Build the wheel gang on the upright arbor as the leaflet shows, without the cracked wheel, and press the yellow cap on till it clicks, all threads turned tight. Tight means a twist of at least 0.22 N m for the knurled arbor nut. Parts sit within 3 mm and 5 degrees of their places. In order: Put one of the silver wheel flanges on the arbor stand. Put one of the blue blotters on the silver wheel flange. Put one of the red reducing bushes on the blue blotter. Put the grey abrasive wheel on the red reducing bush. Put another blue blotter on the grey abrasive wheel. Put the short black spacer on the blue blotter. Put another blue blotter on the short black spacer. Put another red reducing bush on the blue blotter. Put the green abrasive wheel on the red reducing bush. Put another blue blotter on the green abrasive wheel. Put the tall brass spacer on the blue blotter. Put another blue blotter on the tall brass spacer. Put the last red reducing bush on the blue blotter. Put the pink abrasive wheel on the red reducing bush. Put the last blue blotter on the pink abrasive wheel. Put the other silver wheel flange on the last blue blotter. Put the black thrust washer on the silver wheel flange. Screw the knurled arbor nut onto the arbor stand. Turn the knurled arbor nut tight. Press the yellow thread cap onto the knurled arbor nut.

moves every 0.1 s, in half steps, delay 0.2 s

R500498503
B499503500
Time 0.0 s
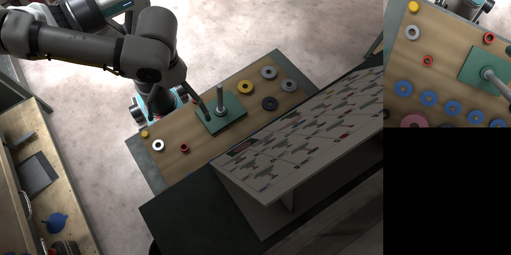C566 R469674343500600500590500544175t500404700i583548700m417548700e383578340

B495511500
B491522500
B486534500
B482544500
B478552500
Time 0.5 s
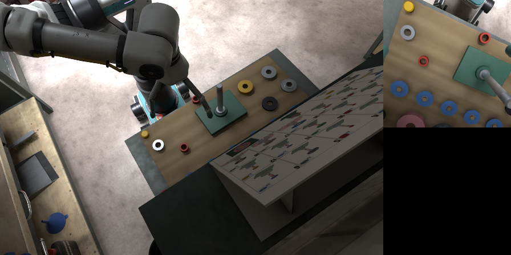C566 R473674349501600501590499544175t500404700i583548700m417548700e389578347

B476558500
B474562500
B473563500
B472563500
B474561500
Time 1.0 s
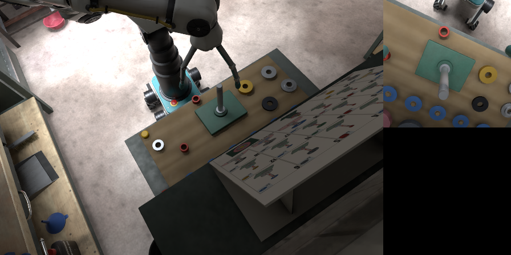C566 R496674374500600500590500544175t500404700i583548700m417548700e411578371

B476557500
B479550500
B482542500
B486533500
B490522500
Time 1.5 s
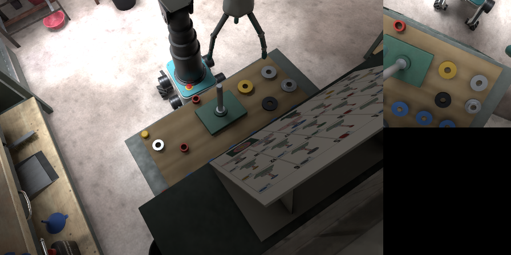C566 R517674398500600500590500544175t500404700i583548700m417548700e429578394

B495511500
hold
hold
hold
hold
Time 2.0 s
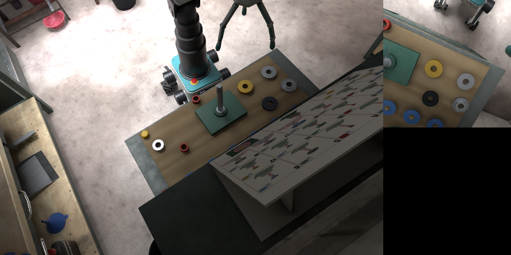C566 R519674401500600500590500544175t500404700i583548700m417548700e432578398

hold
hold
hold
hold
hold
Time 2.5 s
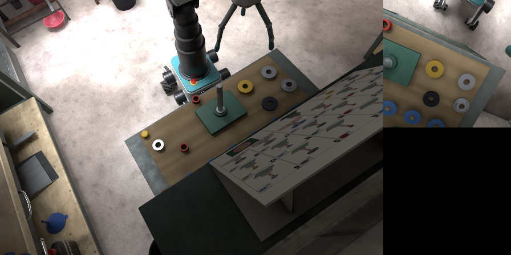C566 R520674401500600500590500544175t500404700i583548700m417548700e433578399

R505504504500490500500t500501500i499499500m501499500
R509510504500478500500t500505501i494497502m506497502
R515518504500466500500t500516504i480488506m520488506
R518522503500458500500t500503500i497499500m503499500
R518526503500454500500t500501499i501501498m499501498
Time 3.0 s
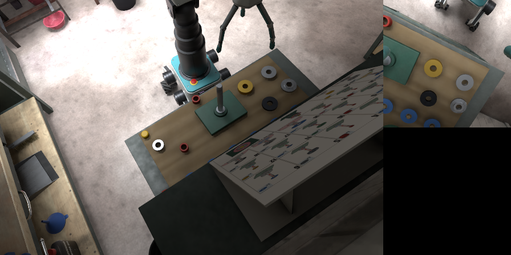C566 R521676401500600500585500552164t500410701i576544702m424544702e434580397

R518526503500452500500t500497497i507504496m493504496
R518526503500450500500t500502499i501500498m499500498
R519524504498450499500t500504499i498498499m502498499
R519526504498452499500t500505500i497498500m503498500
R519526504498452499500t500505500i496498500m504498500
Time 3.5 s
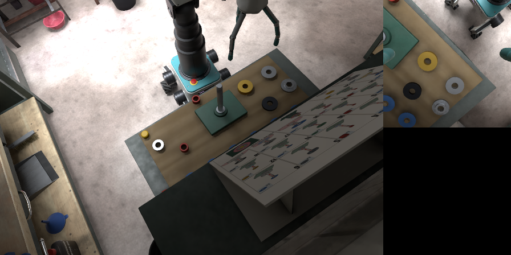C566 R524681402500600501563500578161t500414700i575543700m425543700e438585393

R519526504500452500500t500505500i496498500m504498500
R519526504500452500500t500505500i496498500m504498500
R518526503500452500500t500505500i496498500m504498500
R518526503500452500500t500505500i496498500m504498500
R518526503500452500500t500505500i496498500m504498500
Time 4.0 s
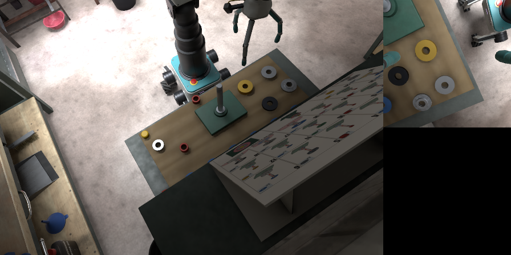C566 R528687402500600501534499594146t500422699i569540700m431540700e442591389

R519526504500452500500t500505500i496498500m504498500
R519526504498452499500t500505500i496498500m504498500
R519526504498452499500t500505500i496498500m504498500e521526488
R519526504498452499500t500505500i496498500m504498500e521528488
R520526503500452500500t500505500i496497500m504497500e520526490
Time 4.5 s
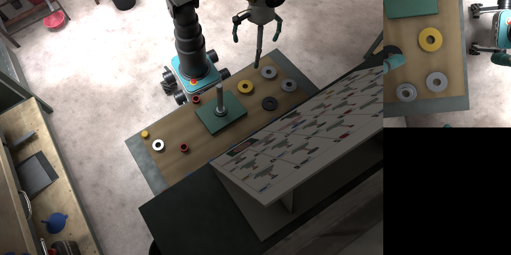C566 R531693402500600500500500600132t500430699i563537700m437537700e447597386

R519526504500450500500t500504500i496497500m504497500e520530487
R518526503500450500500t500505500i496497500m504497500
R519524504498452499500t500504500i496498500m504498500
R518526503498452499500t500505500i496498500m504498500
R520526503498452499500t500505500i496498500m504498500
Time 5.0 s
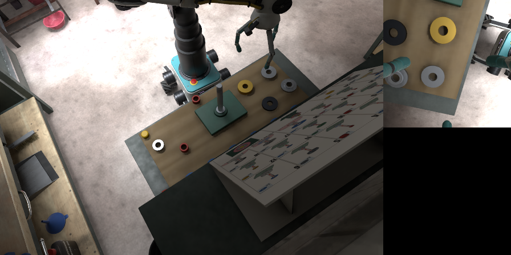C566 R535698402500600500466499594117t500438699i557533700m443533700e451602384

R518526503500452500500t500505500i494496500m506496500
R518524503500452500500t500505500i496498500m504497500
R518524503500452500500t500505500i496498500m504498500
R516522505500452500500t500505500i496498500m505498500
R515522504500452500500t500505500i493496500
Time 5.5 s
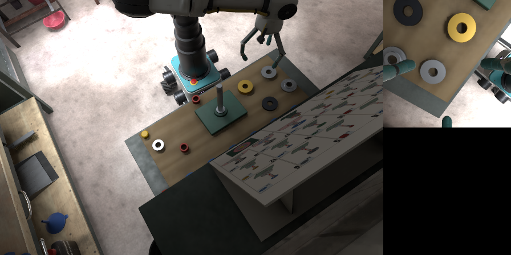C566 R539704402500600500437500578102t500445699i551529699m449529699e455608382

R513518502500452500500t500504500i496497500m504497500
R513516502498452499500t500505500i496497500m504497500
R510516503498452499500t500504500i496497500m504497500
R509514504498452499500t500505500i495498500m504498500
R509514504500450500500t500505500i495498500m504498500
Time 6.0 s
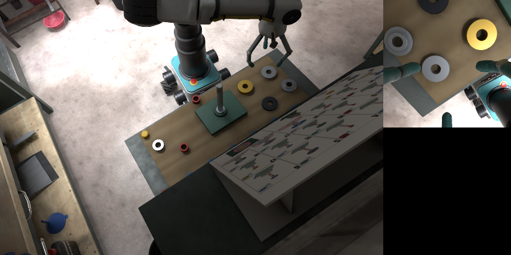C566 R541708402500600500415500552086t500453699i544525699m456525699e458614380

R510514503500452500500t500505500i495498500m504498500
R515520504500454500500t500504500i496497500m504498500
R518530503500460500500i496497500m504498500e518526499
R520546503500472500500i497498500m504498500
R522554504t500504499i495497499m505497499
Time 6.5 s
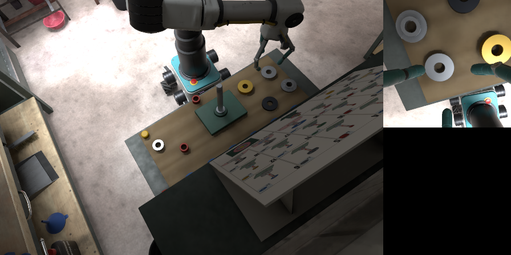C566 R544712402500600500402500521073t500459699i537521699m461522699e460619380

R518544503t500510498i489494498m511493498
Rt500501500i498499500m502499500
Rt500496501i503502501m498501501
hold
R500500503
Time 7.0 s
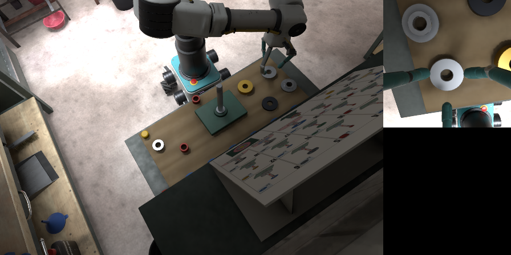C566 R547719403500600501401500515062t500462699i532518699m467519699e464623380

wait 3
R502498504
hold
hold
R502514504
R503532502497500500500
R502544501
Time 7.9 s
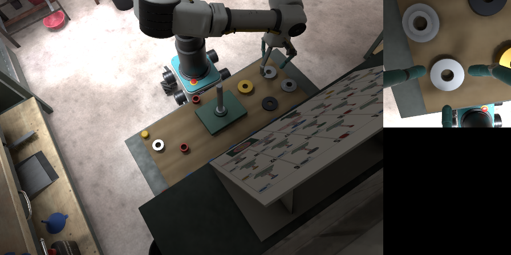C566 R547720403500600500401500515067t500460699i535520700m465520700e464623380

R502544501
R500534503
R500524503
R500514503
hold
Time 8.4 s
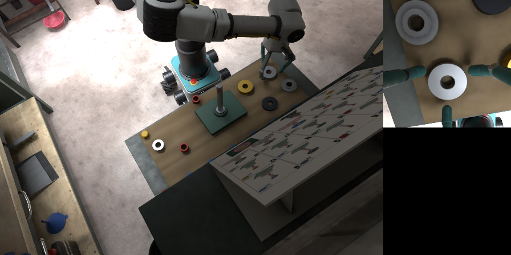C566 R547727403500600499401500515067t500460699i535520700m465520700e466627380

hold
Rt500503500i498499500m502499500
Rt500508500i493496500m507496500
Rt500502500i498499500m502499500
Rt500507499i490495498m510495498
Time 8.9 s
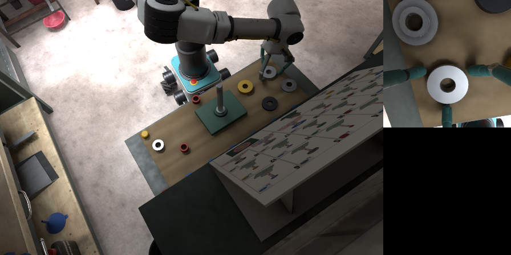C566 R547729403500600499401500515062t500463699i533519700m467519700e466628379

Rt500503500i497498500m503498500
Rt500505500i496498500m504498500
Ri496498500m503498500
Rt500509498i487493497m512493497
Rt500515496i480488494m520489494
Rt500516496i479487494m521488494
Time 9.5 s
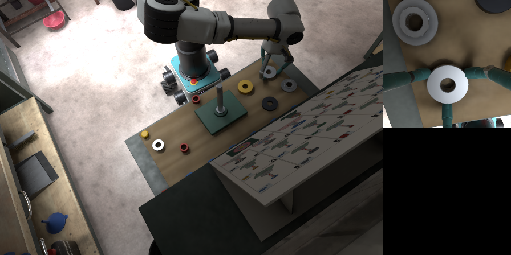C566 R547729403500600499401500515051t500468699i528516699m473516699e466628379

R500494503m520489494
R499466502i479487493m520490494
R494436495
R476406479
R452392461e428444486
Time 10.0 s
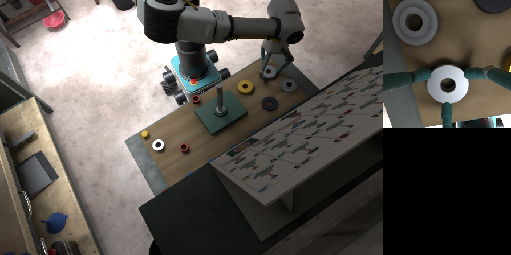C566 R547725402500600499401500515049t500469699i527516699m474515699e465626380

R431388446e407446480
R421390438e400448483
R418394436e399458484
R419396434e400460490
R419394432e404462495
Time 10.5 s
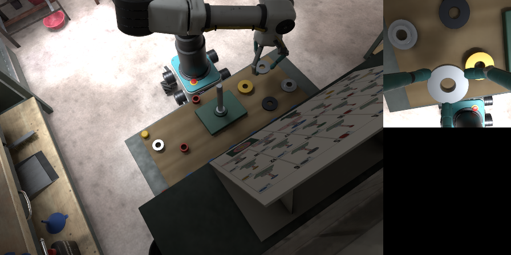C566 R534704392500600499401501515049t500469699i527516699m474515699e447615376

R419394434m521491494e406466499
R415400434e406470502
R413408430
R405424424
R401444418
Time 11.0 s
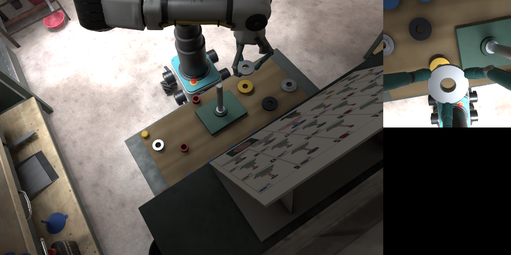C566 R517684378500600499401500515049t500469699i528516699m474515699e427608376

R408470426
R424490438i479488494
R452500461
hold
hold
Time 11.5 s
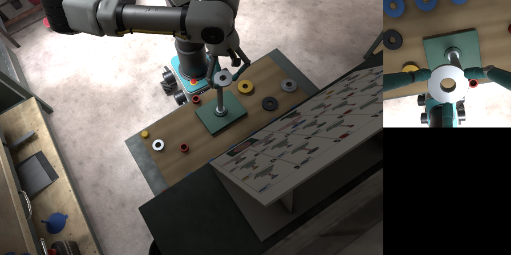C566 R499678363500600500401500515049t500469699i528516699m474516699e411609376

R500496503
hold
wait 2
R500506503i478488493
R500518503e497506498
R500526503502500501500
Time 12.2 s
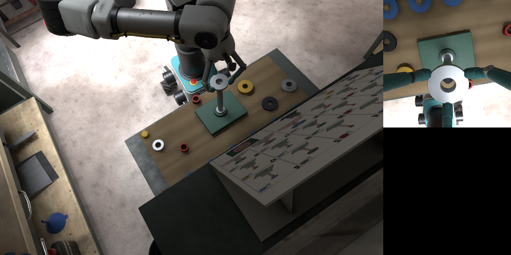C566 R499678362500600499401500515049t500469699i528516699m474516699e411609376

R502532504
R502548504
R502568504
R500588503
R500602503
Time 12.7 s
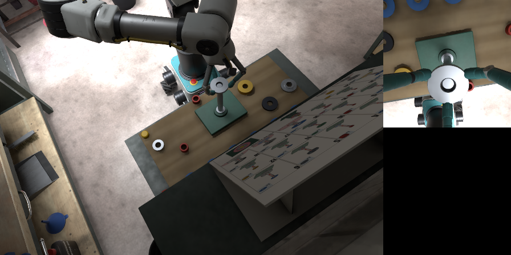C566 R499685362499600500401499515049t500469699i528516699m474516699e411612375

R500608503e495546484
R500610503500500497500e496546485
R499604504t500513497i478489493m521492494
R501592506
R501572506
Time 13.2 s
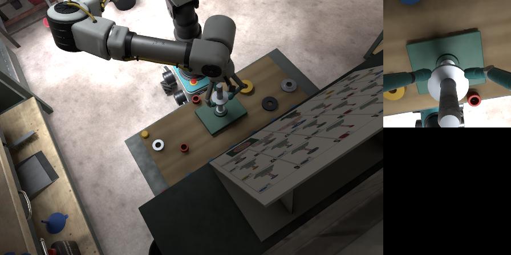C566 R499706362500600500401500515049t500469699i528516699m474516699e411621371

R502552504t500510498i483491496m516493496
Rt500503499i494497499m505498499
R500510503t500499500i501500500m499500500
R500500503t500499500i501501500
Rt500498500i501501500m498501500
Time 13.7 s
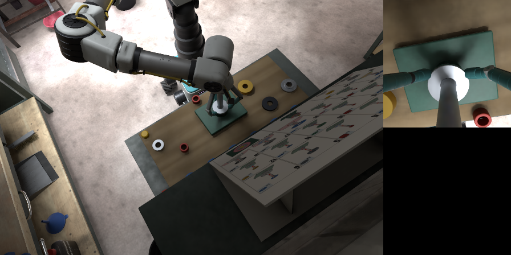C566 R499719362500600500401500515051t500469699i529517700m474516699e412626370

Rt500498500i501501500m498501500
Rt500494500i504502500m494503500
Rt500494501i505503500m494503500
Rt500495501i504502500m495502500
hold
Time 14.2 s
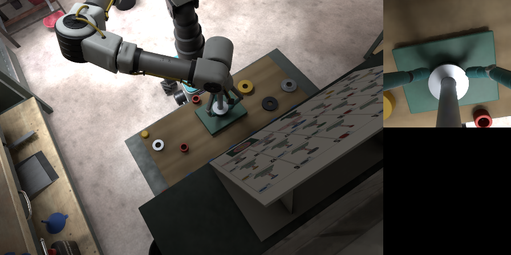C566 R499719362500600500401500515060t500464699i532519700m469519699e412626370

Rt500499500
hold
Rm499500500
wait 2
R502466504
R502432504
R503392502e489454514
R500372503e491444518
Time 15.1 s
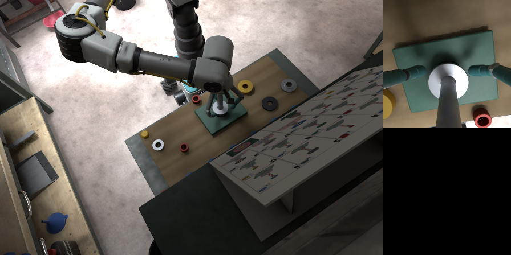C566 R499713363501600500401501515067t500460700i535520700m465520699e411625370

R502360501
R503358502
R508362499499498502500
R513374492499494502500t500499500m499501500
R520408487498482503500
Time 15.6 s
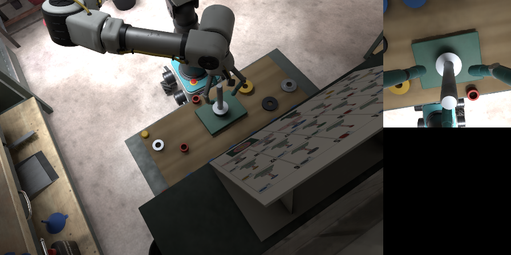C566 R499689362501600500401501515067t500460700i535520700m465520699e410613374

R523444482496468502500t500499500i501500500
R528472479493458502500
R534486475492454501500t500499500i502501500m499501501
R535492474492454501500i501501500e531500498
R536496472490452500500t500499500i501501500e528500499
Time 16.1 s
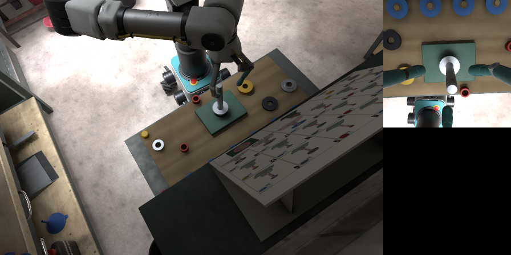C566 R504677358500600497400500494070t500459700i536520700m464521699e416610375

R534500471490452500500t500499500
R534500471490452500500
R535502474493452500500
R533504472493452500500t500499500i501501500m499500500
R534506475493452500500
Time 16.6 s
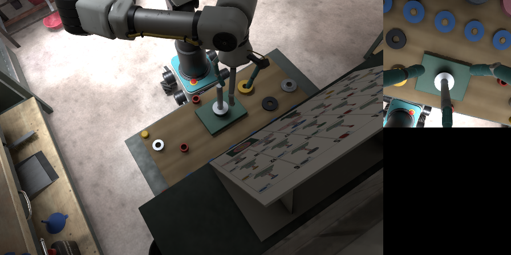C566 R511677351501600491408498462072t500458699i536521699m464521700e422610375

R531508476490454500500t500498500i502501500m498501500
R530512477490454500500
R528514479492454501500
R526518479492452501500
R526524479492454501500
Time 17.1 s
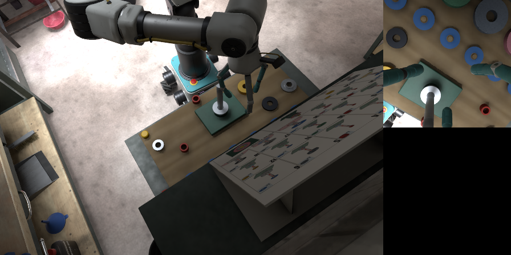C566 R517679345505599487425495434075t500456699i538522699m462522700e427613374

R533548472493460500500
R540576467494470498500
R538606469496478499500e530558483
R532624474496484499500e528560483
R523632482497486500500
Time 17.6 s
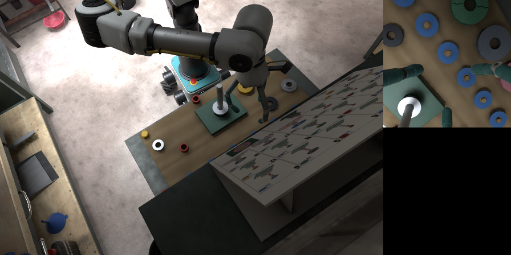C566 R524690339508599485445492417076t500456699i538522699m462522700e431620371

R519632484496486499500
R519616484
R516592485498494499500
R513554490
R506526495
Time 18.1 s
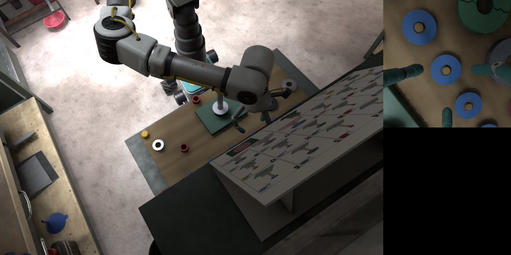C566 R528716335509598484452490413076t500456699i538522699m462522700e436632369

hold
hold
hold
hold
R506512495
R511524486498500499500
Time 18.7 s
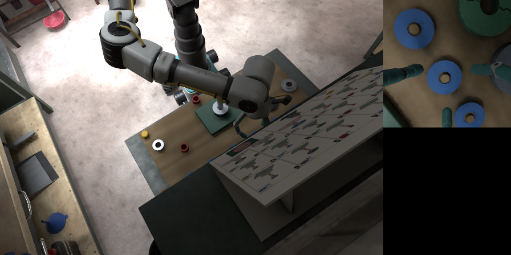C566 R529719334509598484452490413076t500456699i538522699m462522700e437634369

R516534479
R516534479
R512526484
R508518489
hold
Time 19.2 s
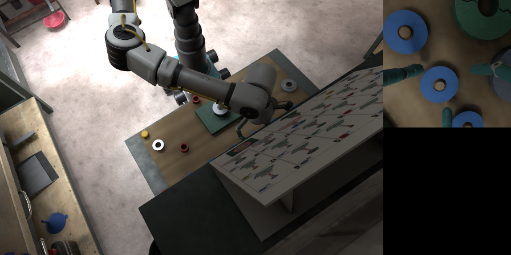C566 R531725330510598484452490413076t500456699i538522699m462522700e440638369

hold
hold
Rt500503500i498498500m503498500
Rt500505500i496497500m505497500
Rt500505500
Rt500505500i496498500m505497500
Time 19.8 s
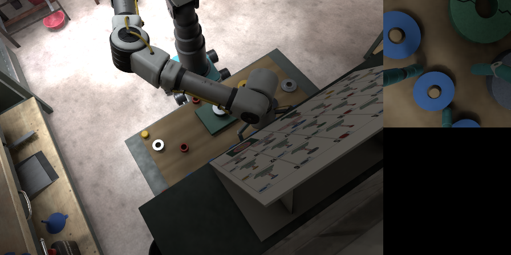C566 R532727329510598484452490413073t500457699i537521699m463521700e441639369

Rt500499500i496498500m500500499
Rt500501500i498499500m502498499
R500496503t500502500
R500484503
R499472504i499500500m502498500
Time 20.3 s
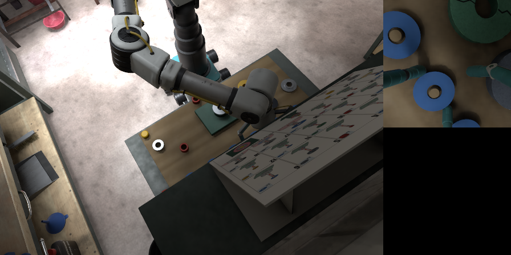C566 R532727329510598483452490413065t500460700i532518700m466520699e441639369

R495458514
R488448523
R476424535
R468398539e456440505
R462378541
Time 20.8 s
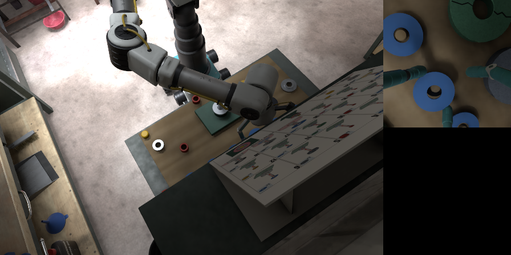C566 R531720331510598483452490413064t500461700i531518700m466520699e438635369

R459368542
R459368542
R457370540
R448376549
R438388559
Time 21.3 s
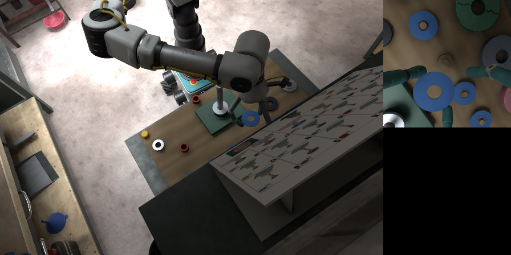C566 R522694339510598483452490413064t500461700i531518700m466520699e427621371

R420418573e418456519
R412450581
R414480578
R428498566
R455502544
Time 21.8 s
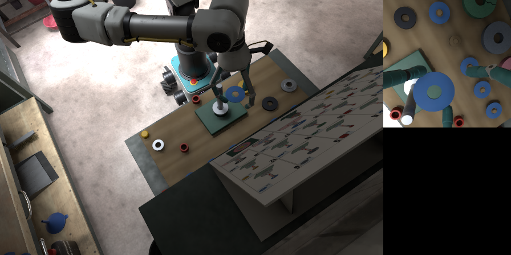C566 R509678351511598483452490413064t500461700i531518700m466520699e411612375

hold
hold
hold
hold
R502508501502500501500
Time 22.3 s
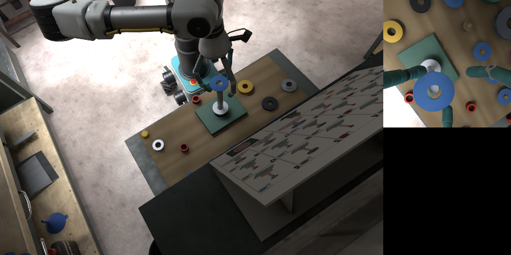C566 R501679358510598483452490413064t500461700i531518700m466520699e405613376

R503518502
R503526502
R503532502
R500544503
R500560503
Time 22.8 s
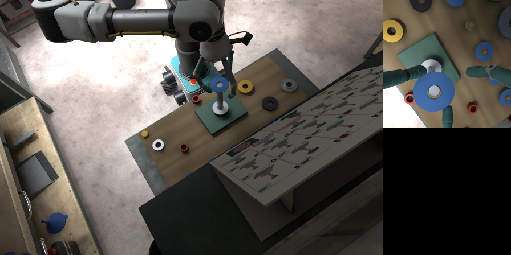C566 R501682358510598484452491413064t500461700i531518700m466520699e406614375

R500582503m502497500
R500596503e500538487
R499606504
R499606504
R501602506
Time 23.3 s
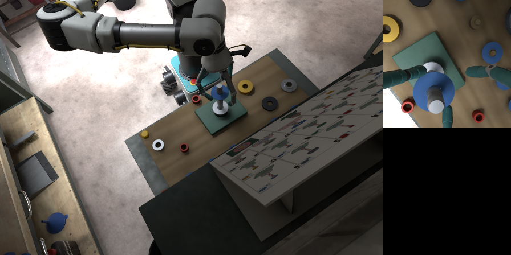C566 R501697358509598484452491413064t500461700i531518700m466520700e406621372

R500592503
R500570503
R500548503m502498500
R500526503t500501500m501500500
Rt500499500i501500500m499500500
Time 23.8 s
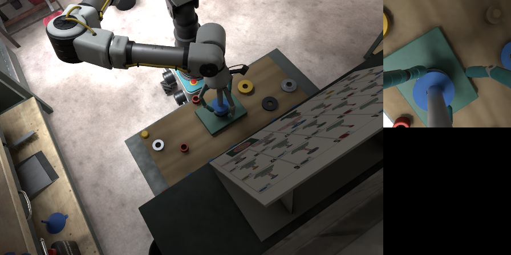C566 R501716358509598484452491413064t500461700i531518700m466520700e407629370

Rt500498500i501501500m498501500
Rt500497500i502501500
Rt500497500i503502500m497501500
Ri505503500
hold
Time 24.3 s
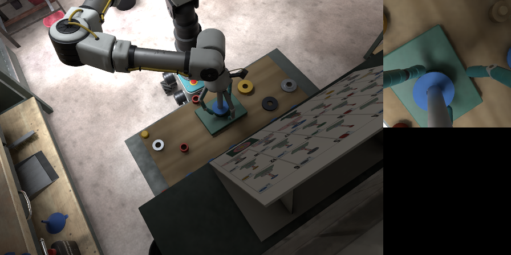C566 R501718358510598484452491413068t500458700i533519700m465521700e407629370

hold
hold
R502464504
R502428504
R502388504e486450515
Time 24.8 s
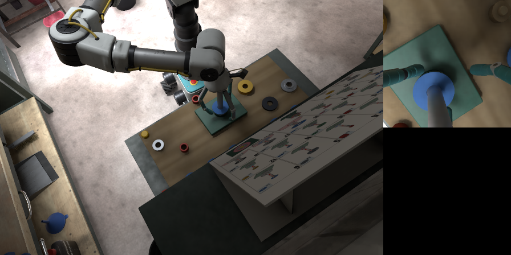C566 R501718358510598484452491413073t500457700i537522699m463522700e407629370

R500368503e488440519
R500358503
R500354503t500501500i499499500m501499500
R498360506502504501500
R494370508502508501500t500503500i498498500m503498500
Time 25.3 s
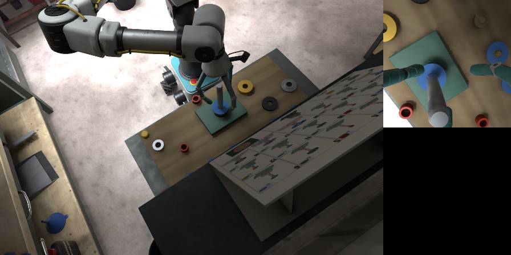C566 R501693358510598484452491413073t500457700i537522699m463522700e405618373

R486404515504522501500t500505500i496497500m505497500
R480440520506534502500t500502500i497499500m503499500
R472476524509542502500t500502500m502499500e487482510
R468496526509546502500t500506500i495497500m505497500
R463518530509548502500t500512500i490494500m509494500
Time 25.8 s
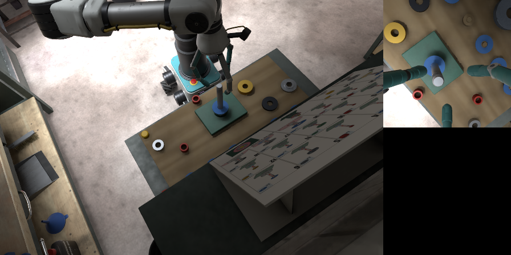C566 R498675360507599486439493421065t500461700i533520700m467519700e404611376

R460536533509550502500t500502499i497498499m503498499
R458556533512550501500t500502500i499500500m502499500
R456572535512548501500t500503500i497499500m503499500
R455588536510548500500t500504500i497498500m504498500
R454602538509548502500i499499500m502499500e458540496
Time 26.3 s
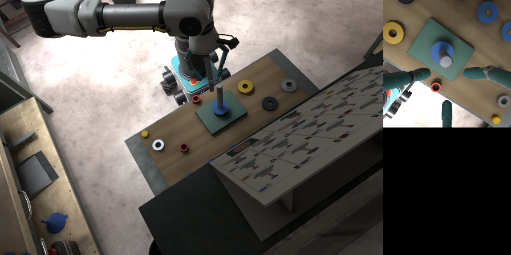C566 R489683367503600491416497446050t500469700i528516699m473515700e399613377

R452612537509548502500t500502500i499499500m502499500e461546496
R452612537510548500500i498499500e464546498
R458604533510544500500t500501500i498499500m501500500
R464592528509540502500
R472582524506528502500
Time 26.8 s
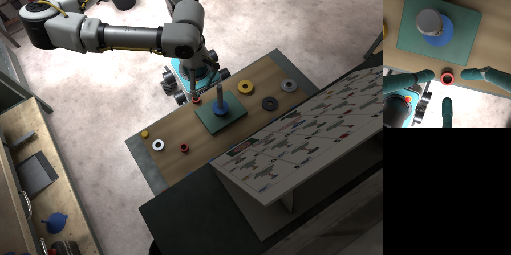C566 R480705374500600497403500476041t500473700i524514699m477514700e391621376

R481574518
R488552513
R494528508
hold
hold
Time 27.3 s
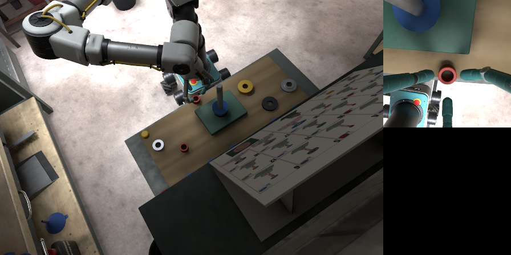C566 R475719377499600500401499488042t500473699i524514699m477514700e389627375

hold
R502516501500500497500
R503532500
R500544500e498518496
R500544500
R502534501
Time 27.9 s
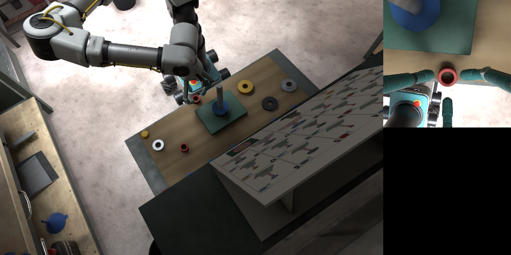C566 R475722377500600500401500488042t500473699i524514699m477514700e389629375

R502524504
R500514503
R500506503
hold
Rt500503500i498499500m502498500
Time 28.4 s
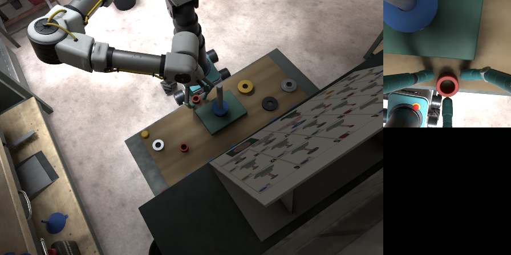C566 R475728377500600500401500488042t500473699i524514699m477514700e390631374

Rt500508500i493496500m504497500
Rt500505500i492495500m504497500
Rt500505500i496498500m505497500
Rt500504500i497498500m505497500
Rt500503499i497498499m504498499
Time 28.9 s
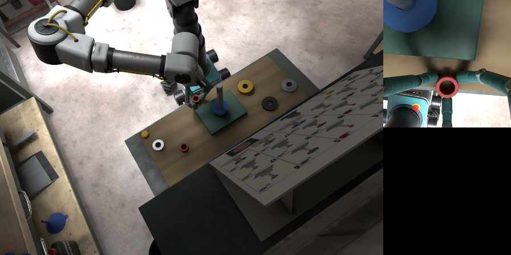C566 R475728377501600500401501488030t500479699i517510700m481511700e390631374

R502494501t500504499i493496498m506497498
R502472501t500504498
R502444501
R510412497t500503499i495497498m504497498
R518390493e502458511
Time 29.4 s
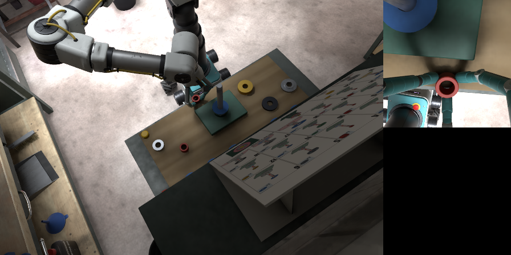C566 R475724376501600500401501488028t500480699i517510699m482511700e389630374

R528378486e513450510
R532374484m505498499e516448509
R533374482e521452508
R534376481e525456506
R538376479e532454507
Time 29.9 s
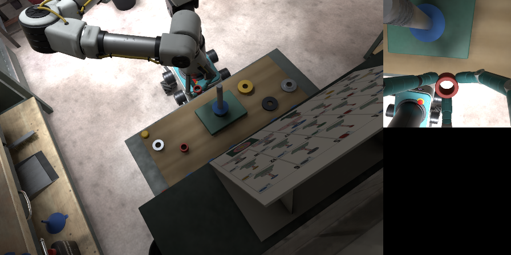C566 R480702373501600500401501488028t500480699i517510699m481510699e391620376

R545380476e541454506
R558396469e556456502
R570416460
R572450457
R566478462
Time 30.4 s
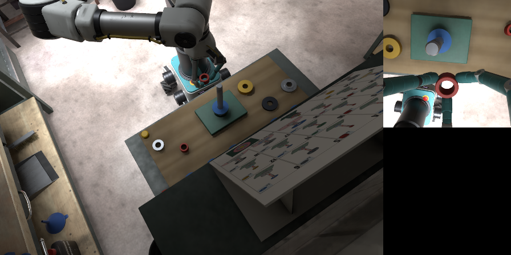C566 R490680367501600500401501488028t500480699i517510699m482510699e401611377

R544496475
hold
hold
hold
R500500503
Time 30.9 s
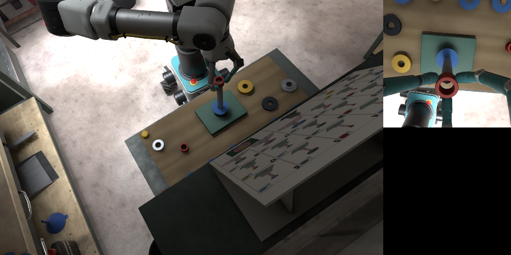C566 R498677362500600500401500488028t500480699i517510699m482510699e410610376

hold
R503504502
R502512501
R502520501499500502500
R502526501
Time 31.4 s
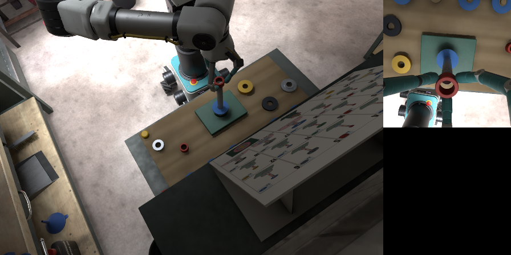C566 R498678362501600500401501488028t500480699i517510699m482510699e410610376

R503536502
R502552504
R500572503
R500590503e496540485
R500600503e498538486
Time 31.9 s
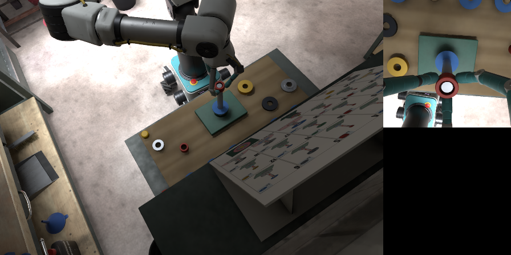C566 R498687362500600500401500488028t500480699i517510699m481511700e410614374

R500604503
R500602503
R500594503
R500578503
R500556503
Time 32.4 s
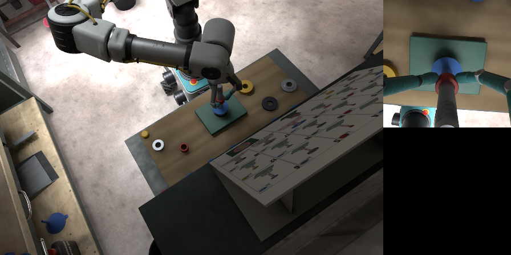C566 R498708362500600500401500488028t500480699i517510699m481511700e411622371

R500534503t500502500i498499500m503499499
R500516503500500500500t500501500i500500501m501500500
Rt500499500i501500500m499501500
Rt500498500i501501500m498501500
Rt500497500i502501499m498501500
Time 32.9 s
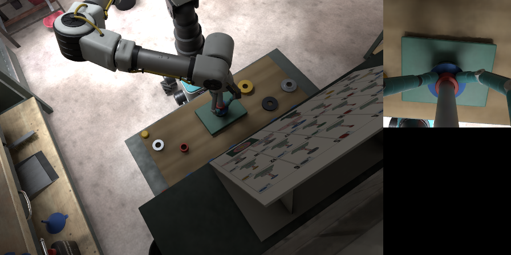C566 R498716362500600500401500488029t500479699i518510700m481511700e412626370

R502498504t500497500i503502500m497501500
Rt500496500i505503500m497502500
hold
Rt500497500
hold
hold
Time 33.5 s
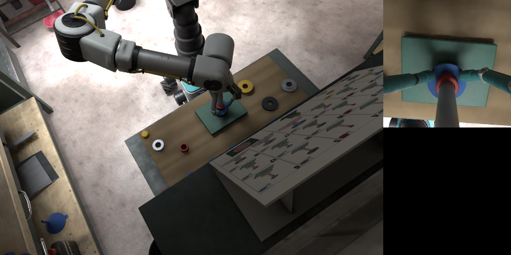C566 R498716362500600500401500488041t500473699i523514699m477513700e412626370

hold
R500464503
R500428503
R502386501e486454515
R500366503e493442520
R500354503
R500354497t500498500i503501500m497502500
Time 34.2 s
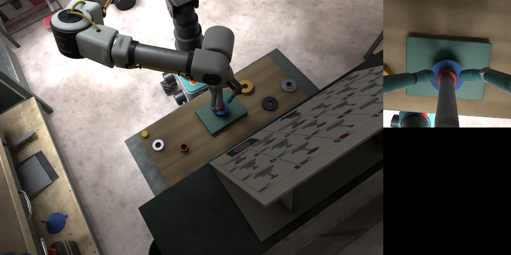C566 R498705362500600500401500488042t500472699i523514699m477514700e410619372

R490372473500498500500t500492500i508504500m492504500
R476400442500494500500t500498500i502501500m498501500
R462442407497492500500t500495500i505503500m495503500
R456478385496490499500m498501500
R462514377494488498500t500491500i508505500m493504500e492524491
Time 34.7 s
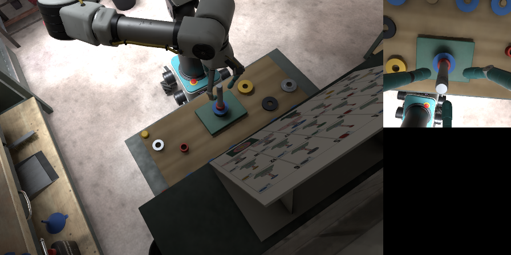C566 R496679356500600500401500487052t500468699i528516700m472516700e409612375

R472536384492484497500t500488500i511506500m490506500
R489550412488474496500t500484500i514508500m486508500
R504554441484464495500t500483500i515509500m484509500
R518558466482456494500t500483500i515509500m484509500
R527564480480454493500t500483500i515509500m484509500
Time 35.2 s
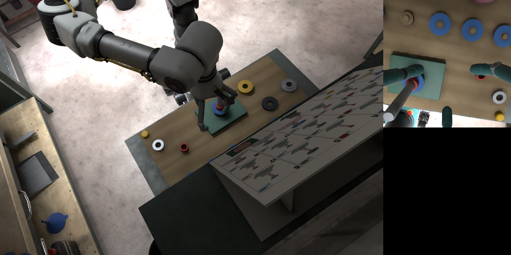C566 R491685332503600495404501472090t500448700i545526700m456525700e407617373

R534570488480454493500t500485500i514508500m486508500
R538572489480454493500t500490500
R543570490482454491500
R545566486482454491500
R547558480482452491500e502536491
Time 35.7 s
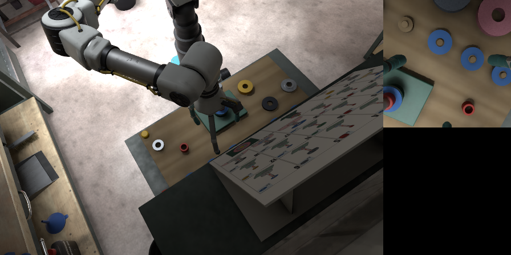C566 R497697328510598485416500446132t500428700i563536700m437536700e406624371

R546550475482452491500
R546538472482452491500
R544530468482454491500
R545520464482454491500
R546514459482454491500
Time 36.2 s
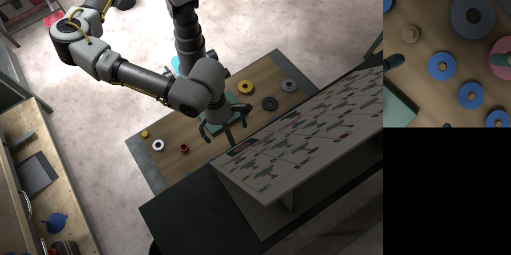C566 R507708322522595478439496421133t500427700i563536700m437536700e408631369

R548510456480454493500
R549508454480454493500
R549508454482454491500
R548508456482454491500
R543508460482454491500
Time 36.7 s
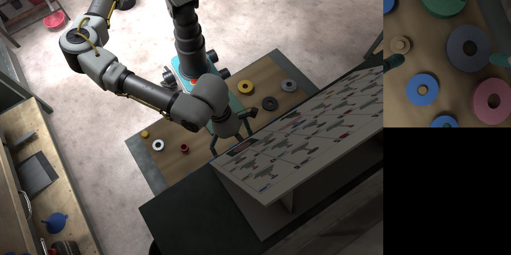C566 R517711313534591476467488407133t500427700i563536700m437536700e412638368

R538508463482454491500
R536506469482454491500
R534510468482458491500
R541516466486470495500
R546522465
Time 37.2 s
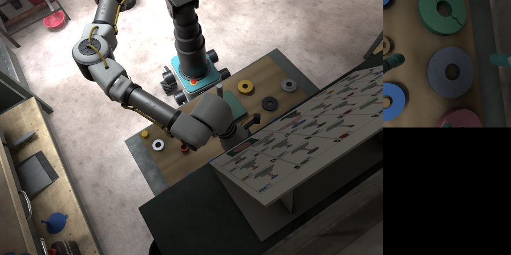C566 R526713305547586479497478403133t500427700i563536700m437536700e416646367

R541518476
R524510488
hold
hold
hold
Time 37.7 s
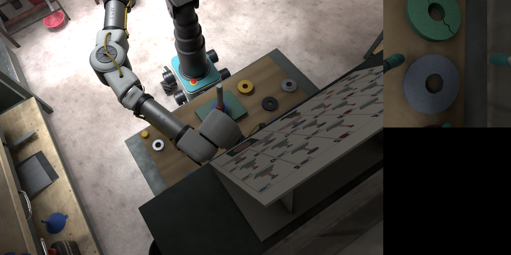C566 R533717299550584480506473404133t500427700i563536700m437536700e424651366

hold
R510512500
R521526496498500499500
R528536493
R528534493
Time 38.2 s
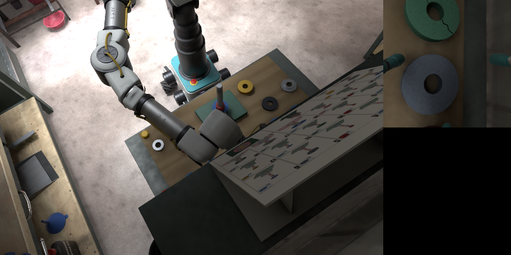C566 R534718299550584480506473404133t500427700i563536700m437536700e426652366

R521524496
R514518498
R510508500
hold
hold
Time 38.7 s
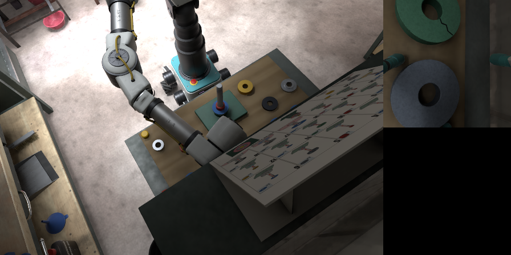C566 R539724297551584479506473404133t500427700i563536700m437536700e431656367

Rt500502500i498499500m501499500
Rt500508500i493496500m506497500
Rt500511500i490494500m509495500
Rt500511500i490494500m509495500
Rt500511500i490494500m510495500
Rt500499500i490494500m510495500
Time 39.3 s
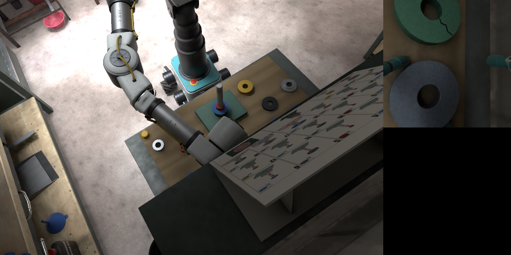C566 R539724297551584479506472404116t500436700i555532700m444533700e431656367

Ri490494500m499500500
Ri490494500
Rt500502500i499500500m501499500
Rt500510500i492496499m512492500
Rt500519499i484491497m523486498
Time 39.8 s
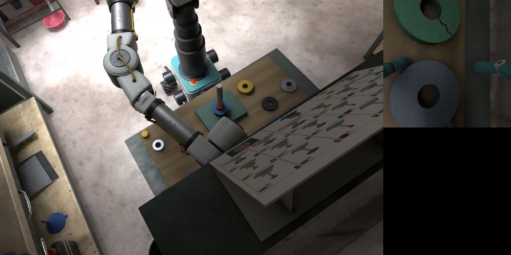C566 R539724297551584479506473404103t500436700i540523700m446532700e431656367

Rt500523498i477487495m528483497
R499492504t500521499m525481497
R488470509t500525498i488493497m526474496
R474446521m523471496e462466497
R453436550i497498500m523470496
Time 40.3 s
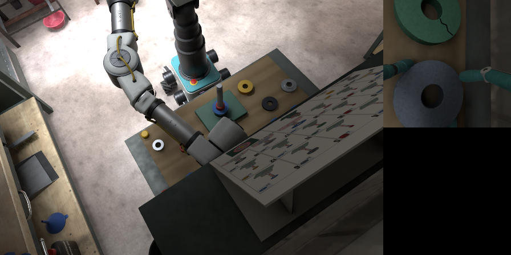C566 R539725297551584479506473404079t500442699i519511695m454536699e430656367

R438436583
R431436606m522469496
R432428611
R443410602
R452394594m522468496
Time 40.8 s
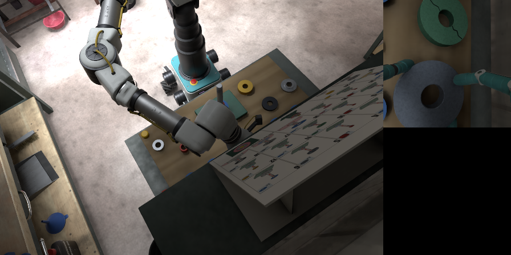C566 R528713309551583478506472404076t500442699i514508695m453535699e410645367

R462380584e444442518
R467372578e453440520
R469370574e460440520
R467372578e456446525
R460386587e454456525
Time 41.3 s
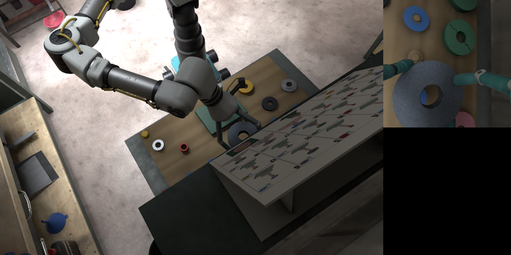C566 R519692327551583478506472404076t500442699i514508695m452534699e397633371

R454404601m522468496e446460529
R446438615
R444470621
R449494612
R458504593
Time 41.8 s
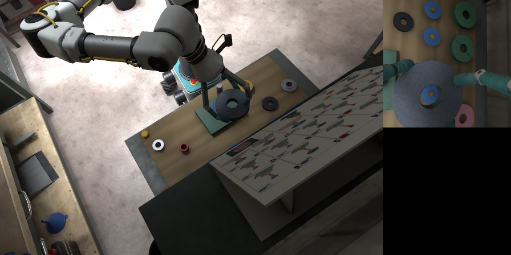C566 R510673345551583479506472404077t500442699i514508695m451534700e385625377

R474504561
R488500533
hold
Rm523468495
hold
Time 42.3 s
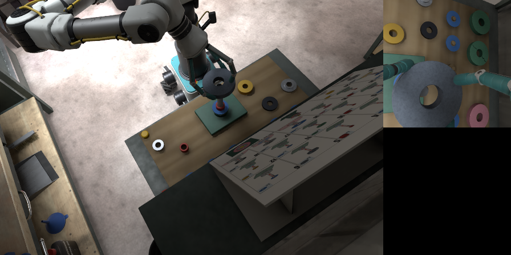C566 R503674360551583479506472404077t500442699i514508695m450533700e379626380

hold
hold
R505502504504500505500
R508510503508500509500
R509518502508500509500
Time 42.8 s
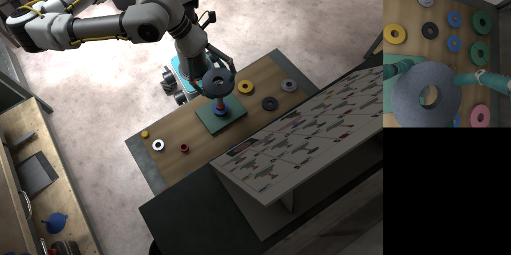C566 R503674360551584479506473404078t500442699i514508695m449532699e379625380

R506524502
R502536504e497514498
R499552504e490516500
R500576503
R500596503
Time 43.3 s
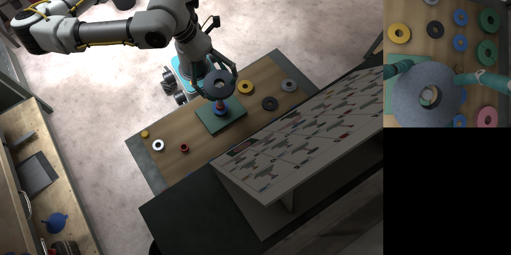C566 R504679360547586483507477403078t500442699i514508695m449532699e382627379

R500608503
R500610503500500503500
R502592504502500507500
R505570504504500511500e522514487
R505550504505500514500e528508486
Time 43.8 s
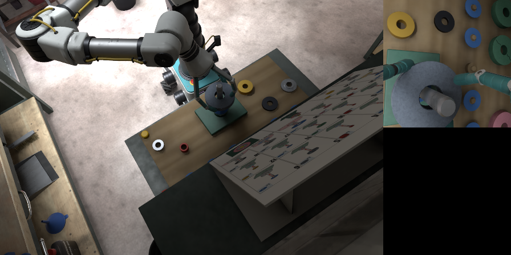C566 R504700360547587483507477403078t500442699i514508695m449532699e382634377

R506536502506500515500e531504486
R506532502506500515500e532502487
R504532501505500514500t501518499m519476498
R503522502503500510500t500506500m506492500
Rt500499500m499500500
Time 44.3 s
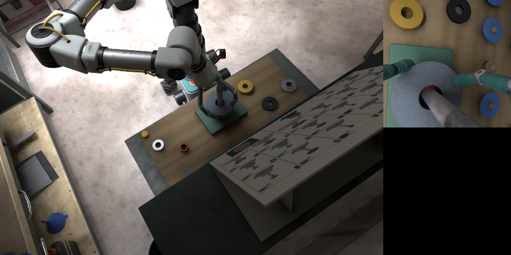C566 R504711360539591487509482402078t500442699i514508695m449532699e389634374

R500502503t500499500i501501500m499500500
Rt500498500i502501500m499500500
Rt500498500i503502500m498500500
Rt500495500i508505501m495502500
Rt500490500i520511503m488504500
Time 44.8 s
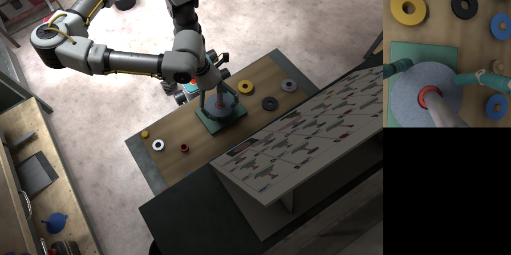C566 R504713360536592487509483402082t500439699i516509695m447534699e390635373

Rt500487500i530517504m486506500
Ri531518503
Rt500496501i526515502m496501500
Rt500501501m501499500
Rt500504500m503498500
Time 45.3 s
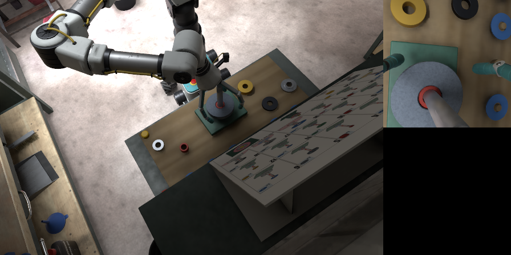C566 R504713360536592487509483402128t500425699i550529699m432540699e390635373

Rt500504500m504498500
Rt500503500m504498500
Rm504498500
Rm504498500
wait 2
R500468503
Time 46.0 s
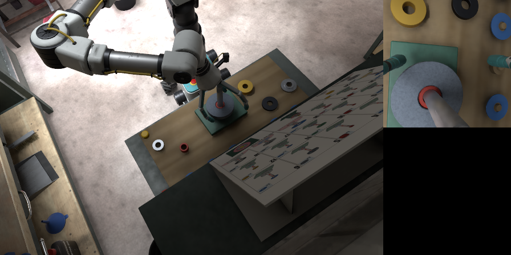C566 R504713360536592487509483402128t500430700i560535700m439536699e390635373

R502434504
R503396502
R503376502
R503364502e500448513
R502362501t500502500i499500500m501499500
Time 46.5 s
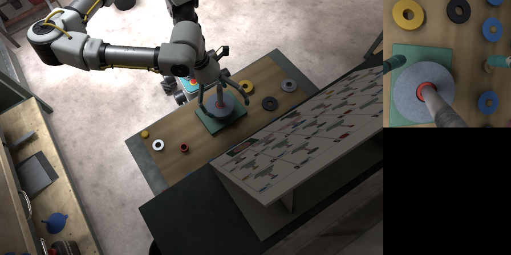C566 R505700360536592487509483402128t500430700i560535700m439536699e390630374

R502378494500504503500t500505500i495497500m507496501
R506404479502510504500t500502500i499499500m502498500
R508466459506522509500t500505500i497498500m504497500
R513526440507532510500i497498500m503498500
R514574425509540514500t500510500i488493500m512493500
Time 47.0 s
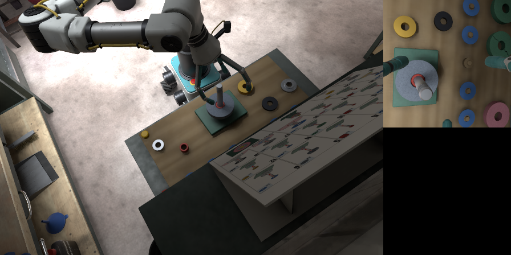C566 R505678357534593487505484401120t500433700i558533700m443533700e393621376

R517594418509542514500t500503500i498499500m503498500e557522478
R515600416509544514500t500505500i496498500m504498500e564522478
R515602416508544513500t500507500i496498500m504498500
R513600420506544515500t500512500i491494500m506497500
R514594425506544515500t500512500i490494500m505497500
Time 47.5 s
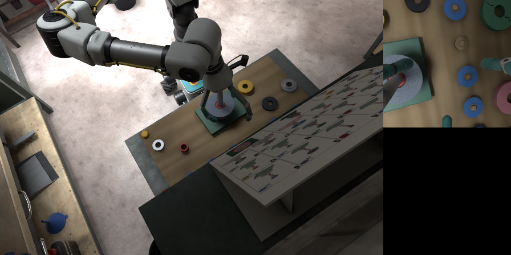C566 R507696340521597486478491403101t500443700i550529700m451528700e406624371

R514582431506540512500t500505500i496498500m504498500
R514574441504534511500t500504500i496498500m504497500
R513564450502522507500m504498500
R512558457t500501500i499499500m501499500
R509540472t500506499i492495499m508496499
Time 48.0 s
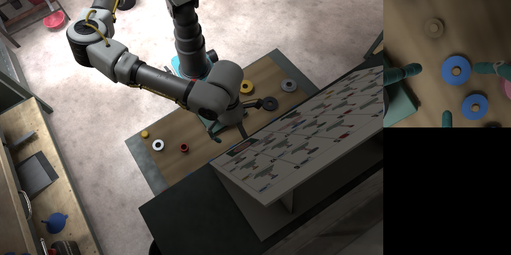C566 R509714326508599487454493411080t500455700i540523700m458524700e420631368

Rt500501500i499499500m502499500
R502504497t500499500
Ri503502500
hold
hold
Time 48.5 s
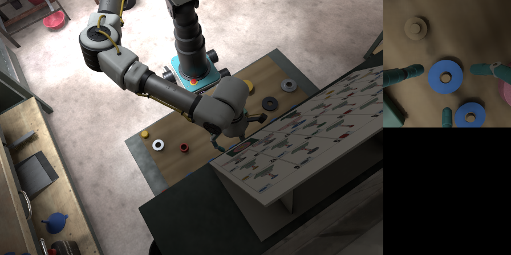C566 R510719322508599487453492412076t500455699i538522700m461522700e423635368

R506510495498502499500
R511524486
R516534479
R516534479
R514524485
R510518490
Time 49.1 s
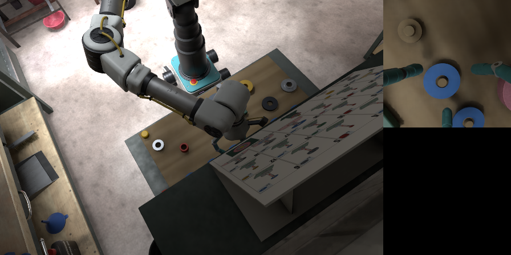C566 R511723319508599487452492413077t500455699i539522699m461522700e426638367

hold
hold
hold
Rt500503500i498499500m502498500
Rt500508500i496498500m507496500
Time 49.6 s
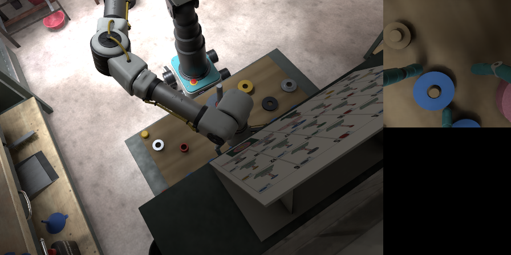C566 R513727317508599486452492413077t500455699i539522699m461522700e428640367

Rt500505500m504497500
Rt500505500i496497500m505498500
Rt500499500i496497500m499500500
Ri496497500
Rt500502500i498499500m502497500
hold
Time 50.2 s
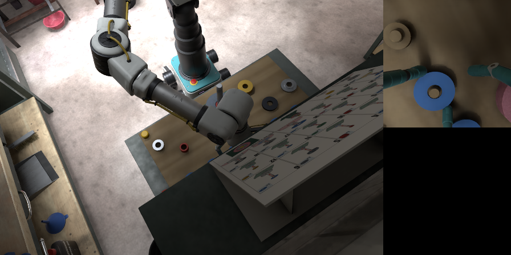C566 R513727317508599486452492413066t500460700i533519700m465521700e428640367

R500496503
R500484503m503498499
R499472504
R495456514
R489446524
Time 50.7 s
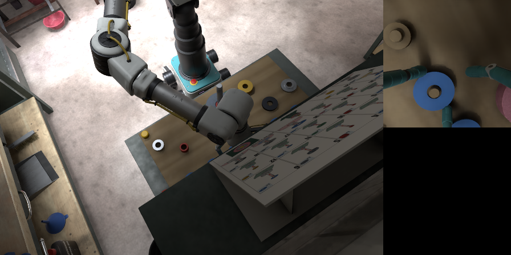C566 R513726317508599486452492413064t500461700i532518700m466520700e428639367

R484424538
R481400548e460442510
R484378555
R484368558
R487366558
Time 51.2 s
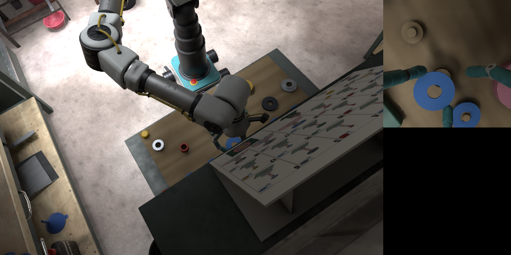C566 R510712323509599486452492413064t500461700i532518700m466520699e422629369

R486368559
R483376570
R480390587
R474420605e454456521
R471450618e450464520
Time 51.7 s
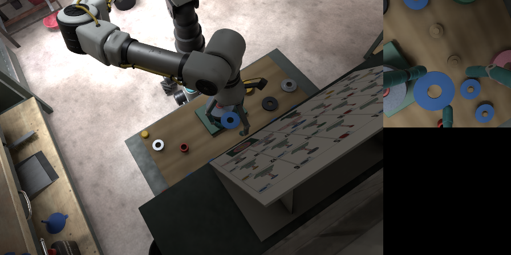C566 R507686335509599486452492413064t500461700i532518700m466520699e415617372

R472480614
R475498596
R486504562
R493502532
hold
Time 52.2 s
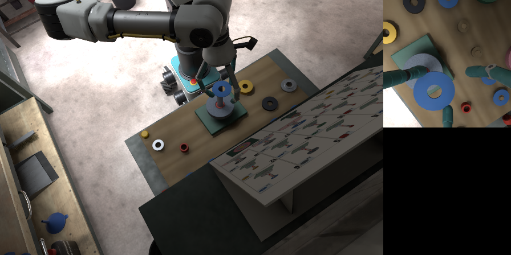C566 R502679356508599486452491413064t500461700i532518700m466520699e407612376

hold
R500498503
hold
R500504503
R502512501503500500500
R502522501
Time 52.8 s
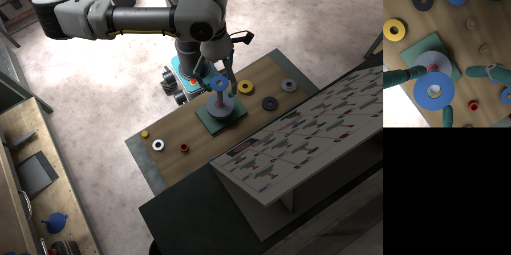C566 R501679358508599486452492413064t500461700i532518700m467520699e407612376

R502528501
R500540503
R500558503
R500578503
R500596503e497536488
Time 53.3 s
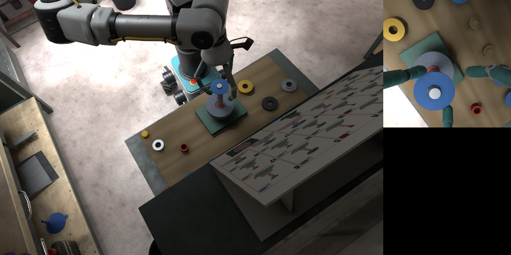C566 R501686358508599488452493413064t500461700i532518700m466521699e407615374

R500602503498500499500e497538488
R499600504
R501584506
R500564503
R502538504t500501500m501498500
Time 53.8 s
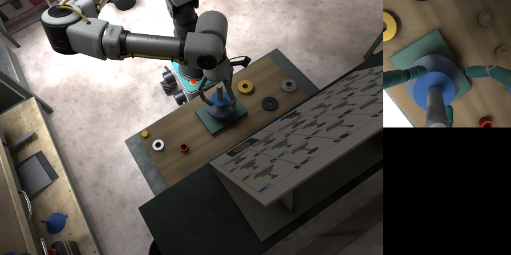C566 R501706358508599487452493413064t500461700i532518700m466521699e407622372

Rt500501500m500500501
Rt500499500i501501500m499501500
Rt500498500i502501500m499501500
Rt500497500i503502500m498501499
Rt500496500i503502500m497501500
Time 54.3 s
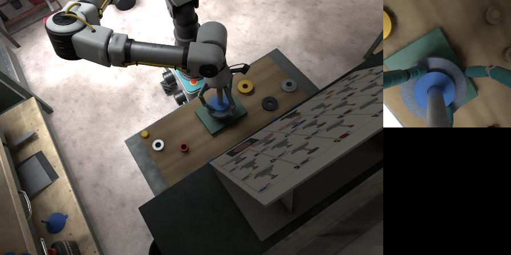C566 R501711358509599487452493413066t500460700i532518700m465522700e407625371

Rm496501500
Rt500499500i503502500m498500500
hold
Ri502501500
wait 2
R500464503
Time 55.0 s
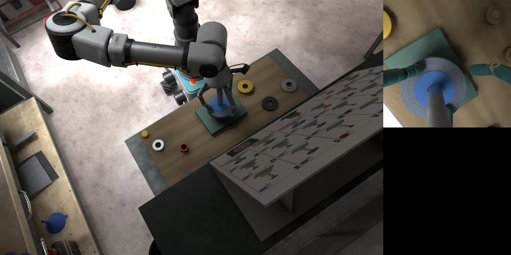C566 R501711358509599487452493413073t500457700i537521699m463522699e407625371

R502428501
R502386501
R503364502e494448518
R504354505m500499500e499440522
R512356507t500503500i498499500m502498500
R546388515505500504500t500502500
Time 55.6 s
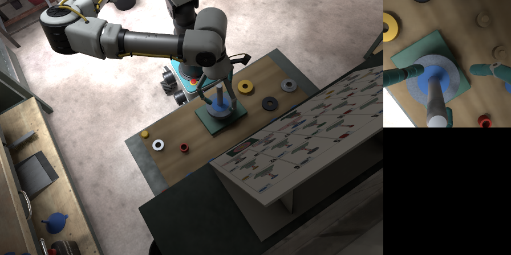C566 R501694358509599487452493413074t500457700i537521699m462522699e406617374

R586432522510500507500i497499500
R612496527513500510500t500501500i499500500
R620548527511500508500t500503500i498499500m502499500
R610586527508500506500t500502500i500499500e617534490
R598606526506500505500t500502500i497498500m503499500
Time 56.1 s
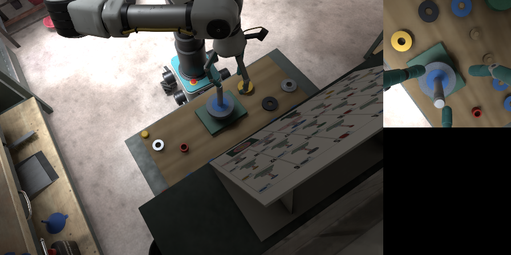C566 R514678361505600492452496412069t500459700i535520700m464520699e424612374

R589614524506500505500t500499500i500499500m501500500
R586620522505500504500i500501500
R583622522505500504500t500499500i501501500
R577622520505500504500
R564610518
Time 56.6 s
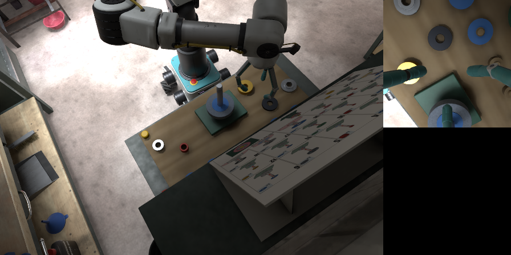C566 R533700366501600498452498412066t500460700i534520700m466520699e446622373

R548590513
R526558509
R511528506
hold
hold
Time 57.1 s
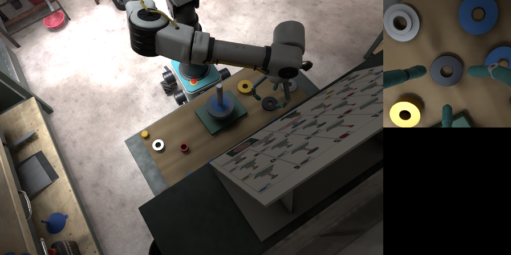C566 R544720368499600500452499412066t500460700i534520700m466520699e456633374

hold
R503514502501500498500
R504532501
R503544502
R502544501
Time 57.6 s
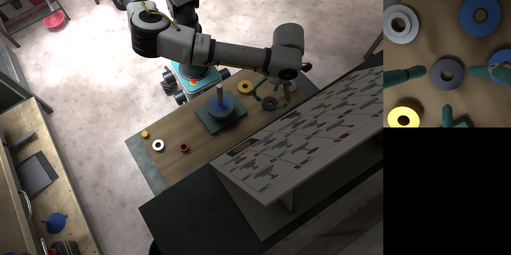C566 R544721368500600500452500412066t500460700i534520700m466520699e456634374

R500534503
R500522503
R500512503
hold
hold
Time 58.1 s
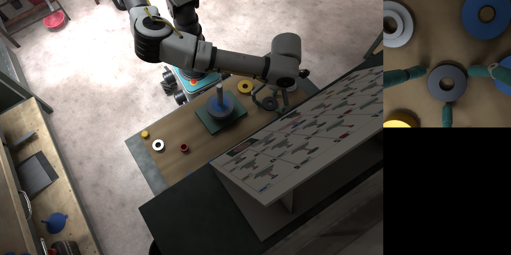C566 R544729368500600500452500412066t500460700i534520700m466520699e457638373

Rt500503500i498498500m502498500
Rt500509500i493496500m507496500
Rt500503500i497498500m503498500
Rt500507498i491494498m509495498
Rt500510497i486492497m512493497
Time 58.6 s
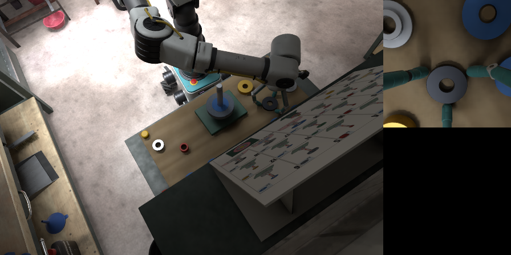C566 R544729368500600500452500412055t500466700i530518700m471517700e457638373

Rt500510498m512493497
hold
R500490503
R500482503
R500470503e500480503
R498458503e496476502
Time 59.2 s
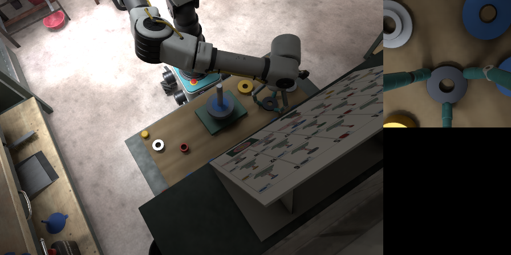C566 R544729368500600500452500412050t500468699i527516699m473516699e457638373

R489434502
R476408499
R458388496
R445378494
R436376492
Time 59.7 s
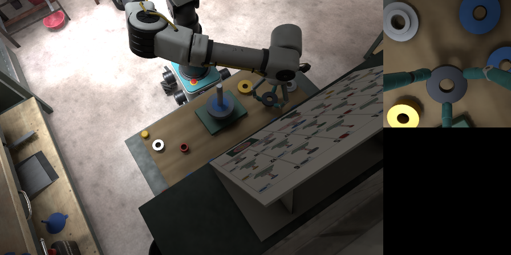C566 R541715368500600500452500412050t500468699i527516699m473516699e452630373

R433376492
R432376494e430444503
R428378493e431446506
R419388492e422450507
R406404489e408460506
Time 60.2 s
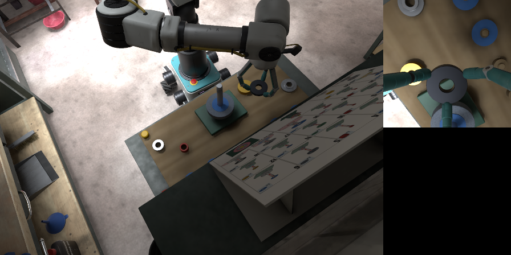C566 R527691366501600500452500412050t500468699i527516699m473516699e438617373

R390432487e393478502
R378458486e389492502
R388484486e394506501
R408498489e413510502
R444504495
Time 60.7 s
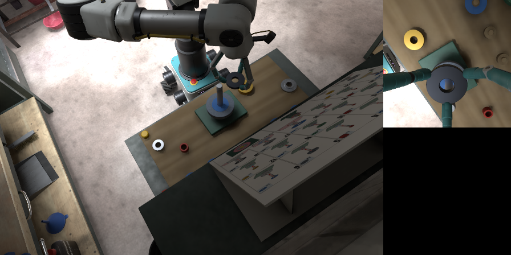C566 R506678363501600500452500412050t500468699i527516699m473516699e417612374

hold
hold
hold
hold
hold
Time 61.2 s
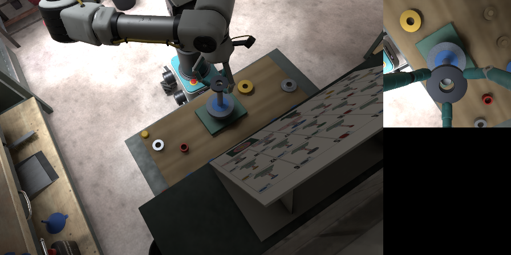C566 R498679362500600500452500412050t500468699i527516699m473516699e410613374

R500506503i488495497
R501516506
R501526506
R502534504
R500552503
R500574503
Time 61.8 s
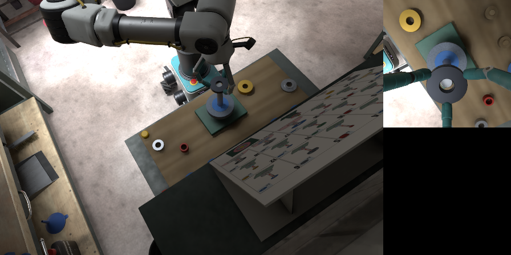C566 R498682362500600500452500412050t500469699i527516699m472516699e410615374

R500592503e495540486
R500602503m512494498e498544486
R500600503e500542487
R499592504e499542484
R500570503e500536490
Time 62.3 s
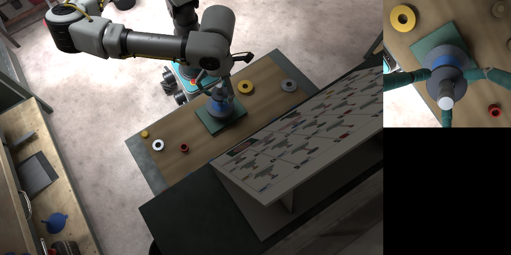C566 R498701362500600500452500412050t500469699i527516699m472516699e410622371

R500550503t500505499i492495498m510496498e499522494
R500526503t500502500i497498500m503499500e501516496
Rt500499500i500501500m499500500e498504499
Rt500499500i501501500m499501500
R500498503t500498500i501501500m498501500
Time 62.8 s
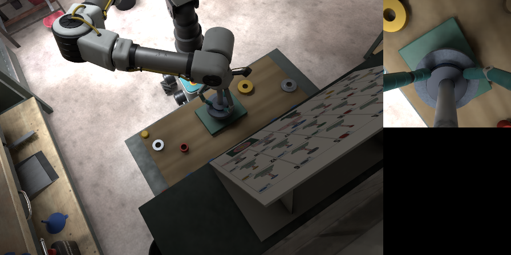C566 R498711362500600500452500412052t500468699i528516699m472516700e411626370

Rt500498500i502501500m498501500
Rt500495500i504503500m495502500
Ri505502500m496502500
Rt500496500i504502500m497502500
hold
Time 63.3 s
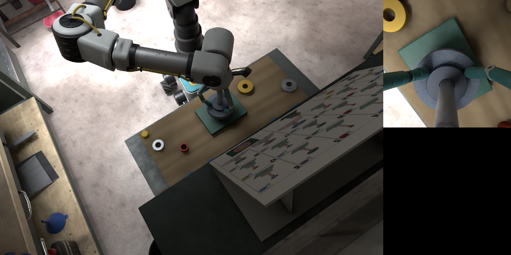C566 R498711362500600500452500412060t500463699i531519699m468518700e411626370

hold
hold
R500464503
R500428503
R502388504
R502368504
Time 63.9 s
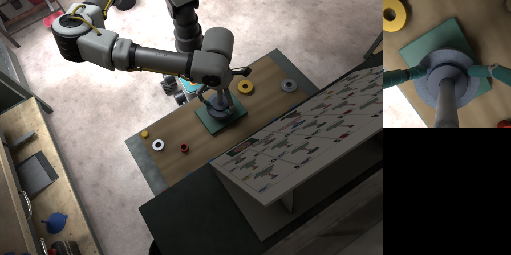C566 R498705362500600500452500412065t500461699i534520699m466519700e410625371

R506356502
R516358499t500498500i502501500m498501500e517444518
R548388489494500498500e545450514
R588426479491498496500t500497500i503501500m497502500e578462509
R621466468485498494500
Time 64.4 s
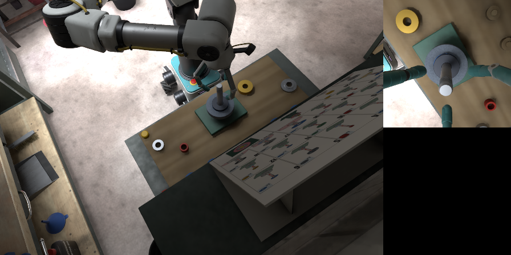C566 R501681361501600500452500412068t500460699i535520699m465520700e412614374

R635492464484498491500t500497500i503501500m498502500
R638514463483500490500m498501500
R631532466481500488500
R621560468484500491500i501501500
R608584473488500493500
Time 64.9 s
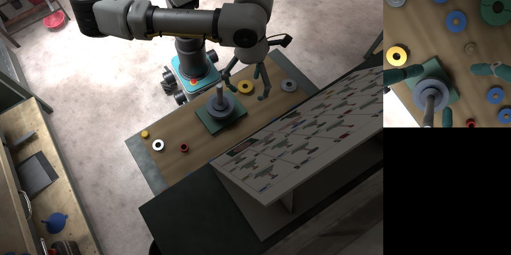C566 R529680352507599489453493412075t500456699i538522699m462522699e434612375

R584610481
R562626487495500496500e555560494
R544636491495500496500e540568490
R535634494e532568491
R530620493e529564494
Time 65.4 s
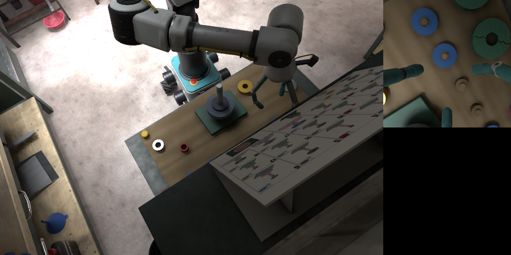C566 R543700348509598485452491413075t500456699i539522699m462522699e449623374

R526596489e527556498
R517560490e521542498
Re508524499
hold
hold
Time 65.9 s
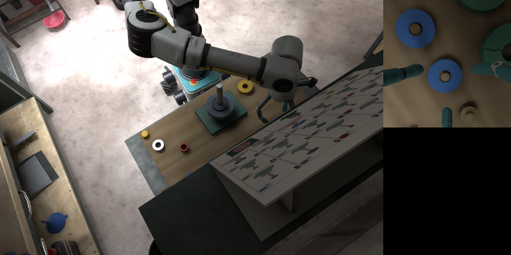C566 R548719346509598484452490413075t500456699i539522699m462522699e454632373

hold
hold
R506514495
R511526486498500499500
R514536481
R516534479
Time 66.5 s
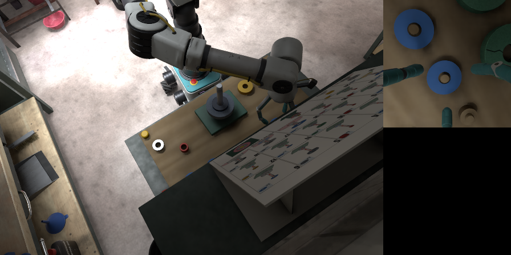C566 R548720345510598484452490413075t500456699i539522699m462522699e455634373

R512528484
R508520489
hold
hold
hold
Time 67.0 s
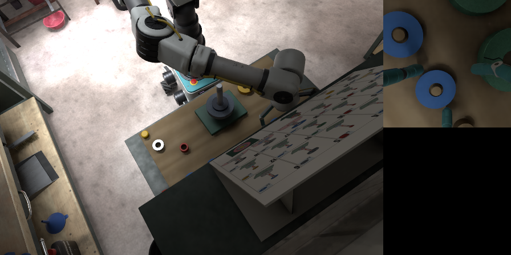C566 R551726341510598484452490413075t500456699i539522699m462522699e458638374

Rt500502500i498499500m502499500
Rt500505500i496498500m504498500
hold
Rt500504500i496498500m504498500
Rt500500501i496498500m500499500
Ri496498500
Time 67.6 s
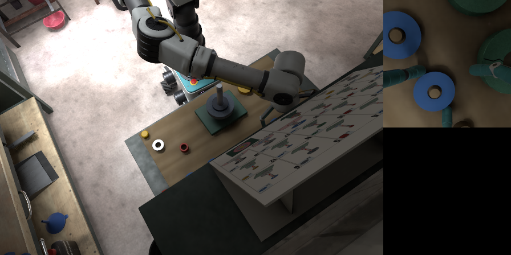C566 R551727341510598483452490413068t500460699i535520699m465521700e458638374

Rt500501500i499499500m502498500
hold
R500496503t500503500i499500500m503498500
R500484503
R499470504
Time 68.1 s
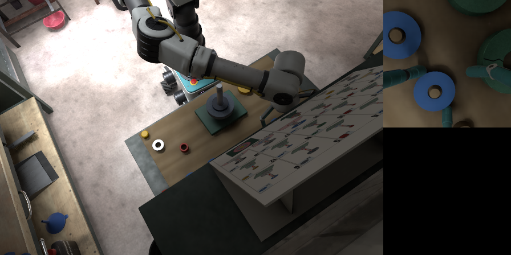C566 R551727341510598483452490413065t500460700i532518699m465520700e458638374

R492454514t500502499
R479444524m502497499
R456424532
R435404534
R419388532
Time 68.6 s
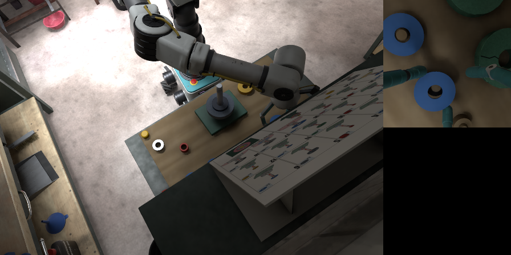C566 R549720343510598483452490413064t500461699i531519699m466520700e454633373

R412382531
R410382530
R410382530e410434507
R407386530
R402392531
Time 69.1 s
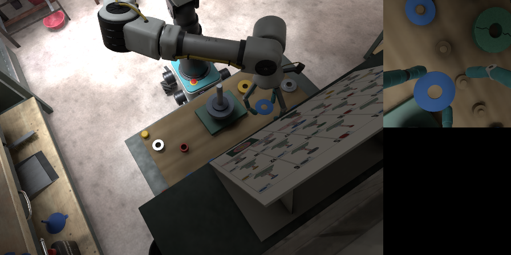C566 R533698349511598483452490413064t500461699i531519699m466520699e435619372

R388412536
R381434536
R386462535
R404486531
R439500522
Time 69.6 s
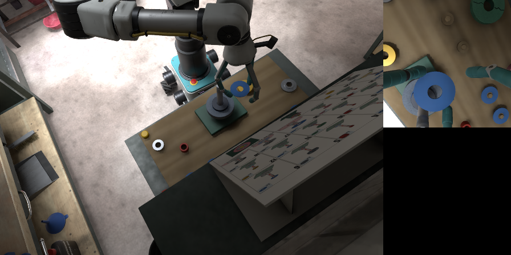C566 R511680355511598483452490413064t500461699i531519699m466520699e412611375

hold
hold
R500498503
hold
hold
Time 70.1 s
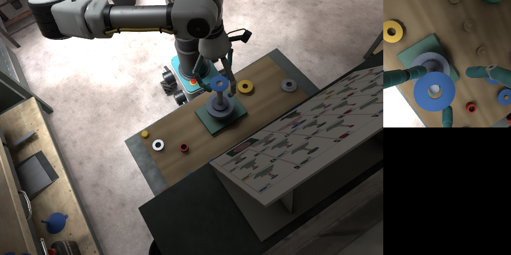C566 R501679358510598483452490413064t500461699i531519699m466520699e405612376

R500508503502500501500
R500516503
R500526503
R500530503
R500544503e495518494
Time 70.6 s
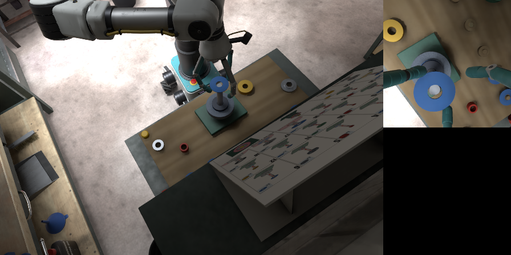C566 R501681358510598484452491413064t500461699i531519699m466520699e405613376

R500562503e496522492
R500584503
R500598503
R500600503
R502592504
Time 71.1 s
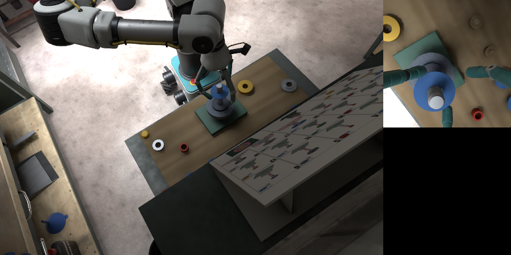C566 R501695358510598484452490413064t500461699i531519699m466520699e405617374

R501572506
R499550504t500501500m501498500
R500526503m500499500
Rt500499500m499500500
Rt500499500i501501500m499501500
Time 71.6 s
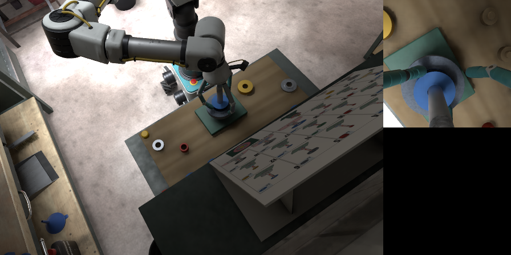C566 R501709358510598484452491413064t500461699i531519699m466520699e406624371

Rt500498500i502501500m498501500
Rt500497500i503502500m497501500
Rm498501500
Rt500499500i504502500
Ri504502500
Ri503501500
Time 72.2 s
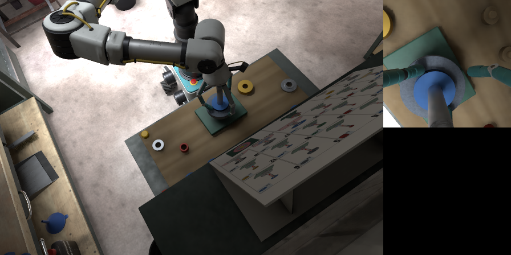C566 R501710358510598484452491413071t500457699i534520699m463522699e406624371

hold
hold
R502464504e496486505
R502430504e493472510
R502390504e491456516
R500370503e491452518
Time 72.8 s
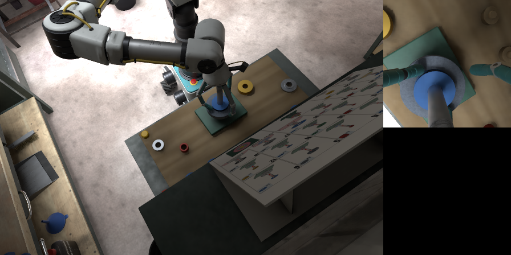C566 R501708358510598484452491413073t500457699i537521699m463522699e406622372

R499358502e493444522
R494358495t500503500i498499500m502498500
R468384476505500504500t500502500
R437420448510500507500
R410460423514500508500t500504500i497498500m503498500
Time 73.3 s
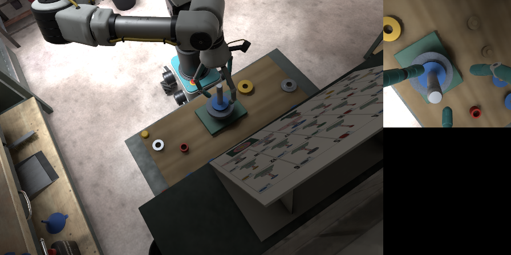C566 R499680357510598484453491412069t500459699i536521699m464520699e404612376

R397490410517500510500t500508500i494496500m506497500
R396516409517500510500t500512500i490494500m510494500e458532499
R399540414516500512500t500501500i498499500m502499500
R412566424513500510500t500501500i498499500m503499500
R424592438t500502500i498499500m502499500
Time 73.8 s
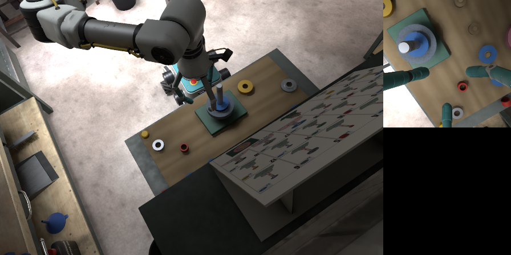C566 R482677342504600495453497412051t500469699i528516699m472516699e395616377

R440614453i496498500m504498500
R455628466500500503500t500505500i496498500m504498500e476556492
R468634476t500501500e482556491
R476634482500500503500t500501500i498499500m502499500e493552490
R482618487t500501500i498499500m502499500
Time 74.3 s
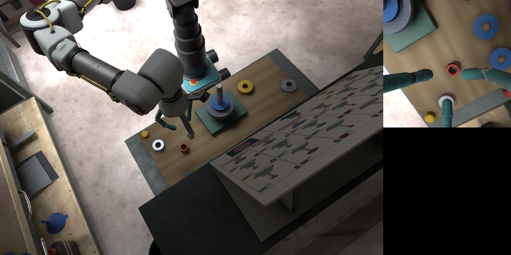C566 R468697331501600500453500412044t500472699i525515699m475514699e390627375

R487596490t500502500
R494560498t500501500i500500501m499500500
R497530500i501500500
Rt500499500
hold
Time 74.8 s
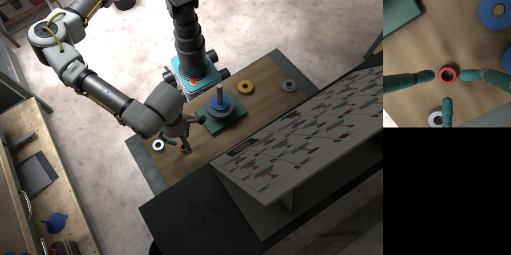C566 R464718328500600500453500412041t500473699i523514700m477513699e389634374

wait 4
R502496504
hold
hold
R500514503
R500530503
R500544503
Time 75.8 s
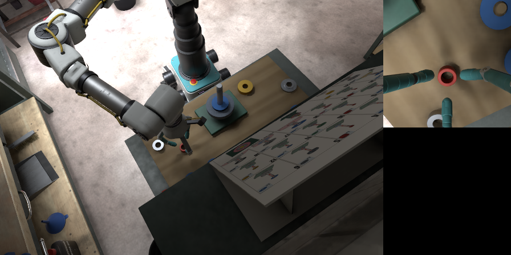C566 R464720328500600500453500412042t500473699i524514699m476514699e389634374

R500542503
R500534503
R500524503498500499500
hold
hold
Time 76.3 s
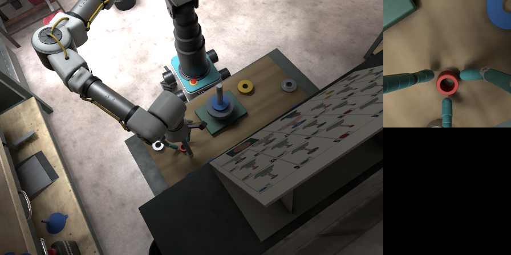C566 R464727328500600500453500412042t500473699i524514699m476514699e389638373

hold
Rt500502500i498499500m502499500
Rt500508500i493496500m507496500
Rt500502500i497499500m502499500
Rt500505499i493496498m507496498
Rt500503500i498499500m502499500
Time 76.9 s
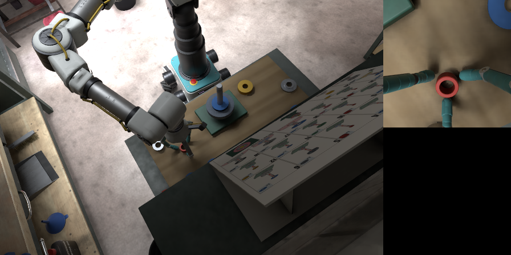C566 R464728328500600500453500412032t500478699i519511699m480511699e389638373

Ri497498500m503498500
Rt500499500i499500500m500500501
Rt500503499i494496498m506496498
R500494503
R502466504t500506499i494496498m507496498
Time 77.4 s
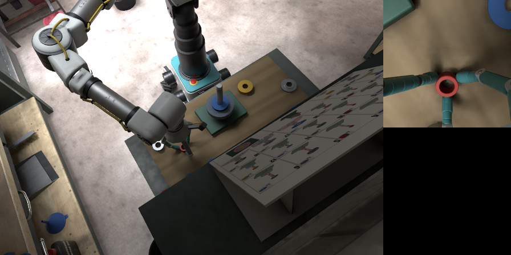C566 R464728328500600500453500412030t500478699i518510699m481511699e389638373

R508434509i494497499m506497499
R524400525e504458505
R540384543
R554378558t500504499m506496498
R564378565
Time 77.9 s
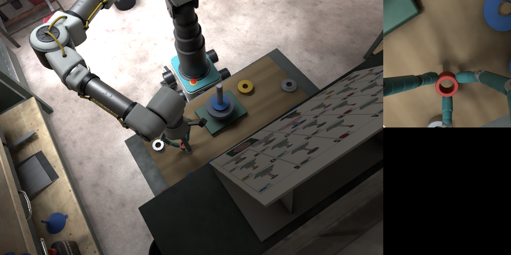C566 R466718330500600499453500412027t500480699i517510699m483510699e389632374

R567380568
R568380569e540444503
R569382572
R572386574
R577400580
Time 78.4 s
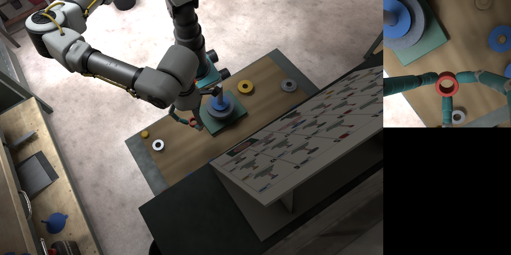C566 R479694342500600499453500412027t500480699i517510699m483510699e396621375

R584418585
R580450583e560468500
R569478572e551480498
R544496548i493497498e533488500
R524500525
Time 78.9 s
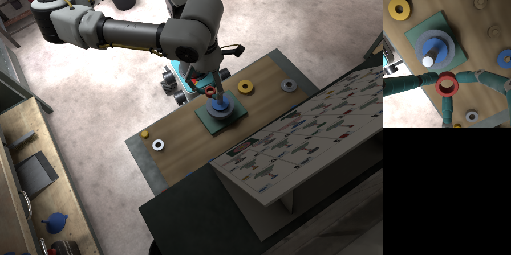C566 R494677358500600499453499412027t500480699i517510699m483510699e408612375

hold
R502498504
hold
hold
hold
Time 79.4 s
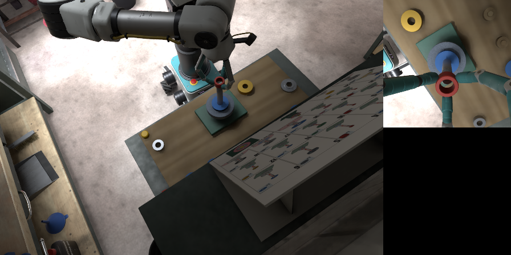C566 R498677362500600500453500412027t500480699i517510699m483510699e411611375

R502506501
R503514502
R503524502
R503532502
R500548503
R500568503
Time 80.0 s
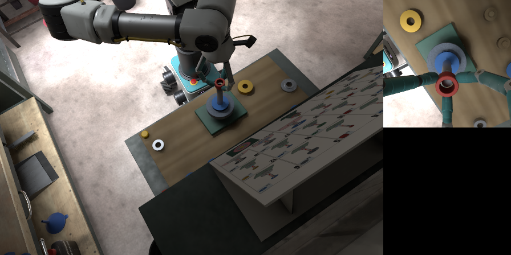C566 R499681362500600500453500412027t500480699i517510699m482510699e411613375

R502586504t500503499i495497498m505498498
R502596504t500502499i496497498
R502590504e502540487
R500580503i497497499m506498499e500532490
R500562503
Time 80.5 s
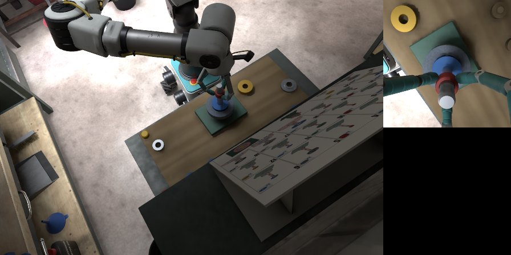C566 R499697362500600500453500412028t500480699i516510699m482511699e411620372

R500542503i497498499m504498499
R502524504t500501500i499500500m501499500
Rt500499500i500501500m499500500
Rt500498500i501501500m499500500
Rt500498500i502501500m498501500
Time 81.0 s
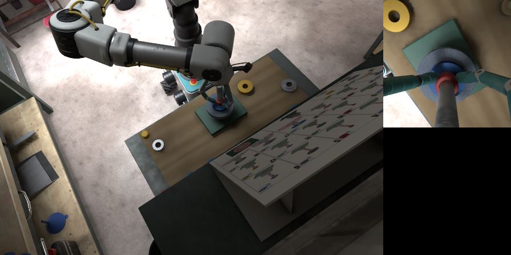C566 R499706362500600500453500412029t500479699i517511699m481511700e411623371

Rt500497500i502501500m498501500
Rt500497500i503502500m497502499
Rt500497500i504502500
Rt500497500m498501500
hold
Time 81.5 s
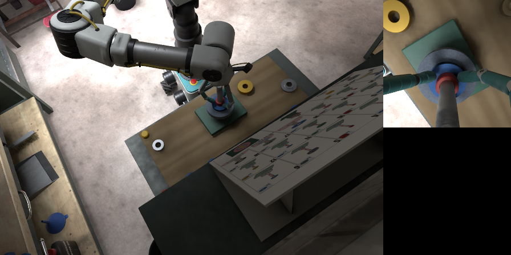C566 R499707362500600500453500412037t500475699i521513699m478513699e411623371

Ri501500500
Ri501500500
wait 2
R500464503
R502428501
R502388501
R503370502t500496500i503502500m497502500e500450517
R517368498498500499500t500495500i505503500m495502500e511446518
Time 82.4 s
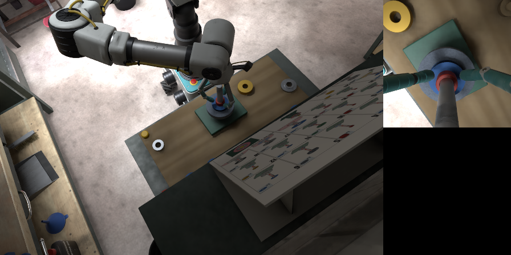C566 R499700362500600500453500412041t500473699i523514699m477514699e410620372

R536380492492502497500t500497500i503501500m497501500
R570416483483506492500t500494500i506503500m494503500
R601454476472510487500t500497500i503501500m497502500
R624488468466510485500t500492500i507504500m493504500
R632508467465510484500t500497500i502502500m498502500
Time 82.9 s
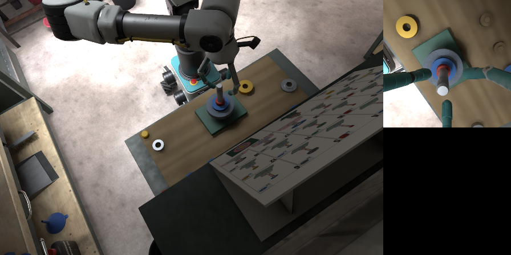C566 R508677359504600493451495413056t500465699i530517699m470517699e417610375

R634524465465510484500t500493500i506504500m494504500
R632534467468510483500t500490500i509505500m491505500e594502508
R630546467469508484500t500485500i514508500m486508500e597508510
R627554468469508484500t500483500i516509500m484509500
R624566468471508486500t500483500i516509500m484509500
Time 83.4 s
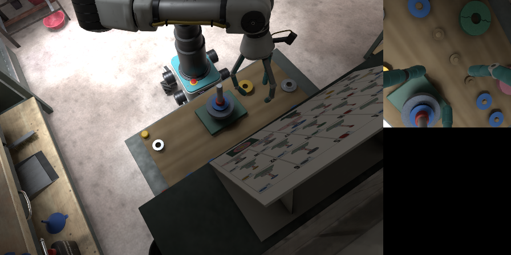C566 R532681350512595472444483419077t500455699i538522699m462522699e437609377

R621572468472508487500t500483500i515509500m485509500
R620576470475506486500t500486500i512507500m488507500
R619578472477506488500
R617578470477506488500
R617580470477506488500
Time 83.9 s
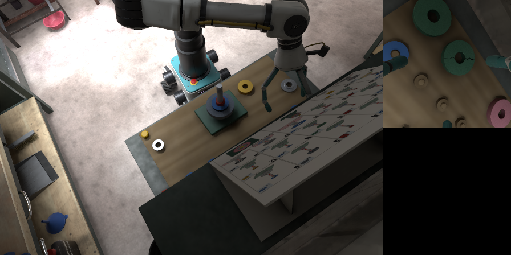C566 R558694342518587454438474426130t500429699i561536700m439536700e459616380

R616580469474506488500
R608580469474506488500
R590572470480504490500
R567562470
R538540479
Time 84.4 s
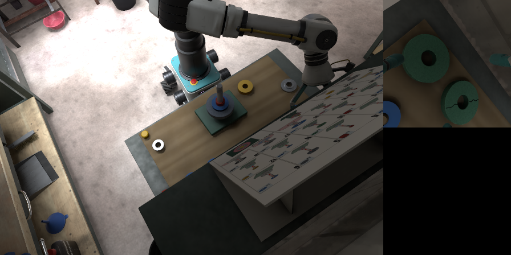C566 R581709335521578441432468434133t500427699i563536700m437537700e482631389

R518520489497500498500
hold
R500500503
hold
hold
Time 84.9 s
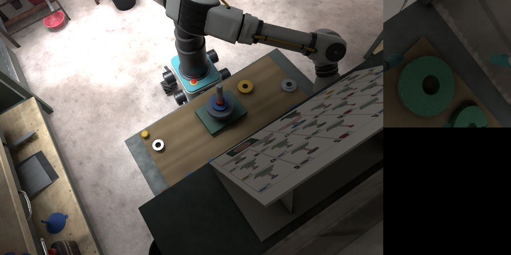C566 R588716331523575438431467435133t500427699i563536700m437537700e487637392

hold
hold
R499498502
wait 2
R503510492
R508524483
R510534477
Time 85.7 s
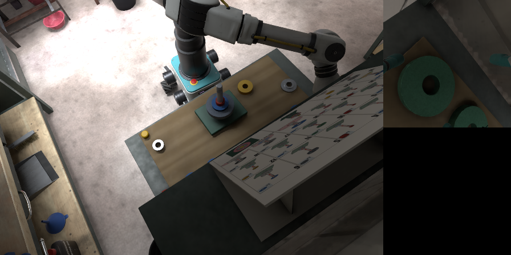C566 R588716331523575438431467435133t500427699i563536700m437537700e487637392

R510534477497502500500
R506526482
R506518489
hold
hold
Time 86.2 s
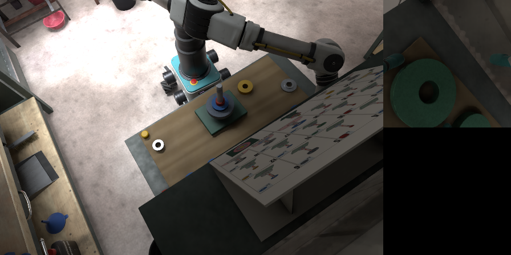C566 R590722326522574437431466436133t500427699i563536700m437537700e490644394

hold
Rt500504501i498499500m502499500
Rt500510500i493496500m507496500
Rt500513500i490494500m510494500
Rt500511500i490494500m510494500
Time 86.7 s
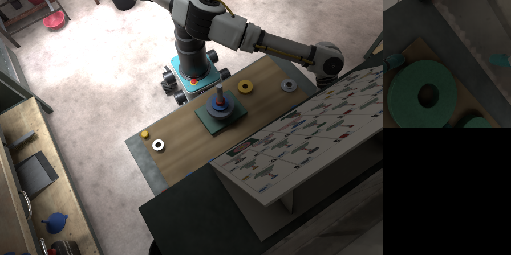C566 R590723325522574437431466436127t500431700i561535700m439535700e490645394

Rt500512500i490494500m510494500
Rt500499500i490494500m501499500
Rt500498500i490494500m499500500
Ri490494500
Rt500505500i497498500m504497500
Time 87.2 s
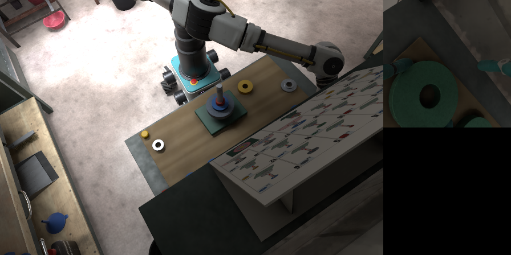C566 R590723325522574437431466436105t500438699i544526699m446532700e490645394

Rt500514500i490494499m515491500
Rt500521499i482490497m525485499
Rt500523499i479488496m528483498
R498492503t500525498i482490496m529477496
R493472512t500525498m525473496
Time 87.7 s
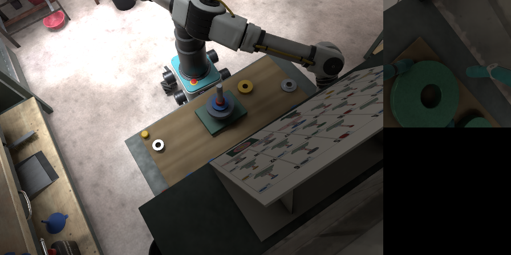C566 R590724325522574437431466436083t500442699i524514697m453535700e490645394

R486446522i496498499m522470496
R459424534m521469496
R430414543
R406414545
R393418542m521469496
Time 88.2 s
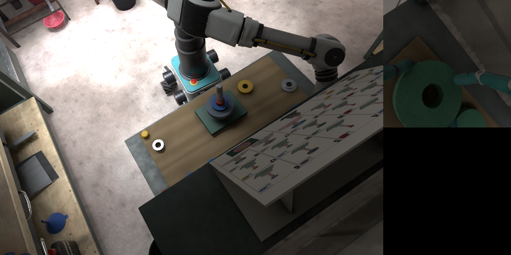C566 R585714329522574436431466436076t500443699i515509695m453535700e484634390

R389420542e397400468
R387422540e398410473
R387420540e397416480
R387422540m522468496e395422486
R388422539e394430491
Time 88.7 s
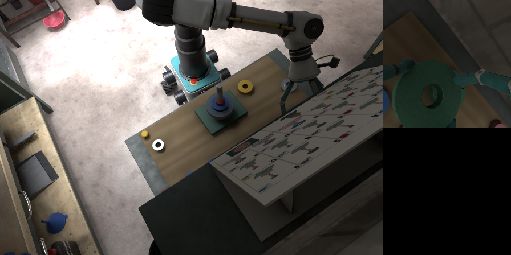C566 R563699337523573436431466436076t500443699i515509695m452535700e463613383

R388422539e392434497
R388422539e392440501
R390422540e388444506
R387424540e386450509
R387428540502500501500e383458512
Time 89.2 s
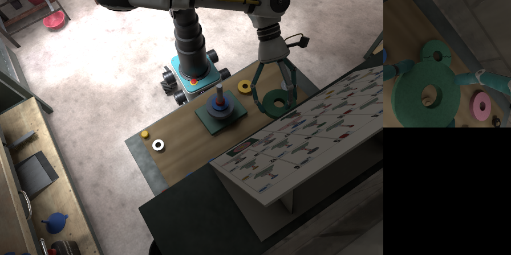C566 R541684344523574436431466436077t500443699i515509695m451534700e441599383

R382438541e379466514
R379450544t501524498m522468496e378476516
R375466544e375488516
R378480543e377496518
R391494538
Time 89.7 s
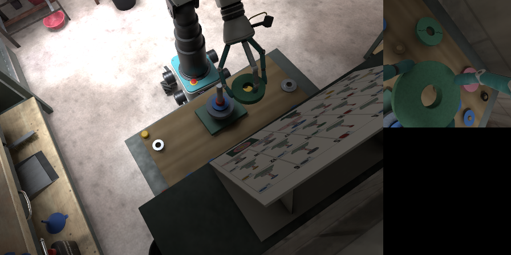C566 R517672352523574436431466436077t500443699i515509695m449533700e416592386

R413500532
R446502522
R475500514
hold
hold
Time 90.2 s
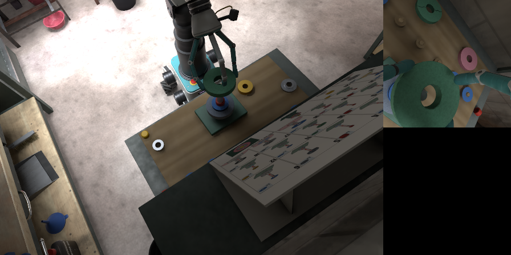C566 R500672358523574437431467436077t500443699i515509695m449533700e400593388

hold
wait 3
R502494504
hold
hold
R503506502502500501500
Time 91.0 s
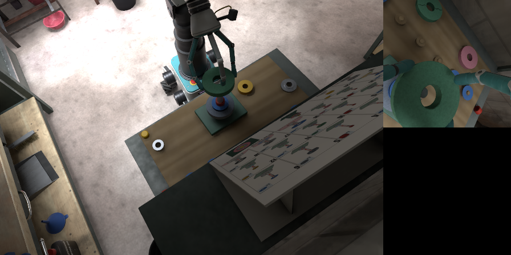C566 R500672358523574437431466436077t500443699i515509695m449533700e400592388

R506516499
R506524499
R504530501
R502544504
R499564504e516520482
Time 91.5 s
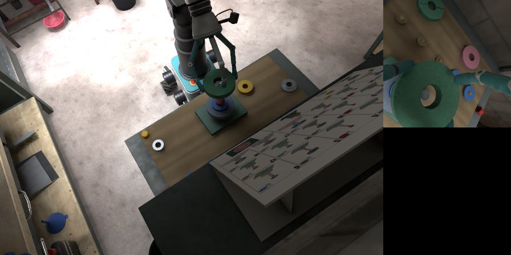C566 R501677357522575437431466436077t500443699i515509695m449533700e402594387

R500584503e526530475
R499596504e533534472
R501584506e528534473
R501566506e521528478
R501544506
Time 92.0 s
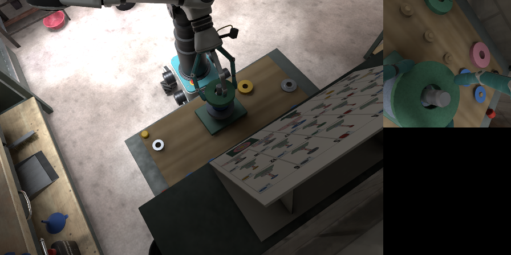C566 R500692357522575437431466436077t500443699i515509695m449533700e408599382

R499532504
R499530504
R500528503t500518499m519477498
R500522503t500506500m506492500
Rt500499500m499500500
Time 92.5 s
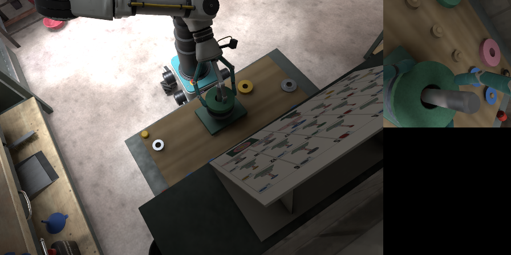C566 R500701357522575437431466436077t500443699i515509695m449533700e411602380

Rt500499500i501501500m499500500
Rt500498500i502501500m499501500
Rt500498500i503502500m499501500
Rt500495500i508504501m495502500
Rt500490500i520511503m490504500
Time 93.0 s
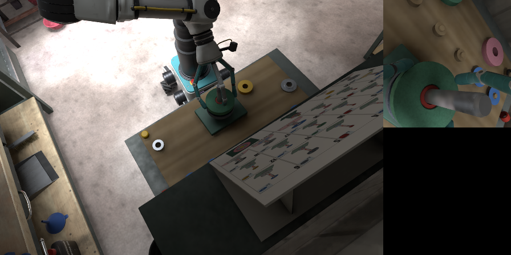C566 R500702357522575437431466436083t500440699i517510695m446535700e412603379

Rt500486500i530517504m486505500
Ri531518503m489504500
Rt500496500i525515501m495501499
Rt500502500m500499499
Rt500504500i507504500m503498500
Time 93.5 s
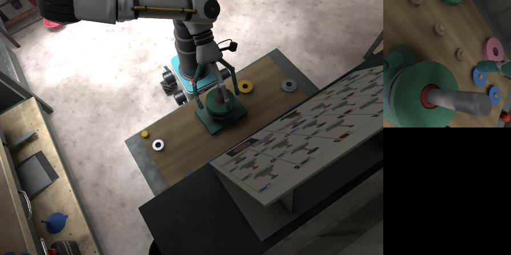C566 R500703357522575437431466436131t500425699i554531699m431540700e412603379

Rt500504500m503498500
Rm504498500
Rm504498500
Rm504498500
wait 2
R502466504
R502432504e470474520
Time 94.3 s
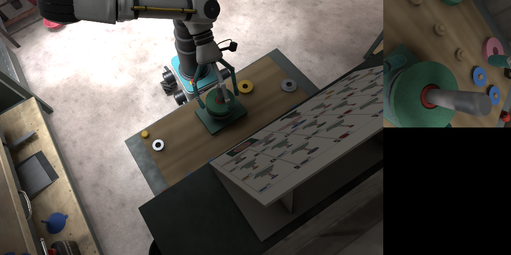C566 R500703357522575437431466436128t500430699i560535699m439535699e412603379

R500394503e455458534
R500374503e448454539
R500366497e446460539
R498374489502500501500t500504500i497498500m503498500e448470533
R495426464514500505500i496498501m504498501e454502511
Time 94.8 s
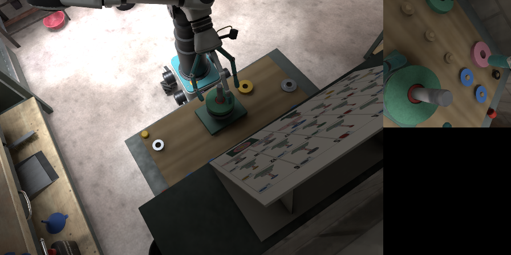C566 R500684357522575437431466436128t500430699i560535699m439535699e404596385

R491484438526500509500t500509501i489493501m511493501e467532488
R489540412536500512500t500504500i496498500m504498500e481562466
R487570398540500513500t500508500i495497499m505497499e494570458
R485582394542500514500t500504500i497498500m504498500e508576453
R483586392541500516500t500507500i494496500m506496500
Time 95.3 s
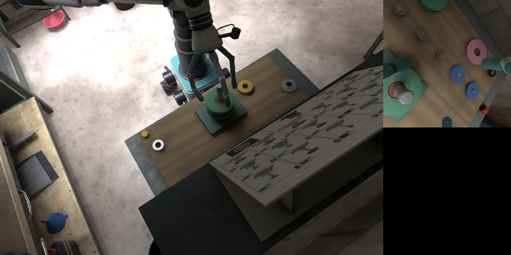C566 R498681345517585451433474431110t500438699i553530700m447531700e399601383

R483588392539500514500t500505500m509495500
R485590394539500514500t500507500i494497500m506497500
R485586396540500513500t500510500i491495500m508495500
R486582402540500513500t500512500i490494500m506497500
R489576414538500513500t500511500i490495500m509495500
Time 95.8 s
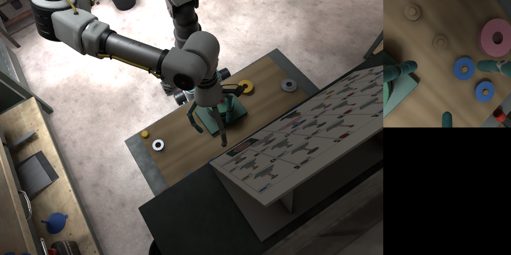C566 R494700325507597479435488425088t500450700i544525700m457525700e407616374

R491570426532500511500t500505499i494497499m507496499
R493564442521500508500t500501500i499499500m501499500
R494560458t500501500i498499500m501499500
R495542476t500509499i490494499m509495499
Rt500501500i499500500m502499500
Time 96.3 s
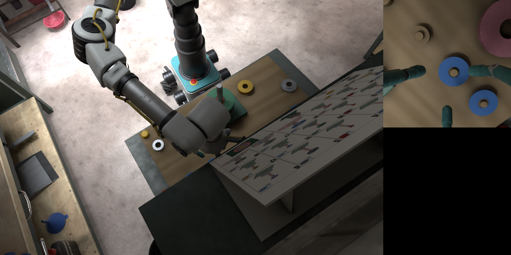C566 R492715311500600500435500424069t500459699i535520699m464521699e423631368

Ri502501500
hold
hold
hold
R500514503
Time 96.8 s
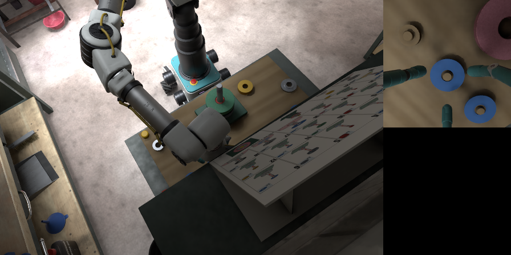C566 R491718310500600500435500424066t500460699i534520699m466519699e424633368

R499532502
R499546502
R499544502
R500534503
R502522504
R502512504
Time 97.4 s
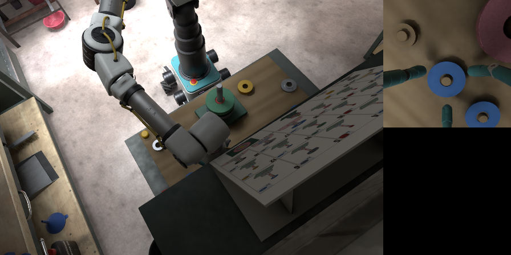C566 R491725309500600500435500424066t500460699i534520699m466519699e424637367

hold
hold
Rt500502500i498499500m502499500
Rt500505500i496498500m504498500
hold
Rt500505500i496498500m504498500
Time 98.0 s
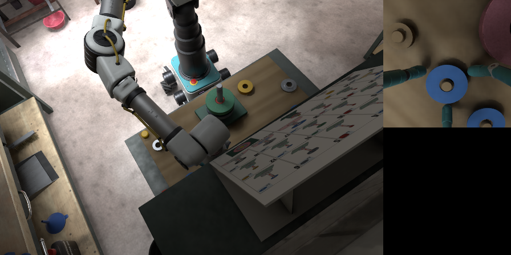C566 R491727309500600500435500424062t500462699i533519699m468519699e424638367

Rt500501500m502499500
Rt500501500i498499500m502499500
Rt500501500
Rt500502500i498499500m502499500
R500496503
R500484503
R501468506
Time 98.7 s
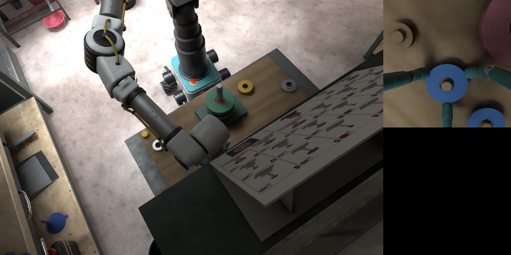C566 R491727309500600500435500424054t500467699i529517699m471517699e424637367

R502440514e494470505
R504416525e490454507
R505394546e480440510
R507384568e468434516
R512378584e466430519
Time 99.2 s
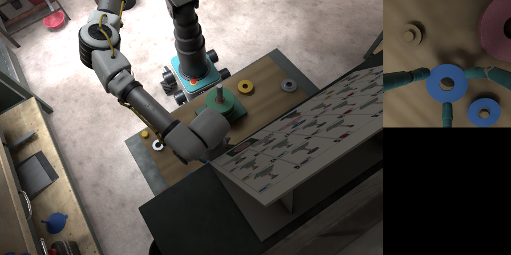C566 R491716312500600500435500424054t500467699i529517699m471517699e422630368

R512378591
R513378592
R514382595
R515392604
R515404614
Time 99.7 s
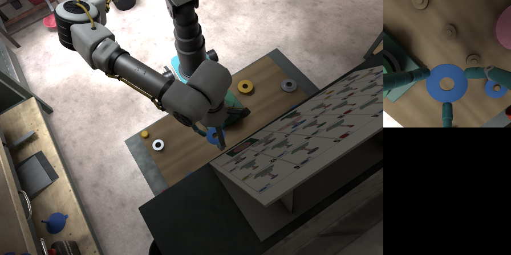C566 R494692329500600499435499424054t500467699i529517699m471517699e415616373

R517432628e478454523
R518458636e480464520
R518484626e486474515
R515500604e490484510
R508504566e494492505
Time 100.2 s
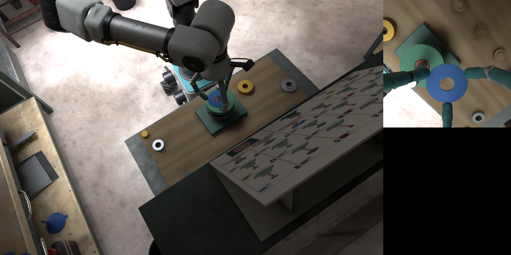C566 R497679354500600499435499424054t500467699i529517699m471517699e411606377

R505502536e496502499
R502500514e497506498
hold
hold
hold
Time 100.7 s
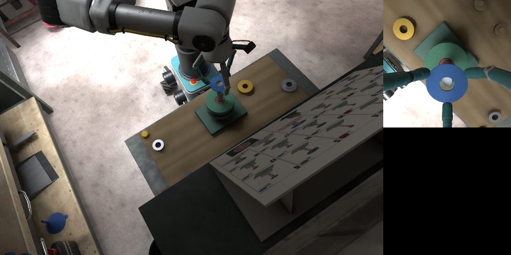C566 R498680362500600500435500424054t500467699i529517699m471517699e410605378

R500506503
R502516501501500498500
R502526501
R500534503
R500552503
R502570504m502498500
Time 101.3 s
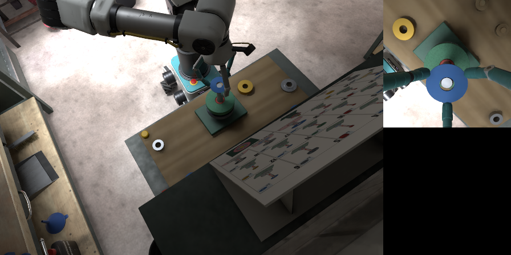C566 R498683362500600500435501424054t500467699i529517699m471517699e410607377

R500584503e502534484
R500588503e504532485
R500572503e507528488
R502552504m501499500
R502526504t500501500i499500500m501500500
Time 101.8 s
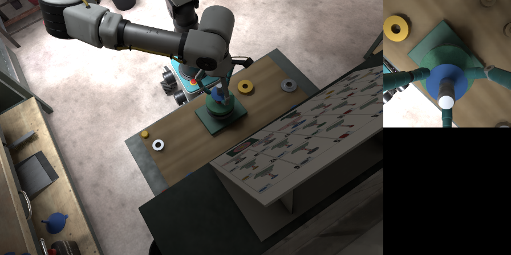C566 R498698362500600501435501424054t500467699i529517699m471517700e411613375

Rt500499500i501500500m499500500
R500500503t500498500i502501500m499501500
Rt500497500i502501500m498501500
Rt500497500i503502500m498501500
Rt500496500i504502500m496502500
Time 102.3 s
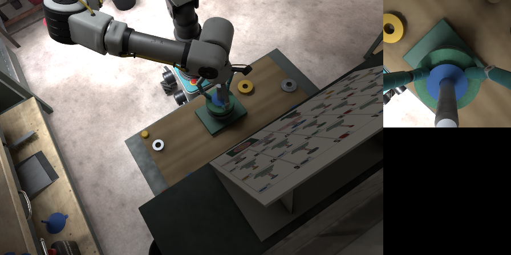C566 R498703362501600500435501424056t500465700i530518700m470517700e411614374

hold
hold
hold
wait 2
R502470504
R502438504
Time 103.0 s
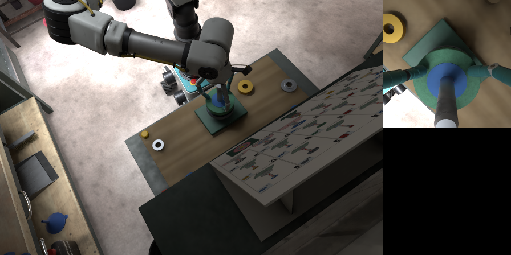C566 R498703362501600500435501424065t500461699i534520699m466519700e411614374

R502402504
R502388507
R515402516e510460517
R530434530
R545490546
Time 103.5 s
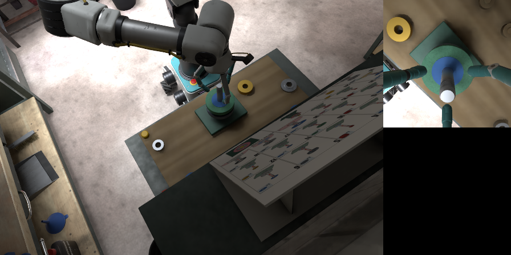C566 R499687362501600500435501424065t500461699i534520699m466519700e410608377

R554542558499500502500
R559578564
R562592567
R562596567e570528487
R561598566500500500500t500499500i501500500m499501500e574526491
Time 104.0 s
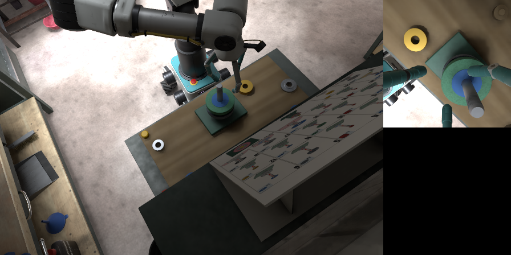C566 R509693373500600500435500424065t500461699i534520699m466519700e421608376

R559598564e576530492
R556596562500500500500
R546588549
R531574536
R517548520
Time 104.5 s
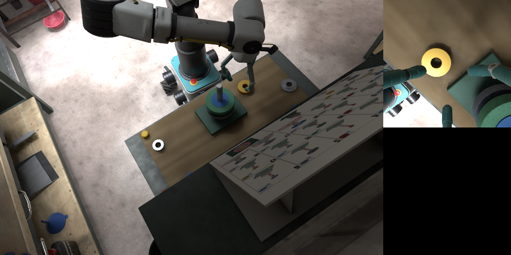C566 R521715386499600500435499424067t500460699i534520699m466520700e437614374

hold
hold
hold
hold
R502514501
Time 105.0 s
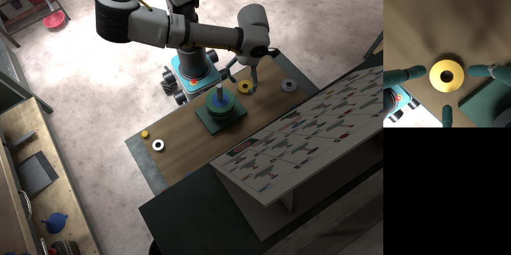C566 R523719387500600500435500424067t500460699i534520699m466520700e440617374

R503532502
R503544502
R503544502
R500534503
R500524503
hold
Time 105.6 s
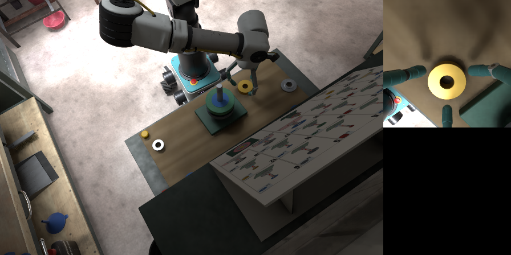C566 R523727387500600500435500424067t500460699i534520699m466520700e442621373

hold
hold
Rt500503500i498499500m503498500
Rt500508500i493496500m508495500
Rt500502500i498499500m503498500
Rt500507499i490494498m509494498
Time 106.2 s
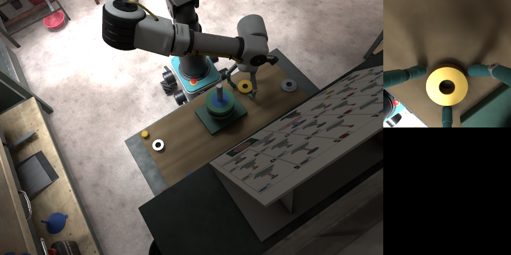C566 R523729387500600500435500424064t500462699i534519699m467519700e442622373

Rt500504500i497498500m501500500
Ri496498500
Rt500502500i497498500m506497499
Rt500508498i488493497m515491496
Rt500515496i480489494m522487493
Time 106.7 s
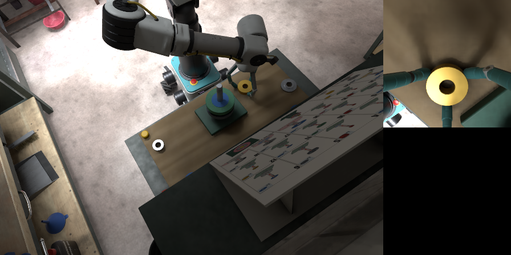C566 R523729387500600500435500424050t500469699i526515699m472515699e442622373

Rt500516496i479488494m523487493
R502494501
R500468500m522488494
R498436499m522489494e482468507
R492398494e467450510
R484372488e455442514
R477360480e446442515
R472358474e444446515
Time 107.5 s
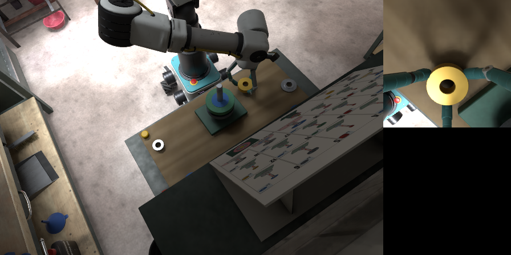C566 R522719386500600500435500424050t500469699i527515699m473516699e438615374

R470358473e445450516
R468360469e448456516
R460368463e445460516
R450380450i478489493e439468514
R432410431e428484509
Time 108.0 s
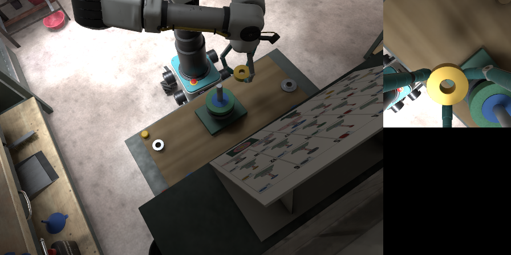C566 R516691380500600500435500424049t500469699i527515699m473516699e427605378

R420442420e423502502
R422476421e427514498
R435494434e441518496
R458500459e464516495
Re482510497
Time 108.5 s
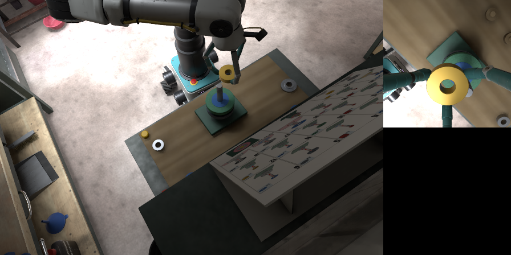C566 R502677366500600500435500424049t500469699i527516699m473516699e413604378

hold
hold
hold
hold
R501506506
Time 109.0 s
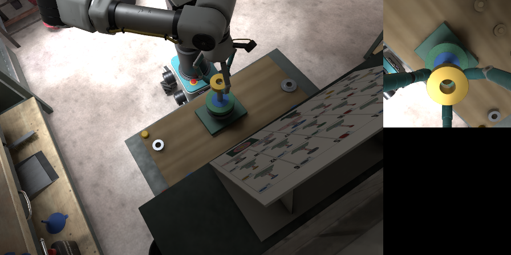C566 R498678362500600500435500424049t500469699i527516699m473516699e411605378

R501516506
R500526507
R499532504
R500552503
R500572503e498530486
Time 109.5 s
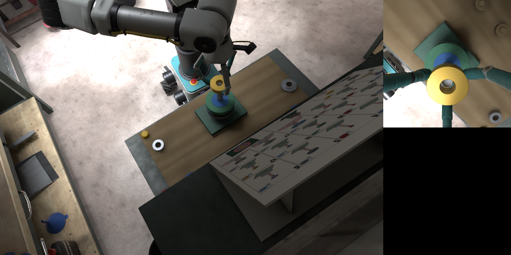C566 R498682362500600500435500424049t500469699i527516699m473516699e411606377

R500588503e499534484
R500590503e502536484
R502572504e498532486
R502552504t500511497i483492495m516492496e498526489
R500526503t500504499i494497499m506497499e495516494
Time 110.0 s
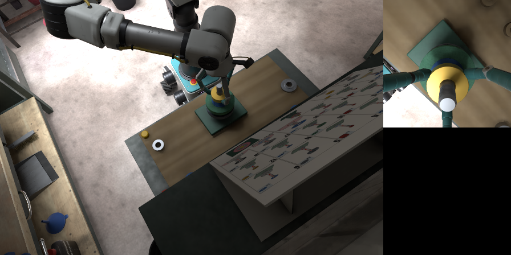C566 R498700362499600500435500424049t500469699i527516699m473516699e411612375

Rt500499500i501500500m499500500e495510496
R500500503t500498500i501500500m499500500
Rt500498500i502501500m499501500
Rt500498500i502501500m499501500
Rt500495500i505503500m495503500
Rt500494501i505503500
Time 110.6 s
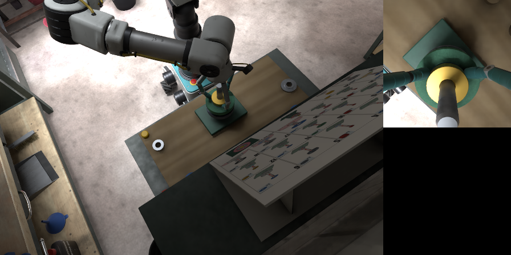C566 R498702362500600500435500424055t500466699i529517699m470517700e412614374

hold
hold
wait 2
R500464503
R500428503
R500386503e488460519
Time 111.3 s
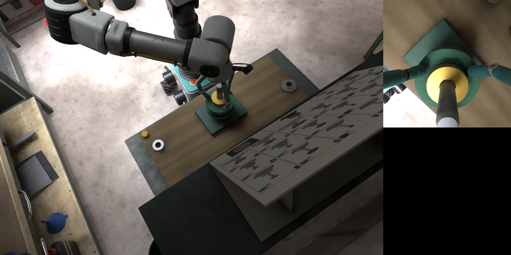C566 R498702362500600500435500424066t500460700i534520699m466520700e412614374

R507370508t500499500i501501500m499501500e498450523
R541382516e533452520
R578412529t500498500i502501500e569460514
R614450538t500499500e607476508
R634478545t500499500m499501500e624486508
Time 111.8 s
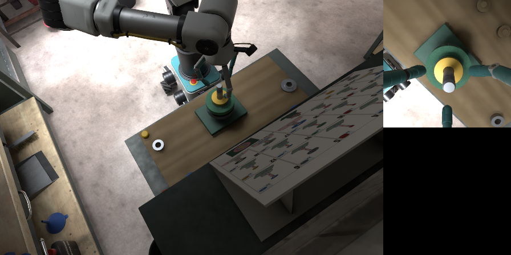C566 R503680364500600500435500424068t500459700i535520699m465520700e415605378

R641494548498498499500e630496510
R644502548t500498500i501501500m498501500e631502516
R644502548
R643504550i502501500
R643502550
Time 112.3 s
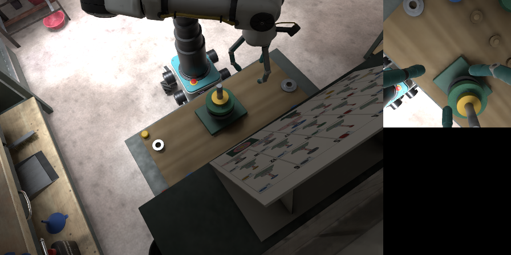C566 R530677372500600500436500423072t500457700i536521699m464521700e442603381

R643504550t500499500m498501500
R644504548
R642510544t500498500i501501500
R630534530497496498500t500499500
R611564508494494495500
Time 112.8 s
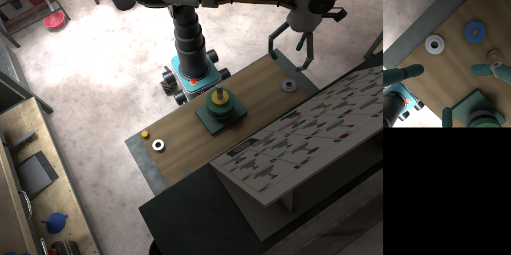C566 R562679382500600500436500423075t500456700i538522699m462522699e471608390

R571596478491492496500e566566522
R534614455489490494500e526562492
R500622437489488494500e496554472
R481622428488486493500
R464610421483480490500
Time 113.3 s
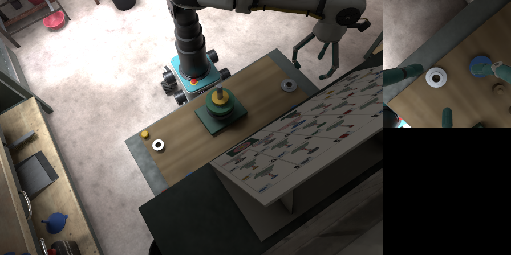C566 R574697377502600495440497420076t500456700i538523699m462522699e484621394

R457596418480476487500
R462578427483478490500
R473562440488484493500
R489540464
hold
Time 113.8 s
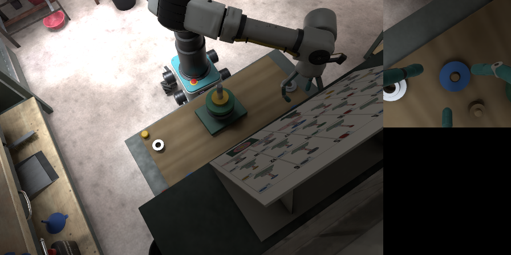C566 R568717359510598485452491413076t500456700i538523699m462522699e474626385

R500504497
hold
hold
hold
R505512494
R511526486
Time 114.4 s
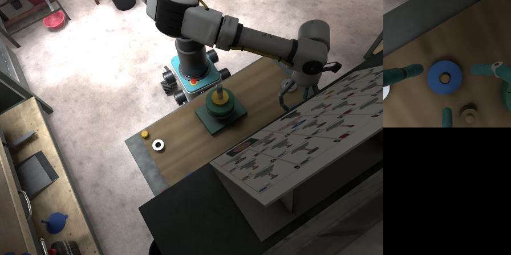C566 R567719358510598484453491412076t500456700i538523699m462522699e473628384

R516536479499502502500
R516536479
R512528484
R508520489498500499500
hold
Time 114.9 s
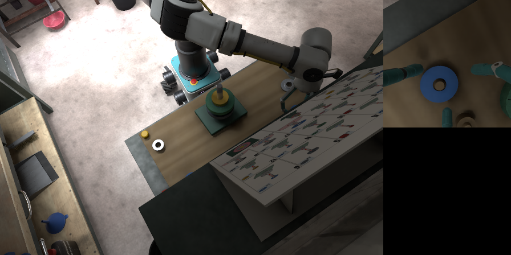C566 R569724354509598484452490413076t500456700i538523699m462522699e477634385

hold
hold
Rt500503500i498498500m502498500
Rt500505500i496497500m504497500
Rt500505500
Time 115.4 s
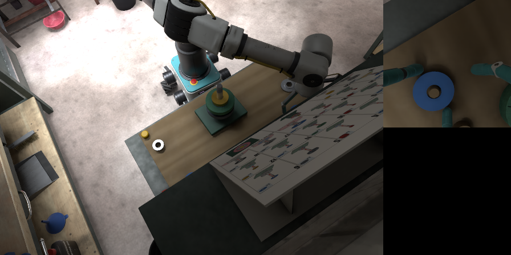C566 R570726353510598483452490413075t500456700i538522699m462522700e478635385

Rt500505500i496498500m505498500
Rt500501500i496498500m501500500
Ri496498500
Rt500502500i499499500m502497500
hold
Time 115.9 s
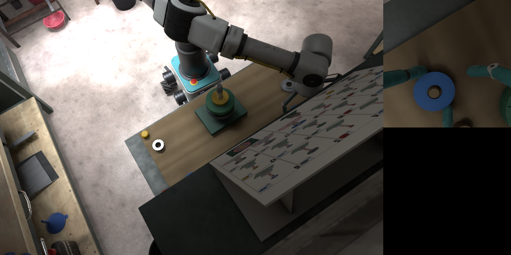C566 R570726353510598483452490413065t500460700i531518699m465521700e478635385

R500496503t500503500
R500486503t500503499
R499474504i499500500
R494462511
R484454518
R459442522
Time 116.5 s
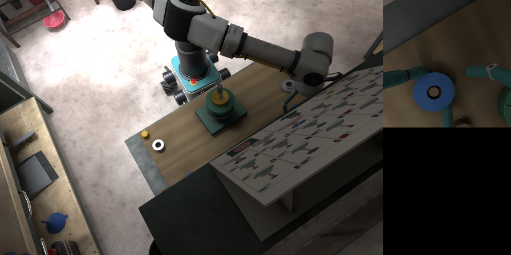C566 R570724353510598483452490413064t500462699i531518699m465521700e477633385

R436428522
R412416517
R403412512e399424474
R397412508e397426480
R397412508
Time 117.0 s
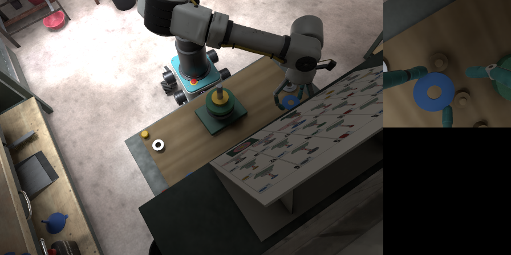C566 R557710356511598483452490413063t500462699i531518699m465521700e463620380

R397412508
R397410508
R395410506
R395412506
R391420506
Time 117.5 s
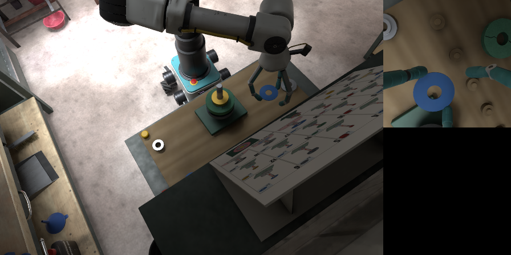C566 R536692357511598483452490413063t500462699i531518699m465521700e441606378

R388428506e388468509
R380444507e382476511
R378462506e380486513
R390482507
R411496506
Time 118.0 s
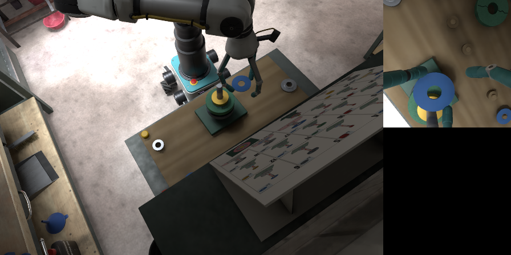C566 R513679358511598483452490413063t500462699i531518699m465521700e417600380

R446502505
R475502504
hold
hold
hold
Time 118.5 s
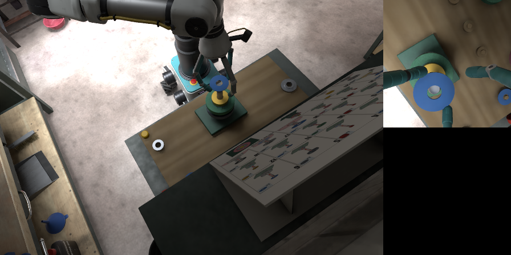C566 R501679358510598483452490413063t500462699i531518699m465521700e406601381

hold
R502506501
R502516501502500501500
R502524501
R503528502
R503540502
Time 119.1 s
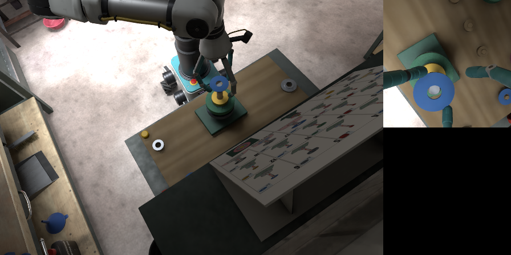C566 R501681358510598484452490413063t500462699i531518699m465521700e406602381

R502556504
R500572503e501526486
R500574503
R500562503
R502544504t500501500m502498499
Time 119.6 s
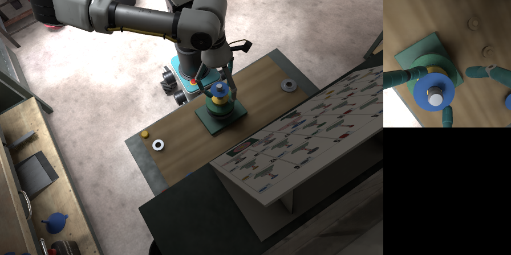C566 R501691358510598484452491413063t500462699i531518699m465521700e407606378

R500524503m501499500
Rt500499500m499500500
Rt500499500i501501500m499501500
Rt500498500i502501500m498501500
Rt500497500i503502500m498501500
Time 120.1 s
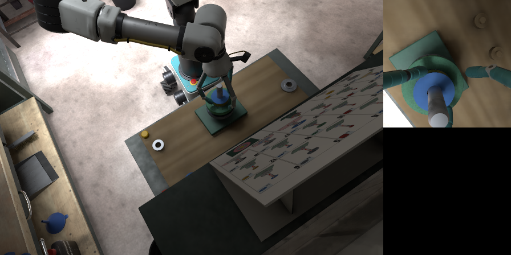C566 R501699358510598484452491413065t500461699i531518699m464521700e408608377

Rt500497500i504502500m497501500
Ri505502500m499500500
Rt500499500
Rt500499500
hold
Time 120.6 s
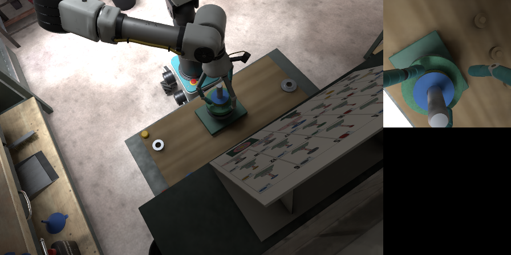C566 R501699358510598484452491413072t500458699i536521699m462522700e408608377

hold
R500464503
R500428503
R500386503e486462522
R494370498t500502500i498499500m502498499e484460525
R474386468502494501500e473476520
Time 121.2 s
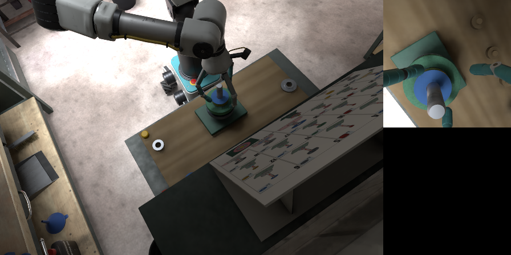C566 R501690358510598484452491413073t500457699i537521699m462522700e407605379

R449418434505488504500m502499500e461502508
R426456402505482506500t500502500i498499500m502499500e454524498
R415480386507480508500i498499500m502499500e459534492
R410494383507478508500t500504500i496498500m504498500e467540488
R410498383507478508500t500502500i498499500m502499500e477536488
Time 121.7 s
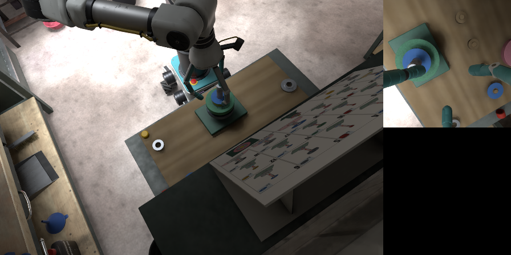C566 R491675345509599488460492409067t500460699i535520699m465520699e400604381

R410504383507478508500t500502500i498499500m502499500
R410508383506478509500t500504500i497498500m503498500
R412516384507476510500t500505500i496498500m504498500
R414524385507474510500t500505500i496498500m504498500
R416536389507476508500t500505500i496498500m504498500
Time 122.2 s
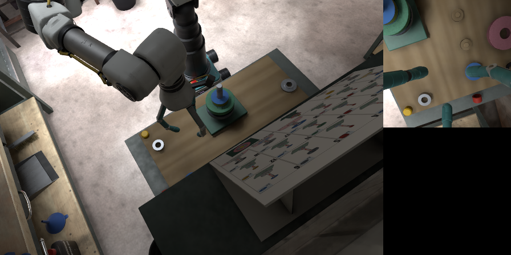C566 R472676321505600495475496403057t500465699i530517699m470518699e397611378

R418548393505480506500t500501500i498499500m501499500
R422566401t500501500i498499500m502498500
R430584410499492504500t500501500i498499500
R444606425t500502500m502499500e524562475
R453620440498496503500t500502500i498499500e522570477
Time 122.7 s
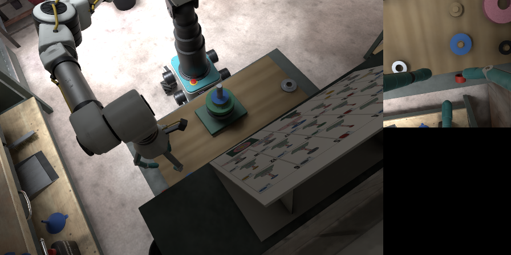C566 R456687299502600500487500401049t500469699i527515699m473515699e403621373

R460630450499496502500i498499500m502499500e524574478
R464630458499496502500i500500501m501500500
R472618467499496502500i501500500
R481596478
R490560490
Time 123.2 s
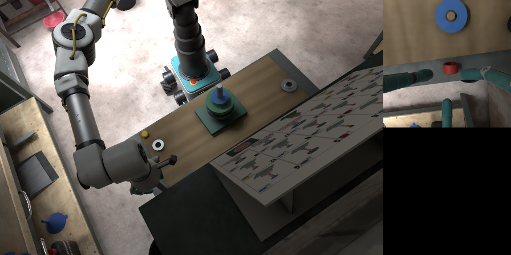C566 R447713288500600500490500400045t500471699i525515700m475515699e407635369

Rm499500500
hold
hold
hold
hold
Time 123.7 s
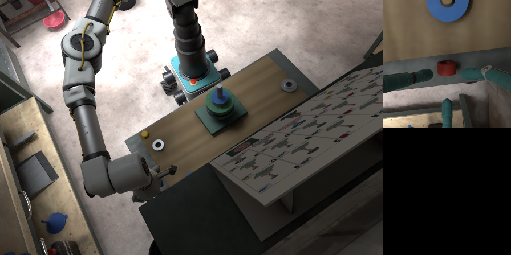C566 R446721286500600500491500400046t500471699i526514699m474515699e408639368

hold
R501496506
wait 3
R502516504500496500500
R504534505502492501500
R504546505502492501500
R502544504500494500500
R502534504
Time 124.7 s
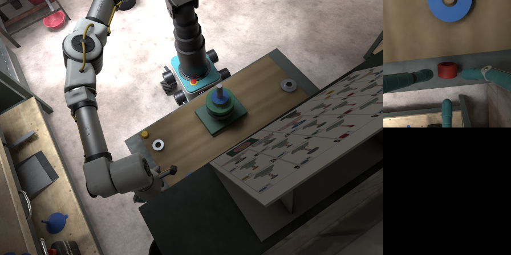C566 R446725286500600500494500400046t500471699i526514699m474515699e409641368

R499522504
hold
R500504503500500500500
hold
Rt500502500i498499500m502499500
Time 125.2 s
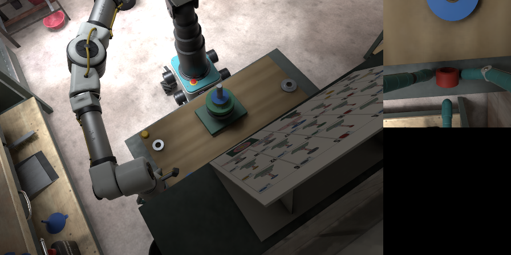C566 R446730286500600500495500400046t500471699i526514699m474515699e409644368

Rt500505500i496498500m504498500
R501496506i496498500
Rt500505500i496498500m504498500
Rt500505500i496498500m504498500
Rt500505500i496498500m504498500
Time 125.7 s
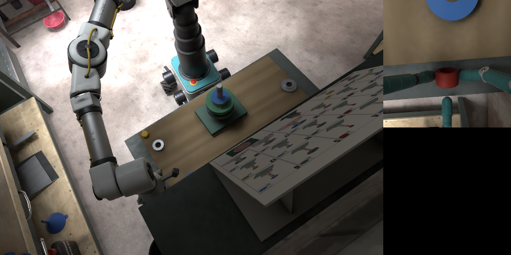C566 R446730286500600500495500400037t500476699i522513699m478513699e409644368

Rt500499500i500499500m504498500
Ri501499500m504498501
Rm504498500
Rm504497500
Rm505497500
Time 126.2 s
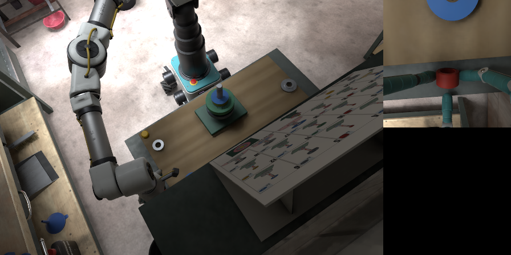C566 R446730286500600500495500400032t500476700i522513700m484509700e409644368

Rm504497500
Rm504497500
Rm505497500
hold
Rm505498500
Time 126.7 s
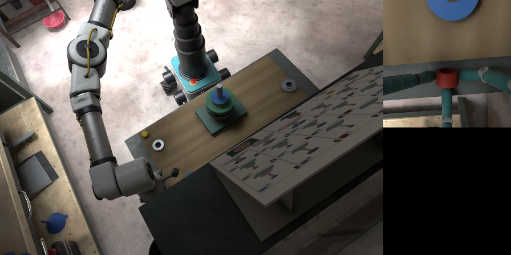C566 R446730286500600500495500400026t500476700i522513700m492504700e409644368

Rm505497500
Rt500503499i496498499m503499499
Rt500506498i492496497m505497497
hold
R502494504t500505499i494495498
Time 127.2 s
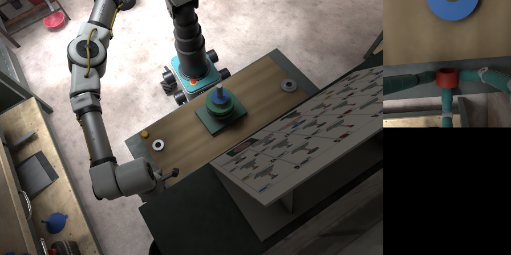C566 R446730286500600500495500400020t500477699i520513699m498502699e409644368

R502480504i496493499
R502462507i497493499
R506446519496500505500
R508442533494502511500
R515454544490504523500
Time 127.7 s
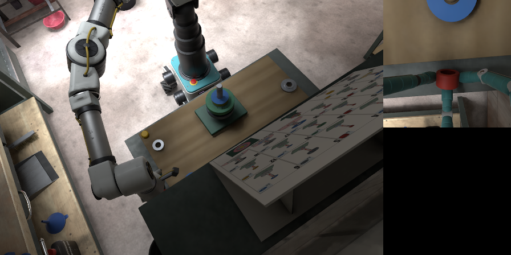C566 R446726286500600500495500400018t500478699i519513699m500500697e408642368

R520470547488506533500
R524482551484506541500e523466502
R526488555482506544500e534476498
R526488559482506544500e540482497
R525490564482506544500e550480497
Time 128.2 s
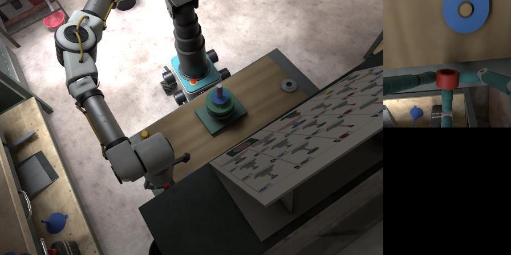C566 R449720295478597491493490401018t500478699i519513699m500500697e408632369

R525492564482506544500e558480499
R525492564481506546500e572486497
R526492562481506546500e580488500
R524494561481506546500i496493499
R524496555482506544500
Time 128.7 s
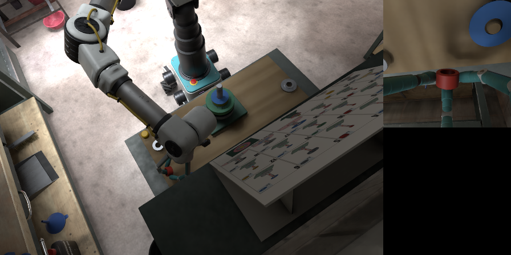C566 R451718306449584481494474403018t500478699i519513699m500500697e419627369

R520500550482508544500
R518504549482506541500
R517512548485506536500
R514526541489504524500
R510540530
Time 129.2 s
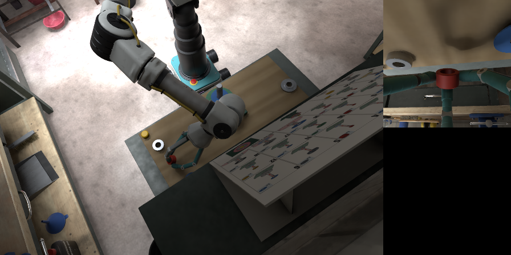C566 R454718316426563474500462408018t500478699i520512700m500500697e437628370

R506542519
R503532510499500502500t500503499i496495498
R501518506t500501500i499498500
Rt500499500i501500500
Rt500499500i501501500m499501500
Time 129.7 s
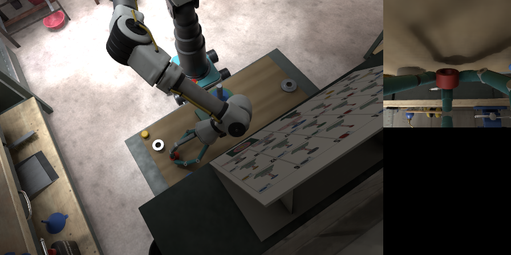C566 R455725319423557473501459409019t500477699i521512700m500500697e443634370

Rt500498500i502501500m498501500
Rt500498500i502501500m497502500
Rt500494500i505502500m492504501
Rt500491500i507504500m483510502
Rt500493500i504503499m479512502
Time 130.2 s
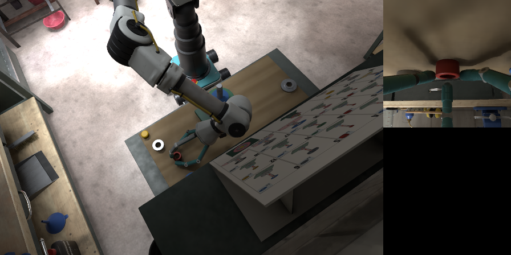C566 R455725319423557473501459409029t500472699i525514700m494503697e442634370

Rt500498500i501501499m483510501
Rt500502501i498499500
Rt500503500
Ri499499500
Rm499500501
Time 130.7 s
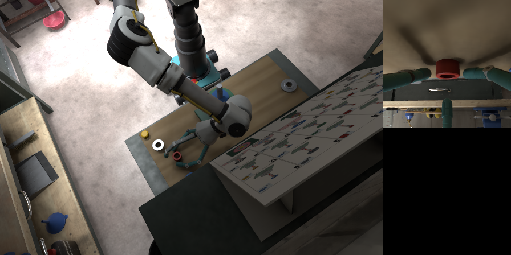C566 R455725319423557473501459409048t500469700i527516700m475515699e442634370

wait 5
R502498501
hold
hold
hold
hold
R499476502503500490500
R496458502508500479500
R494446501512500467500
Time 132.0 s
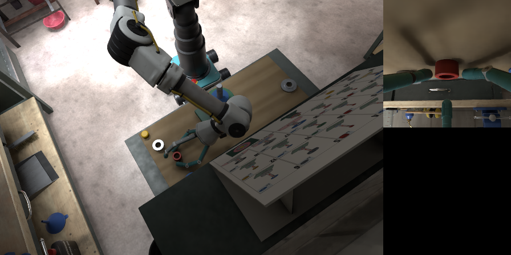C566 R455725319423558473501459409048t500470699i526515699m474515700e442634370

R496452502514500461500i499499500m502499499
R496464502515500456500m501500500
R497474500515500454500i499500500
R496480502515500454500t500504499i495497499m506497499
R496482502515500454500t500501500i499500500m501500500
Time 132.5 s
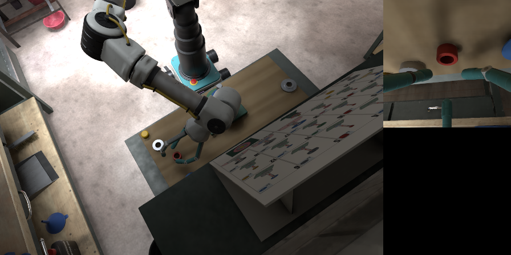C566 R455718319444580481491471405046t500470699i525515699m475515700e423625369

R496484502516500455500t500503500i496497499m505497499
R497486500516500455500t500499501i501501501m498501501
R496488499516502455500m498501500
R494492501516502455500t500500501m498501500
R494494501516500455500t500501500
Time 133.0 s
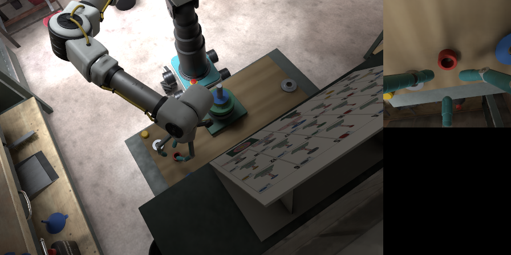C566 R456716320469595489484484403042t500472700i523514700m477513700e404626371

R494496501514500455500t500501500
R497506500510500463500e440528513
R499514502508500473500
R500514503505500484500
hold
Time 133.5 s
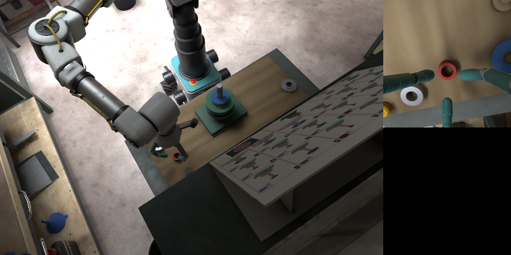C566 R457718320497600499481498402042t500473700i524514700m476514699e389632374

hold
R500498503500500500500
hold
hold
R503516502
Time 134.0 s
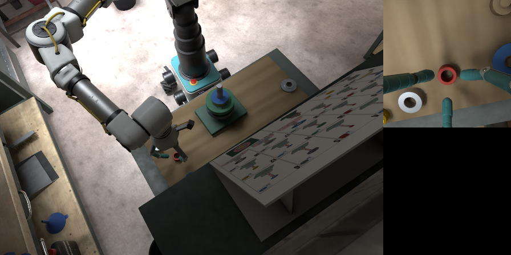C566 R457719320500600500481500402042t500473700i524514700m476514699e387633375

R505532504
R505544504
R503542502
R502534504
R500524503
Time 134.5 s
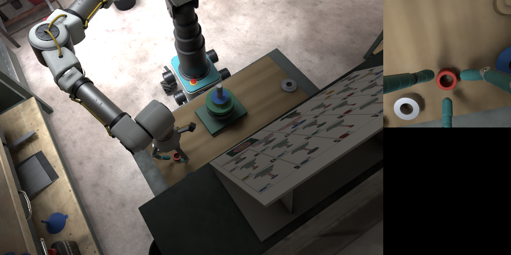C566 R458725320500600500481500402042t500473700i524514700m476514699e388635374

hold
hold
hold
Rt500503500i497498500m502499501
R502498504t500506500i495497500m506496501
Rm508495500
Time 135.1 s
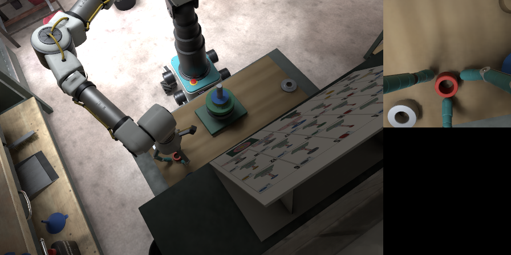C566 R458728320500600500481500402041t500473700i523514700m477514699e388637374

Rt500506500i495497500m505497500
Rt500502499i498499499m502499499
Rt500505498i495497498m505497498
R500492503m506496498
R502468504i495496499m506496498
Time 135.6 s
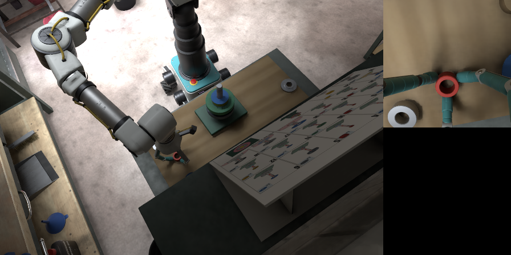C566 R458729320500600500481500402028t500479699i518511699m483510700e389637374

R506438509
R524410525i495497499
R542396544
R559392562
R567394570500500503500e525446504
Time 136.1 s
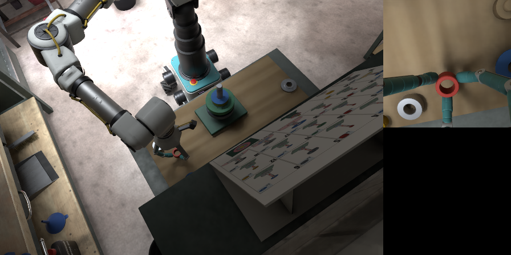C566 R461717323500600500481500402027t500480699i518511700m483510699e388633374

R571396576
R572398577
R572398577
R572398577
R572402577
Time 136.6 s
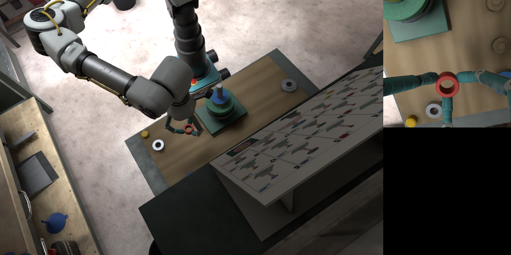C566 R475696337499600500481499402027t500480699i518511700m483510699e394622375

R577406580i494497498m506496498e548450506
R581422586e554454505
R584436591t500505499e559458504
R578464583i494497498e554474501
R564486571e546484499
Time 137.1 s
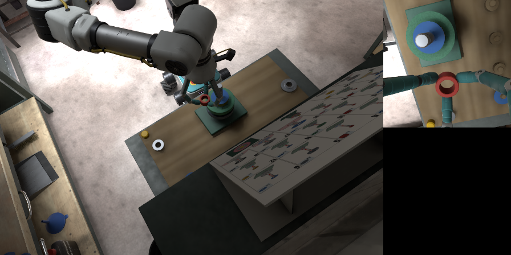C566 R490679353499600500481499402027t500480699i517511699m483510699e405611376

R542500547
R521500526501500498500
hold
hold
hold
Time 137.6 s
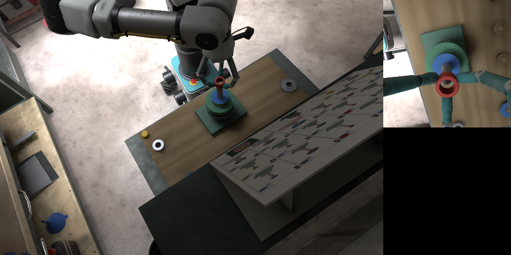C566 R499678362499600500481500402027t500480699i517511699m483510699e411609376

hold
R500506503
R500516503
R500524503
R500528503
R500542503
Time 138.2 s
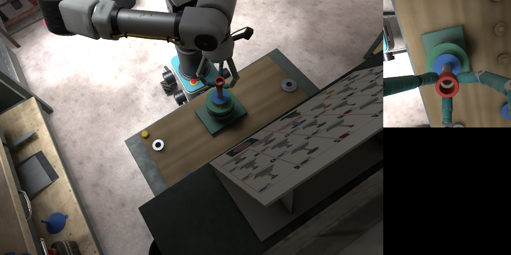C566 R498679362500600500481500402027t500480699i517511699m483510699e411610376

R500556503
R502568504i494496498m507495498
R502570504e493528490
R502556504498500499500m507496498
R502542504t500504499i496497498m506497498
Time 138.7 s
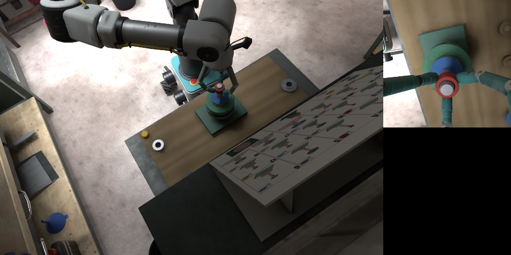C566 R498691362499600500481500402027t500480699i517511699m483509699e411615374

Rt500501500i499499500m502499500
Rt500499500i501500500m499500500
Rt500498500i501501500m499500500
Rt500498500i502501500m498501500
Rt500497500i502501500m498501500
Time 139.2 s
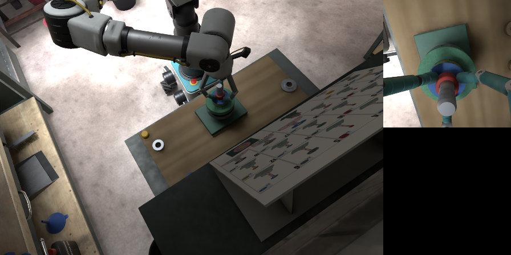C566 R498697362500600500481500402029t500479699i518511699m481510700e411617373

Rt500496500i504502500m495503500
R500498503t500496500i504502500
hold
Ri502500500
hold
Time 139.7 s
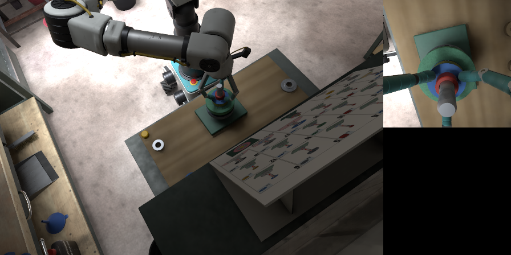C566 R499697362500600500481500402040t500474699i522514699m476513700e411617373

hold
R502468501
R502434501
R504398495
R505386484t500497500i503502500m498502499e506462515
R510410450500500500500t500491500i508504500m493504499e518474509
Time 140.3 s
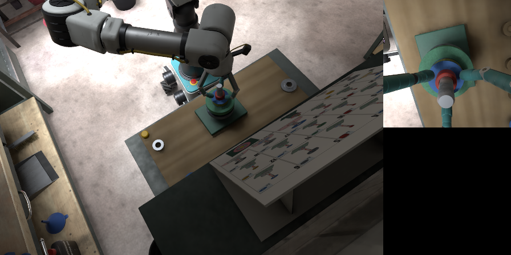C566 R499687361500600500481500402042t500473699i523513699m476513700e410614374

R519444412t500497500i502501500m498501500e534490501
R522480384498500499500t500495500i505503500m495503500
R526502369497500498500t500497500
R522522371495502496500t500491500i508505500m492505500
R517540378494502495500t500487500i511506500m489506500
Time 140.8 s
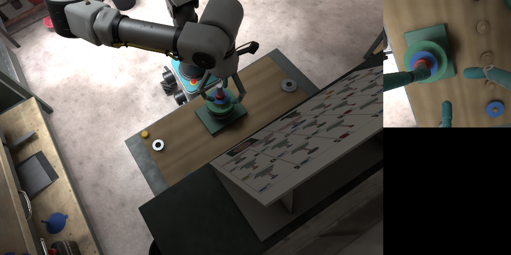C566 R502678344501600500481500402056t500465699i530517699m470517699e417612374

R507566390489502492500t500484500i514508500m486508500
R499586402485504486500t500483500i515509500m485509500
R492602417482504484500t500483500i516509500m485509500e469554482
R488608426482504481500t500483500i516509500m484509500e461554486
R489606424478504479500t500485500i513508500m487508500e458558486
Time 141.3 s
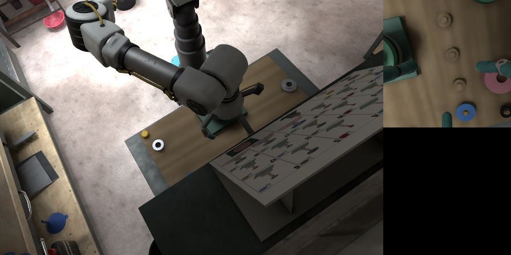C566 R504691321507600494479496402103t500442699i550529700m450529699e421621371

R494596415477506478500t500491500i508505500
R497578400475506474500
R500560390472508471500
R504544391470508470500m499500500
R508534399472508471500
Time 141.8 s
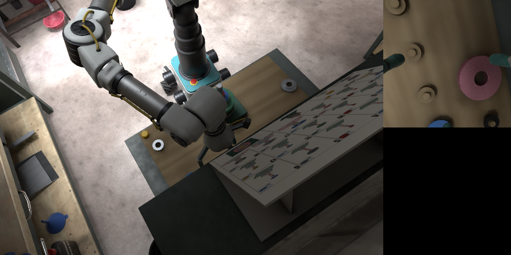C566 R504710302522595479474485405132t500427700i563536700m438536700e414633368

R514530415478506479500
R517530430
R514520455
R508512479
hold
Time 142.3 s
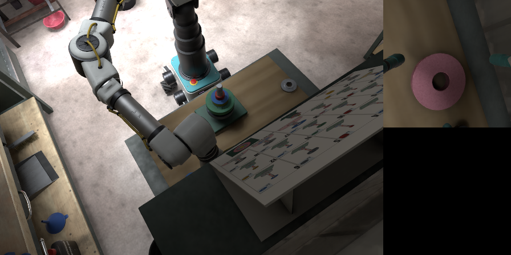C566 R507717283533588466468477408132t500427700i563536700m437536700e416642367

hold
hold
hold
R511508496
R518520489498498499500
R524532485
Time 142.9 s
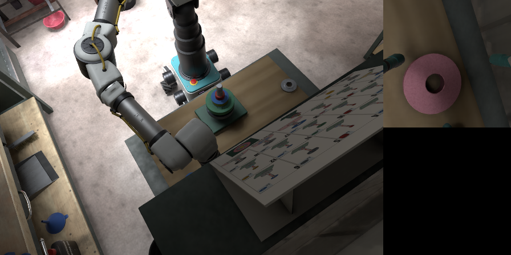C566 R507718282533588465467476409132t500427700i563536700m437536700e416643367

R522534484
R514526488
R510516493
R507508498
hold
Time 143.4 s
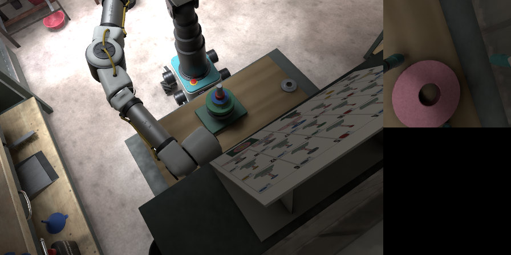C566 R511724279534587465468476408132t500427700i563536700m437536700e423648367

hold
Rt500503500i498499500m502499500
Rt500508500i493496500m507496500
Rt500512500i490494500m510494500
Rt500512500i490494500m510494500
Rt500512500i490494500m510494500
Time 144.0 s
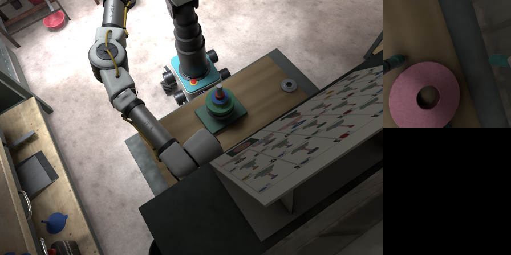C566 R511724278534587465468476408122t500433700i559534700m441534700e423648366

Rt500501500i490494500m499500500
R500496503t500499500i490494500m499500500
Ri490494500
Rt500504500i497498500m504497500
Rt500513500i490494499m515491500
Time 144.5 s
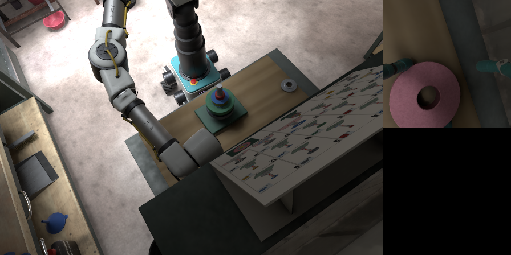C566 R511724278534587465468476408103t500439699i543525700m445532699e423648366

Rt500521499i482490497m525486499
Rt500522498i479488496m527484498
R499492504t500525498i482490496m528478497
R492468514m525473496
R486440529t500523498m523470496
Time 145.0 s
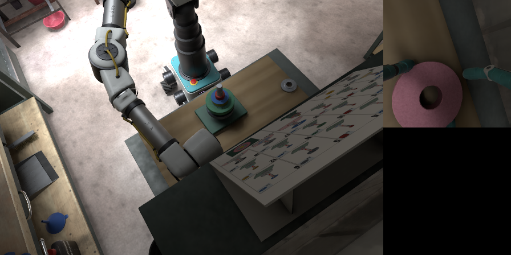C566 R511725278534587465468476408081t500444699i521512696m452536700e423648367

R480412557i499499500m522469496e445436504
R480398587e427426510
R484396608e426422515
R487398618m522469496
R490400620
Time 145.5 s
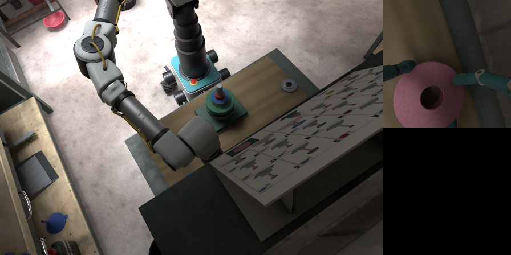C566 R508712287534587465468475409075t500445699i514508695m452536699e411636368

R492402621t500524498m522468496
R492400621
R492400621
R492400621e458444529
R492404624e466444529
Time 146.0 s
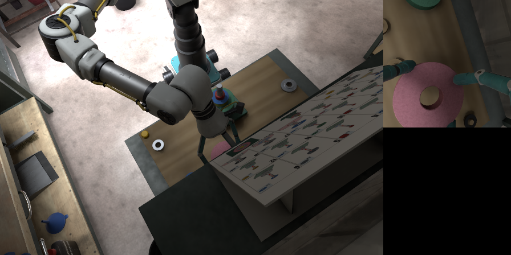C566 R506693310535587464468475409076t500445699i514508695m450535699e399623373

R491414628
R489426634m523468496
R490448640
R489466642e476468525
R490486630
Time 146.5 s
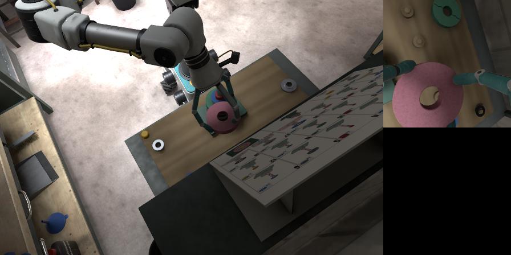C566 R504676336534587464468475409076t500445699i514508695m450535699e391613379

R491496608
R494500571m523468496
hold
hold
R501498506
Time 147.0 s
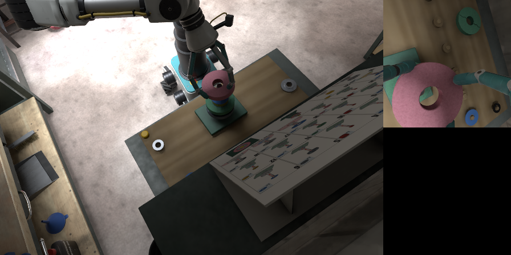C566 R502674357534587464468475409076t500445699i514508695m448534699e389609382

hold
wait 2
R507502500506500505500
R511508498510500507500
R513516500510500507500
R509524502
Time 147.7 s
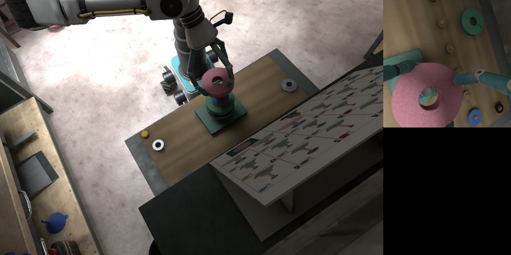C566 R502674358533588466468477408077t500445699i514508695m448534699e390609382

R502536504
R499550504
R499556502e496520492
R500552503
R499542504
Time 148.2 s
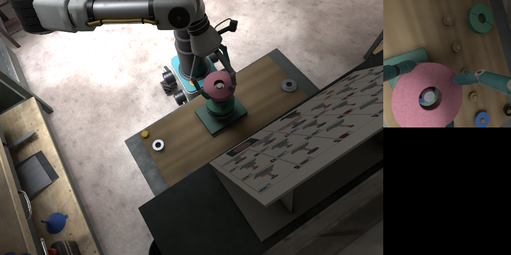C566 R503682358531590469469479407077t500445699i514508695m448534699e392612379

R501534506
R500530503
R500530503t500518499m522482499
R502522504t500506500m506492500
Rt500499500m499500500
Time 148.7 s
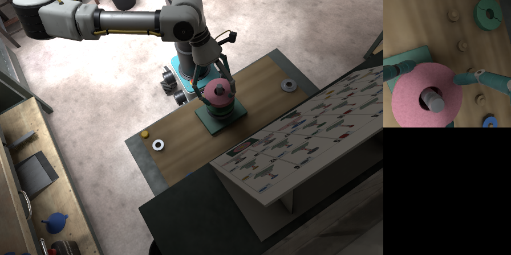C566 R503691358531590469469479407077t500445699i514508695m448534699e393614378

Rt500498500i501501500m498499500
Rt500498500i502501500m498500500
Rt500498500i503502500m498500500
Rt500495500i508505501m495501500
Rt500490500i520512503m489503500
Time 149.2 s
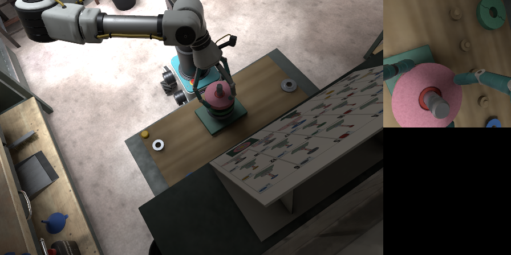C566 R504693358531590469469479407081t500442699i516509695m445536699e393615378

R500498503t500486500i530517504m486505500
Rt500488500i532518503m489505500
Rt500495500i526515501m495502500
Rt500501500m500499500
R500498503t500503500i507504500m503498500
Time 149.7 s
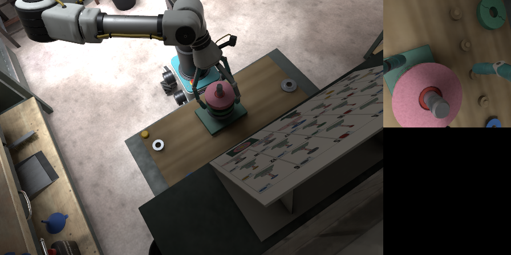C566 R503693358531590469469479407129t500426699i550529699m430541699e393615378

Rt500503500m504498500
Rm504498500
Rm504498500
Rm504498500
Rm504498500
Rm503498500
R500482503
R500452503
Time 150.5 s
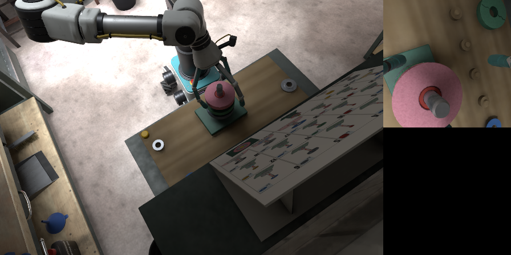C566 R503693358531590469469479407129t500430699i561535699m438536699e393615378

R500414500
R498386499e487466520
R488388476504500505500t500507500i495497500m505497500e490470517
R473414440512500511500t500512500i490494500m510494500e496484509
R458452406518500519500t500513500i489494500m511494500
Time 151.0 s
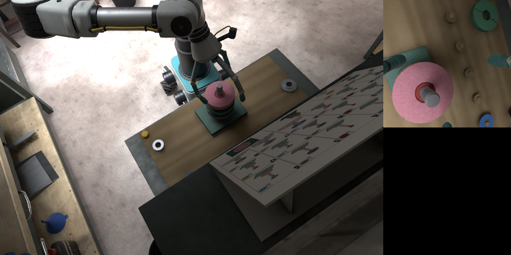C566 R503681357531590469469479407128t500430699i561535699m439535699e392610380

R448492386522500521500t500513500i489494500m511494500
R445524384520500520500t500513500i489494500m511494500
R447546388518500519500t500513500i489494500m511494500
R448564393514502518500t500512500i490494500m510494500
R451576398512502517500t500505500i496497500m504497500
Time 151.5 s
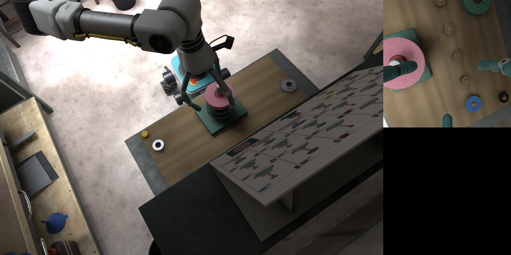C566 R493675338520596481471487405088t500451699i544526699m456526699e394613378

R455586404511500516500t500504500i496497500m504497500
R454590408510500513500t500502500i497498500m503498500e536544475
R456592409510500513500t500509499i489494499m511494499
R457592410509500512500t500501500i499500500m501500500
R458594413510500513500t500498500i500501500m500500501
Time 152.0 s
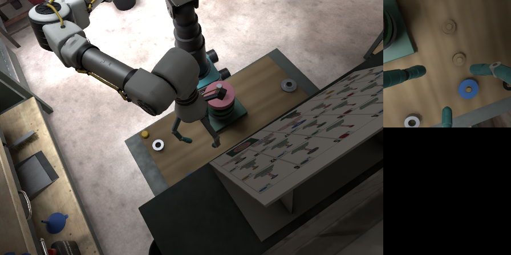C566 R483692318509599491472494404068t500461699i535520699m464520699e402622373

R459596414510500513500t500495501m496502501
R464592425509500512500
R470582443
R481562466
R489534484499500502500
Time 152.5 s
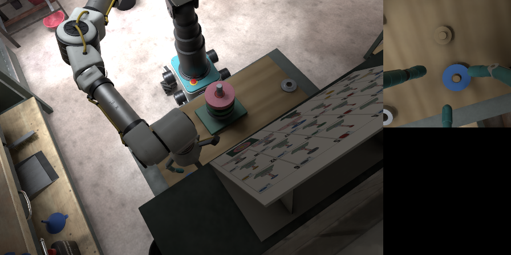C566 R474712301501600500472500404066t500460700i533520699m466520700e414634368

hold
hold
hold
hold
R502516504
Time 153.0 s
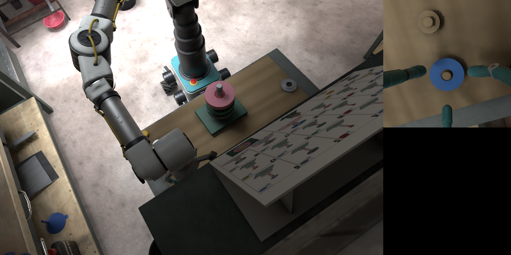C566 R472718298500600500472500404066t500460700i533520699m466520700e415637368

R504532505
R504544505
R502544504
R500534503
R500524503
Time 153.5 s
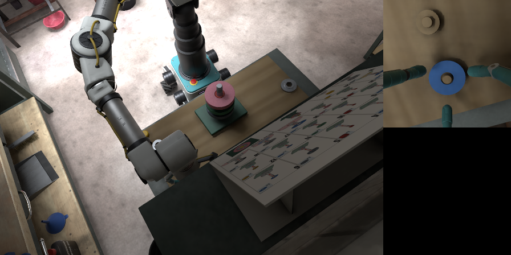C566 R472723298500600500472500404066t500460700i533520699m466520700e416640367

hold
R500504503
hold
Rt500503500i498498500m503498500
Rt500505500i496497500m505497500
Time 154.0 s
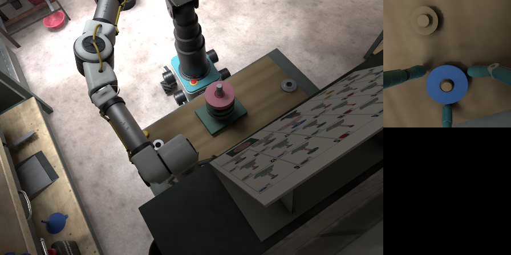C566 R472728298500600500472500404066t500460700i533520699m466520700e416641367

Rt500505500
Rt500505500i496498500m504498500
Rt500502500m503498499
Rt500502500m502499500
Rm503498499
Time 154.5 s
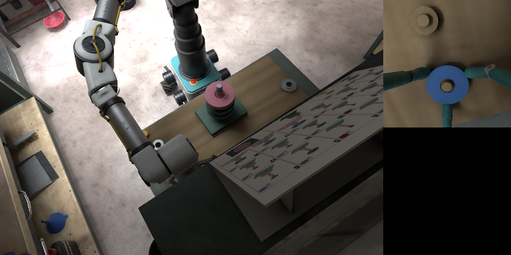C566 R472728298500600500472500404054t500466700i529517699m471517700e416641367

Ri498499500
R500494503
R502482504m501499500
R500468507t500502499
R490448523
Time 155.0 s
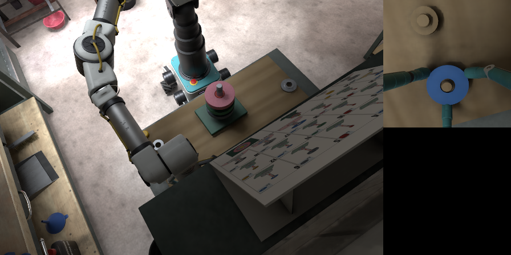C566 R472727298500600500472500404054t500467700i529517700m472516699e416641367

R476438542m502499500
R455444574t500501500e411452518
R442454601e387454528
R440460623
R454452631
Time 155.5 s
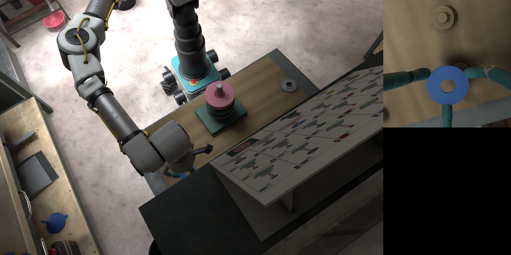C566 R467718307500600499472499404054t500467699i529517700m471517700e403633370

R488432623
R524414611
R554400595
R571394586
R578392579e542448501
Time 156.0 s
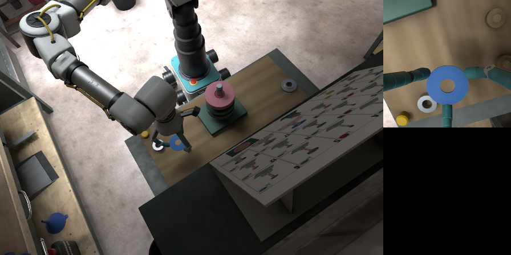C566 R464704330501600499472499404054t500467699i529517700m471517700e388625376

R580394577e548442503
R583398580e553446502
R588410583e562450501
R597432590
R599460594
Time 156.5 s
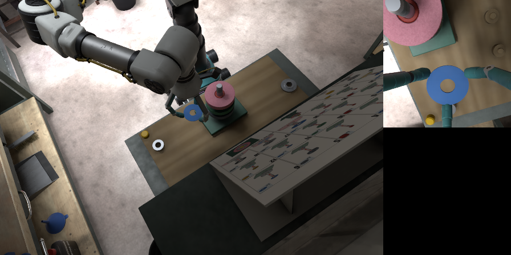C566 R481684345500600499472499404054t500467699i529517700m471517700e397614377

R592484587
R575500574
R548504549
R524502525
hold
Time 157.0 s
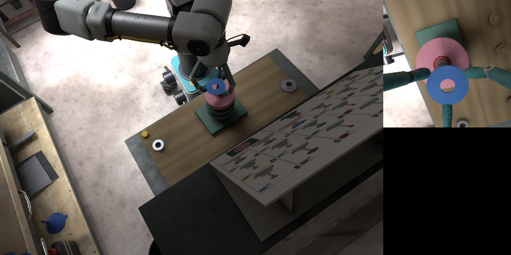C566 R498680361500600500472499404054t500467699i529517700m471517700e410609376

hold
hold
hold
R502508504
R504518505
R502526504e501510496
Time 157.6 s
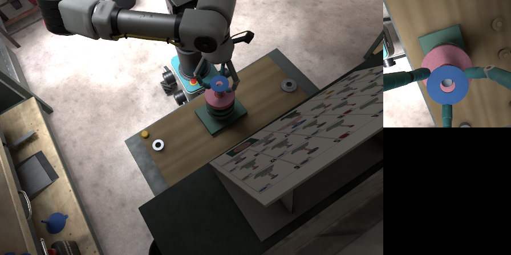C566 R499680362500600500472500404054t500467699i529517700m471517700e410609376

R502530504e501510496
R500540503e498516493
R501548506e499520492
R500548503t500502500i498499500
R500538503t500501500i499499500
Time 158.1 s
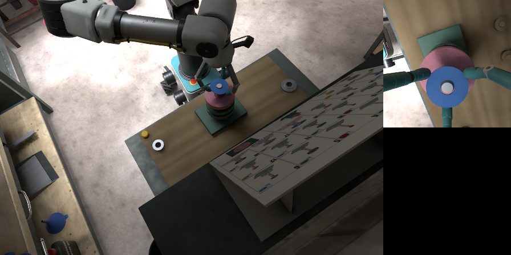C566 R499686362500600500472500404051t500468699i528516700m473516700e411611375

R500522503t500499500i501500500m499501500
Rt500495500i504502500m495503500
Rt500492500i506504500m493504500
Ri505503500
hold
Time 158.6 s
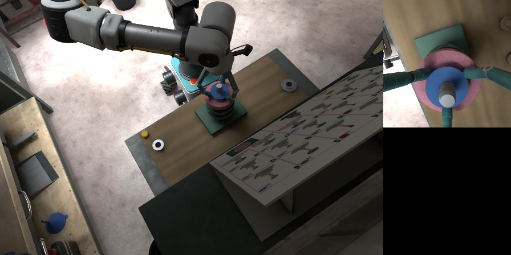C566 R499693362500600500472500404056t500465699i530517700m470517700e411613374

hold
hold
R502466504
R502430504
R503390502
R510376507e513454520
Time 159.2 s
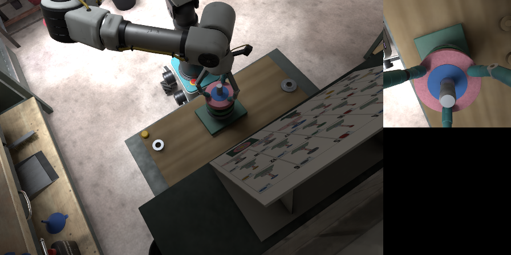C566 R499689362500600500472500404065t500461699i533519700m466520700e411612375

R544394518e545456516
R582428534e583462512
R618464546e611476508
R633484552e626486509
R636494555e630494513
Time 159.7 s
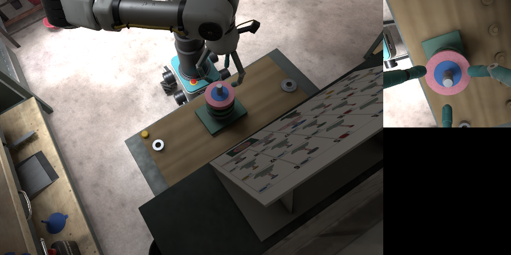C566 R506671365500600500472500404065t500461699i533519700m466520700e421604378

R636498555500500500500e628498519
R635500554e628502526
R636500555
R636504555
R634512555
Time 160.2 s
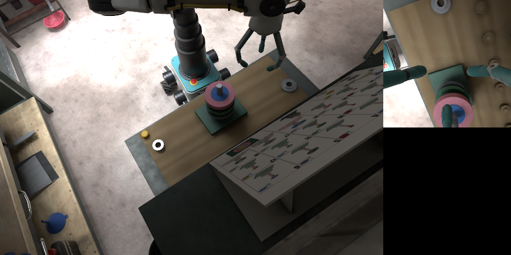C566 R534670375499600500472500404065t500461699i533519700m466520700e448602383

R624534551
R611560546
R582592534
R553616522e549558502
R526632512e524558488
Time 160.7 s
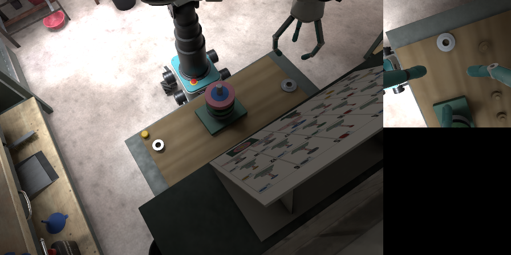C566 R559677385499600500472500404065t500461699i533519700m466520700e472610390

R510640507
R504642505
R499640504
R498622503
R499598504
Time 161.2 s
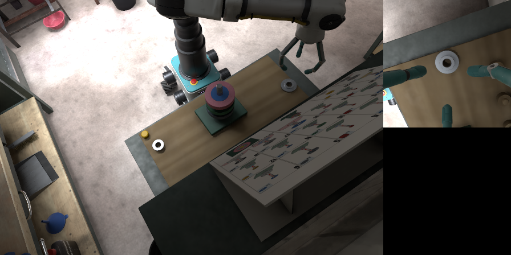C566 R564704387499600500472500404065t500461699i533519700m466520700e476622387

R500562503
hold
hold
hold
hold
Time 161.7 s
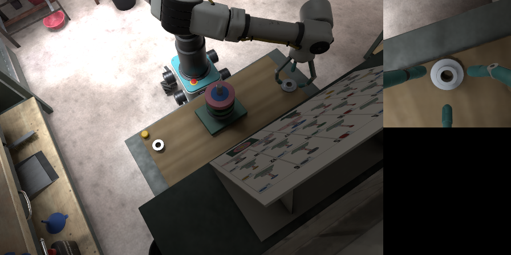C566 R564720387500600500472500404065t500461699i533519700m466520700e476629385

R500518503
R499538504497500500500
R499548504
R501546506
R500534503
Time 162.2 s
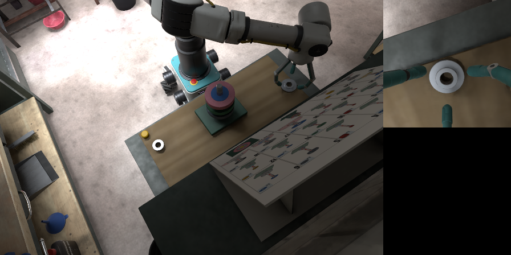C566 R564725387500600499472499404065t500461699i533519700m466520700e477631385

R500526503
hold
hold
R500504503t500502500i498499500m502499500
Rt500508500i496497500m507496500
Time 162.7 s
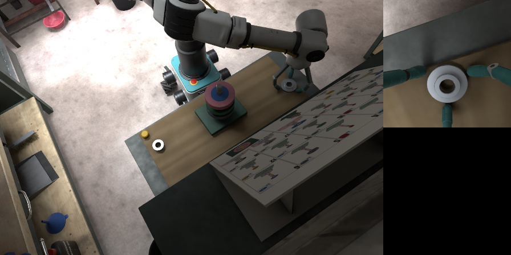C566 R564729387500600499472499404065t500461699i533519699m466520699e478634385

Rt500510500m509495500
Rt500505500m504497500
Rt500505500i496498500m504497500
Ri496498500m505497500
hold
Rt500501500i499500500m501499500
Rt500504499i494496499m506496499
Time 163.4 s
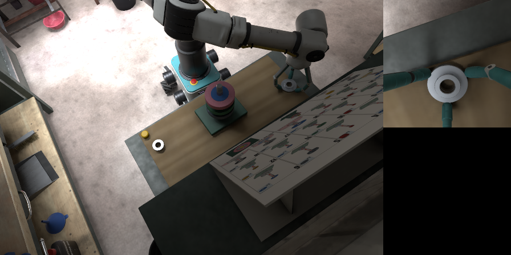C566 R564729387500600499472499404051t500469699i529517699m472516699e478634385

Rt500509498i488493497m512493497
hold
R500496503t500509498i488493497m512493497
R500486503
R500476503
R499464502e498480503
R485442496e482466497
R470422490e467452490
R443406480e440442477
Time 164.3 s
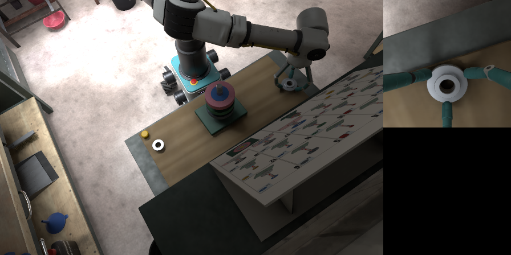C566 R564726387499600499472499404051t500469699i528517699m472516699e477631385

R418402473e414436468
R401400466e397434468
R393400462
R392402461
R392402461
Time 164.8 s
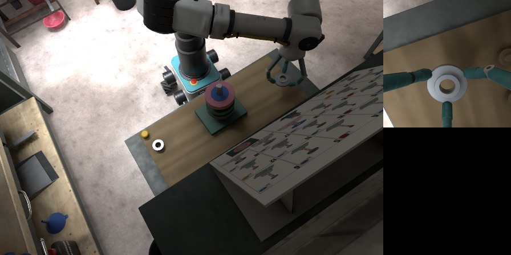C566 R550708382500600499472499404051t500469699i528517699m472516699e460617380

R393402462
R392402464
R390408463e394466495
R387414460e390468500
R380430457e384480501
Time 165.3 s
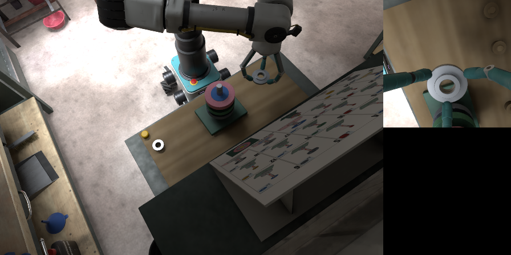C566 R528689373500600499472499404051t500469699i528517699m472516699e436608377

R375450456e383490502
R386474459
R405490466t500509498i490492497
R442500481
R470500493
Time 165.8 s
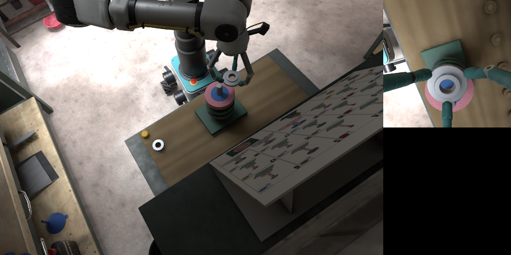C566 R504678364500600499472499404051t500469699i528517699m472516699e414606377

R493498500
hold
hold
R503506502
R503516502i489493498m510492498
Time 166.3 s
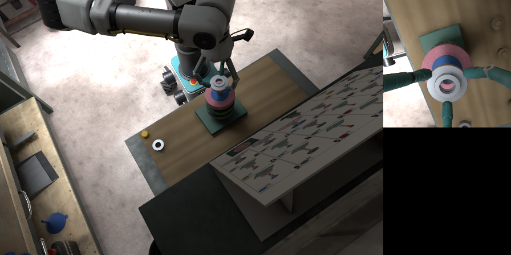C566 R498678362500600499472499404051t500469699i529516699m473516699e411606377

R503526502
R502532504
R500544503
R500554503e497522490
R500552503
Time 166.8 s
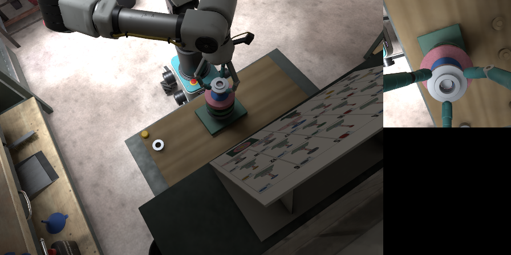C566 R498683362499600499472499404051t500469699i528516699m472516700e411609376

R500542503t500507499i492495498m508494498
Rt500502500i497498500m503498500
R500510503t500499500i501500500m499500500
Rt500499500i501501500m499501500
Rt500498500i502501500m498501500
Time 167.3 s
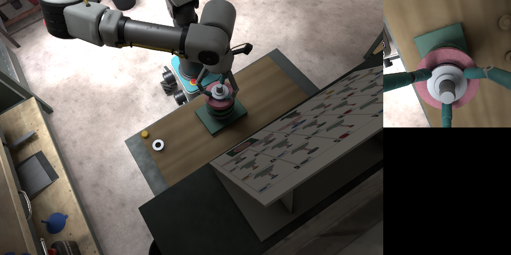C566 R498692362499600499472499404052t500469699i529517700m471516700e411611375

Rt500498500i502501500m498501500
Rt500495500i504502500m496503500
Rt500495500
R502498504
hold
hold
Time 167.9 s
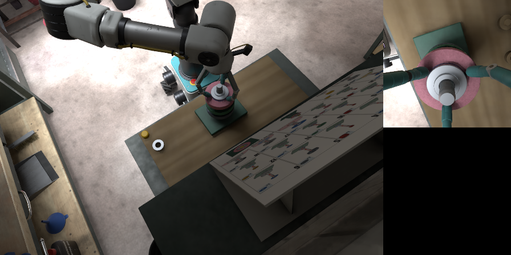C566 R498692362500600499472499404064t500462699i533519700m467519700e411612375

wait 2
R500466503
R498436499
R488410483
R470410463t500501500i499499500m502499500e476476515
R449434432498502499500m501499500e459490512
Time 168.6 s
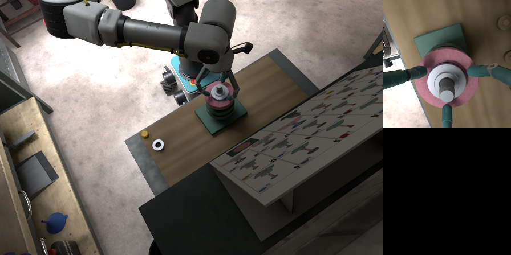C566 R498687362500600499472499404064t500462699i533519700m467519700e410609376

R432464411497502498500t500500501e450504507
R422488397495504496500t500505500i494497499m506496499
R417500390t500502500i498499500m501499500
R417504390494504498500t500505499i494497499m506497499
R417504390t500499500i501501500m499501500
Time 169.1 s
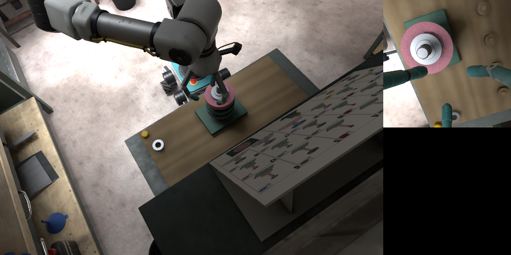C566 R487677346502600498471498404057t500465700i530517699m470517699e401610378

R419502392494502498500
R418504389495502496500t500500501i501501500m499501500e473522500
R421508388494502498500t500501500
R424518391492504497500
R441542398488506493500
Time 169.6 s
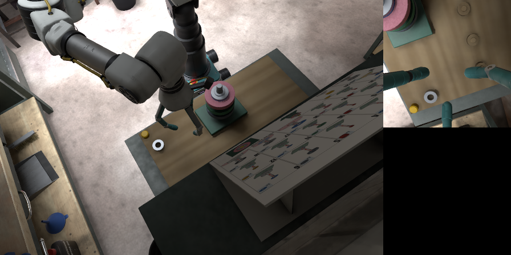C566 R470678323504600495469497405056t500466700i530517699m471517699e394615377

R460570407484510488500
R484598425479512484500
R503612440476514482500
R522616447474514481500
R536610442474514481500e498552486
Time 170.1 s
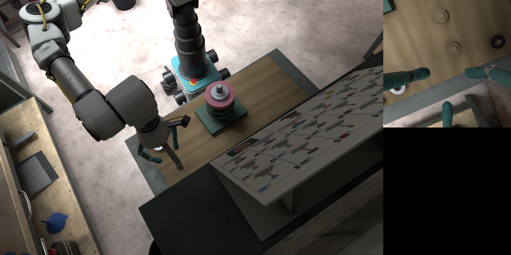C566 R461691302510599486463491407055t500466699i529517699m471517699e390624376

R548594426478512483500
R559574412481510486500
R566556402482510487500
R568546399484508488500
R559538412487506490500
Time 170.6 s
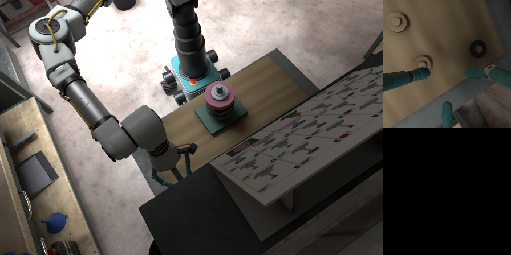C566 R470710287519594471454482413055t500466699i529517699m471517699e396633372

R548532429
R530522457
hold
hold
hold
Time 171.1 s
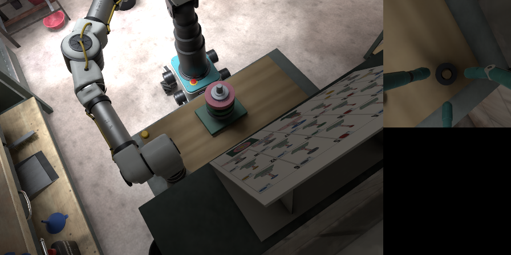C566 R480718270522591465450480416055t500466699i529517699m471517699e410641368

hold
hold
R509510494499500502500
R515524486
R520534480
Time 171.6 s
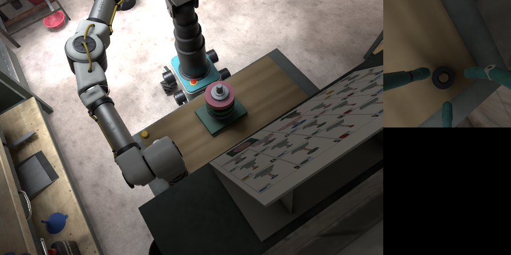C566 R480718270523591464450479416055t500466699i529517699m471517699e411641368

R517534480
R512524484
R509516492
R505508496
hold
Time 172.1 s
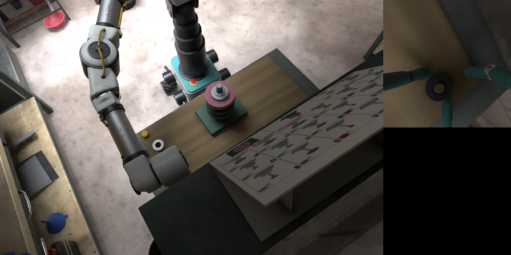C566 R483725265522591464451479416055t500466699i529517699m471517699e419647367

hold
Rt500503500i499499500m502499500
Rt500508500i494496500m507496500
Rt500502500i499499500m502499500
Rt500504499i494497499m505497499
Rt500503499i496497499m504497499
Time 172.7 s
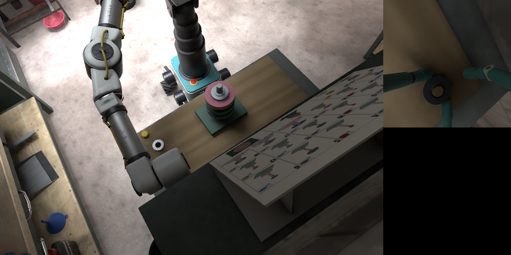C566 R484726265522591464450479416046t500471700i526515699m475515699e419648367

Rt500505499i495497499m505496499
Ri497498500
R501484506m504497499
R500470507m504496499
R499456522t500504499i499499500
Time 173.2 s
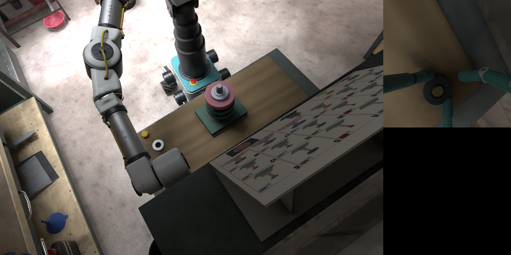C566 R484726265522591464450479416040t500473699i521512698m477515699e419647367

R500452540
R518454573
R539456602e451442508
R555454624
R559450632
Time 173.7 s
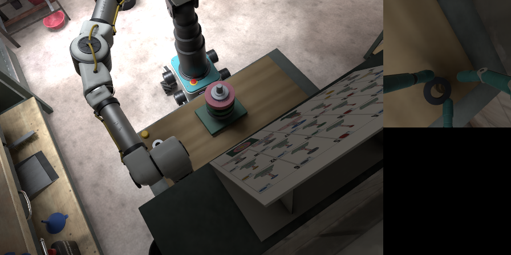C566 R486718274522590464450478416039t500473699i520511698m477515699e411639368

R550440633
R540430630
R531420628
R525416626
R522412627e476438525
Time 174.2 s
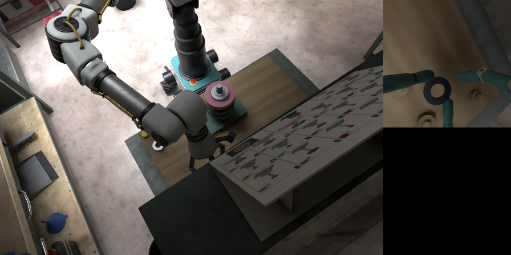C566 R495706300522590463450478416039t500473699i520511698m477515699e403625372

R522412627502500501500
R522412627
R522414627t500503500m504494499
R520416627
R516424632e492448527
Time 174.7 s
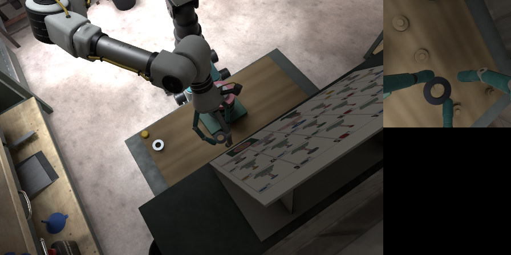C566 R500687327522590463450478416039t500473699i520511698m477514699e399612377

R508442639e490452527
R502462641e488458526
R496484629
R491498606
R491504568
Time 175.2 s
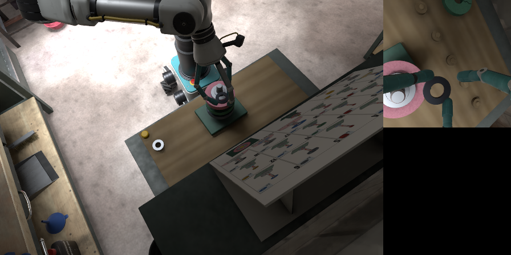C566 R501678352522590463450478416039t500472699i520511698m477514699e397602383

hold
hold
hold
hold
R502506501
R501514498
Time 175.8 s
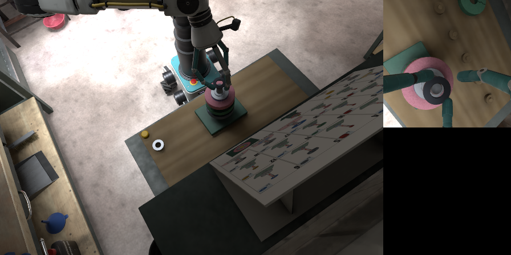C566 R500679360522591464450478416039t500472699i520511698m477514699e397601384

R501522498
R500524500
R500530503
R500536503500500500500t500505499m503495499
R500538503e500514493
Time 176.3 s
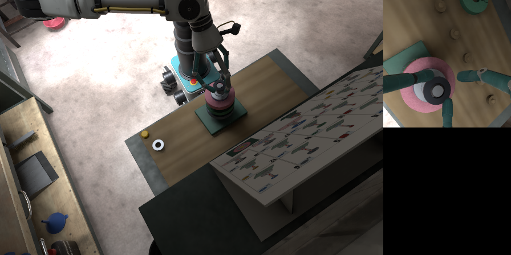C566 R500683359522591464450479416038t500473699i520511698m477514699e397603382

R502530504t500503499m502496499
R502516504t500501500m501499500
Rt500499500m500501500
R500502503t500498500i501501500m499500500
Rt500497500i502501500m498500500
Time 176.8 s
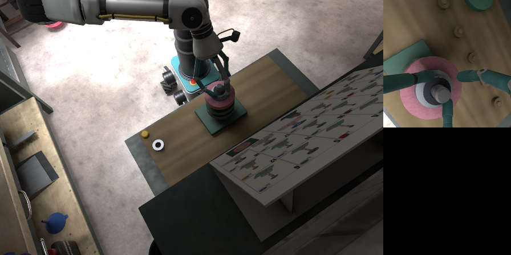C566 R500689359522591464450479416039t500473699i520511698m477515699e398604381

R500498503t500497500i503502500m498500500
Rt500496500i503502500m497501500
Rt500496500
Rm499501500
Rt500500501i503501500
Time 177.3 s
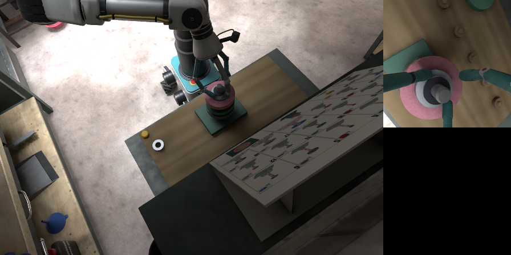C566 R500689359522591464450479416047t500468699i523513698m473516699e398604381

Rt500501500
Ri502501500
Ri502501501m499500500
Ri501502501
Ri501502501
hold
Ri501500500
R500490503
R500462503
R496428499
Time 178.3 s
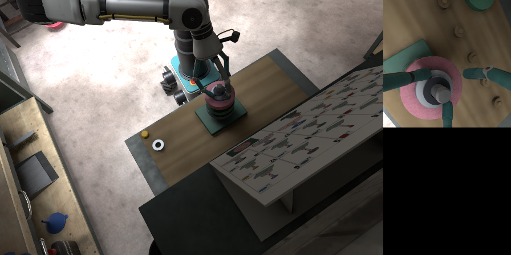C566 R500689359522591464450479416051t500468699i528516699m473516699e398604381

R477406490506502502500
R451408478511506506500t500499500i501501500m499500500e454492521
R418438459520510510500e441512516
R395478446526512512500e434530511
R384518441528512513500m499500500e432548504
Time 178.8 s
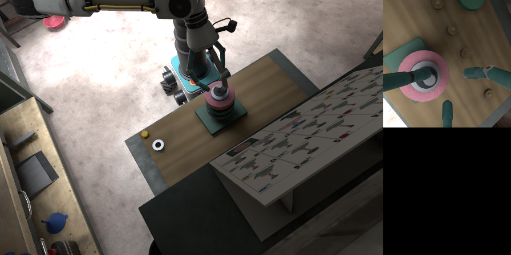C566 R494674356519593468449482416052t500467699i529516699m472516699e391602385

R384548441525510514500e434556501
R391570446522510511500e444560498
R397584450519508512500e448558499
R402594454517508510500
R406598455516508509500
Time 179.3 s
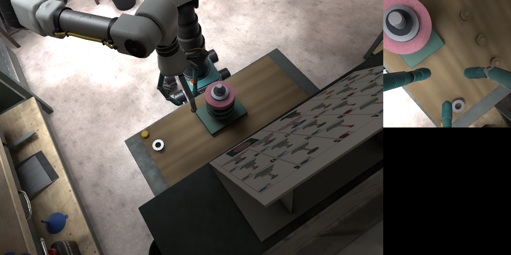C566 R470683345510598484444492418053t500467699i529517699m471516699e379613385

R408602456514508508500
R408604456514508508500
R410604457516506509500e474566495
R416604459516506509500e483562492
R431594468
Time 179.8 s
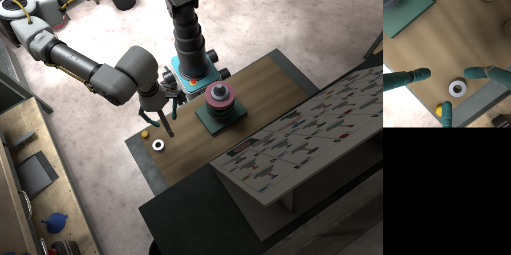C566 R451705336503600495440498420053t500467699i529517699m471516699e372624385

R450578477505504504500
R473548490
R487522498
hold
hold
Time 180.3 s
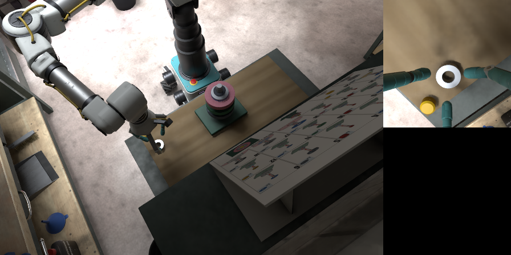C566 R440719332501600500438501422053t500467699i529517699m471516699e369632384

hold
R503514502
R504532501499500502500
R502544501
R502542501
R500532503500500500500
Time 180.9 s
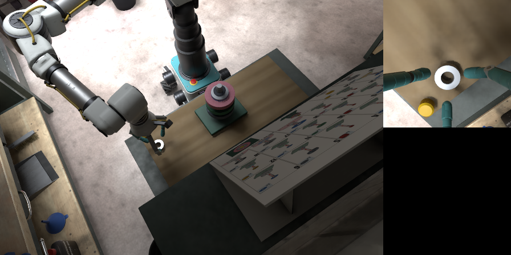C566 R440723331500600500438500422053t500467699i529517699m471516699e370633384

R500522503
R500512503
hold
hold
Rt500502500i498499500m502499500
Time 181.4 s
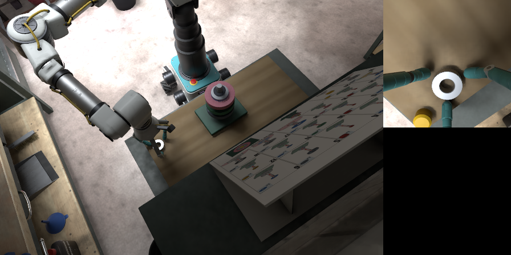C566 R440729331500600500438500422053t500467699i529517699m471516699e371635383

R500498503t500508500i493496500m504498500
Rt500504500i492495500
Rt500504500i496498500m504498500
Rt500499500i497498500m504498500
Ri500500501m504498500
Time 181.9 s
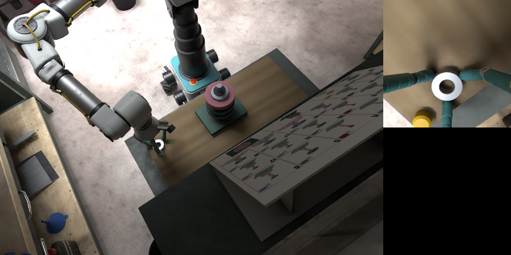C566 R440729331500600500438500422041t500473699i522513699m476514699e370635383

Rt500502499i496498499m503498499
Rt500508498i490494497m509495497
Rt500513497i483490494m515491495
Rt500513497i483490494m517491495
R502492504
R502468504m517490495
R506440505500498500500i483492495m516490495
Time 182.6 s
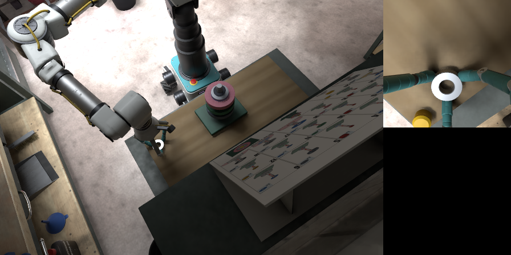C566 R440729331500600500438500422037t500475699i521511699m478513699e370635383

R519422512500492500500e506474502
R533420520500482500500
R545430526500470500500
R551438528500460500500
R556440532500454500500
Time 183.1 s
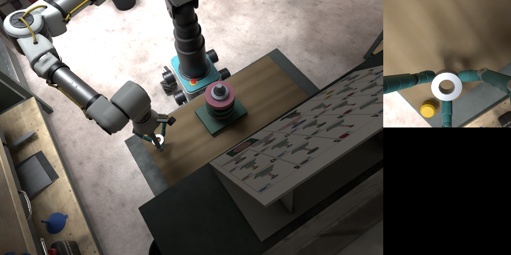C566 R444717333500600500444500417037t500475699i520512699m478513699e371630383

R562436534500452500500
R566434539502452501500
R568432539502452501500e540468487
R567434538502454501500e541466488
R567432538500454500500
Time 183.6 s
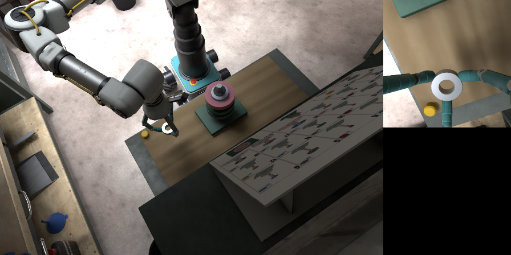C566 R458703341500600500477500403037t500475699i520512699m478513699e378625381

R567434538500452500500
R566432539500452500500
R567434538500452500500i483493495
R565434536500452500500
R562440534500452500500
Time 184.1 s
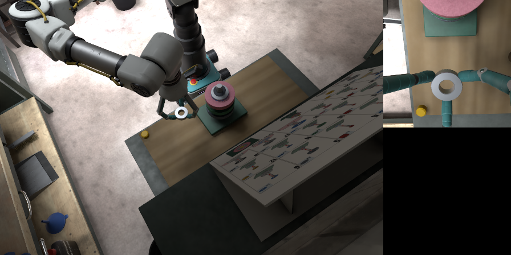C566 R470691347499600500507500400037t500475699i520512699m478513699e387618379

R558448533500452500500e542476494
R553456532501454498500e538478496
R553460532500456500500
R570462540500468500500m518491494
R590466550
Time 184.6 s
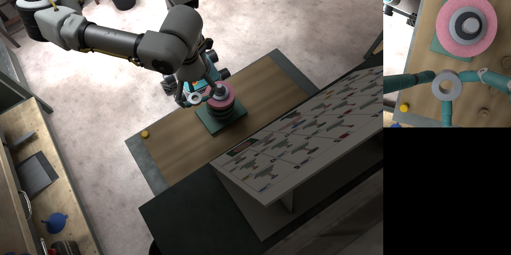C566 R482681354500600500542500409037t500475698i520512699m478513699e396613378

R595478554
R584492548
R553500532
hold
hold
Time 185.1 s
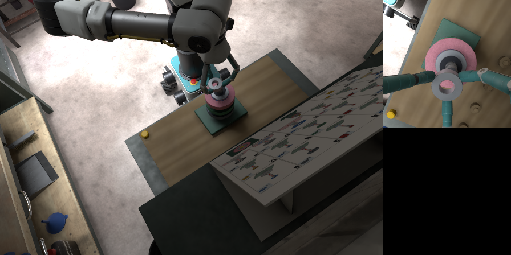C566 R498678362499600500547500412037t500475698i520512699m478513699e410610376

R500498503
hold
hold
R502504504e497500500
R502512504500500497500e494506498
R502518504e494506498
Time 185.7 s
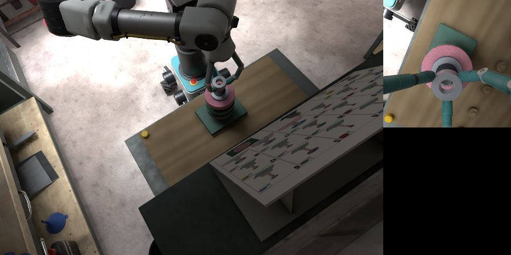C566 R499678362499600500546500411037t500475698i520512699m478513699e411610376

R502520504
R500520503
R502518504
R502518504
R502516504
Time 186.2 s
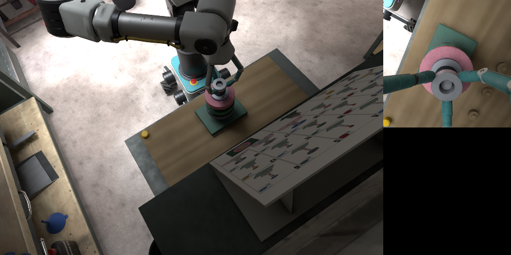C566 R499682362501600500546500411037t500475698i520512699m478513699e410611375

R502512504i483494495m517492495
hold
hold
hold
R503498502500544500500
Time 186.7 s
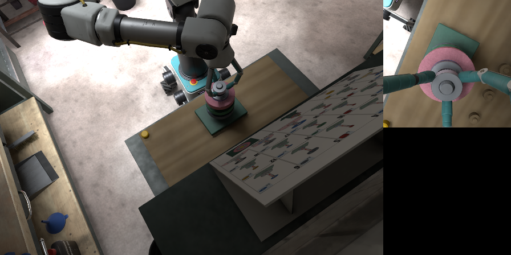C566 R499686362501600500546500411037t500475698i520513699m478513699e410612375

R503498502500588500500e499490504
R503498502500626500500
R503498502500638500500e500478510
R502498504500642500500
R500498503500644500500e503474512
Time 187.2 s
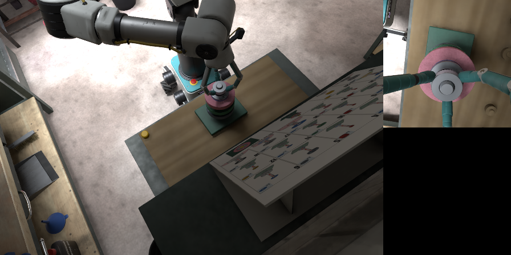C566 R499686362500600500502500400037t500476698i520513699m477513699e411609376

R502498504500644500500
R500498503500644500500e504470515
R502498504500642500500i482492495m519489494
R500498503500642500500i483492495m517489494
R501498506501642498500m518488494
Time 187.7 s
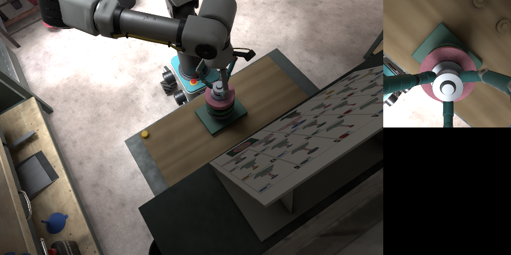C566 R499686362500600500417500444037t500477698i521513699m478515699e412603379

R501498506500644500500e498490506
R501498506500644500500i481494495
R501498506500644500500e498502499
R501498506500642500500
R502498507500642500500e495512494
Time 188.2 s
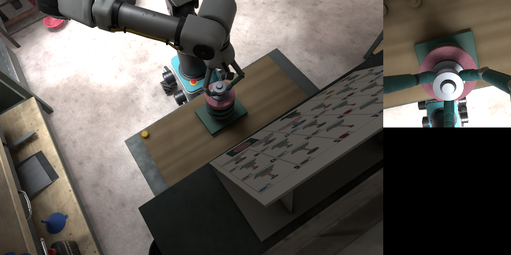C566 R499686362500600500408500540037t500476698i522512700m480515699e412600381

R502498507500642500500
R502498507500642500500i479495494m516487494e496510495
R504498505500644500500
R504498505500644500500e498502499
R504498505501644498500t500511497i479497494e498506496
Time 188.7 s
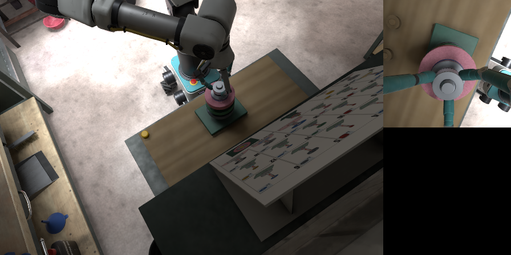C566 R498686362500600500483500599037t500475698i522512700m480514699e412600381

R504498505501642498500
R504498505501642498500e496510495
R505498504500642500500m515489494
R506498505500642500500
R505498504500636500500t500509498i486498496m512493496
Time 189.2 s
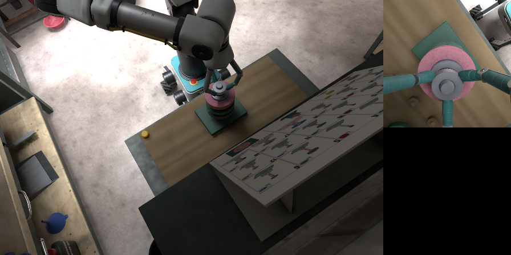C566 R498686362500600500574500568036t500474698i521512699m479512699e412600381

R505498504500606500500t500503499i495499499m504498499
Rt500499500i501500500m500501500
R503498502500488500500t500499500i502501500m500501500
R503498502500422500500t500499500i502502500m499501500
R500498503500376500500t500499500i502502500m498501500
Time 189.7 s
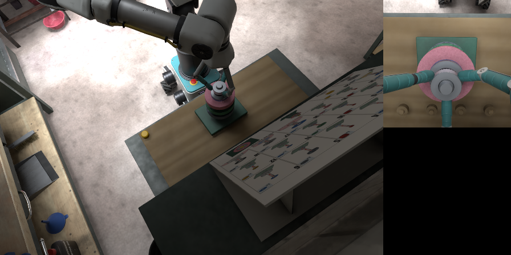C566 R499686362500600500600500500039t500472699i522511699m477513699e414596383

R502498501500356500500t500498500i503502500m497502500
R502498501498352499500
R500498503498350499500i503502500m498502500e489536482
R500498503498352499500i503502500
R500498503500350500500
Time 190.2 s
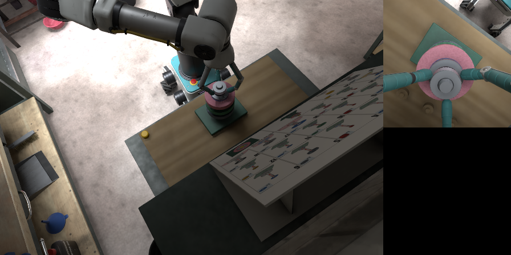C566 R499686362500600500566500575047t500469699i525514699m474515699e411604379

R500498503499350502500m499500500e495534484
R500498503499350502500
R500498503497352500500t500499500e496524489
R500498503500352500500
R500498503500350500500
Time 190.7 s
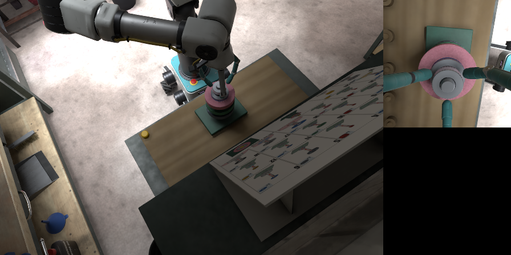C566 R499686362500600500468500595050t500469699i528516699m473515699e411610376

R500498503500350500500
R502498501500350500500e496528489
R500498503498350499500
R500496503500350500500
R500498503500350500500e494526491
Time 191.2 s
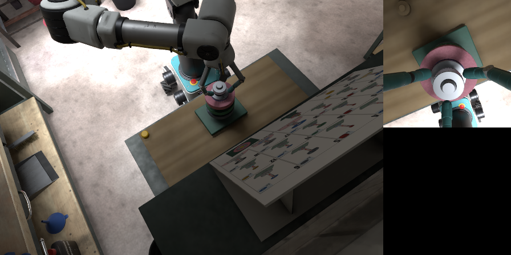C566 R499686362500600500402500520051t500468699i528516699m473515699e410615374

R500498503500352500500
R500498503500352500500
R500498503498352499500e499518494
R500498503498350499500
R500498503498350499500
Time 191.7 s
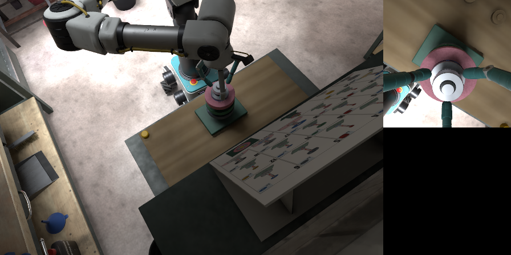C566 R499686362500600500433500426051t500468699i528516699m473515699e410620372

R500496503500350500500
R500498503499350502500
R502498501499350502500e502520494
R502498504499350502500
R500498503500358500500t500501500i498499500m502499500
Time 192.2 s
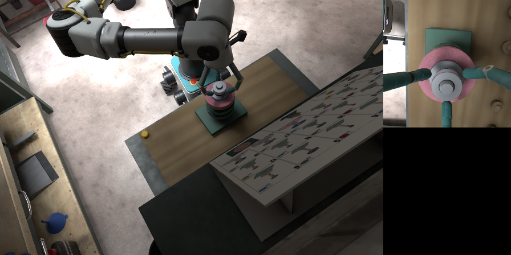C566 R499686362501600500531500405051t500468699i528516699m473515699e410624371

R502498504500390500500t500507500i493496500m507497500
R500498503500430500500t500500501i499499500m501500500
Rt500504500i494496499m506497499
Rt500508498i489494497m511494497e497496500
R500498503500496500500t500515496i482490495m518489495
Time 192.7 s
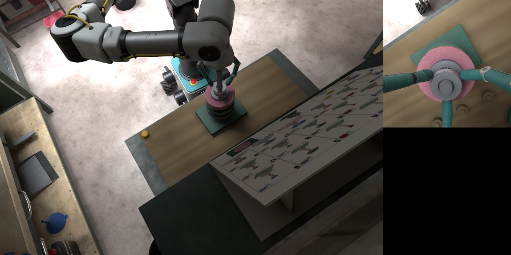C566 R498686362500600500590500456044t500471699i524514699m476514699e411626370

hold
Rm516491495
R502496504
Rm516492495
hold
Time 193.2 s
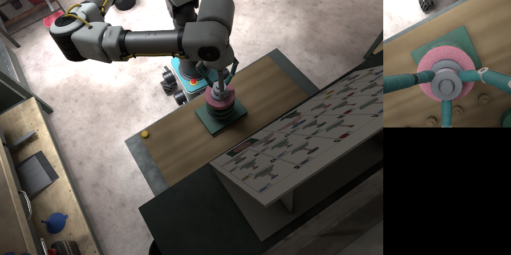C566 R498686362500600500591500459037t500474698i520512698m478512699e411625370

hold
R504496505
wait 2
R502496504500546500500
R502496504500592500500
R502496504500630500500e496486505
R504496505500644500500
R504496505500648500500
R504496505500648500500
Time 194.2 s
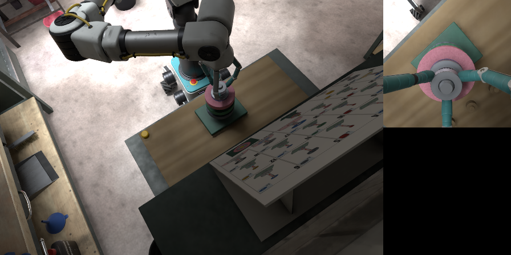C566 R498686362500600500562500421037t500474698i521511699m478512699e411623371

R504496505500648500500m517492495e496486505
R504496505500648500500
R504496505500650500500e495482506
R505496504500650500500
R503496502500648500500t500509498i484490495m517490495e494478508
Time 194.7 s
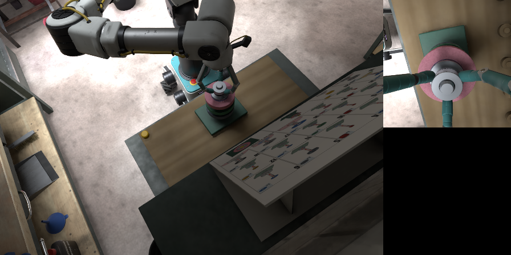C566 R498686362500600500464500407037t500475698i521512699m478514699e411620372

R503496502500648500500
R503496502498648499500
R503496502500648500500e496478509
R505496504500648500500
R503496502500650500500
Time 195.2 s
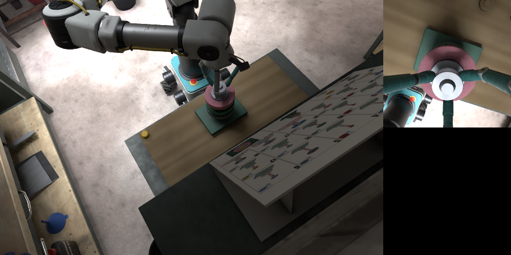C566 R498686362500600500401500483037t500475698i521512699m479514699e411616373

R503496502498650499500i483492494m515489494
R503496502498650499500e497476510
R503496502498648499500
R503496502500648500500i481492494m514490495
R503496502500648500500
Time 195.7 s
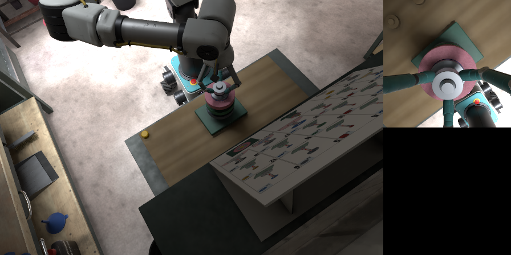C566 R498686362500600500436500577037t500475698i522512699m480513699e411610376

R503496502500648500500e499476512
R503496502500648500500
R502496504500648500500
R502496504500650500500e501470516
R502496504500650500500t500511497i481494494
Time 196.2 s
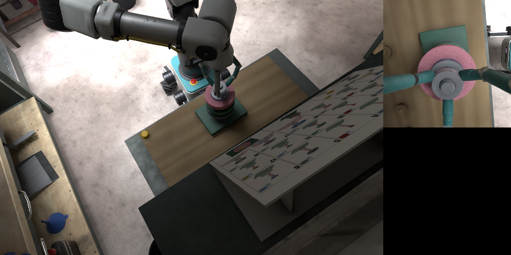C566 R499686362500600500533500594037t500474699i522511699m480513699e412605378

R502496504500648500500
R502496504500642500500t500509498i486496496m511493497
R502496504500608500500t500503499i496498499m504498499
Rt500499500i501500500m500501500
R502498504500488500500t500499500i502500500m500501500e496502499
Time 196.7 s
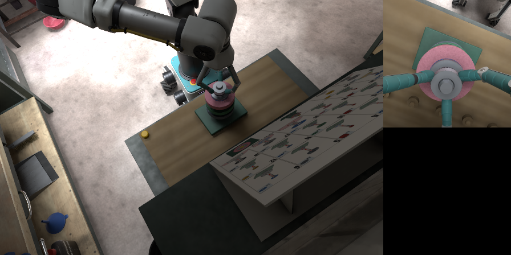C566 R499686362500600500599500514038t500473699i521511698m478512699e413599381

R502498504500422500500t500499500i502501500m499501500
R500498503498376499500t500498500i502502500m499502500
R500498503498358499500t500498500i503502500m498502499
R499498502500352500500t500498500
R500498503499352502500e493534482
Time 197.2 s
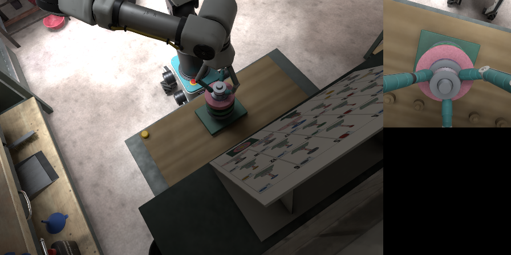C566 R499686362501600500588499547043t500470699i524512699m477514699e412602380

R500498503499350502500i501501500m498501500
R500496503498350499500i501502500m498501501
R500498503500350500500i501502501e492530487
R500498503500352500500
R500498503499352502500i501501501
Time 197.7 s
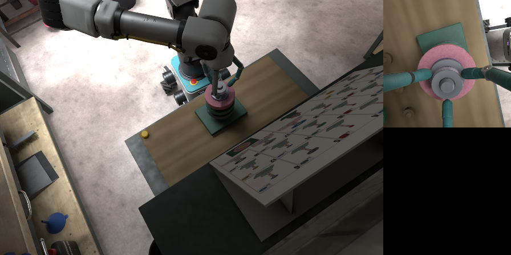C566 R499686362500600500504500600049t500469699i526515699m474516699e411608376

R502496504498350499500m499500500
R500496503498350499500e494530488
R500498503500350500500
R500498503499350502500
R500498503500350500500e499522492
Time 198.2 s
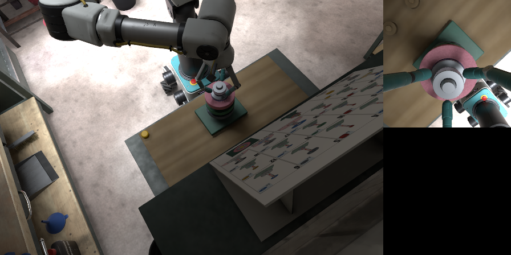C566 R499686362501600500416500554051t500469699i527516700m472516699e410614374

R500498503500352500500
R500498503500352500500
R502498504498352499500
R502498504500350500500
R500496503500350500500e500522493
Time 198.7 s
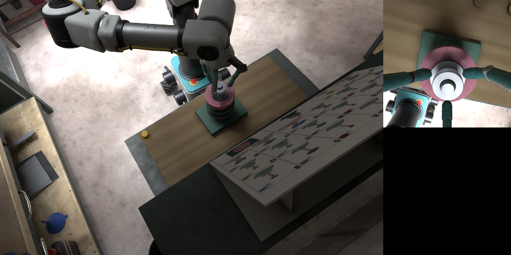C566 R499686362500600500411500455051t500469699i527516700m472516699e410618372

R500496503500350500500
R500496503498350499500
R500498503500350500500e496518495
R500498503500350500500
R500498503499350502500
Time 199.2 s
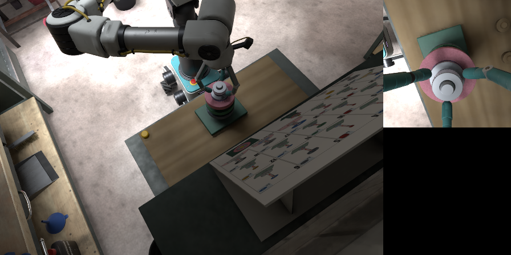C566 R499686362501600500505500400051t500469699i527516700m472516699e410622371

R502498504500350500500
R500498503500358500500t500502501i497498500m502499501e499516494
R500498503500392500500t500507501i495497500m507496501
R500498503500430500500t500510500m509495500
Rt500506500i495497500m505497500
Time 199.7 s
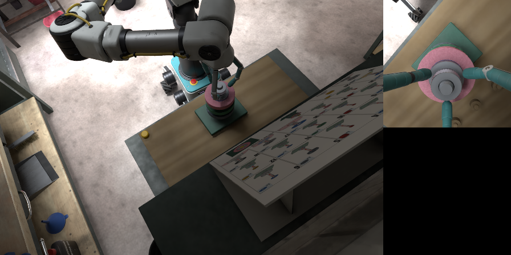C566 R499686362500600500583500444048t500470700i526515700m473516700e411625370

R502498504500486500500t500500499i495497500m501500500
Rt500506498i493496498m509496497
Rt500512497i489493496m515492495
Rm515492495
Rt500512497
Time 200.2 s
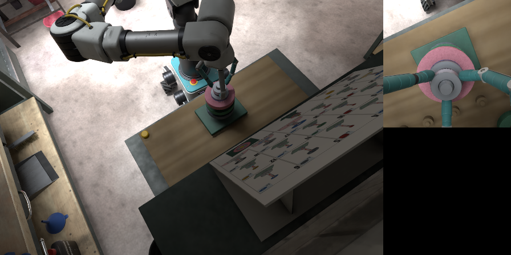C566 R499686362500600500593500463037t500475699i521512700m478513700e411626370

Ri489492496m515491495
R502496501498508499500t500514496i486491495m517490494
R500496503498546499500t500515496i485489495m519488494
R500496503500592500500t500513497i488491496m516490495
R502496504500628500500t500511497i490494496m512490496
R502498504500642500500i489494496e496486505
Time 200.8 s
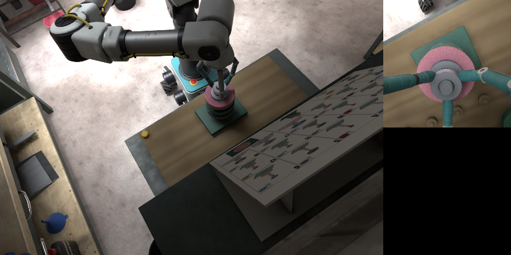C566 R498686362501600500584499446036t500476699i521512699m479514699e410625370

R502498504500648500500m511489496
R502496504500648500500
R502496504500650500500e501482506
R502496504500650500500
R502496504500650500500
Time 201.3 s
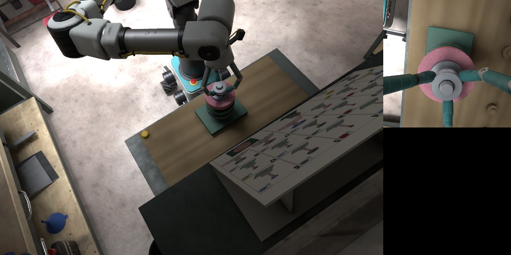C566 R498686362500600500488500401037t500476699i521513699m479514700e410622371

R502498504500650500500e498482506
R502496504500650500500t500511497i487492496m513486495
R502496504500650500500t500513497i485491495m515485494
R501496506500650500500t500514496i483490494m516484493e494480508
R501496506500650500500
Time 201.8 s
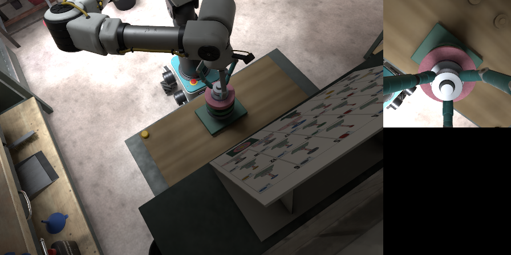C566 R498686362500600500413500452037t500476699i521513699m479514700e410618373

R502496507500650500500
R504496505500650500500e498478509
R504496505500650500500
R504496505500648500500
R504496505500648500500
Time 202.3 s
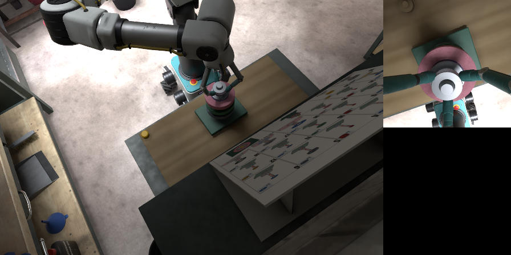C566 R498686362500600500414500551036t500476699i522513699m479514699e410613374

R504496505500650500500m514483494e499474512
R504496505500650500500
R505496504500650500500
R505496504500650500500
R503496502500650500500e502472514
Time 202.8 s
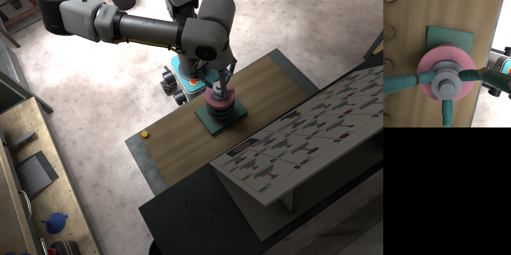C566 R498686362500600500501500600036t500475699i522512699m479512699e411608377

R503496502500650500500
R503496502500650500500
R503496502500650500500
R503496502500642500500t500510498i490495497m509490497e504468518
R503496502500610500500t500503499i497498499m503497499
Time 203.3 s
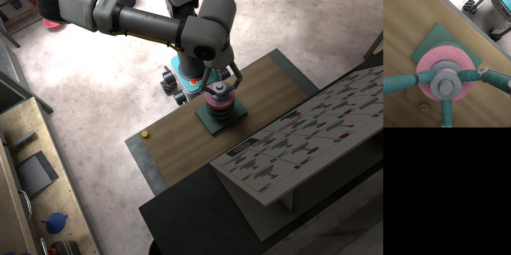C566 R498687362500600500592500540036t500475699i521512699m478512699e412602380

Rt500499500i501500500m500501500
R500498503500488500500i501501500m499501500
R499498502500422500500t500499500i502502500m499501500
R499498502498376499500t500499500i502502500m498501500
R499498502498358499500t500496500i504502500m496502500
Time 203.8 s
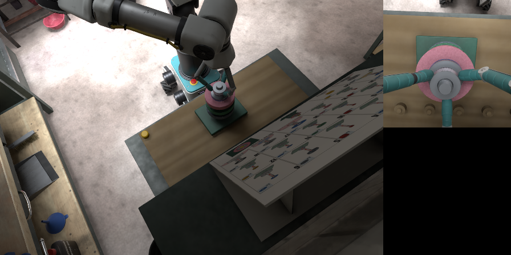C566 R499686362500600500598500520041t500472699i522513699m477513700e413599381

R500498503498352499500t500496500m496502500e490534483
R500498503500352500500t500497500i503502501m497502500
R500498503499350502500
R500498503499350502500t500501500
R500498503499350502500
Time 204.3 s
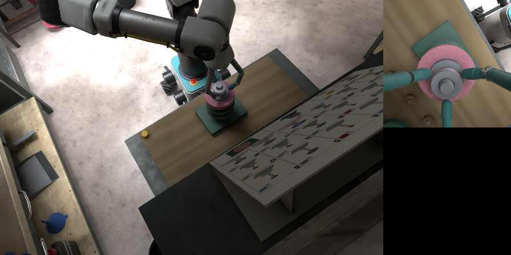C566 R499686362501600500535500594051t500468700i527516700m473515700e411606378

R502498504500350500500e495530486
R500498503500352500500
R502498501498352499500
R500498503498352499500
R502498501500350500500e496528489
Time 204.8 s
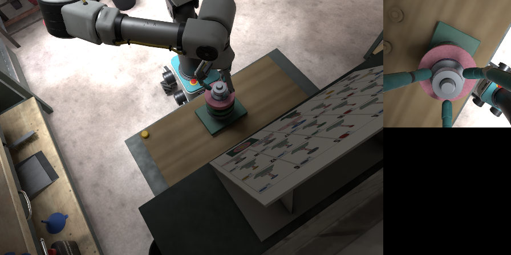C566 R498686362500600500437500577050t500468700i527516700m473516700e410612375

R500498503500350500500
R500496503500350500500
R500498503498350499500e496524492
R500498503498350499500
R500498503500350500500
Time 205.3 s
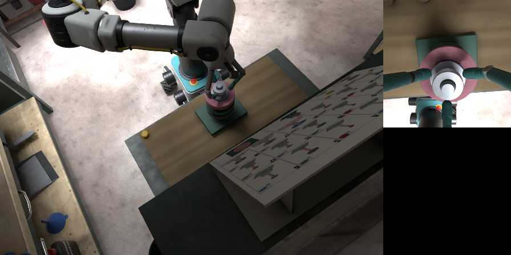C566 R498686362500600500401500484050t500468700i527516700m473516700e410617373

R502496504499350502500e498520493
R500498503499352502500
R502498504500352500500
R500498503500350500500e495522494
R502498501500350500500
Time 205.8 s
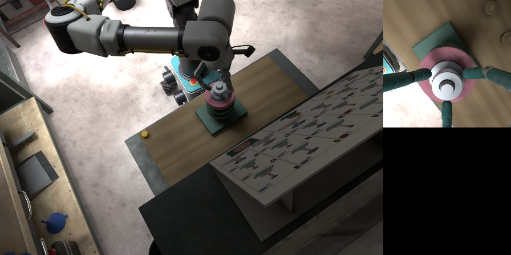C566 R499686362500600500464500407050t500468700i527516700m473516700e410621372

R502498501500350500500
R502498504500350500500e498520493
R500498503500350500500
R500498503498358499500t500503500i497498500m503499500
R500496503498390499500t500508500i495497500m505497500
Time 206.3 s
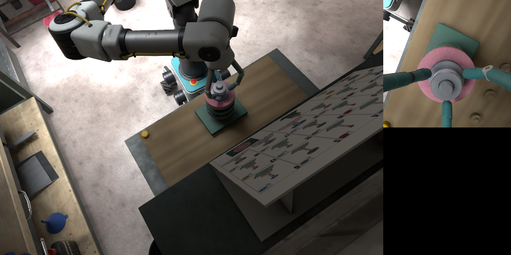C566 R498687362500600500563500422050t500468700i527516700m473516700e411625370

R500498503499430502500t500505500
R500498503499466502500t500505500i495497500m505497500
Rt500499500i495497500m505497500
R502498501t500506498i494497498m506497498
Rt500511497i489494496m511494496
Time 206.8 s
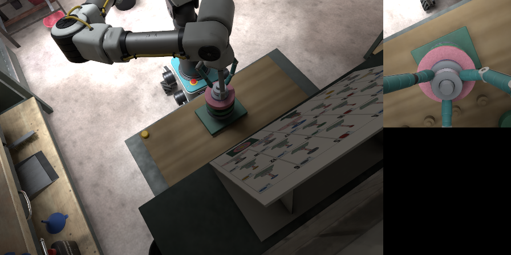C566 R498686362500600500593500463039t500473700i522513700m477513700e411627370

Rt500516496i484491494m516492494
Rt500515496i484490494m516491494
R502498501500526500500t500515496i483490494m516491494e496492502
R502498501500570500500
R503496502500612500500m516490495
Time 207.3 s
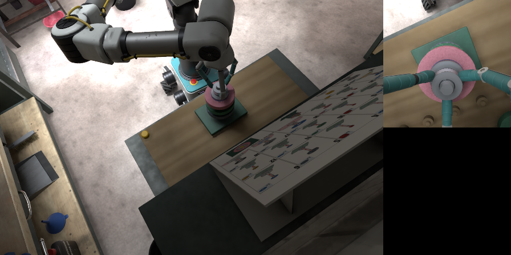C566 R498687362500600500592500461037t500475699i522511699m479512699e411627370

R502496504500636500500i482493494m514489495
R502496504500646500500e494484505
R502496504500648500500
R500496503500650500500
R500498503500650500500
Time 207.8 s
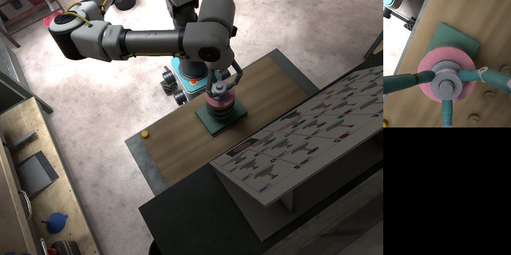C566 R498687362500600500529500404036t500475699i521512699m479512699e411623371

R500498503500650500500t500512497i486493496m513490496e496486505
R500496503500650500500t500510498i488495497m510492497
R500496503500650500500
R500498503500650500500e500480507
R500498503500650500500m511491496
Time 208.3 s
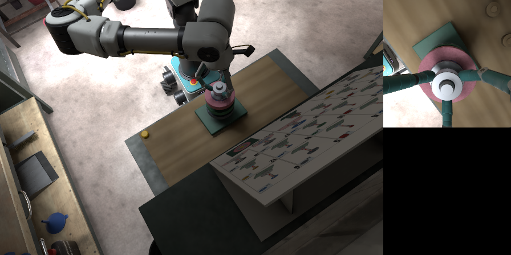C566 R498687362500600500432501427037t500475699i521512699m478513699e410620372

R502498504499650502500
R502498504499650502500e498476509
R502498504500650500500
R502496504500650500500
R502498504500650500500
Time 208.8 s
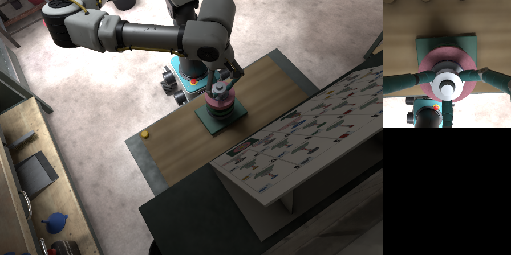C566 R498687362500600500402500522037t500475699i521512699m478513699e410615374

R502498504500648500500e500476510
R502498504500648500500t500511497i485493495m512489496
R502498504500650500500t500512496i483492494m514488495
R502498504500650500500t500514496i481491494m515487494
R503498502500650500500i482492494e502476511
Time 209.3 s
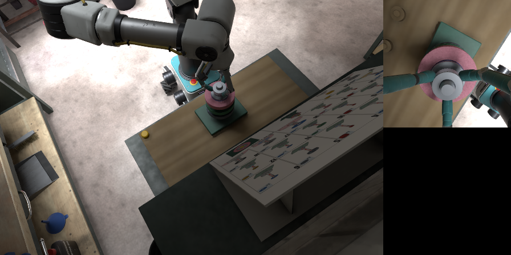C566 R498687362500600500470500595037t500475699i521512699m479512699e410610376

R503496502500650500500
R503496502500650500500
R503496502500650500500e504470515
R503496502500650500500
R503496502500650500500
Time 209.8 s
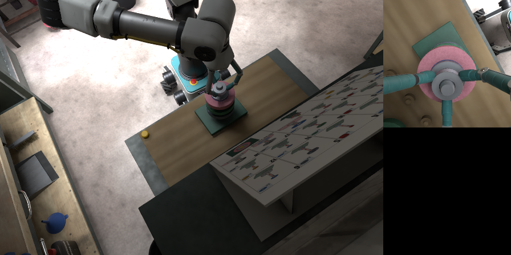C566 R498687362500600500567500574036t500475699i521512699m479512699e411604378

R503496502500628500500t500507499i491496498m508494498
R503496502500590500500t500501500i500500501m500501500
R502498501500526500500t500499500i501501500m499501500
R502498501498452499500i501501500m498501500e492512494
R500498503498396499500t500499499i501502499
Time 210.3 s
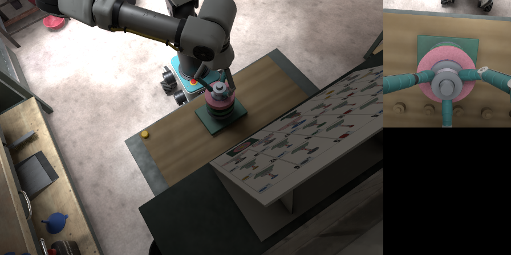C566 R498687362500600500600500506040t500473699i523512700m478513699e413600381

R500498503498364499500t500498500i502502500m498501500
R500498503500354500500t500496500i504503500m496502500
R500498503500352500500e494538481
R500498503499352502500
R500498503499350502500m499501500
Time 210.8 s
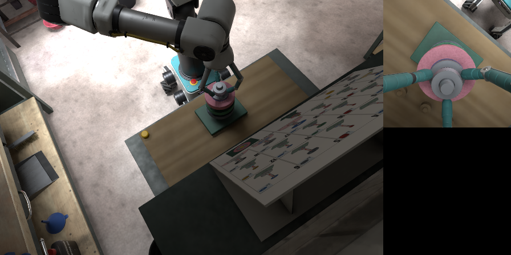C566 R498687362501600500562499579049t500469699i527515700m474515699e411605378

R502498504499350502500e495530486
R502498501500350500500
R500498503500352500500
R500498503500352500500e496526489
R500498503498350499500
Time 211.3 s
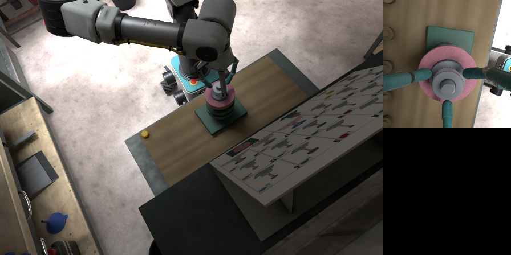C566 R499687362500600500463500593050t500468699i527516700m473516699e411611375

R502496504498350499500
R500498503500350500500
R500498503500350500500e497526490
R502498501500350500500
R502498504500350500500
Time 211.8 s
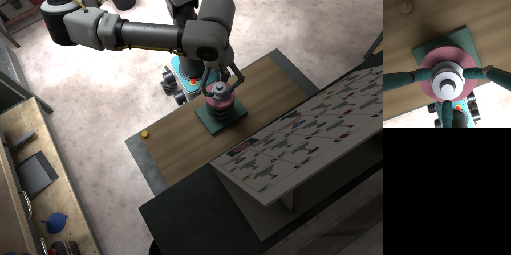C566 R498687362500600500401500515050t500468699i527516700m473516699e410616373

R501498506500352500500
R500498503498352499500e496518495
R500498503498352499500
R500496503498350499500
R500496503500350500500
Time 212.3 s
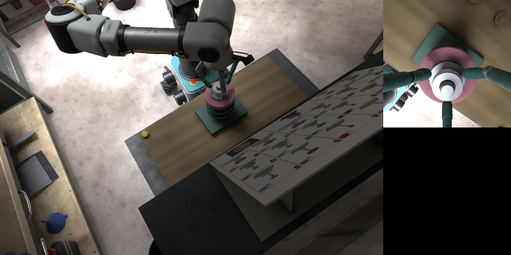C566 R498687362500600500437500422050t500468699i527516700m473516699e410620372

R502498501499350502500
R500498503499350502500e502520494
R502498504500350500500
R502498504500350500500
R500498503500350500500e498514496
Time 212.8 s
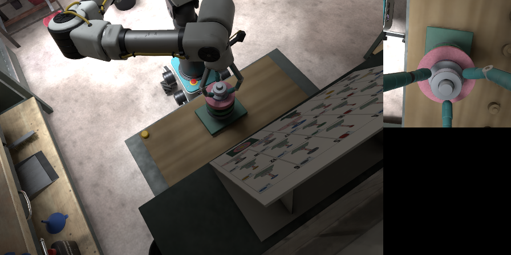C566 R498687362500600500536500407050t500468699i527516700m473516699e410624371

R500500503500372500500t500505500i496497500m504497500
R500498503500410500500t500510500m509495500
R502498504500450500500t500505500i496498500m504498500
Rt500499500i495498500m500500501
Rt500498500i495498500m500501500
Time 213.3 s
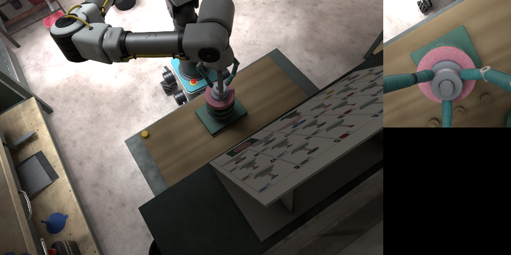C566 R498687362500600501593500462040t500474700i523513700m476513700e411626370

Rt500503499i498499499m503499499
R500496503t500509498i493496497m510495497
Rt500514497i487492495m516491495
Rt500515496i483490494m519489494
Ri483490494
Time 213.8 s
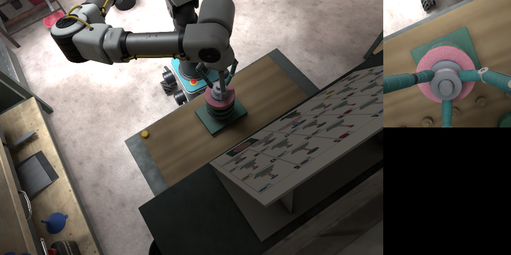C566 R498687362500600501593500464037t500475699i521512699m478513699e411626370

R500496503497524500500m517489494
R500496503499570502500
R502496504500612500500
R502496504500638500500e495488504
R502496504500646500500
R502496504500648500500
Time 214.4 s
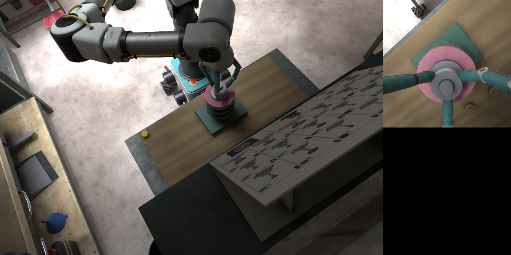C566 R498687362500600500565500424037t500475699i521512699m479513699e411625370

R502496504500650500500e494484505
R502496504500650500500
R502496504500650500500
R502496504500650500500e498482506
R502496504500650500500
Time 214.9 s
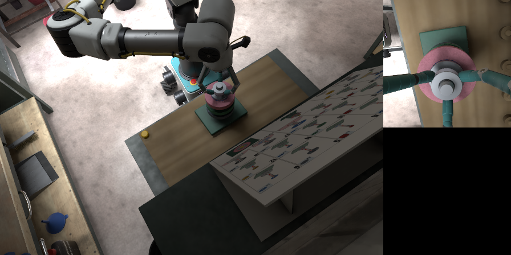C566 R498687362500600500458500409037t500475699i520512699m478514699e410622371

R502496504500650500500
R502496504500650500500e497480508
R503496502500650500500i483491495m517487494
R503496502500650500500
R503496502500650500500
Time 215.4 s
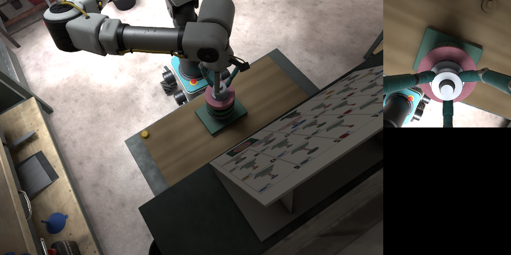C566 R498687362500600500402500480037t500475699i521512699m479514699e410617373

R502496504500650500500e497480508
R503496502500650500500
R503496502500650500500
R502498504500650500500e497476510
R503496502500650500500
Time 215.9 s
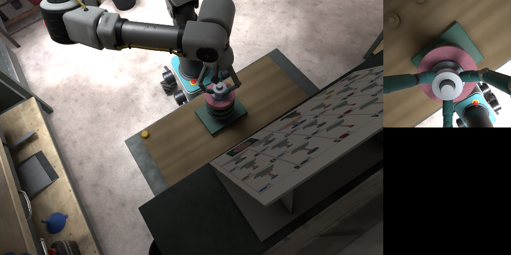C566 R498687362500600500434500575037t500476699i521513699m479514699e410613374

R502496504500650500500
R502496501500650500500e502476511
R502498501500650500500
R500496503500650500500
R502496504500650500500e504470515
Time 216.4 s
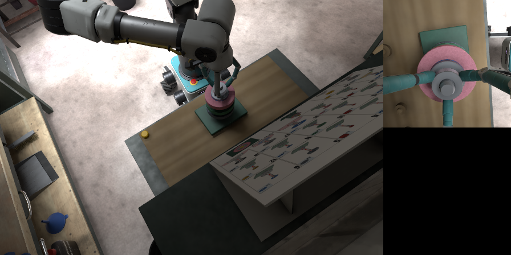C566 R498687362500600500532500595037t500476699i521512699m479514699e411608377

R500496503500650500500
R502498504500650500500i481492494m517488494
R500498503500628500500t500507498i490496497m508494497
R500496503500590500500t500501500i501500500m500501500
R500496503500526500500t500499500m499501500
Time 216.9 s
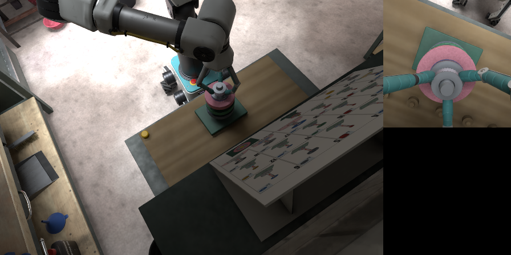C566 R498687362500600500598500522037t500475699i521512699m479513699e412601380

R502496504500458500500t500499500i502501500m499501500e496510495
R502498504500404500500t500498500i501501500m498500500
R500498503500374500500t500498500i502502500m498501500
R500498503499364502500t500496500i503502500m497502500
R502498501500362500500t500497500e492532484
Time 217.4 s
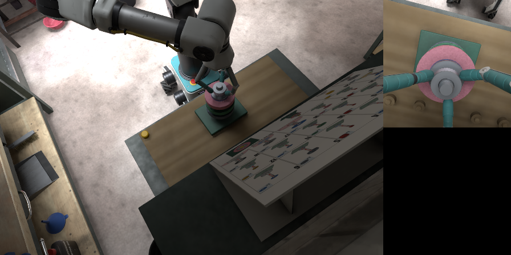C566 R499687362500600500590500544043t500472699i524514699m476515700e412603379

R500498503500362500500i502501500m498501500
R500498503498362499500i502501500
R500498503498362499500m499499500
R500498503498362499500e493524490
R500498503499362502500
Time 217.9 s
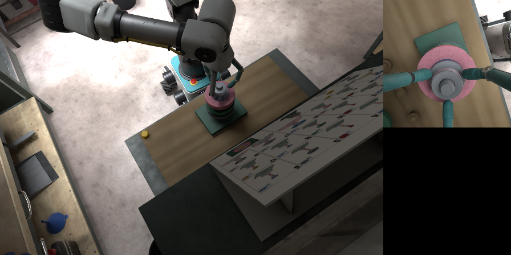C566 R499687362501600500515500599050t500469699i527516699m473516700e410609376

R500496503499362502500m499500500
R500498503499362502500t500499500
R500498503500362500500
R500498503498360499500e497526490
R500496503498360499500
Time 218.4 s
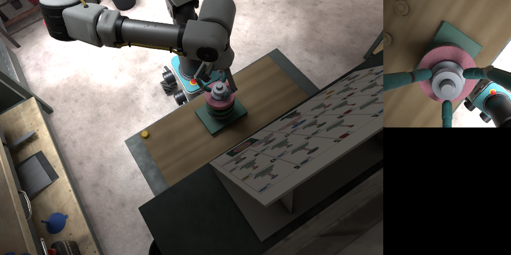C566 R498687362500600500427500569051t500468699i527516699m472516700e410614374

R502498504500360500500
R502498504500362500500
R500498503500362500500e498520493
R500498503500362500500
R500496503498362499500
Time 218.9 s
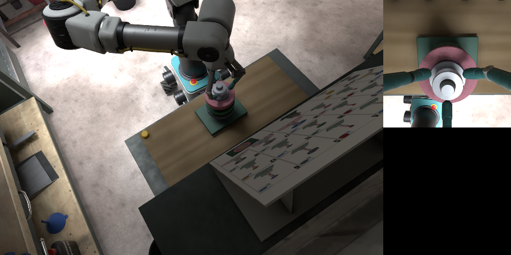C566 R498687362500600500402500479051t500468699i527516699m472516700e410618372

R500498503500362500500
R500498503500362500500e498522493
R500498503500362500500
R500496503500380500500t500505500i496497500m505497500
R500498503500416500500t500510500i491495500m509495500
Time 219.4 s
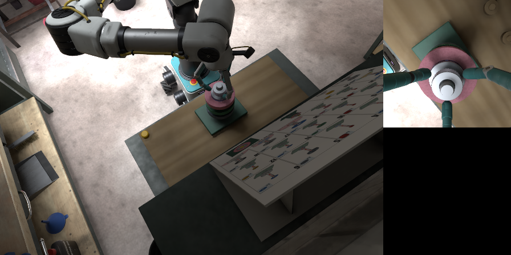C566 R498687362500600500462500407051t500468699i527516699m472516700e410622371

R502498501500452500500t500502500i496498499m505497499
Rt500506498i491495497m509495497
R502498504t500511496i486491495m516492494
Rt500513497i484490496m517492495
R502496504
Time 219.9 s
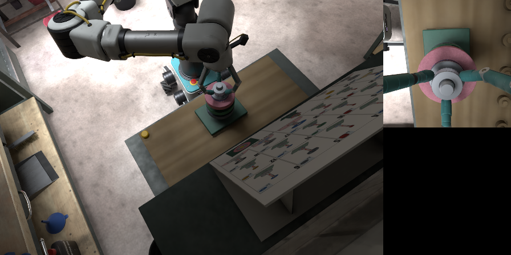C566 R498687362500600501500501400037t500474698i521513698m478511699e410624371

Ri485490495
R502496504498506499500t500513496i481488493m521490493
R502496504500540500500t500522492i470482487m531484487e495490504
R502496504500578500500t500524492i469481486m533483486
R503496502500610500500i468481486
R503496502500624500500
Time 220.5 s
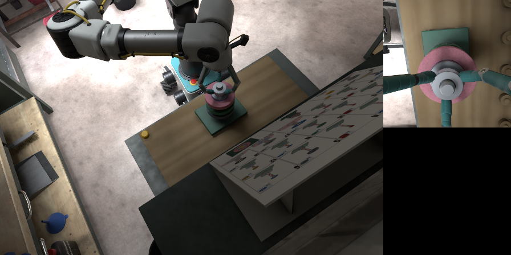C566 R498687362500600500483500401035t500476698i521513699m479511698e410622371

R502496501500628500500m533483486
R502496501500628500500e498482506
R502496501500628500500
R502496501500628500500
R500496503500630500500
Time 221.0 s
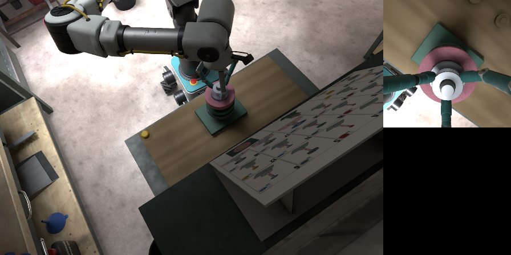C566 R498687362500600500410500457035t500476698i520513699m479511698e410619372

R500496503500630500500
R500496503500630500500e495484506
R500496503500628500500m534484487
R500496503500628500500
R500496503500626500500e497482508
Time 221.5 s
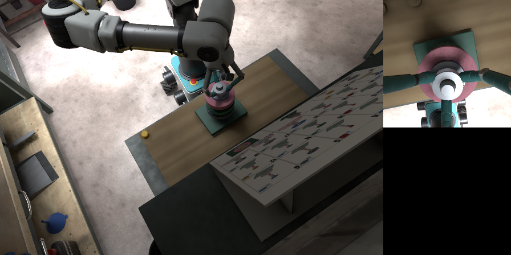C566 R498687362500600500407500536035t500476698i521513699m479511698e410616373

R500496503500612500500i467481485m533484486
R500496503500594500500
R500496503500580500500
R500496503500574500500e498486506
R500496503500572500500
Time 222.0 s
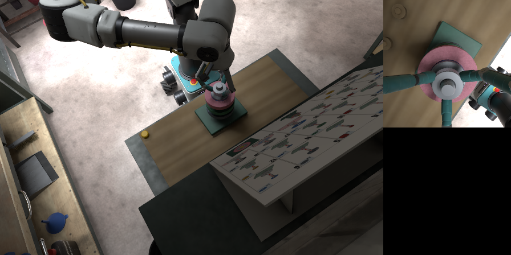C566 R498687362500600500457500590035t500476698i521513699m479511699e410612375

R499496504500572500500
R499496504500572500500t500522493i466483485
R499496504500572500500
R498496503500572500500i464485486m530482487
R496496505500570500500i463486485m528480487
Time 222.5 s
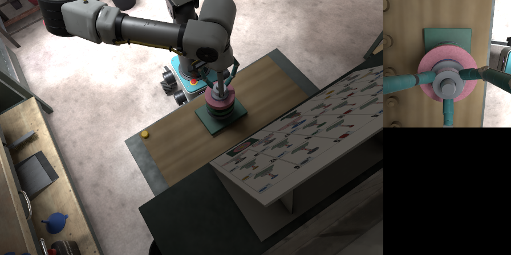C566 R499687362500600500506500600035t500476698i523511699m482513698e411609376

R496496505500558500500i462488485m527479487e498488506
R496496505500544500500
R498496506500532500500i461489485m526478487
R499496504500496500500i460491485m525475487
Ri459492485m526473487
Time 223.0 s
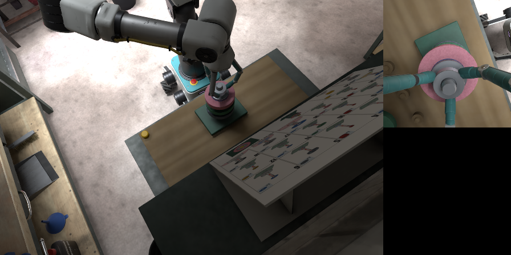C566 R498688362500600500542500591035t500476698i523509698m483516698e411607377

hold
Ri460492485m528473486
hold
Rt501522493i461493485m528473485
R506496502500512500500
R506496502500520500500
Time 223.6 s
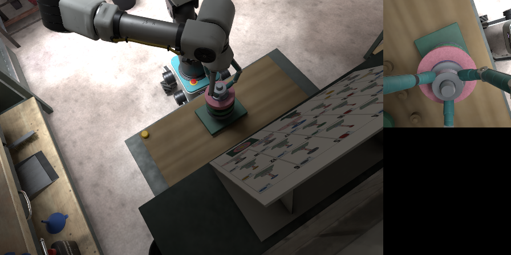C566 R498687362500600500536500593035t500476698i521510698m480514699e411608377

R506496502500522500500t501522493i460494485m528471485
Rt501522493i459496485m527470485
hold
Rt501522494i458499485m525468485
hold
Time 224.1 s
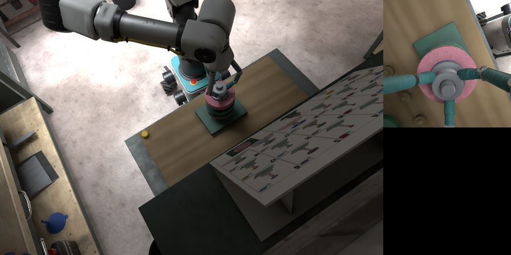C566 R498688362500600500544500590035t500476698i522509698m481515699e411607377

Rt501521493i457500484m525467484
R502498504500500500500
Rt501521493m525465484
Rt501521494m523465485
hold
R500498503500500500500
hold
Rt501521493i459500485m523464484
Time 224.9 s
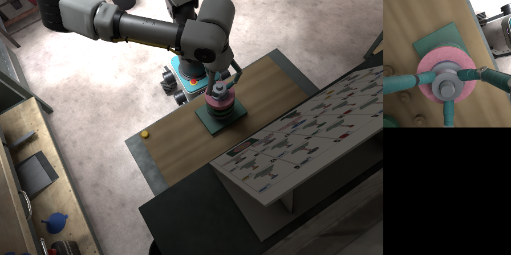C566 R498688362500600501543499590035t500476698i521509698m480514699e411607377

R503498502
Rt501515496i471499491m519475490
Rt500504499i492500498m505493498
Rt500499500i501501500m500501500
Rt500499500i501501500m499501500
Rt500498500i501502500m498501500
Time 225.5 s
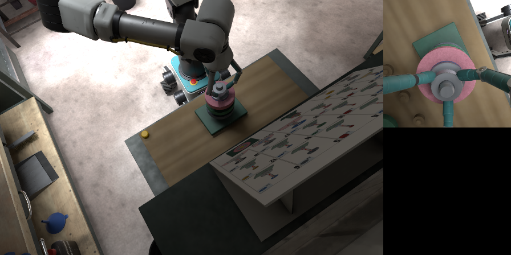C566 R498688362500600501542499591037t500475698i522509698m478515699e410607377

Rt500498500i501502500
Rt500494500i504505500m495502500
Rt500494501i505506501m495501500
hold
Rm498500500
hold
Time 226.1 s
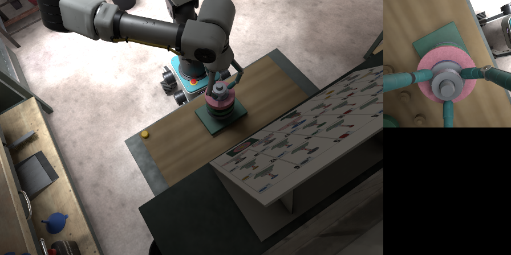C566 R498688362500600501543499590051t500468699i528515699m473517699e411607377

hold
hold
hold
R499498502498504499500
R499498502497506500500
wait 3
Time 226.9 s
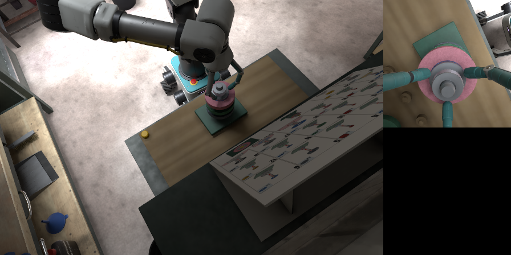C566 R498688362500600500545500589053t500467699i529516699m472517699e410607377

R500494503
R503466502
R502434501
R490406497
R466400492t500501500i499500500m501499500
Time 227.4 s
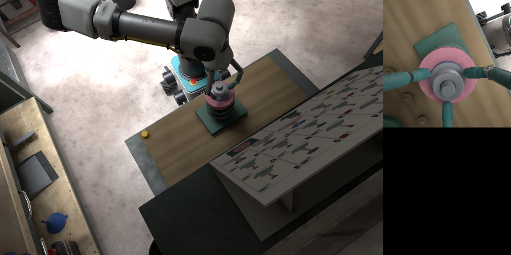C566 R498684362500600500545500589053t500467699i529516699m472517699e410606378

R429422484t500504500i494497499m505496499
R396454475t500501500i498499500m501499500e408504519
R373480470t500503499i495497499m504497499e392518521
R365492466t500509498i489494497m511493497e388528523
R362496467t500501500i498499500m502499500e388536526
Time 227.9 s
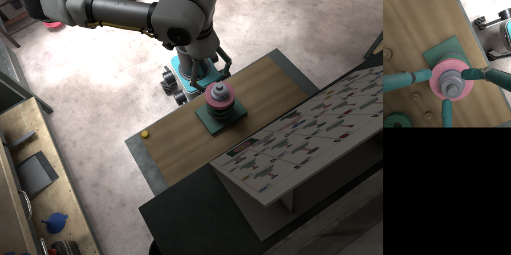C566 R484670358501600499545500589047t500469699i525514699m474515699e397604382

R364498468502500501500t500506500i492496499m508496499e394540528
R364498468t500497502i504502502m496503502e400542530
R364500468t500500501i503502501e405544534
R365502466e407546538
R367512468i501500501
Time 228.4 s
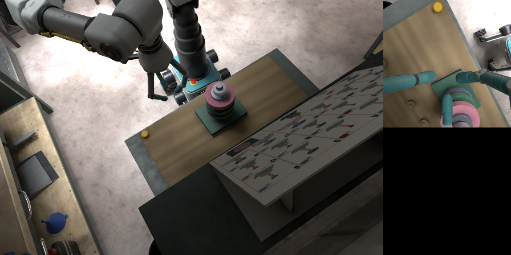C566 R456670350501600500545499589037t500474699i520512699m479512699e376611388

R376534469t500504499i494496499m505497499
R389560474t500501500i500500501m500500501
R417590480t500504499i496498499m505497499
R446614489t500499501i503502501m498501501
R474628495e470554510
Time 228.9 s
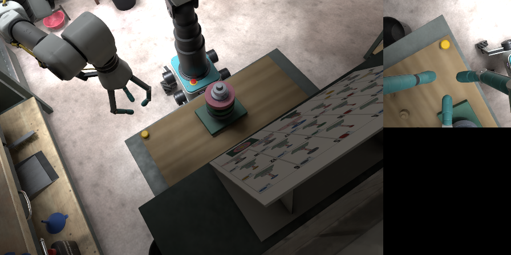C566 R431679344501600500545499589034t500476699i520511699m480512699e360623395

R490636500t500498501m497502501e480552503
R498638503e486552499
R501636506
R501618506
R500594503
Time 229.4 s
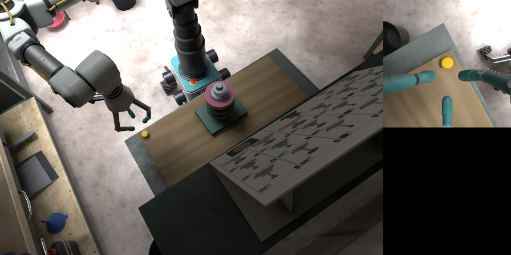C566 R428706343500600501545499589037t500475700i521512700m478513700e356633395

R500558503
hold
hold
R502500504
hold
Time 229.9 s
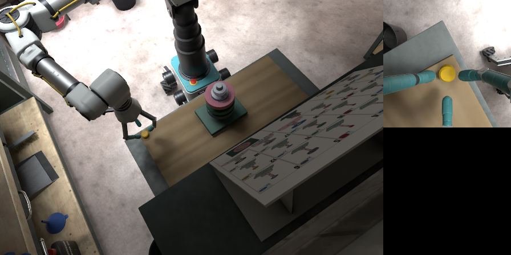C566 R428719343500600500545500589037t500475700i521512700m478513700e356637395

hold
hold
R498514503
R494530501
R494542501
R497542500e497520498
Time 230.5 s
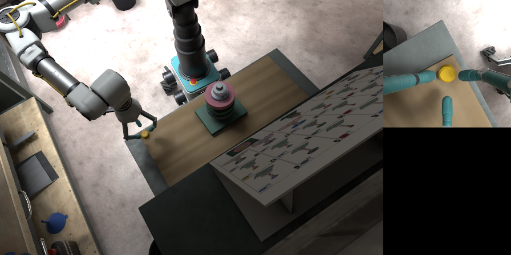C566 R427721343500600500545500589037t500475700i521512700m478513700e355637395

R499534502e500516497
R500524503e500514500
Re500506500
hold
hold
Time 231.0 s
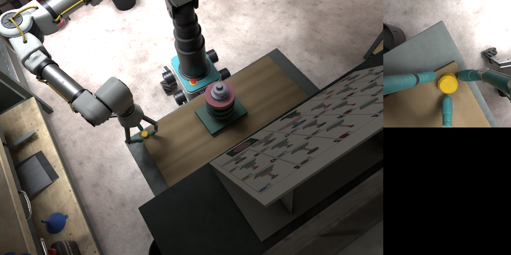C566 R427728343500600500545500589037t500475700i521512700m478513700e356640394

Rt500503500i497498500m502498500
Rt500509500i492496500m507496500
Rt500512500i490494500m510494500
Rt500506498i493496498m507496498
Rt500512495i484491493m516491493
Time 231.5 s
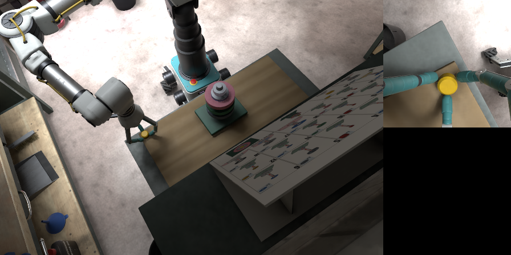C566 R427728343500600500545500589025t500482700i516510700m483510700e356640394

Rt500520492i474485488m526485488
R502494504t500521492i473484488m527484488
R504468505
R511438506
R536414512
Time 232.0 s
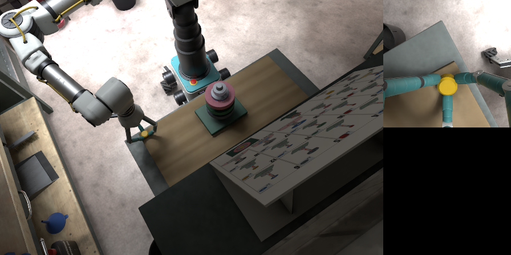C566 R427728343500600500545500589022t500484698i515509699m485509699e355640394

R567404520
R594406528
R607410530
R612412534
R613412532e576444459
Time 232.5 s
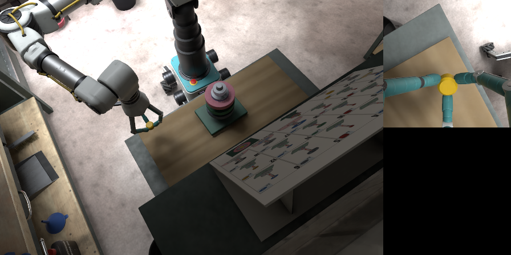C566 R439710346500600500545500589022t500484698i515509699m485510699e362633390

R615414534
R613414532
R615416534500500500500
R613416532
R614418535
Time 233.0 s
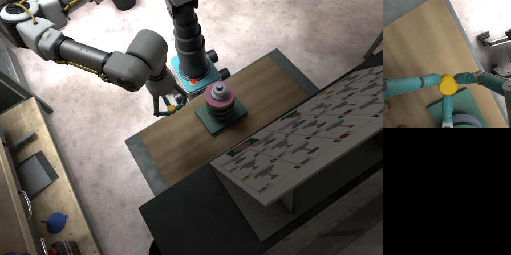C566 R462693352500600500545500589022t500484698i515509699m485510699e379622382

R616420535e596448482
R622432537e602452484
R624446538e607456488
R614472535
R594492528
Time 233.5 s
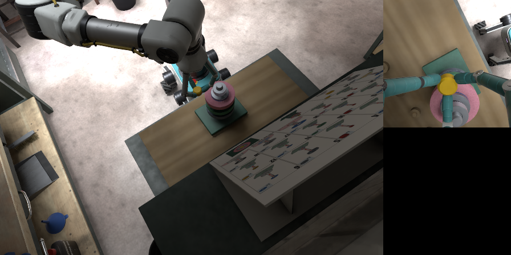C566 R486678359499600500545500589022t500484698i515509699m485510699e400611377

R558500519t500519494i473484488m527483488
R530500510
hold
hold
hold
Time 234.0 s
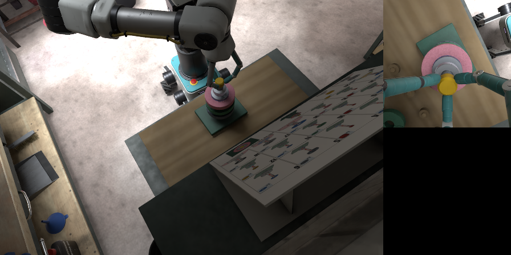C566 R498678362499600500545500589022t500483698i514509699m484509699e411609376

R498506503
R496514505
R498520503
R499520502
R500520503
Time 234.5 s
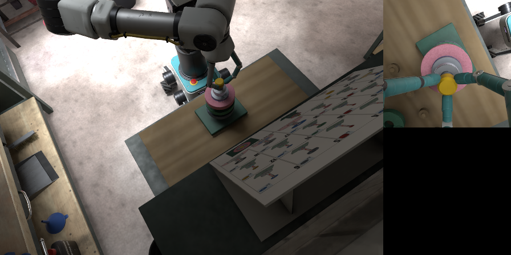C566 R498679362500600500545500589022t500483698i514509699m484509699e410609376

R500520503
R500520503
R500518503
hold
R500514503500500500500
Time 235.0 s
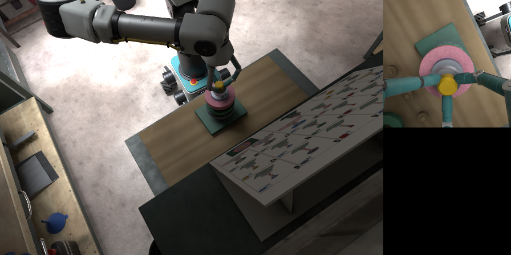C566 R498683362500600500545500589021t500483698i514509699m484509699e410611375

R500504503
R500498503
R500492503
R500488503
hold
hold
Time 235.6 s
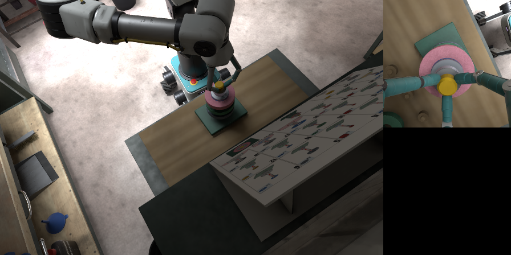C566 R498683362500600500545500589022t500483698i514509699m484509699e410611375

hold
R500494503t500509497i486492495m514491495
Rt500501500i500500501m501500500
R500476503t500499500i501500500m499500500
R500452507
R494426518i500500499
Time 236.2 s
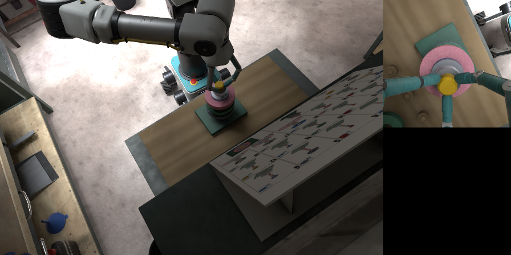C566 R498682362500600500545500589025t500482699i516510700m483511700e410611375

R487416528t500499500i501501500m500501500
R483424532t500492501i507504500m494504500
R482440531t500486501i512506500m489506500
R488462523t500482501i515508500m485508500e487484510
Rt500484500i514508500m486508500e492490507
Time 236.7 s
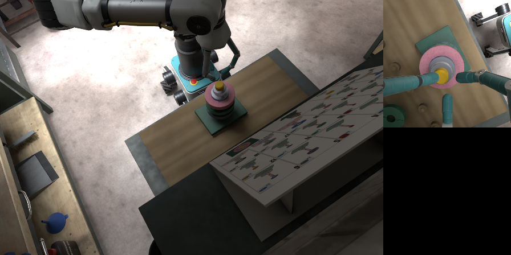C566 R495668366501600500545500589038t500475699i521513699m478513699e408605378

hold
hold
hold
Ri501500500
hold
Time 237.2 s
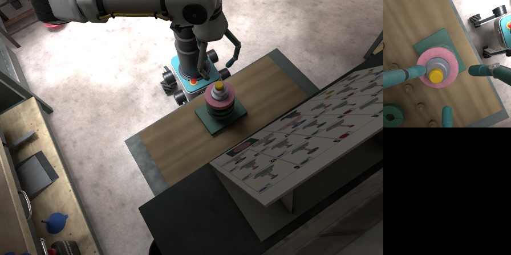C566 R495665367500600500545500589070t500459699i535521699m464521699e407604379

hold
hold
hold
hold
hold
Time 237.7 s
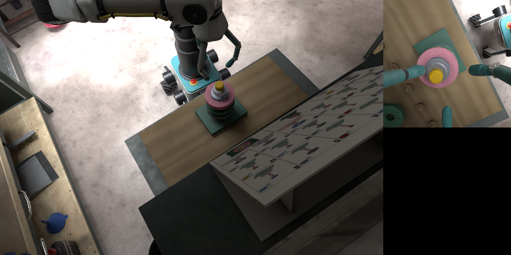C566 R495665367500600500545500589070t500459699i536520699m464521699e407604379

hold
hold
hold
hold
hold
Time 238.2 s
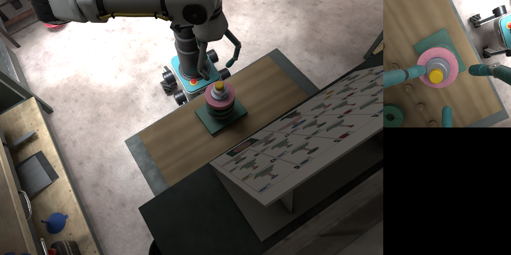C566 R495665367500600500545500589070t500459699i536520699m464521699e407604379

done
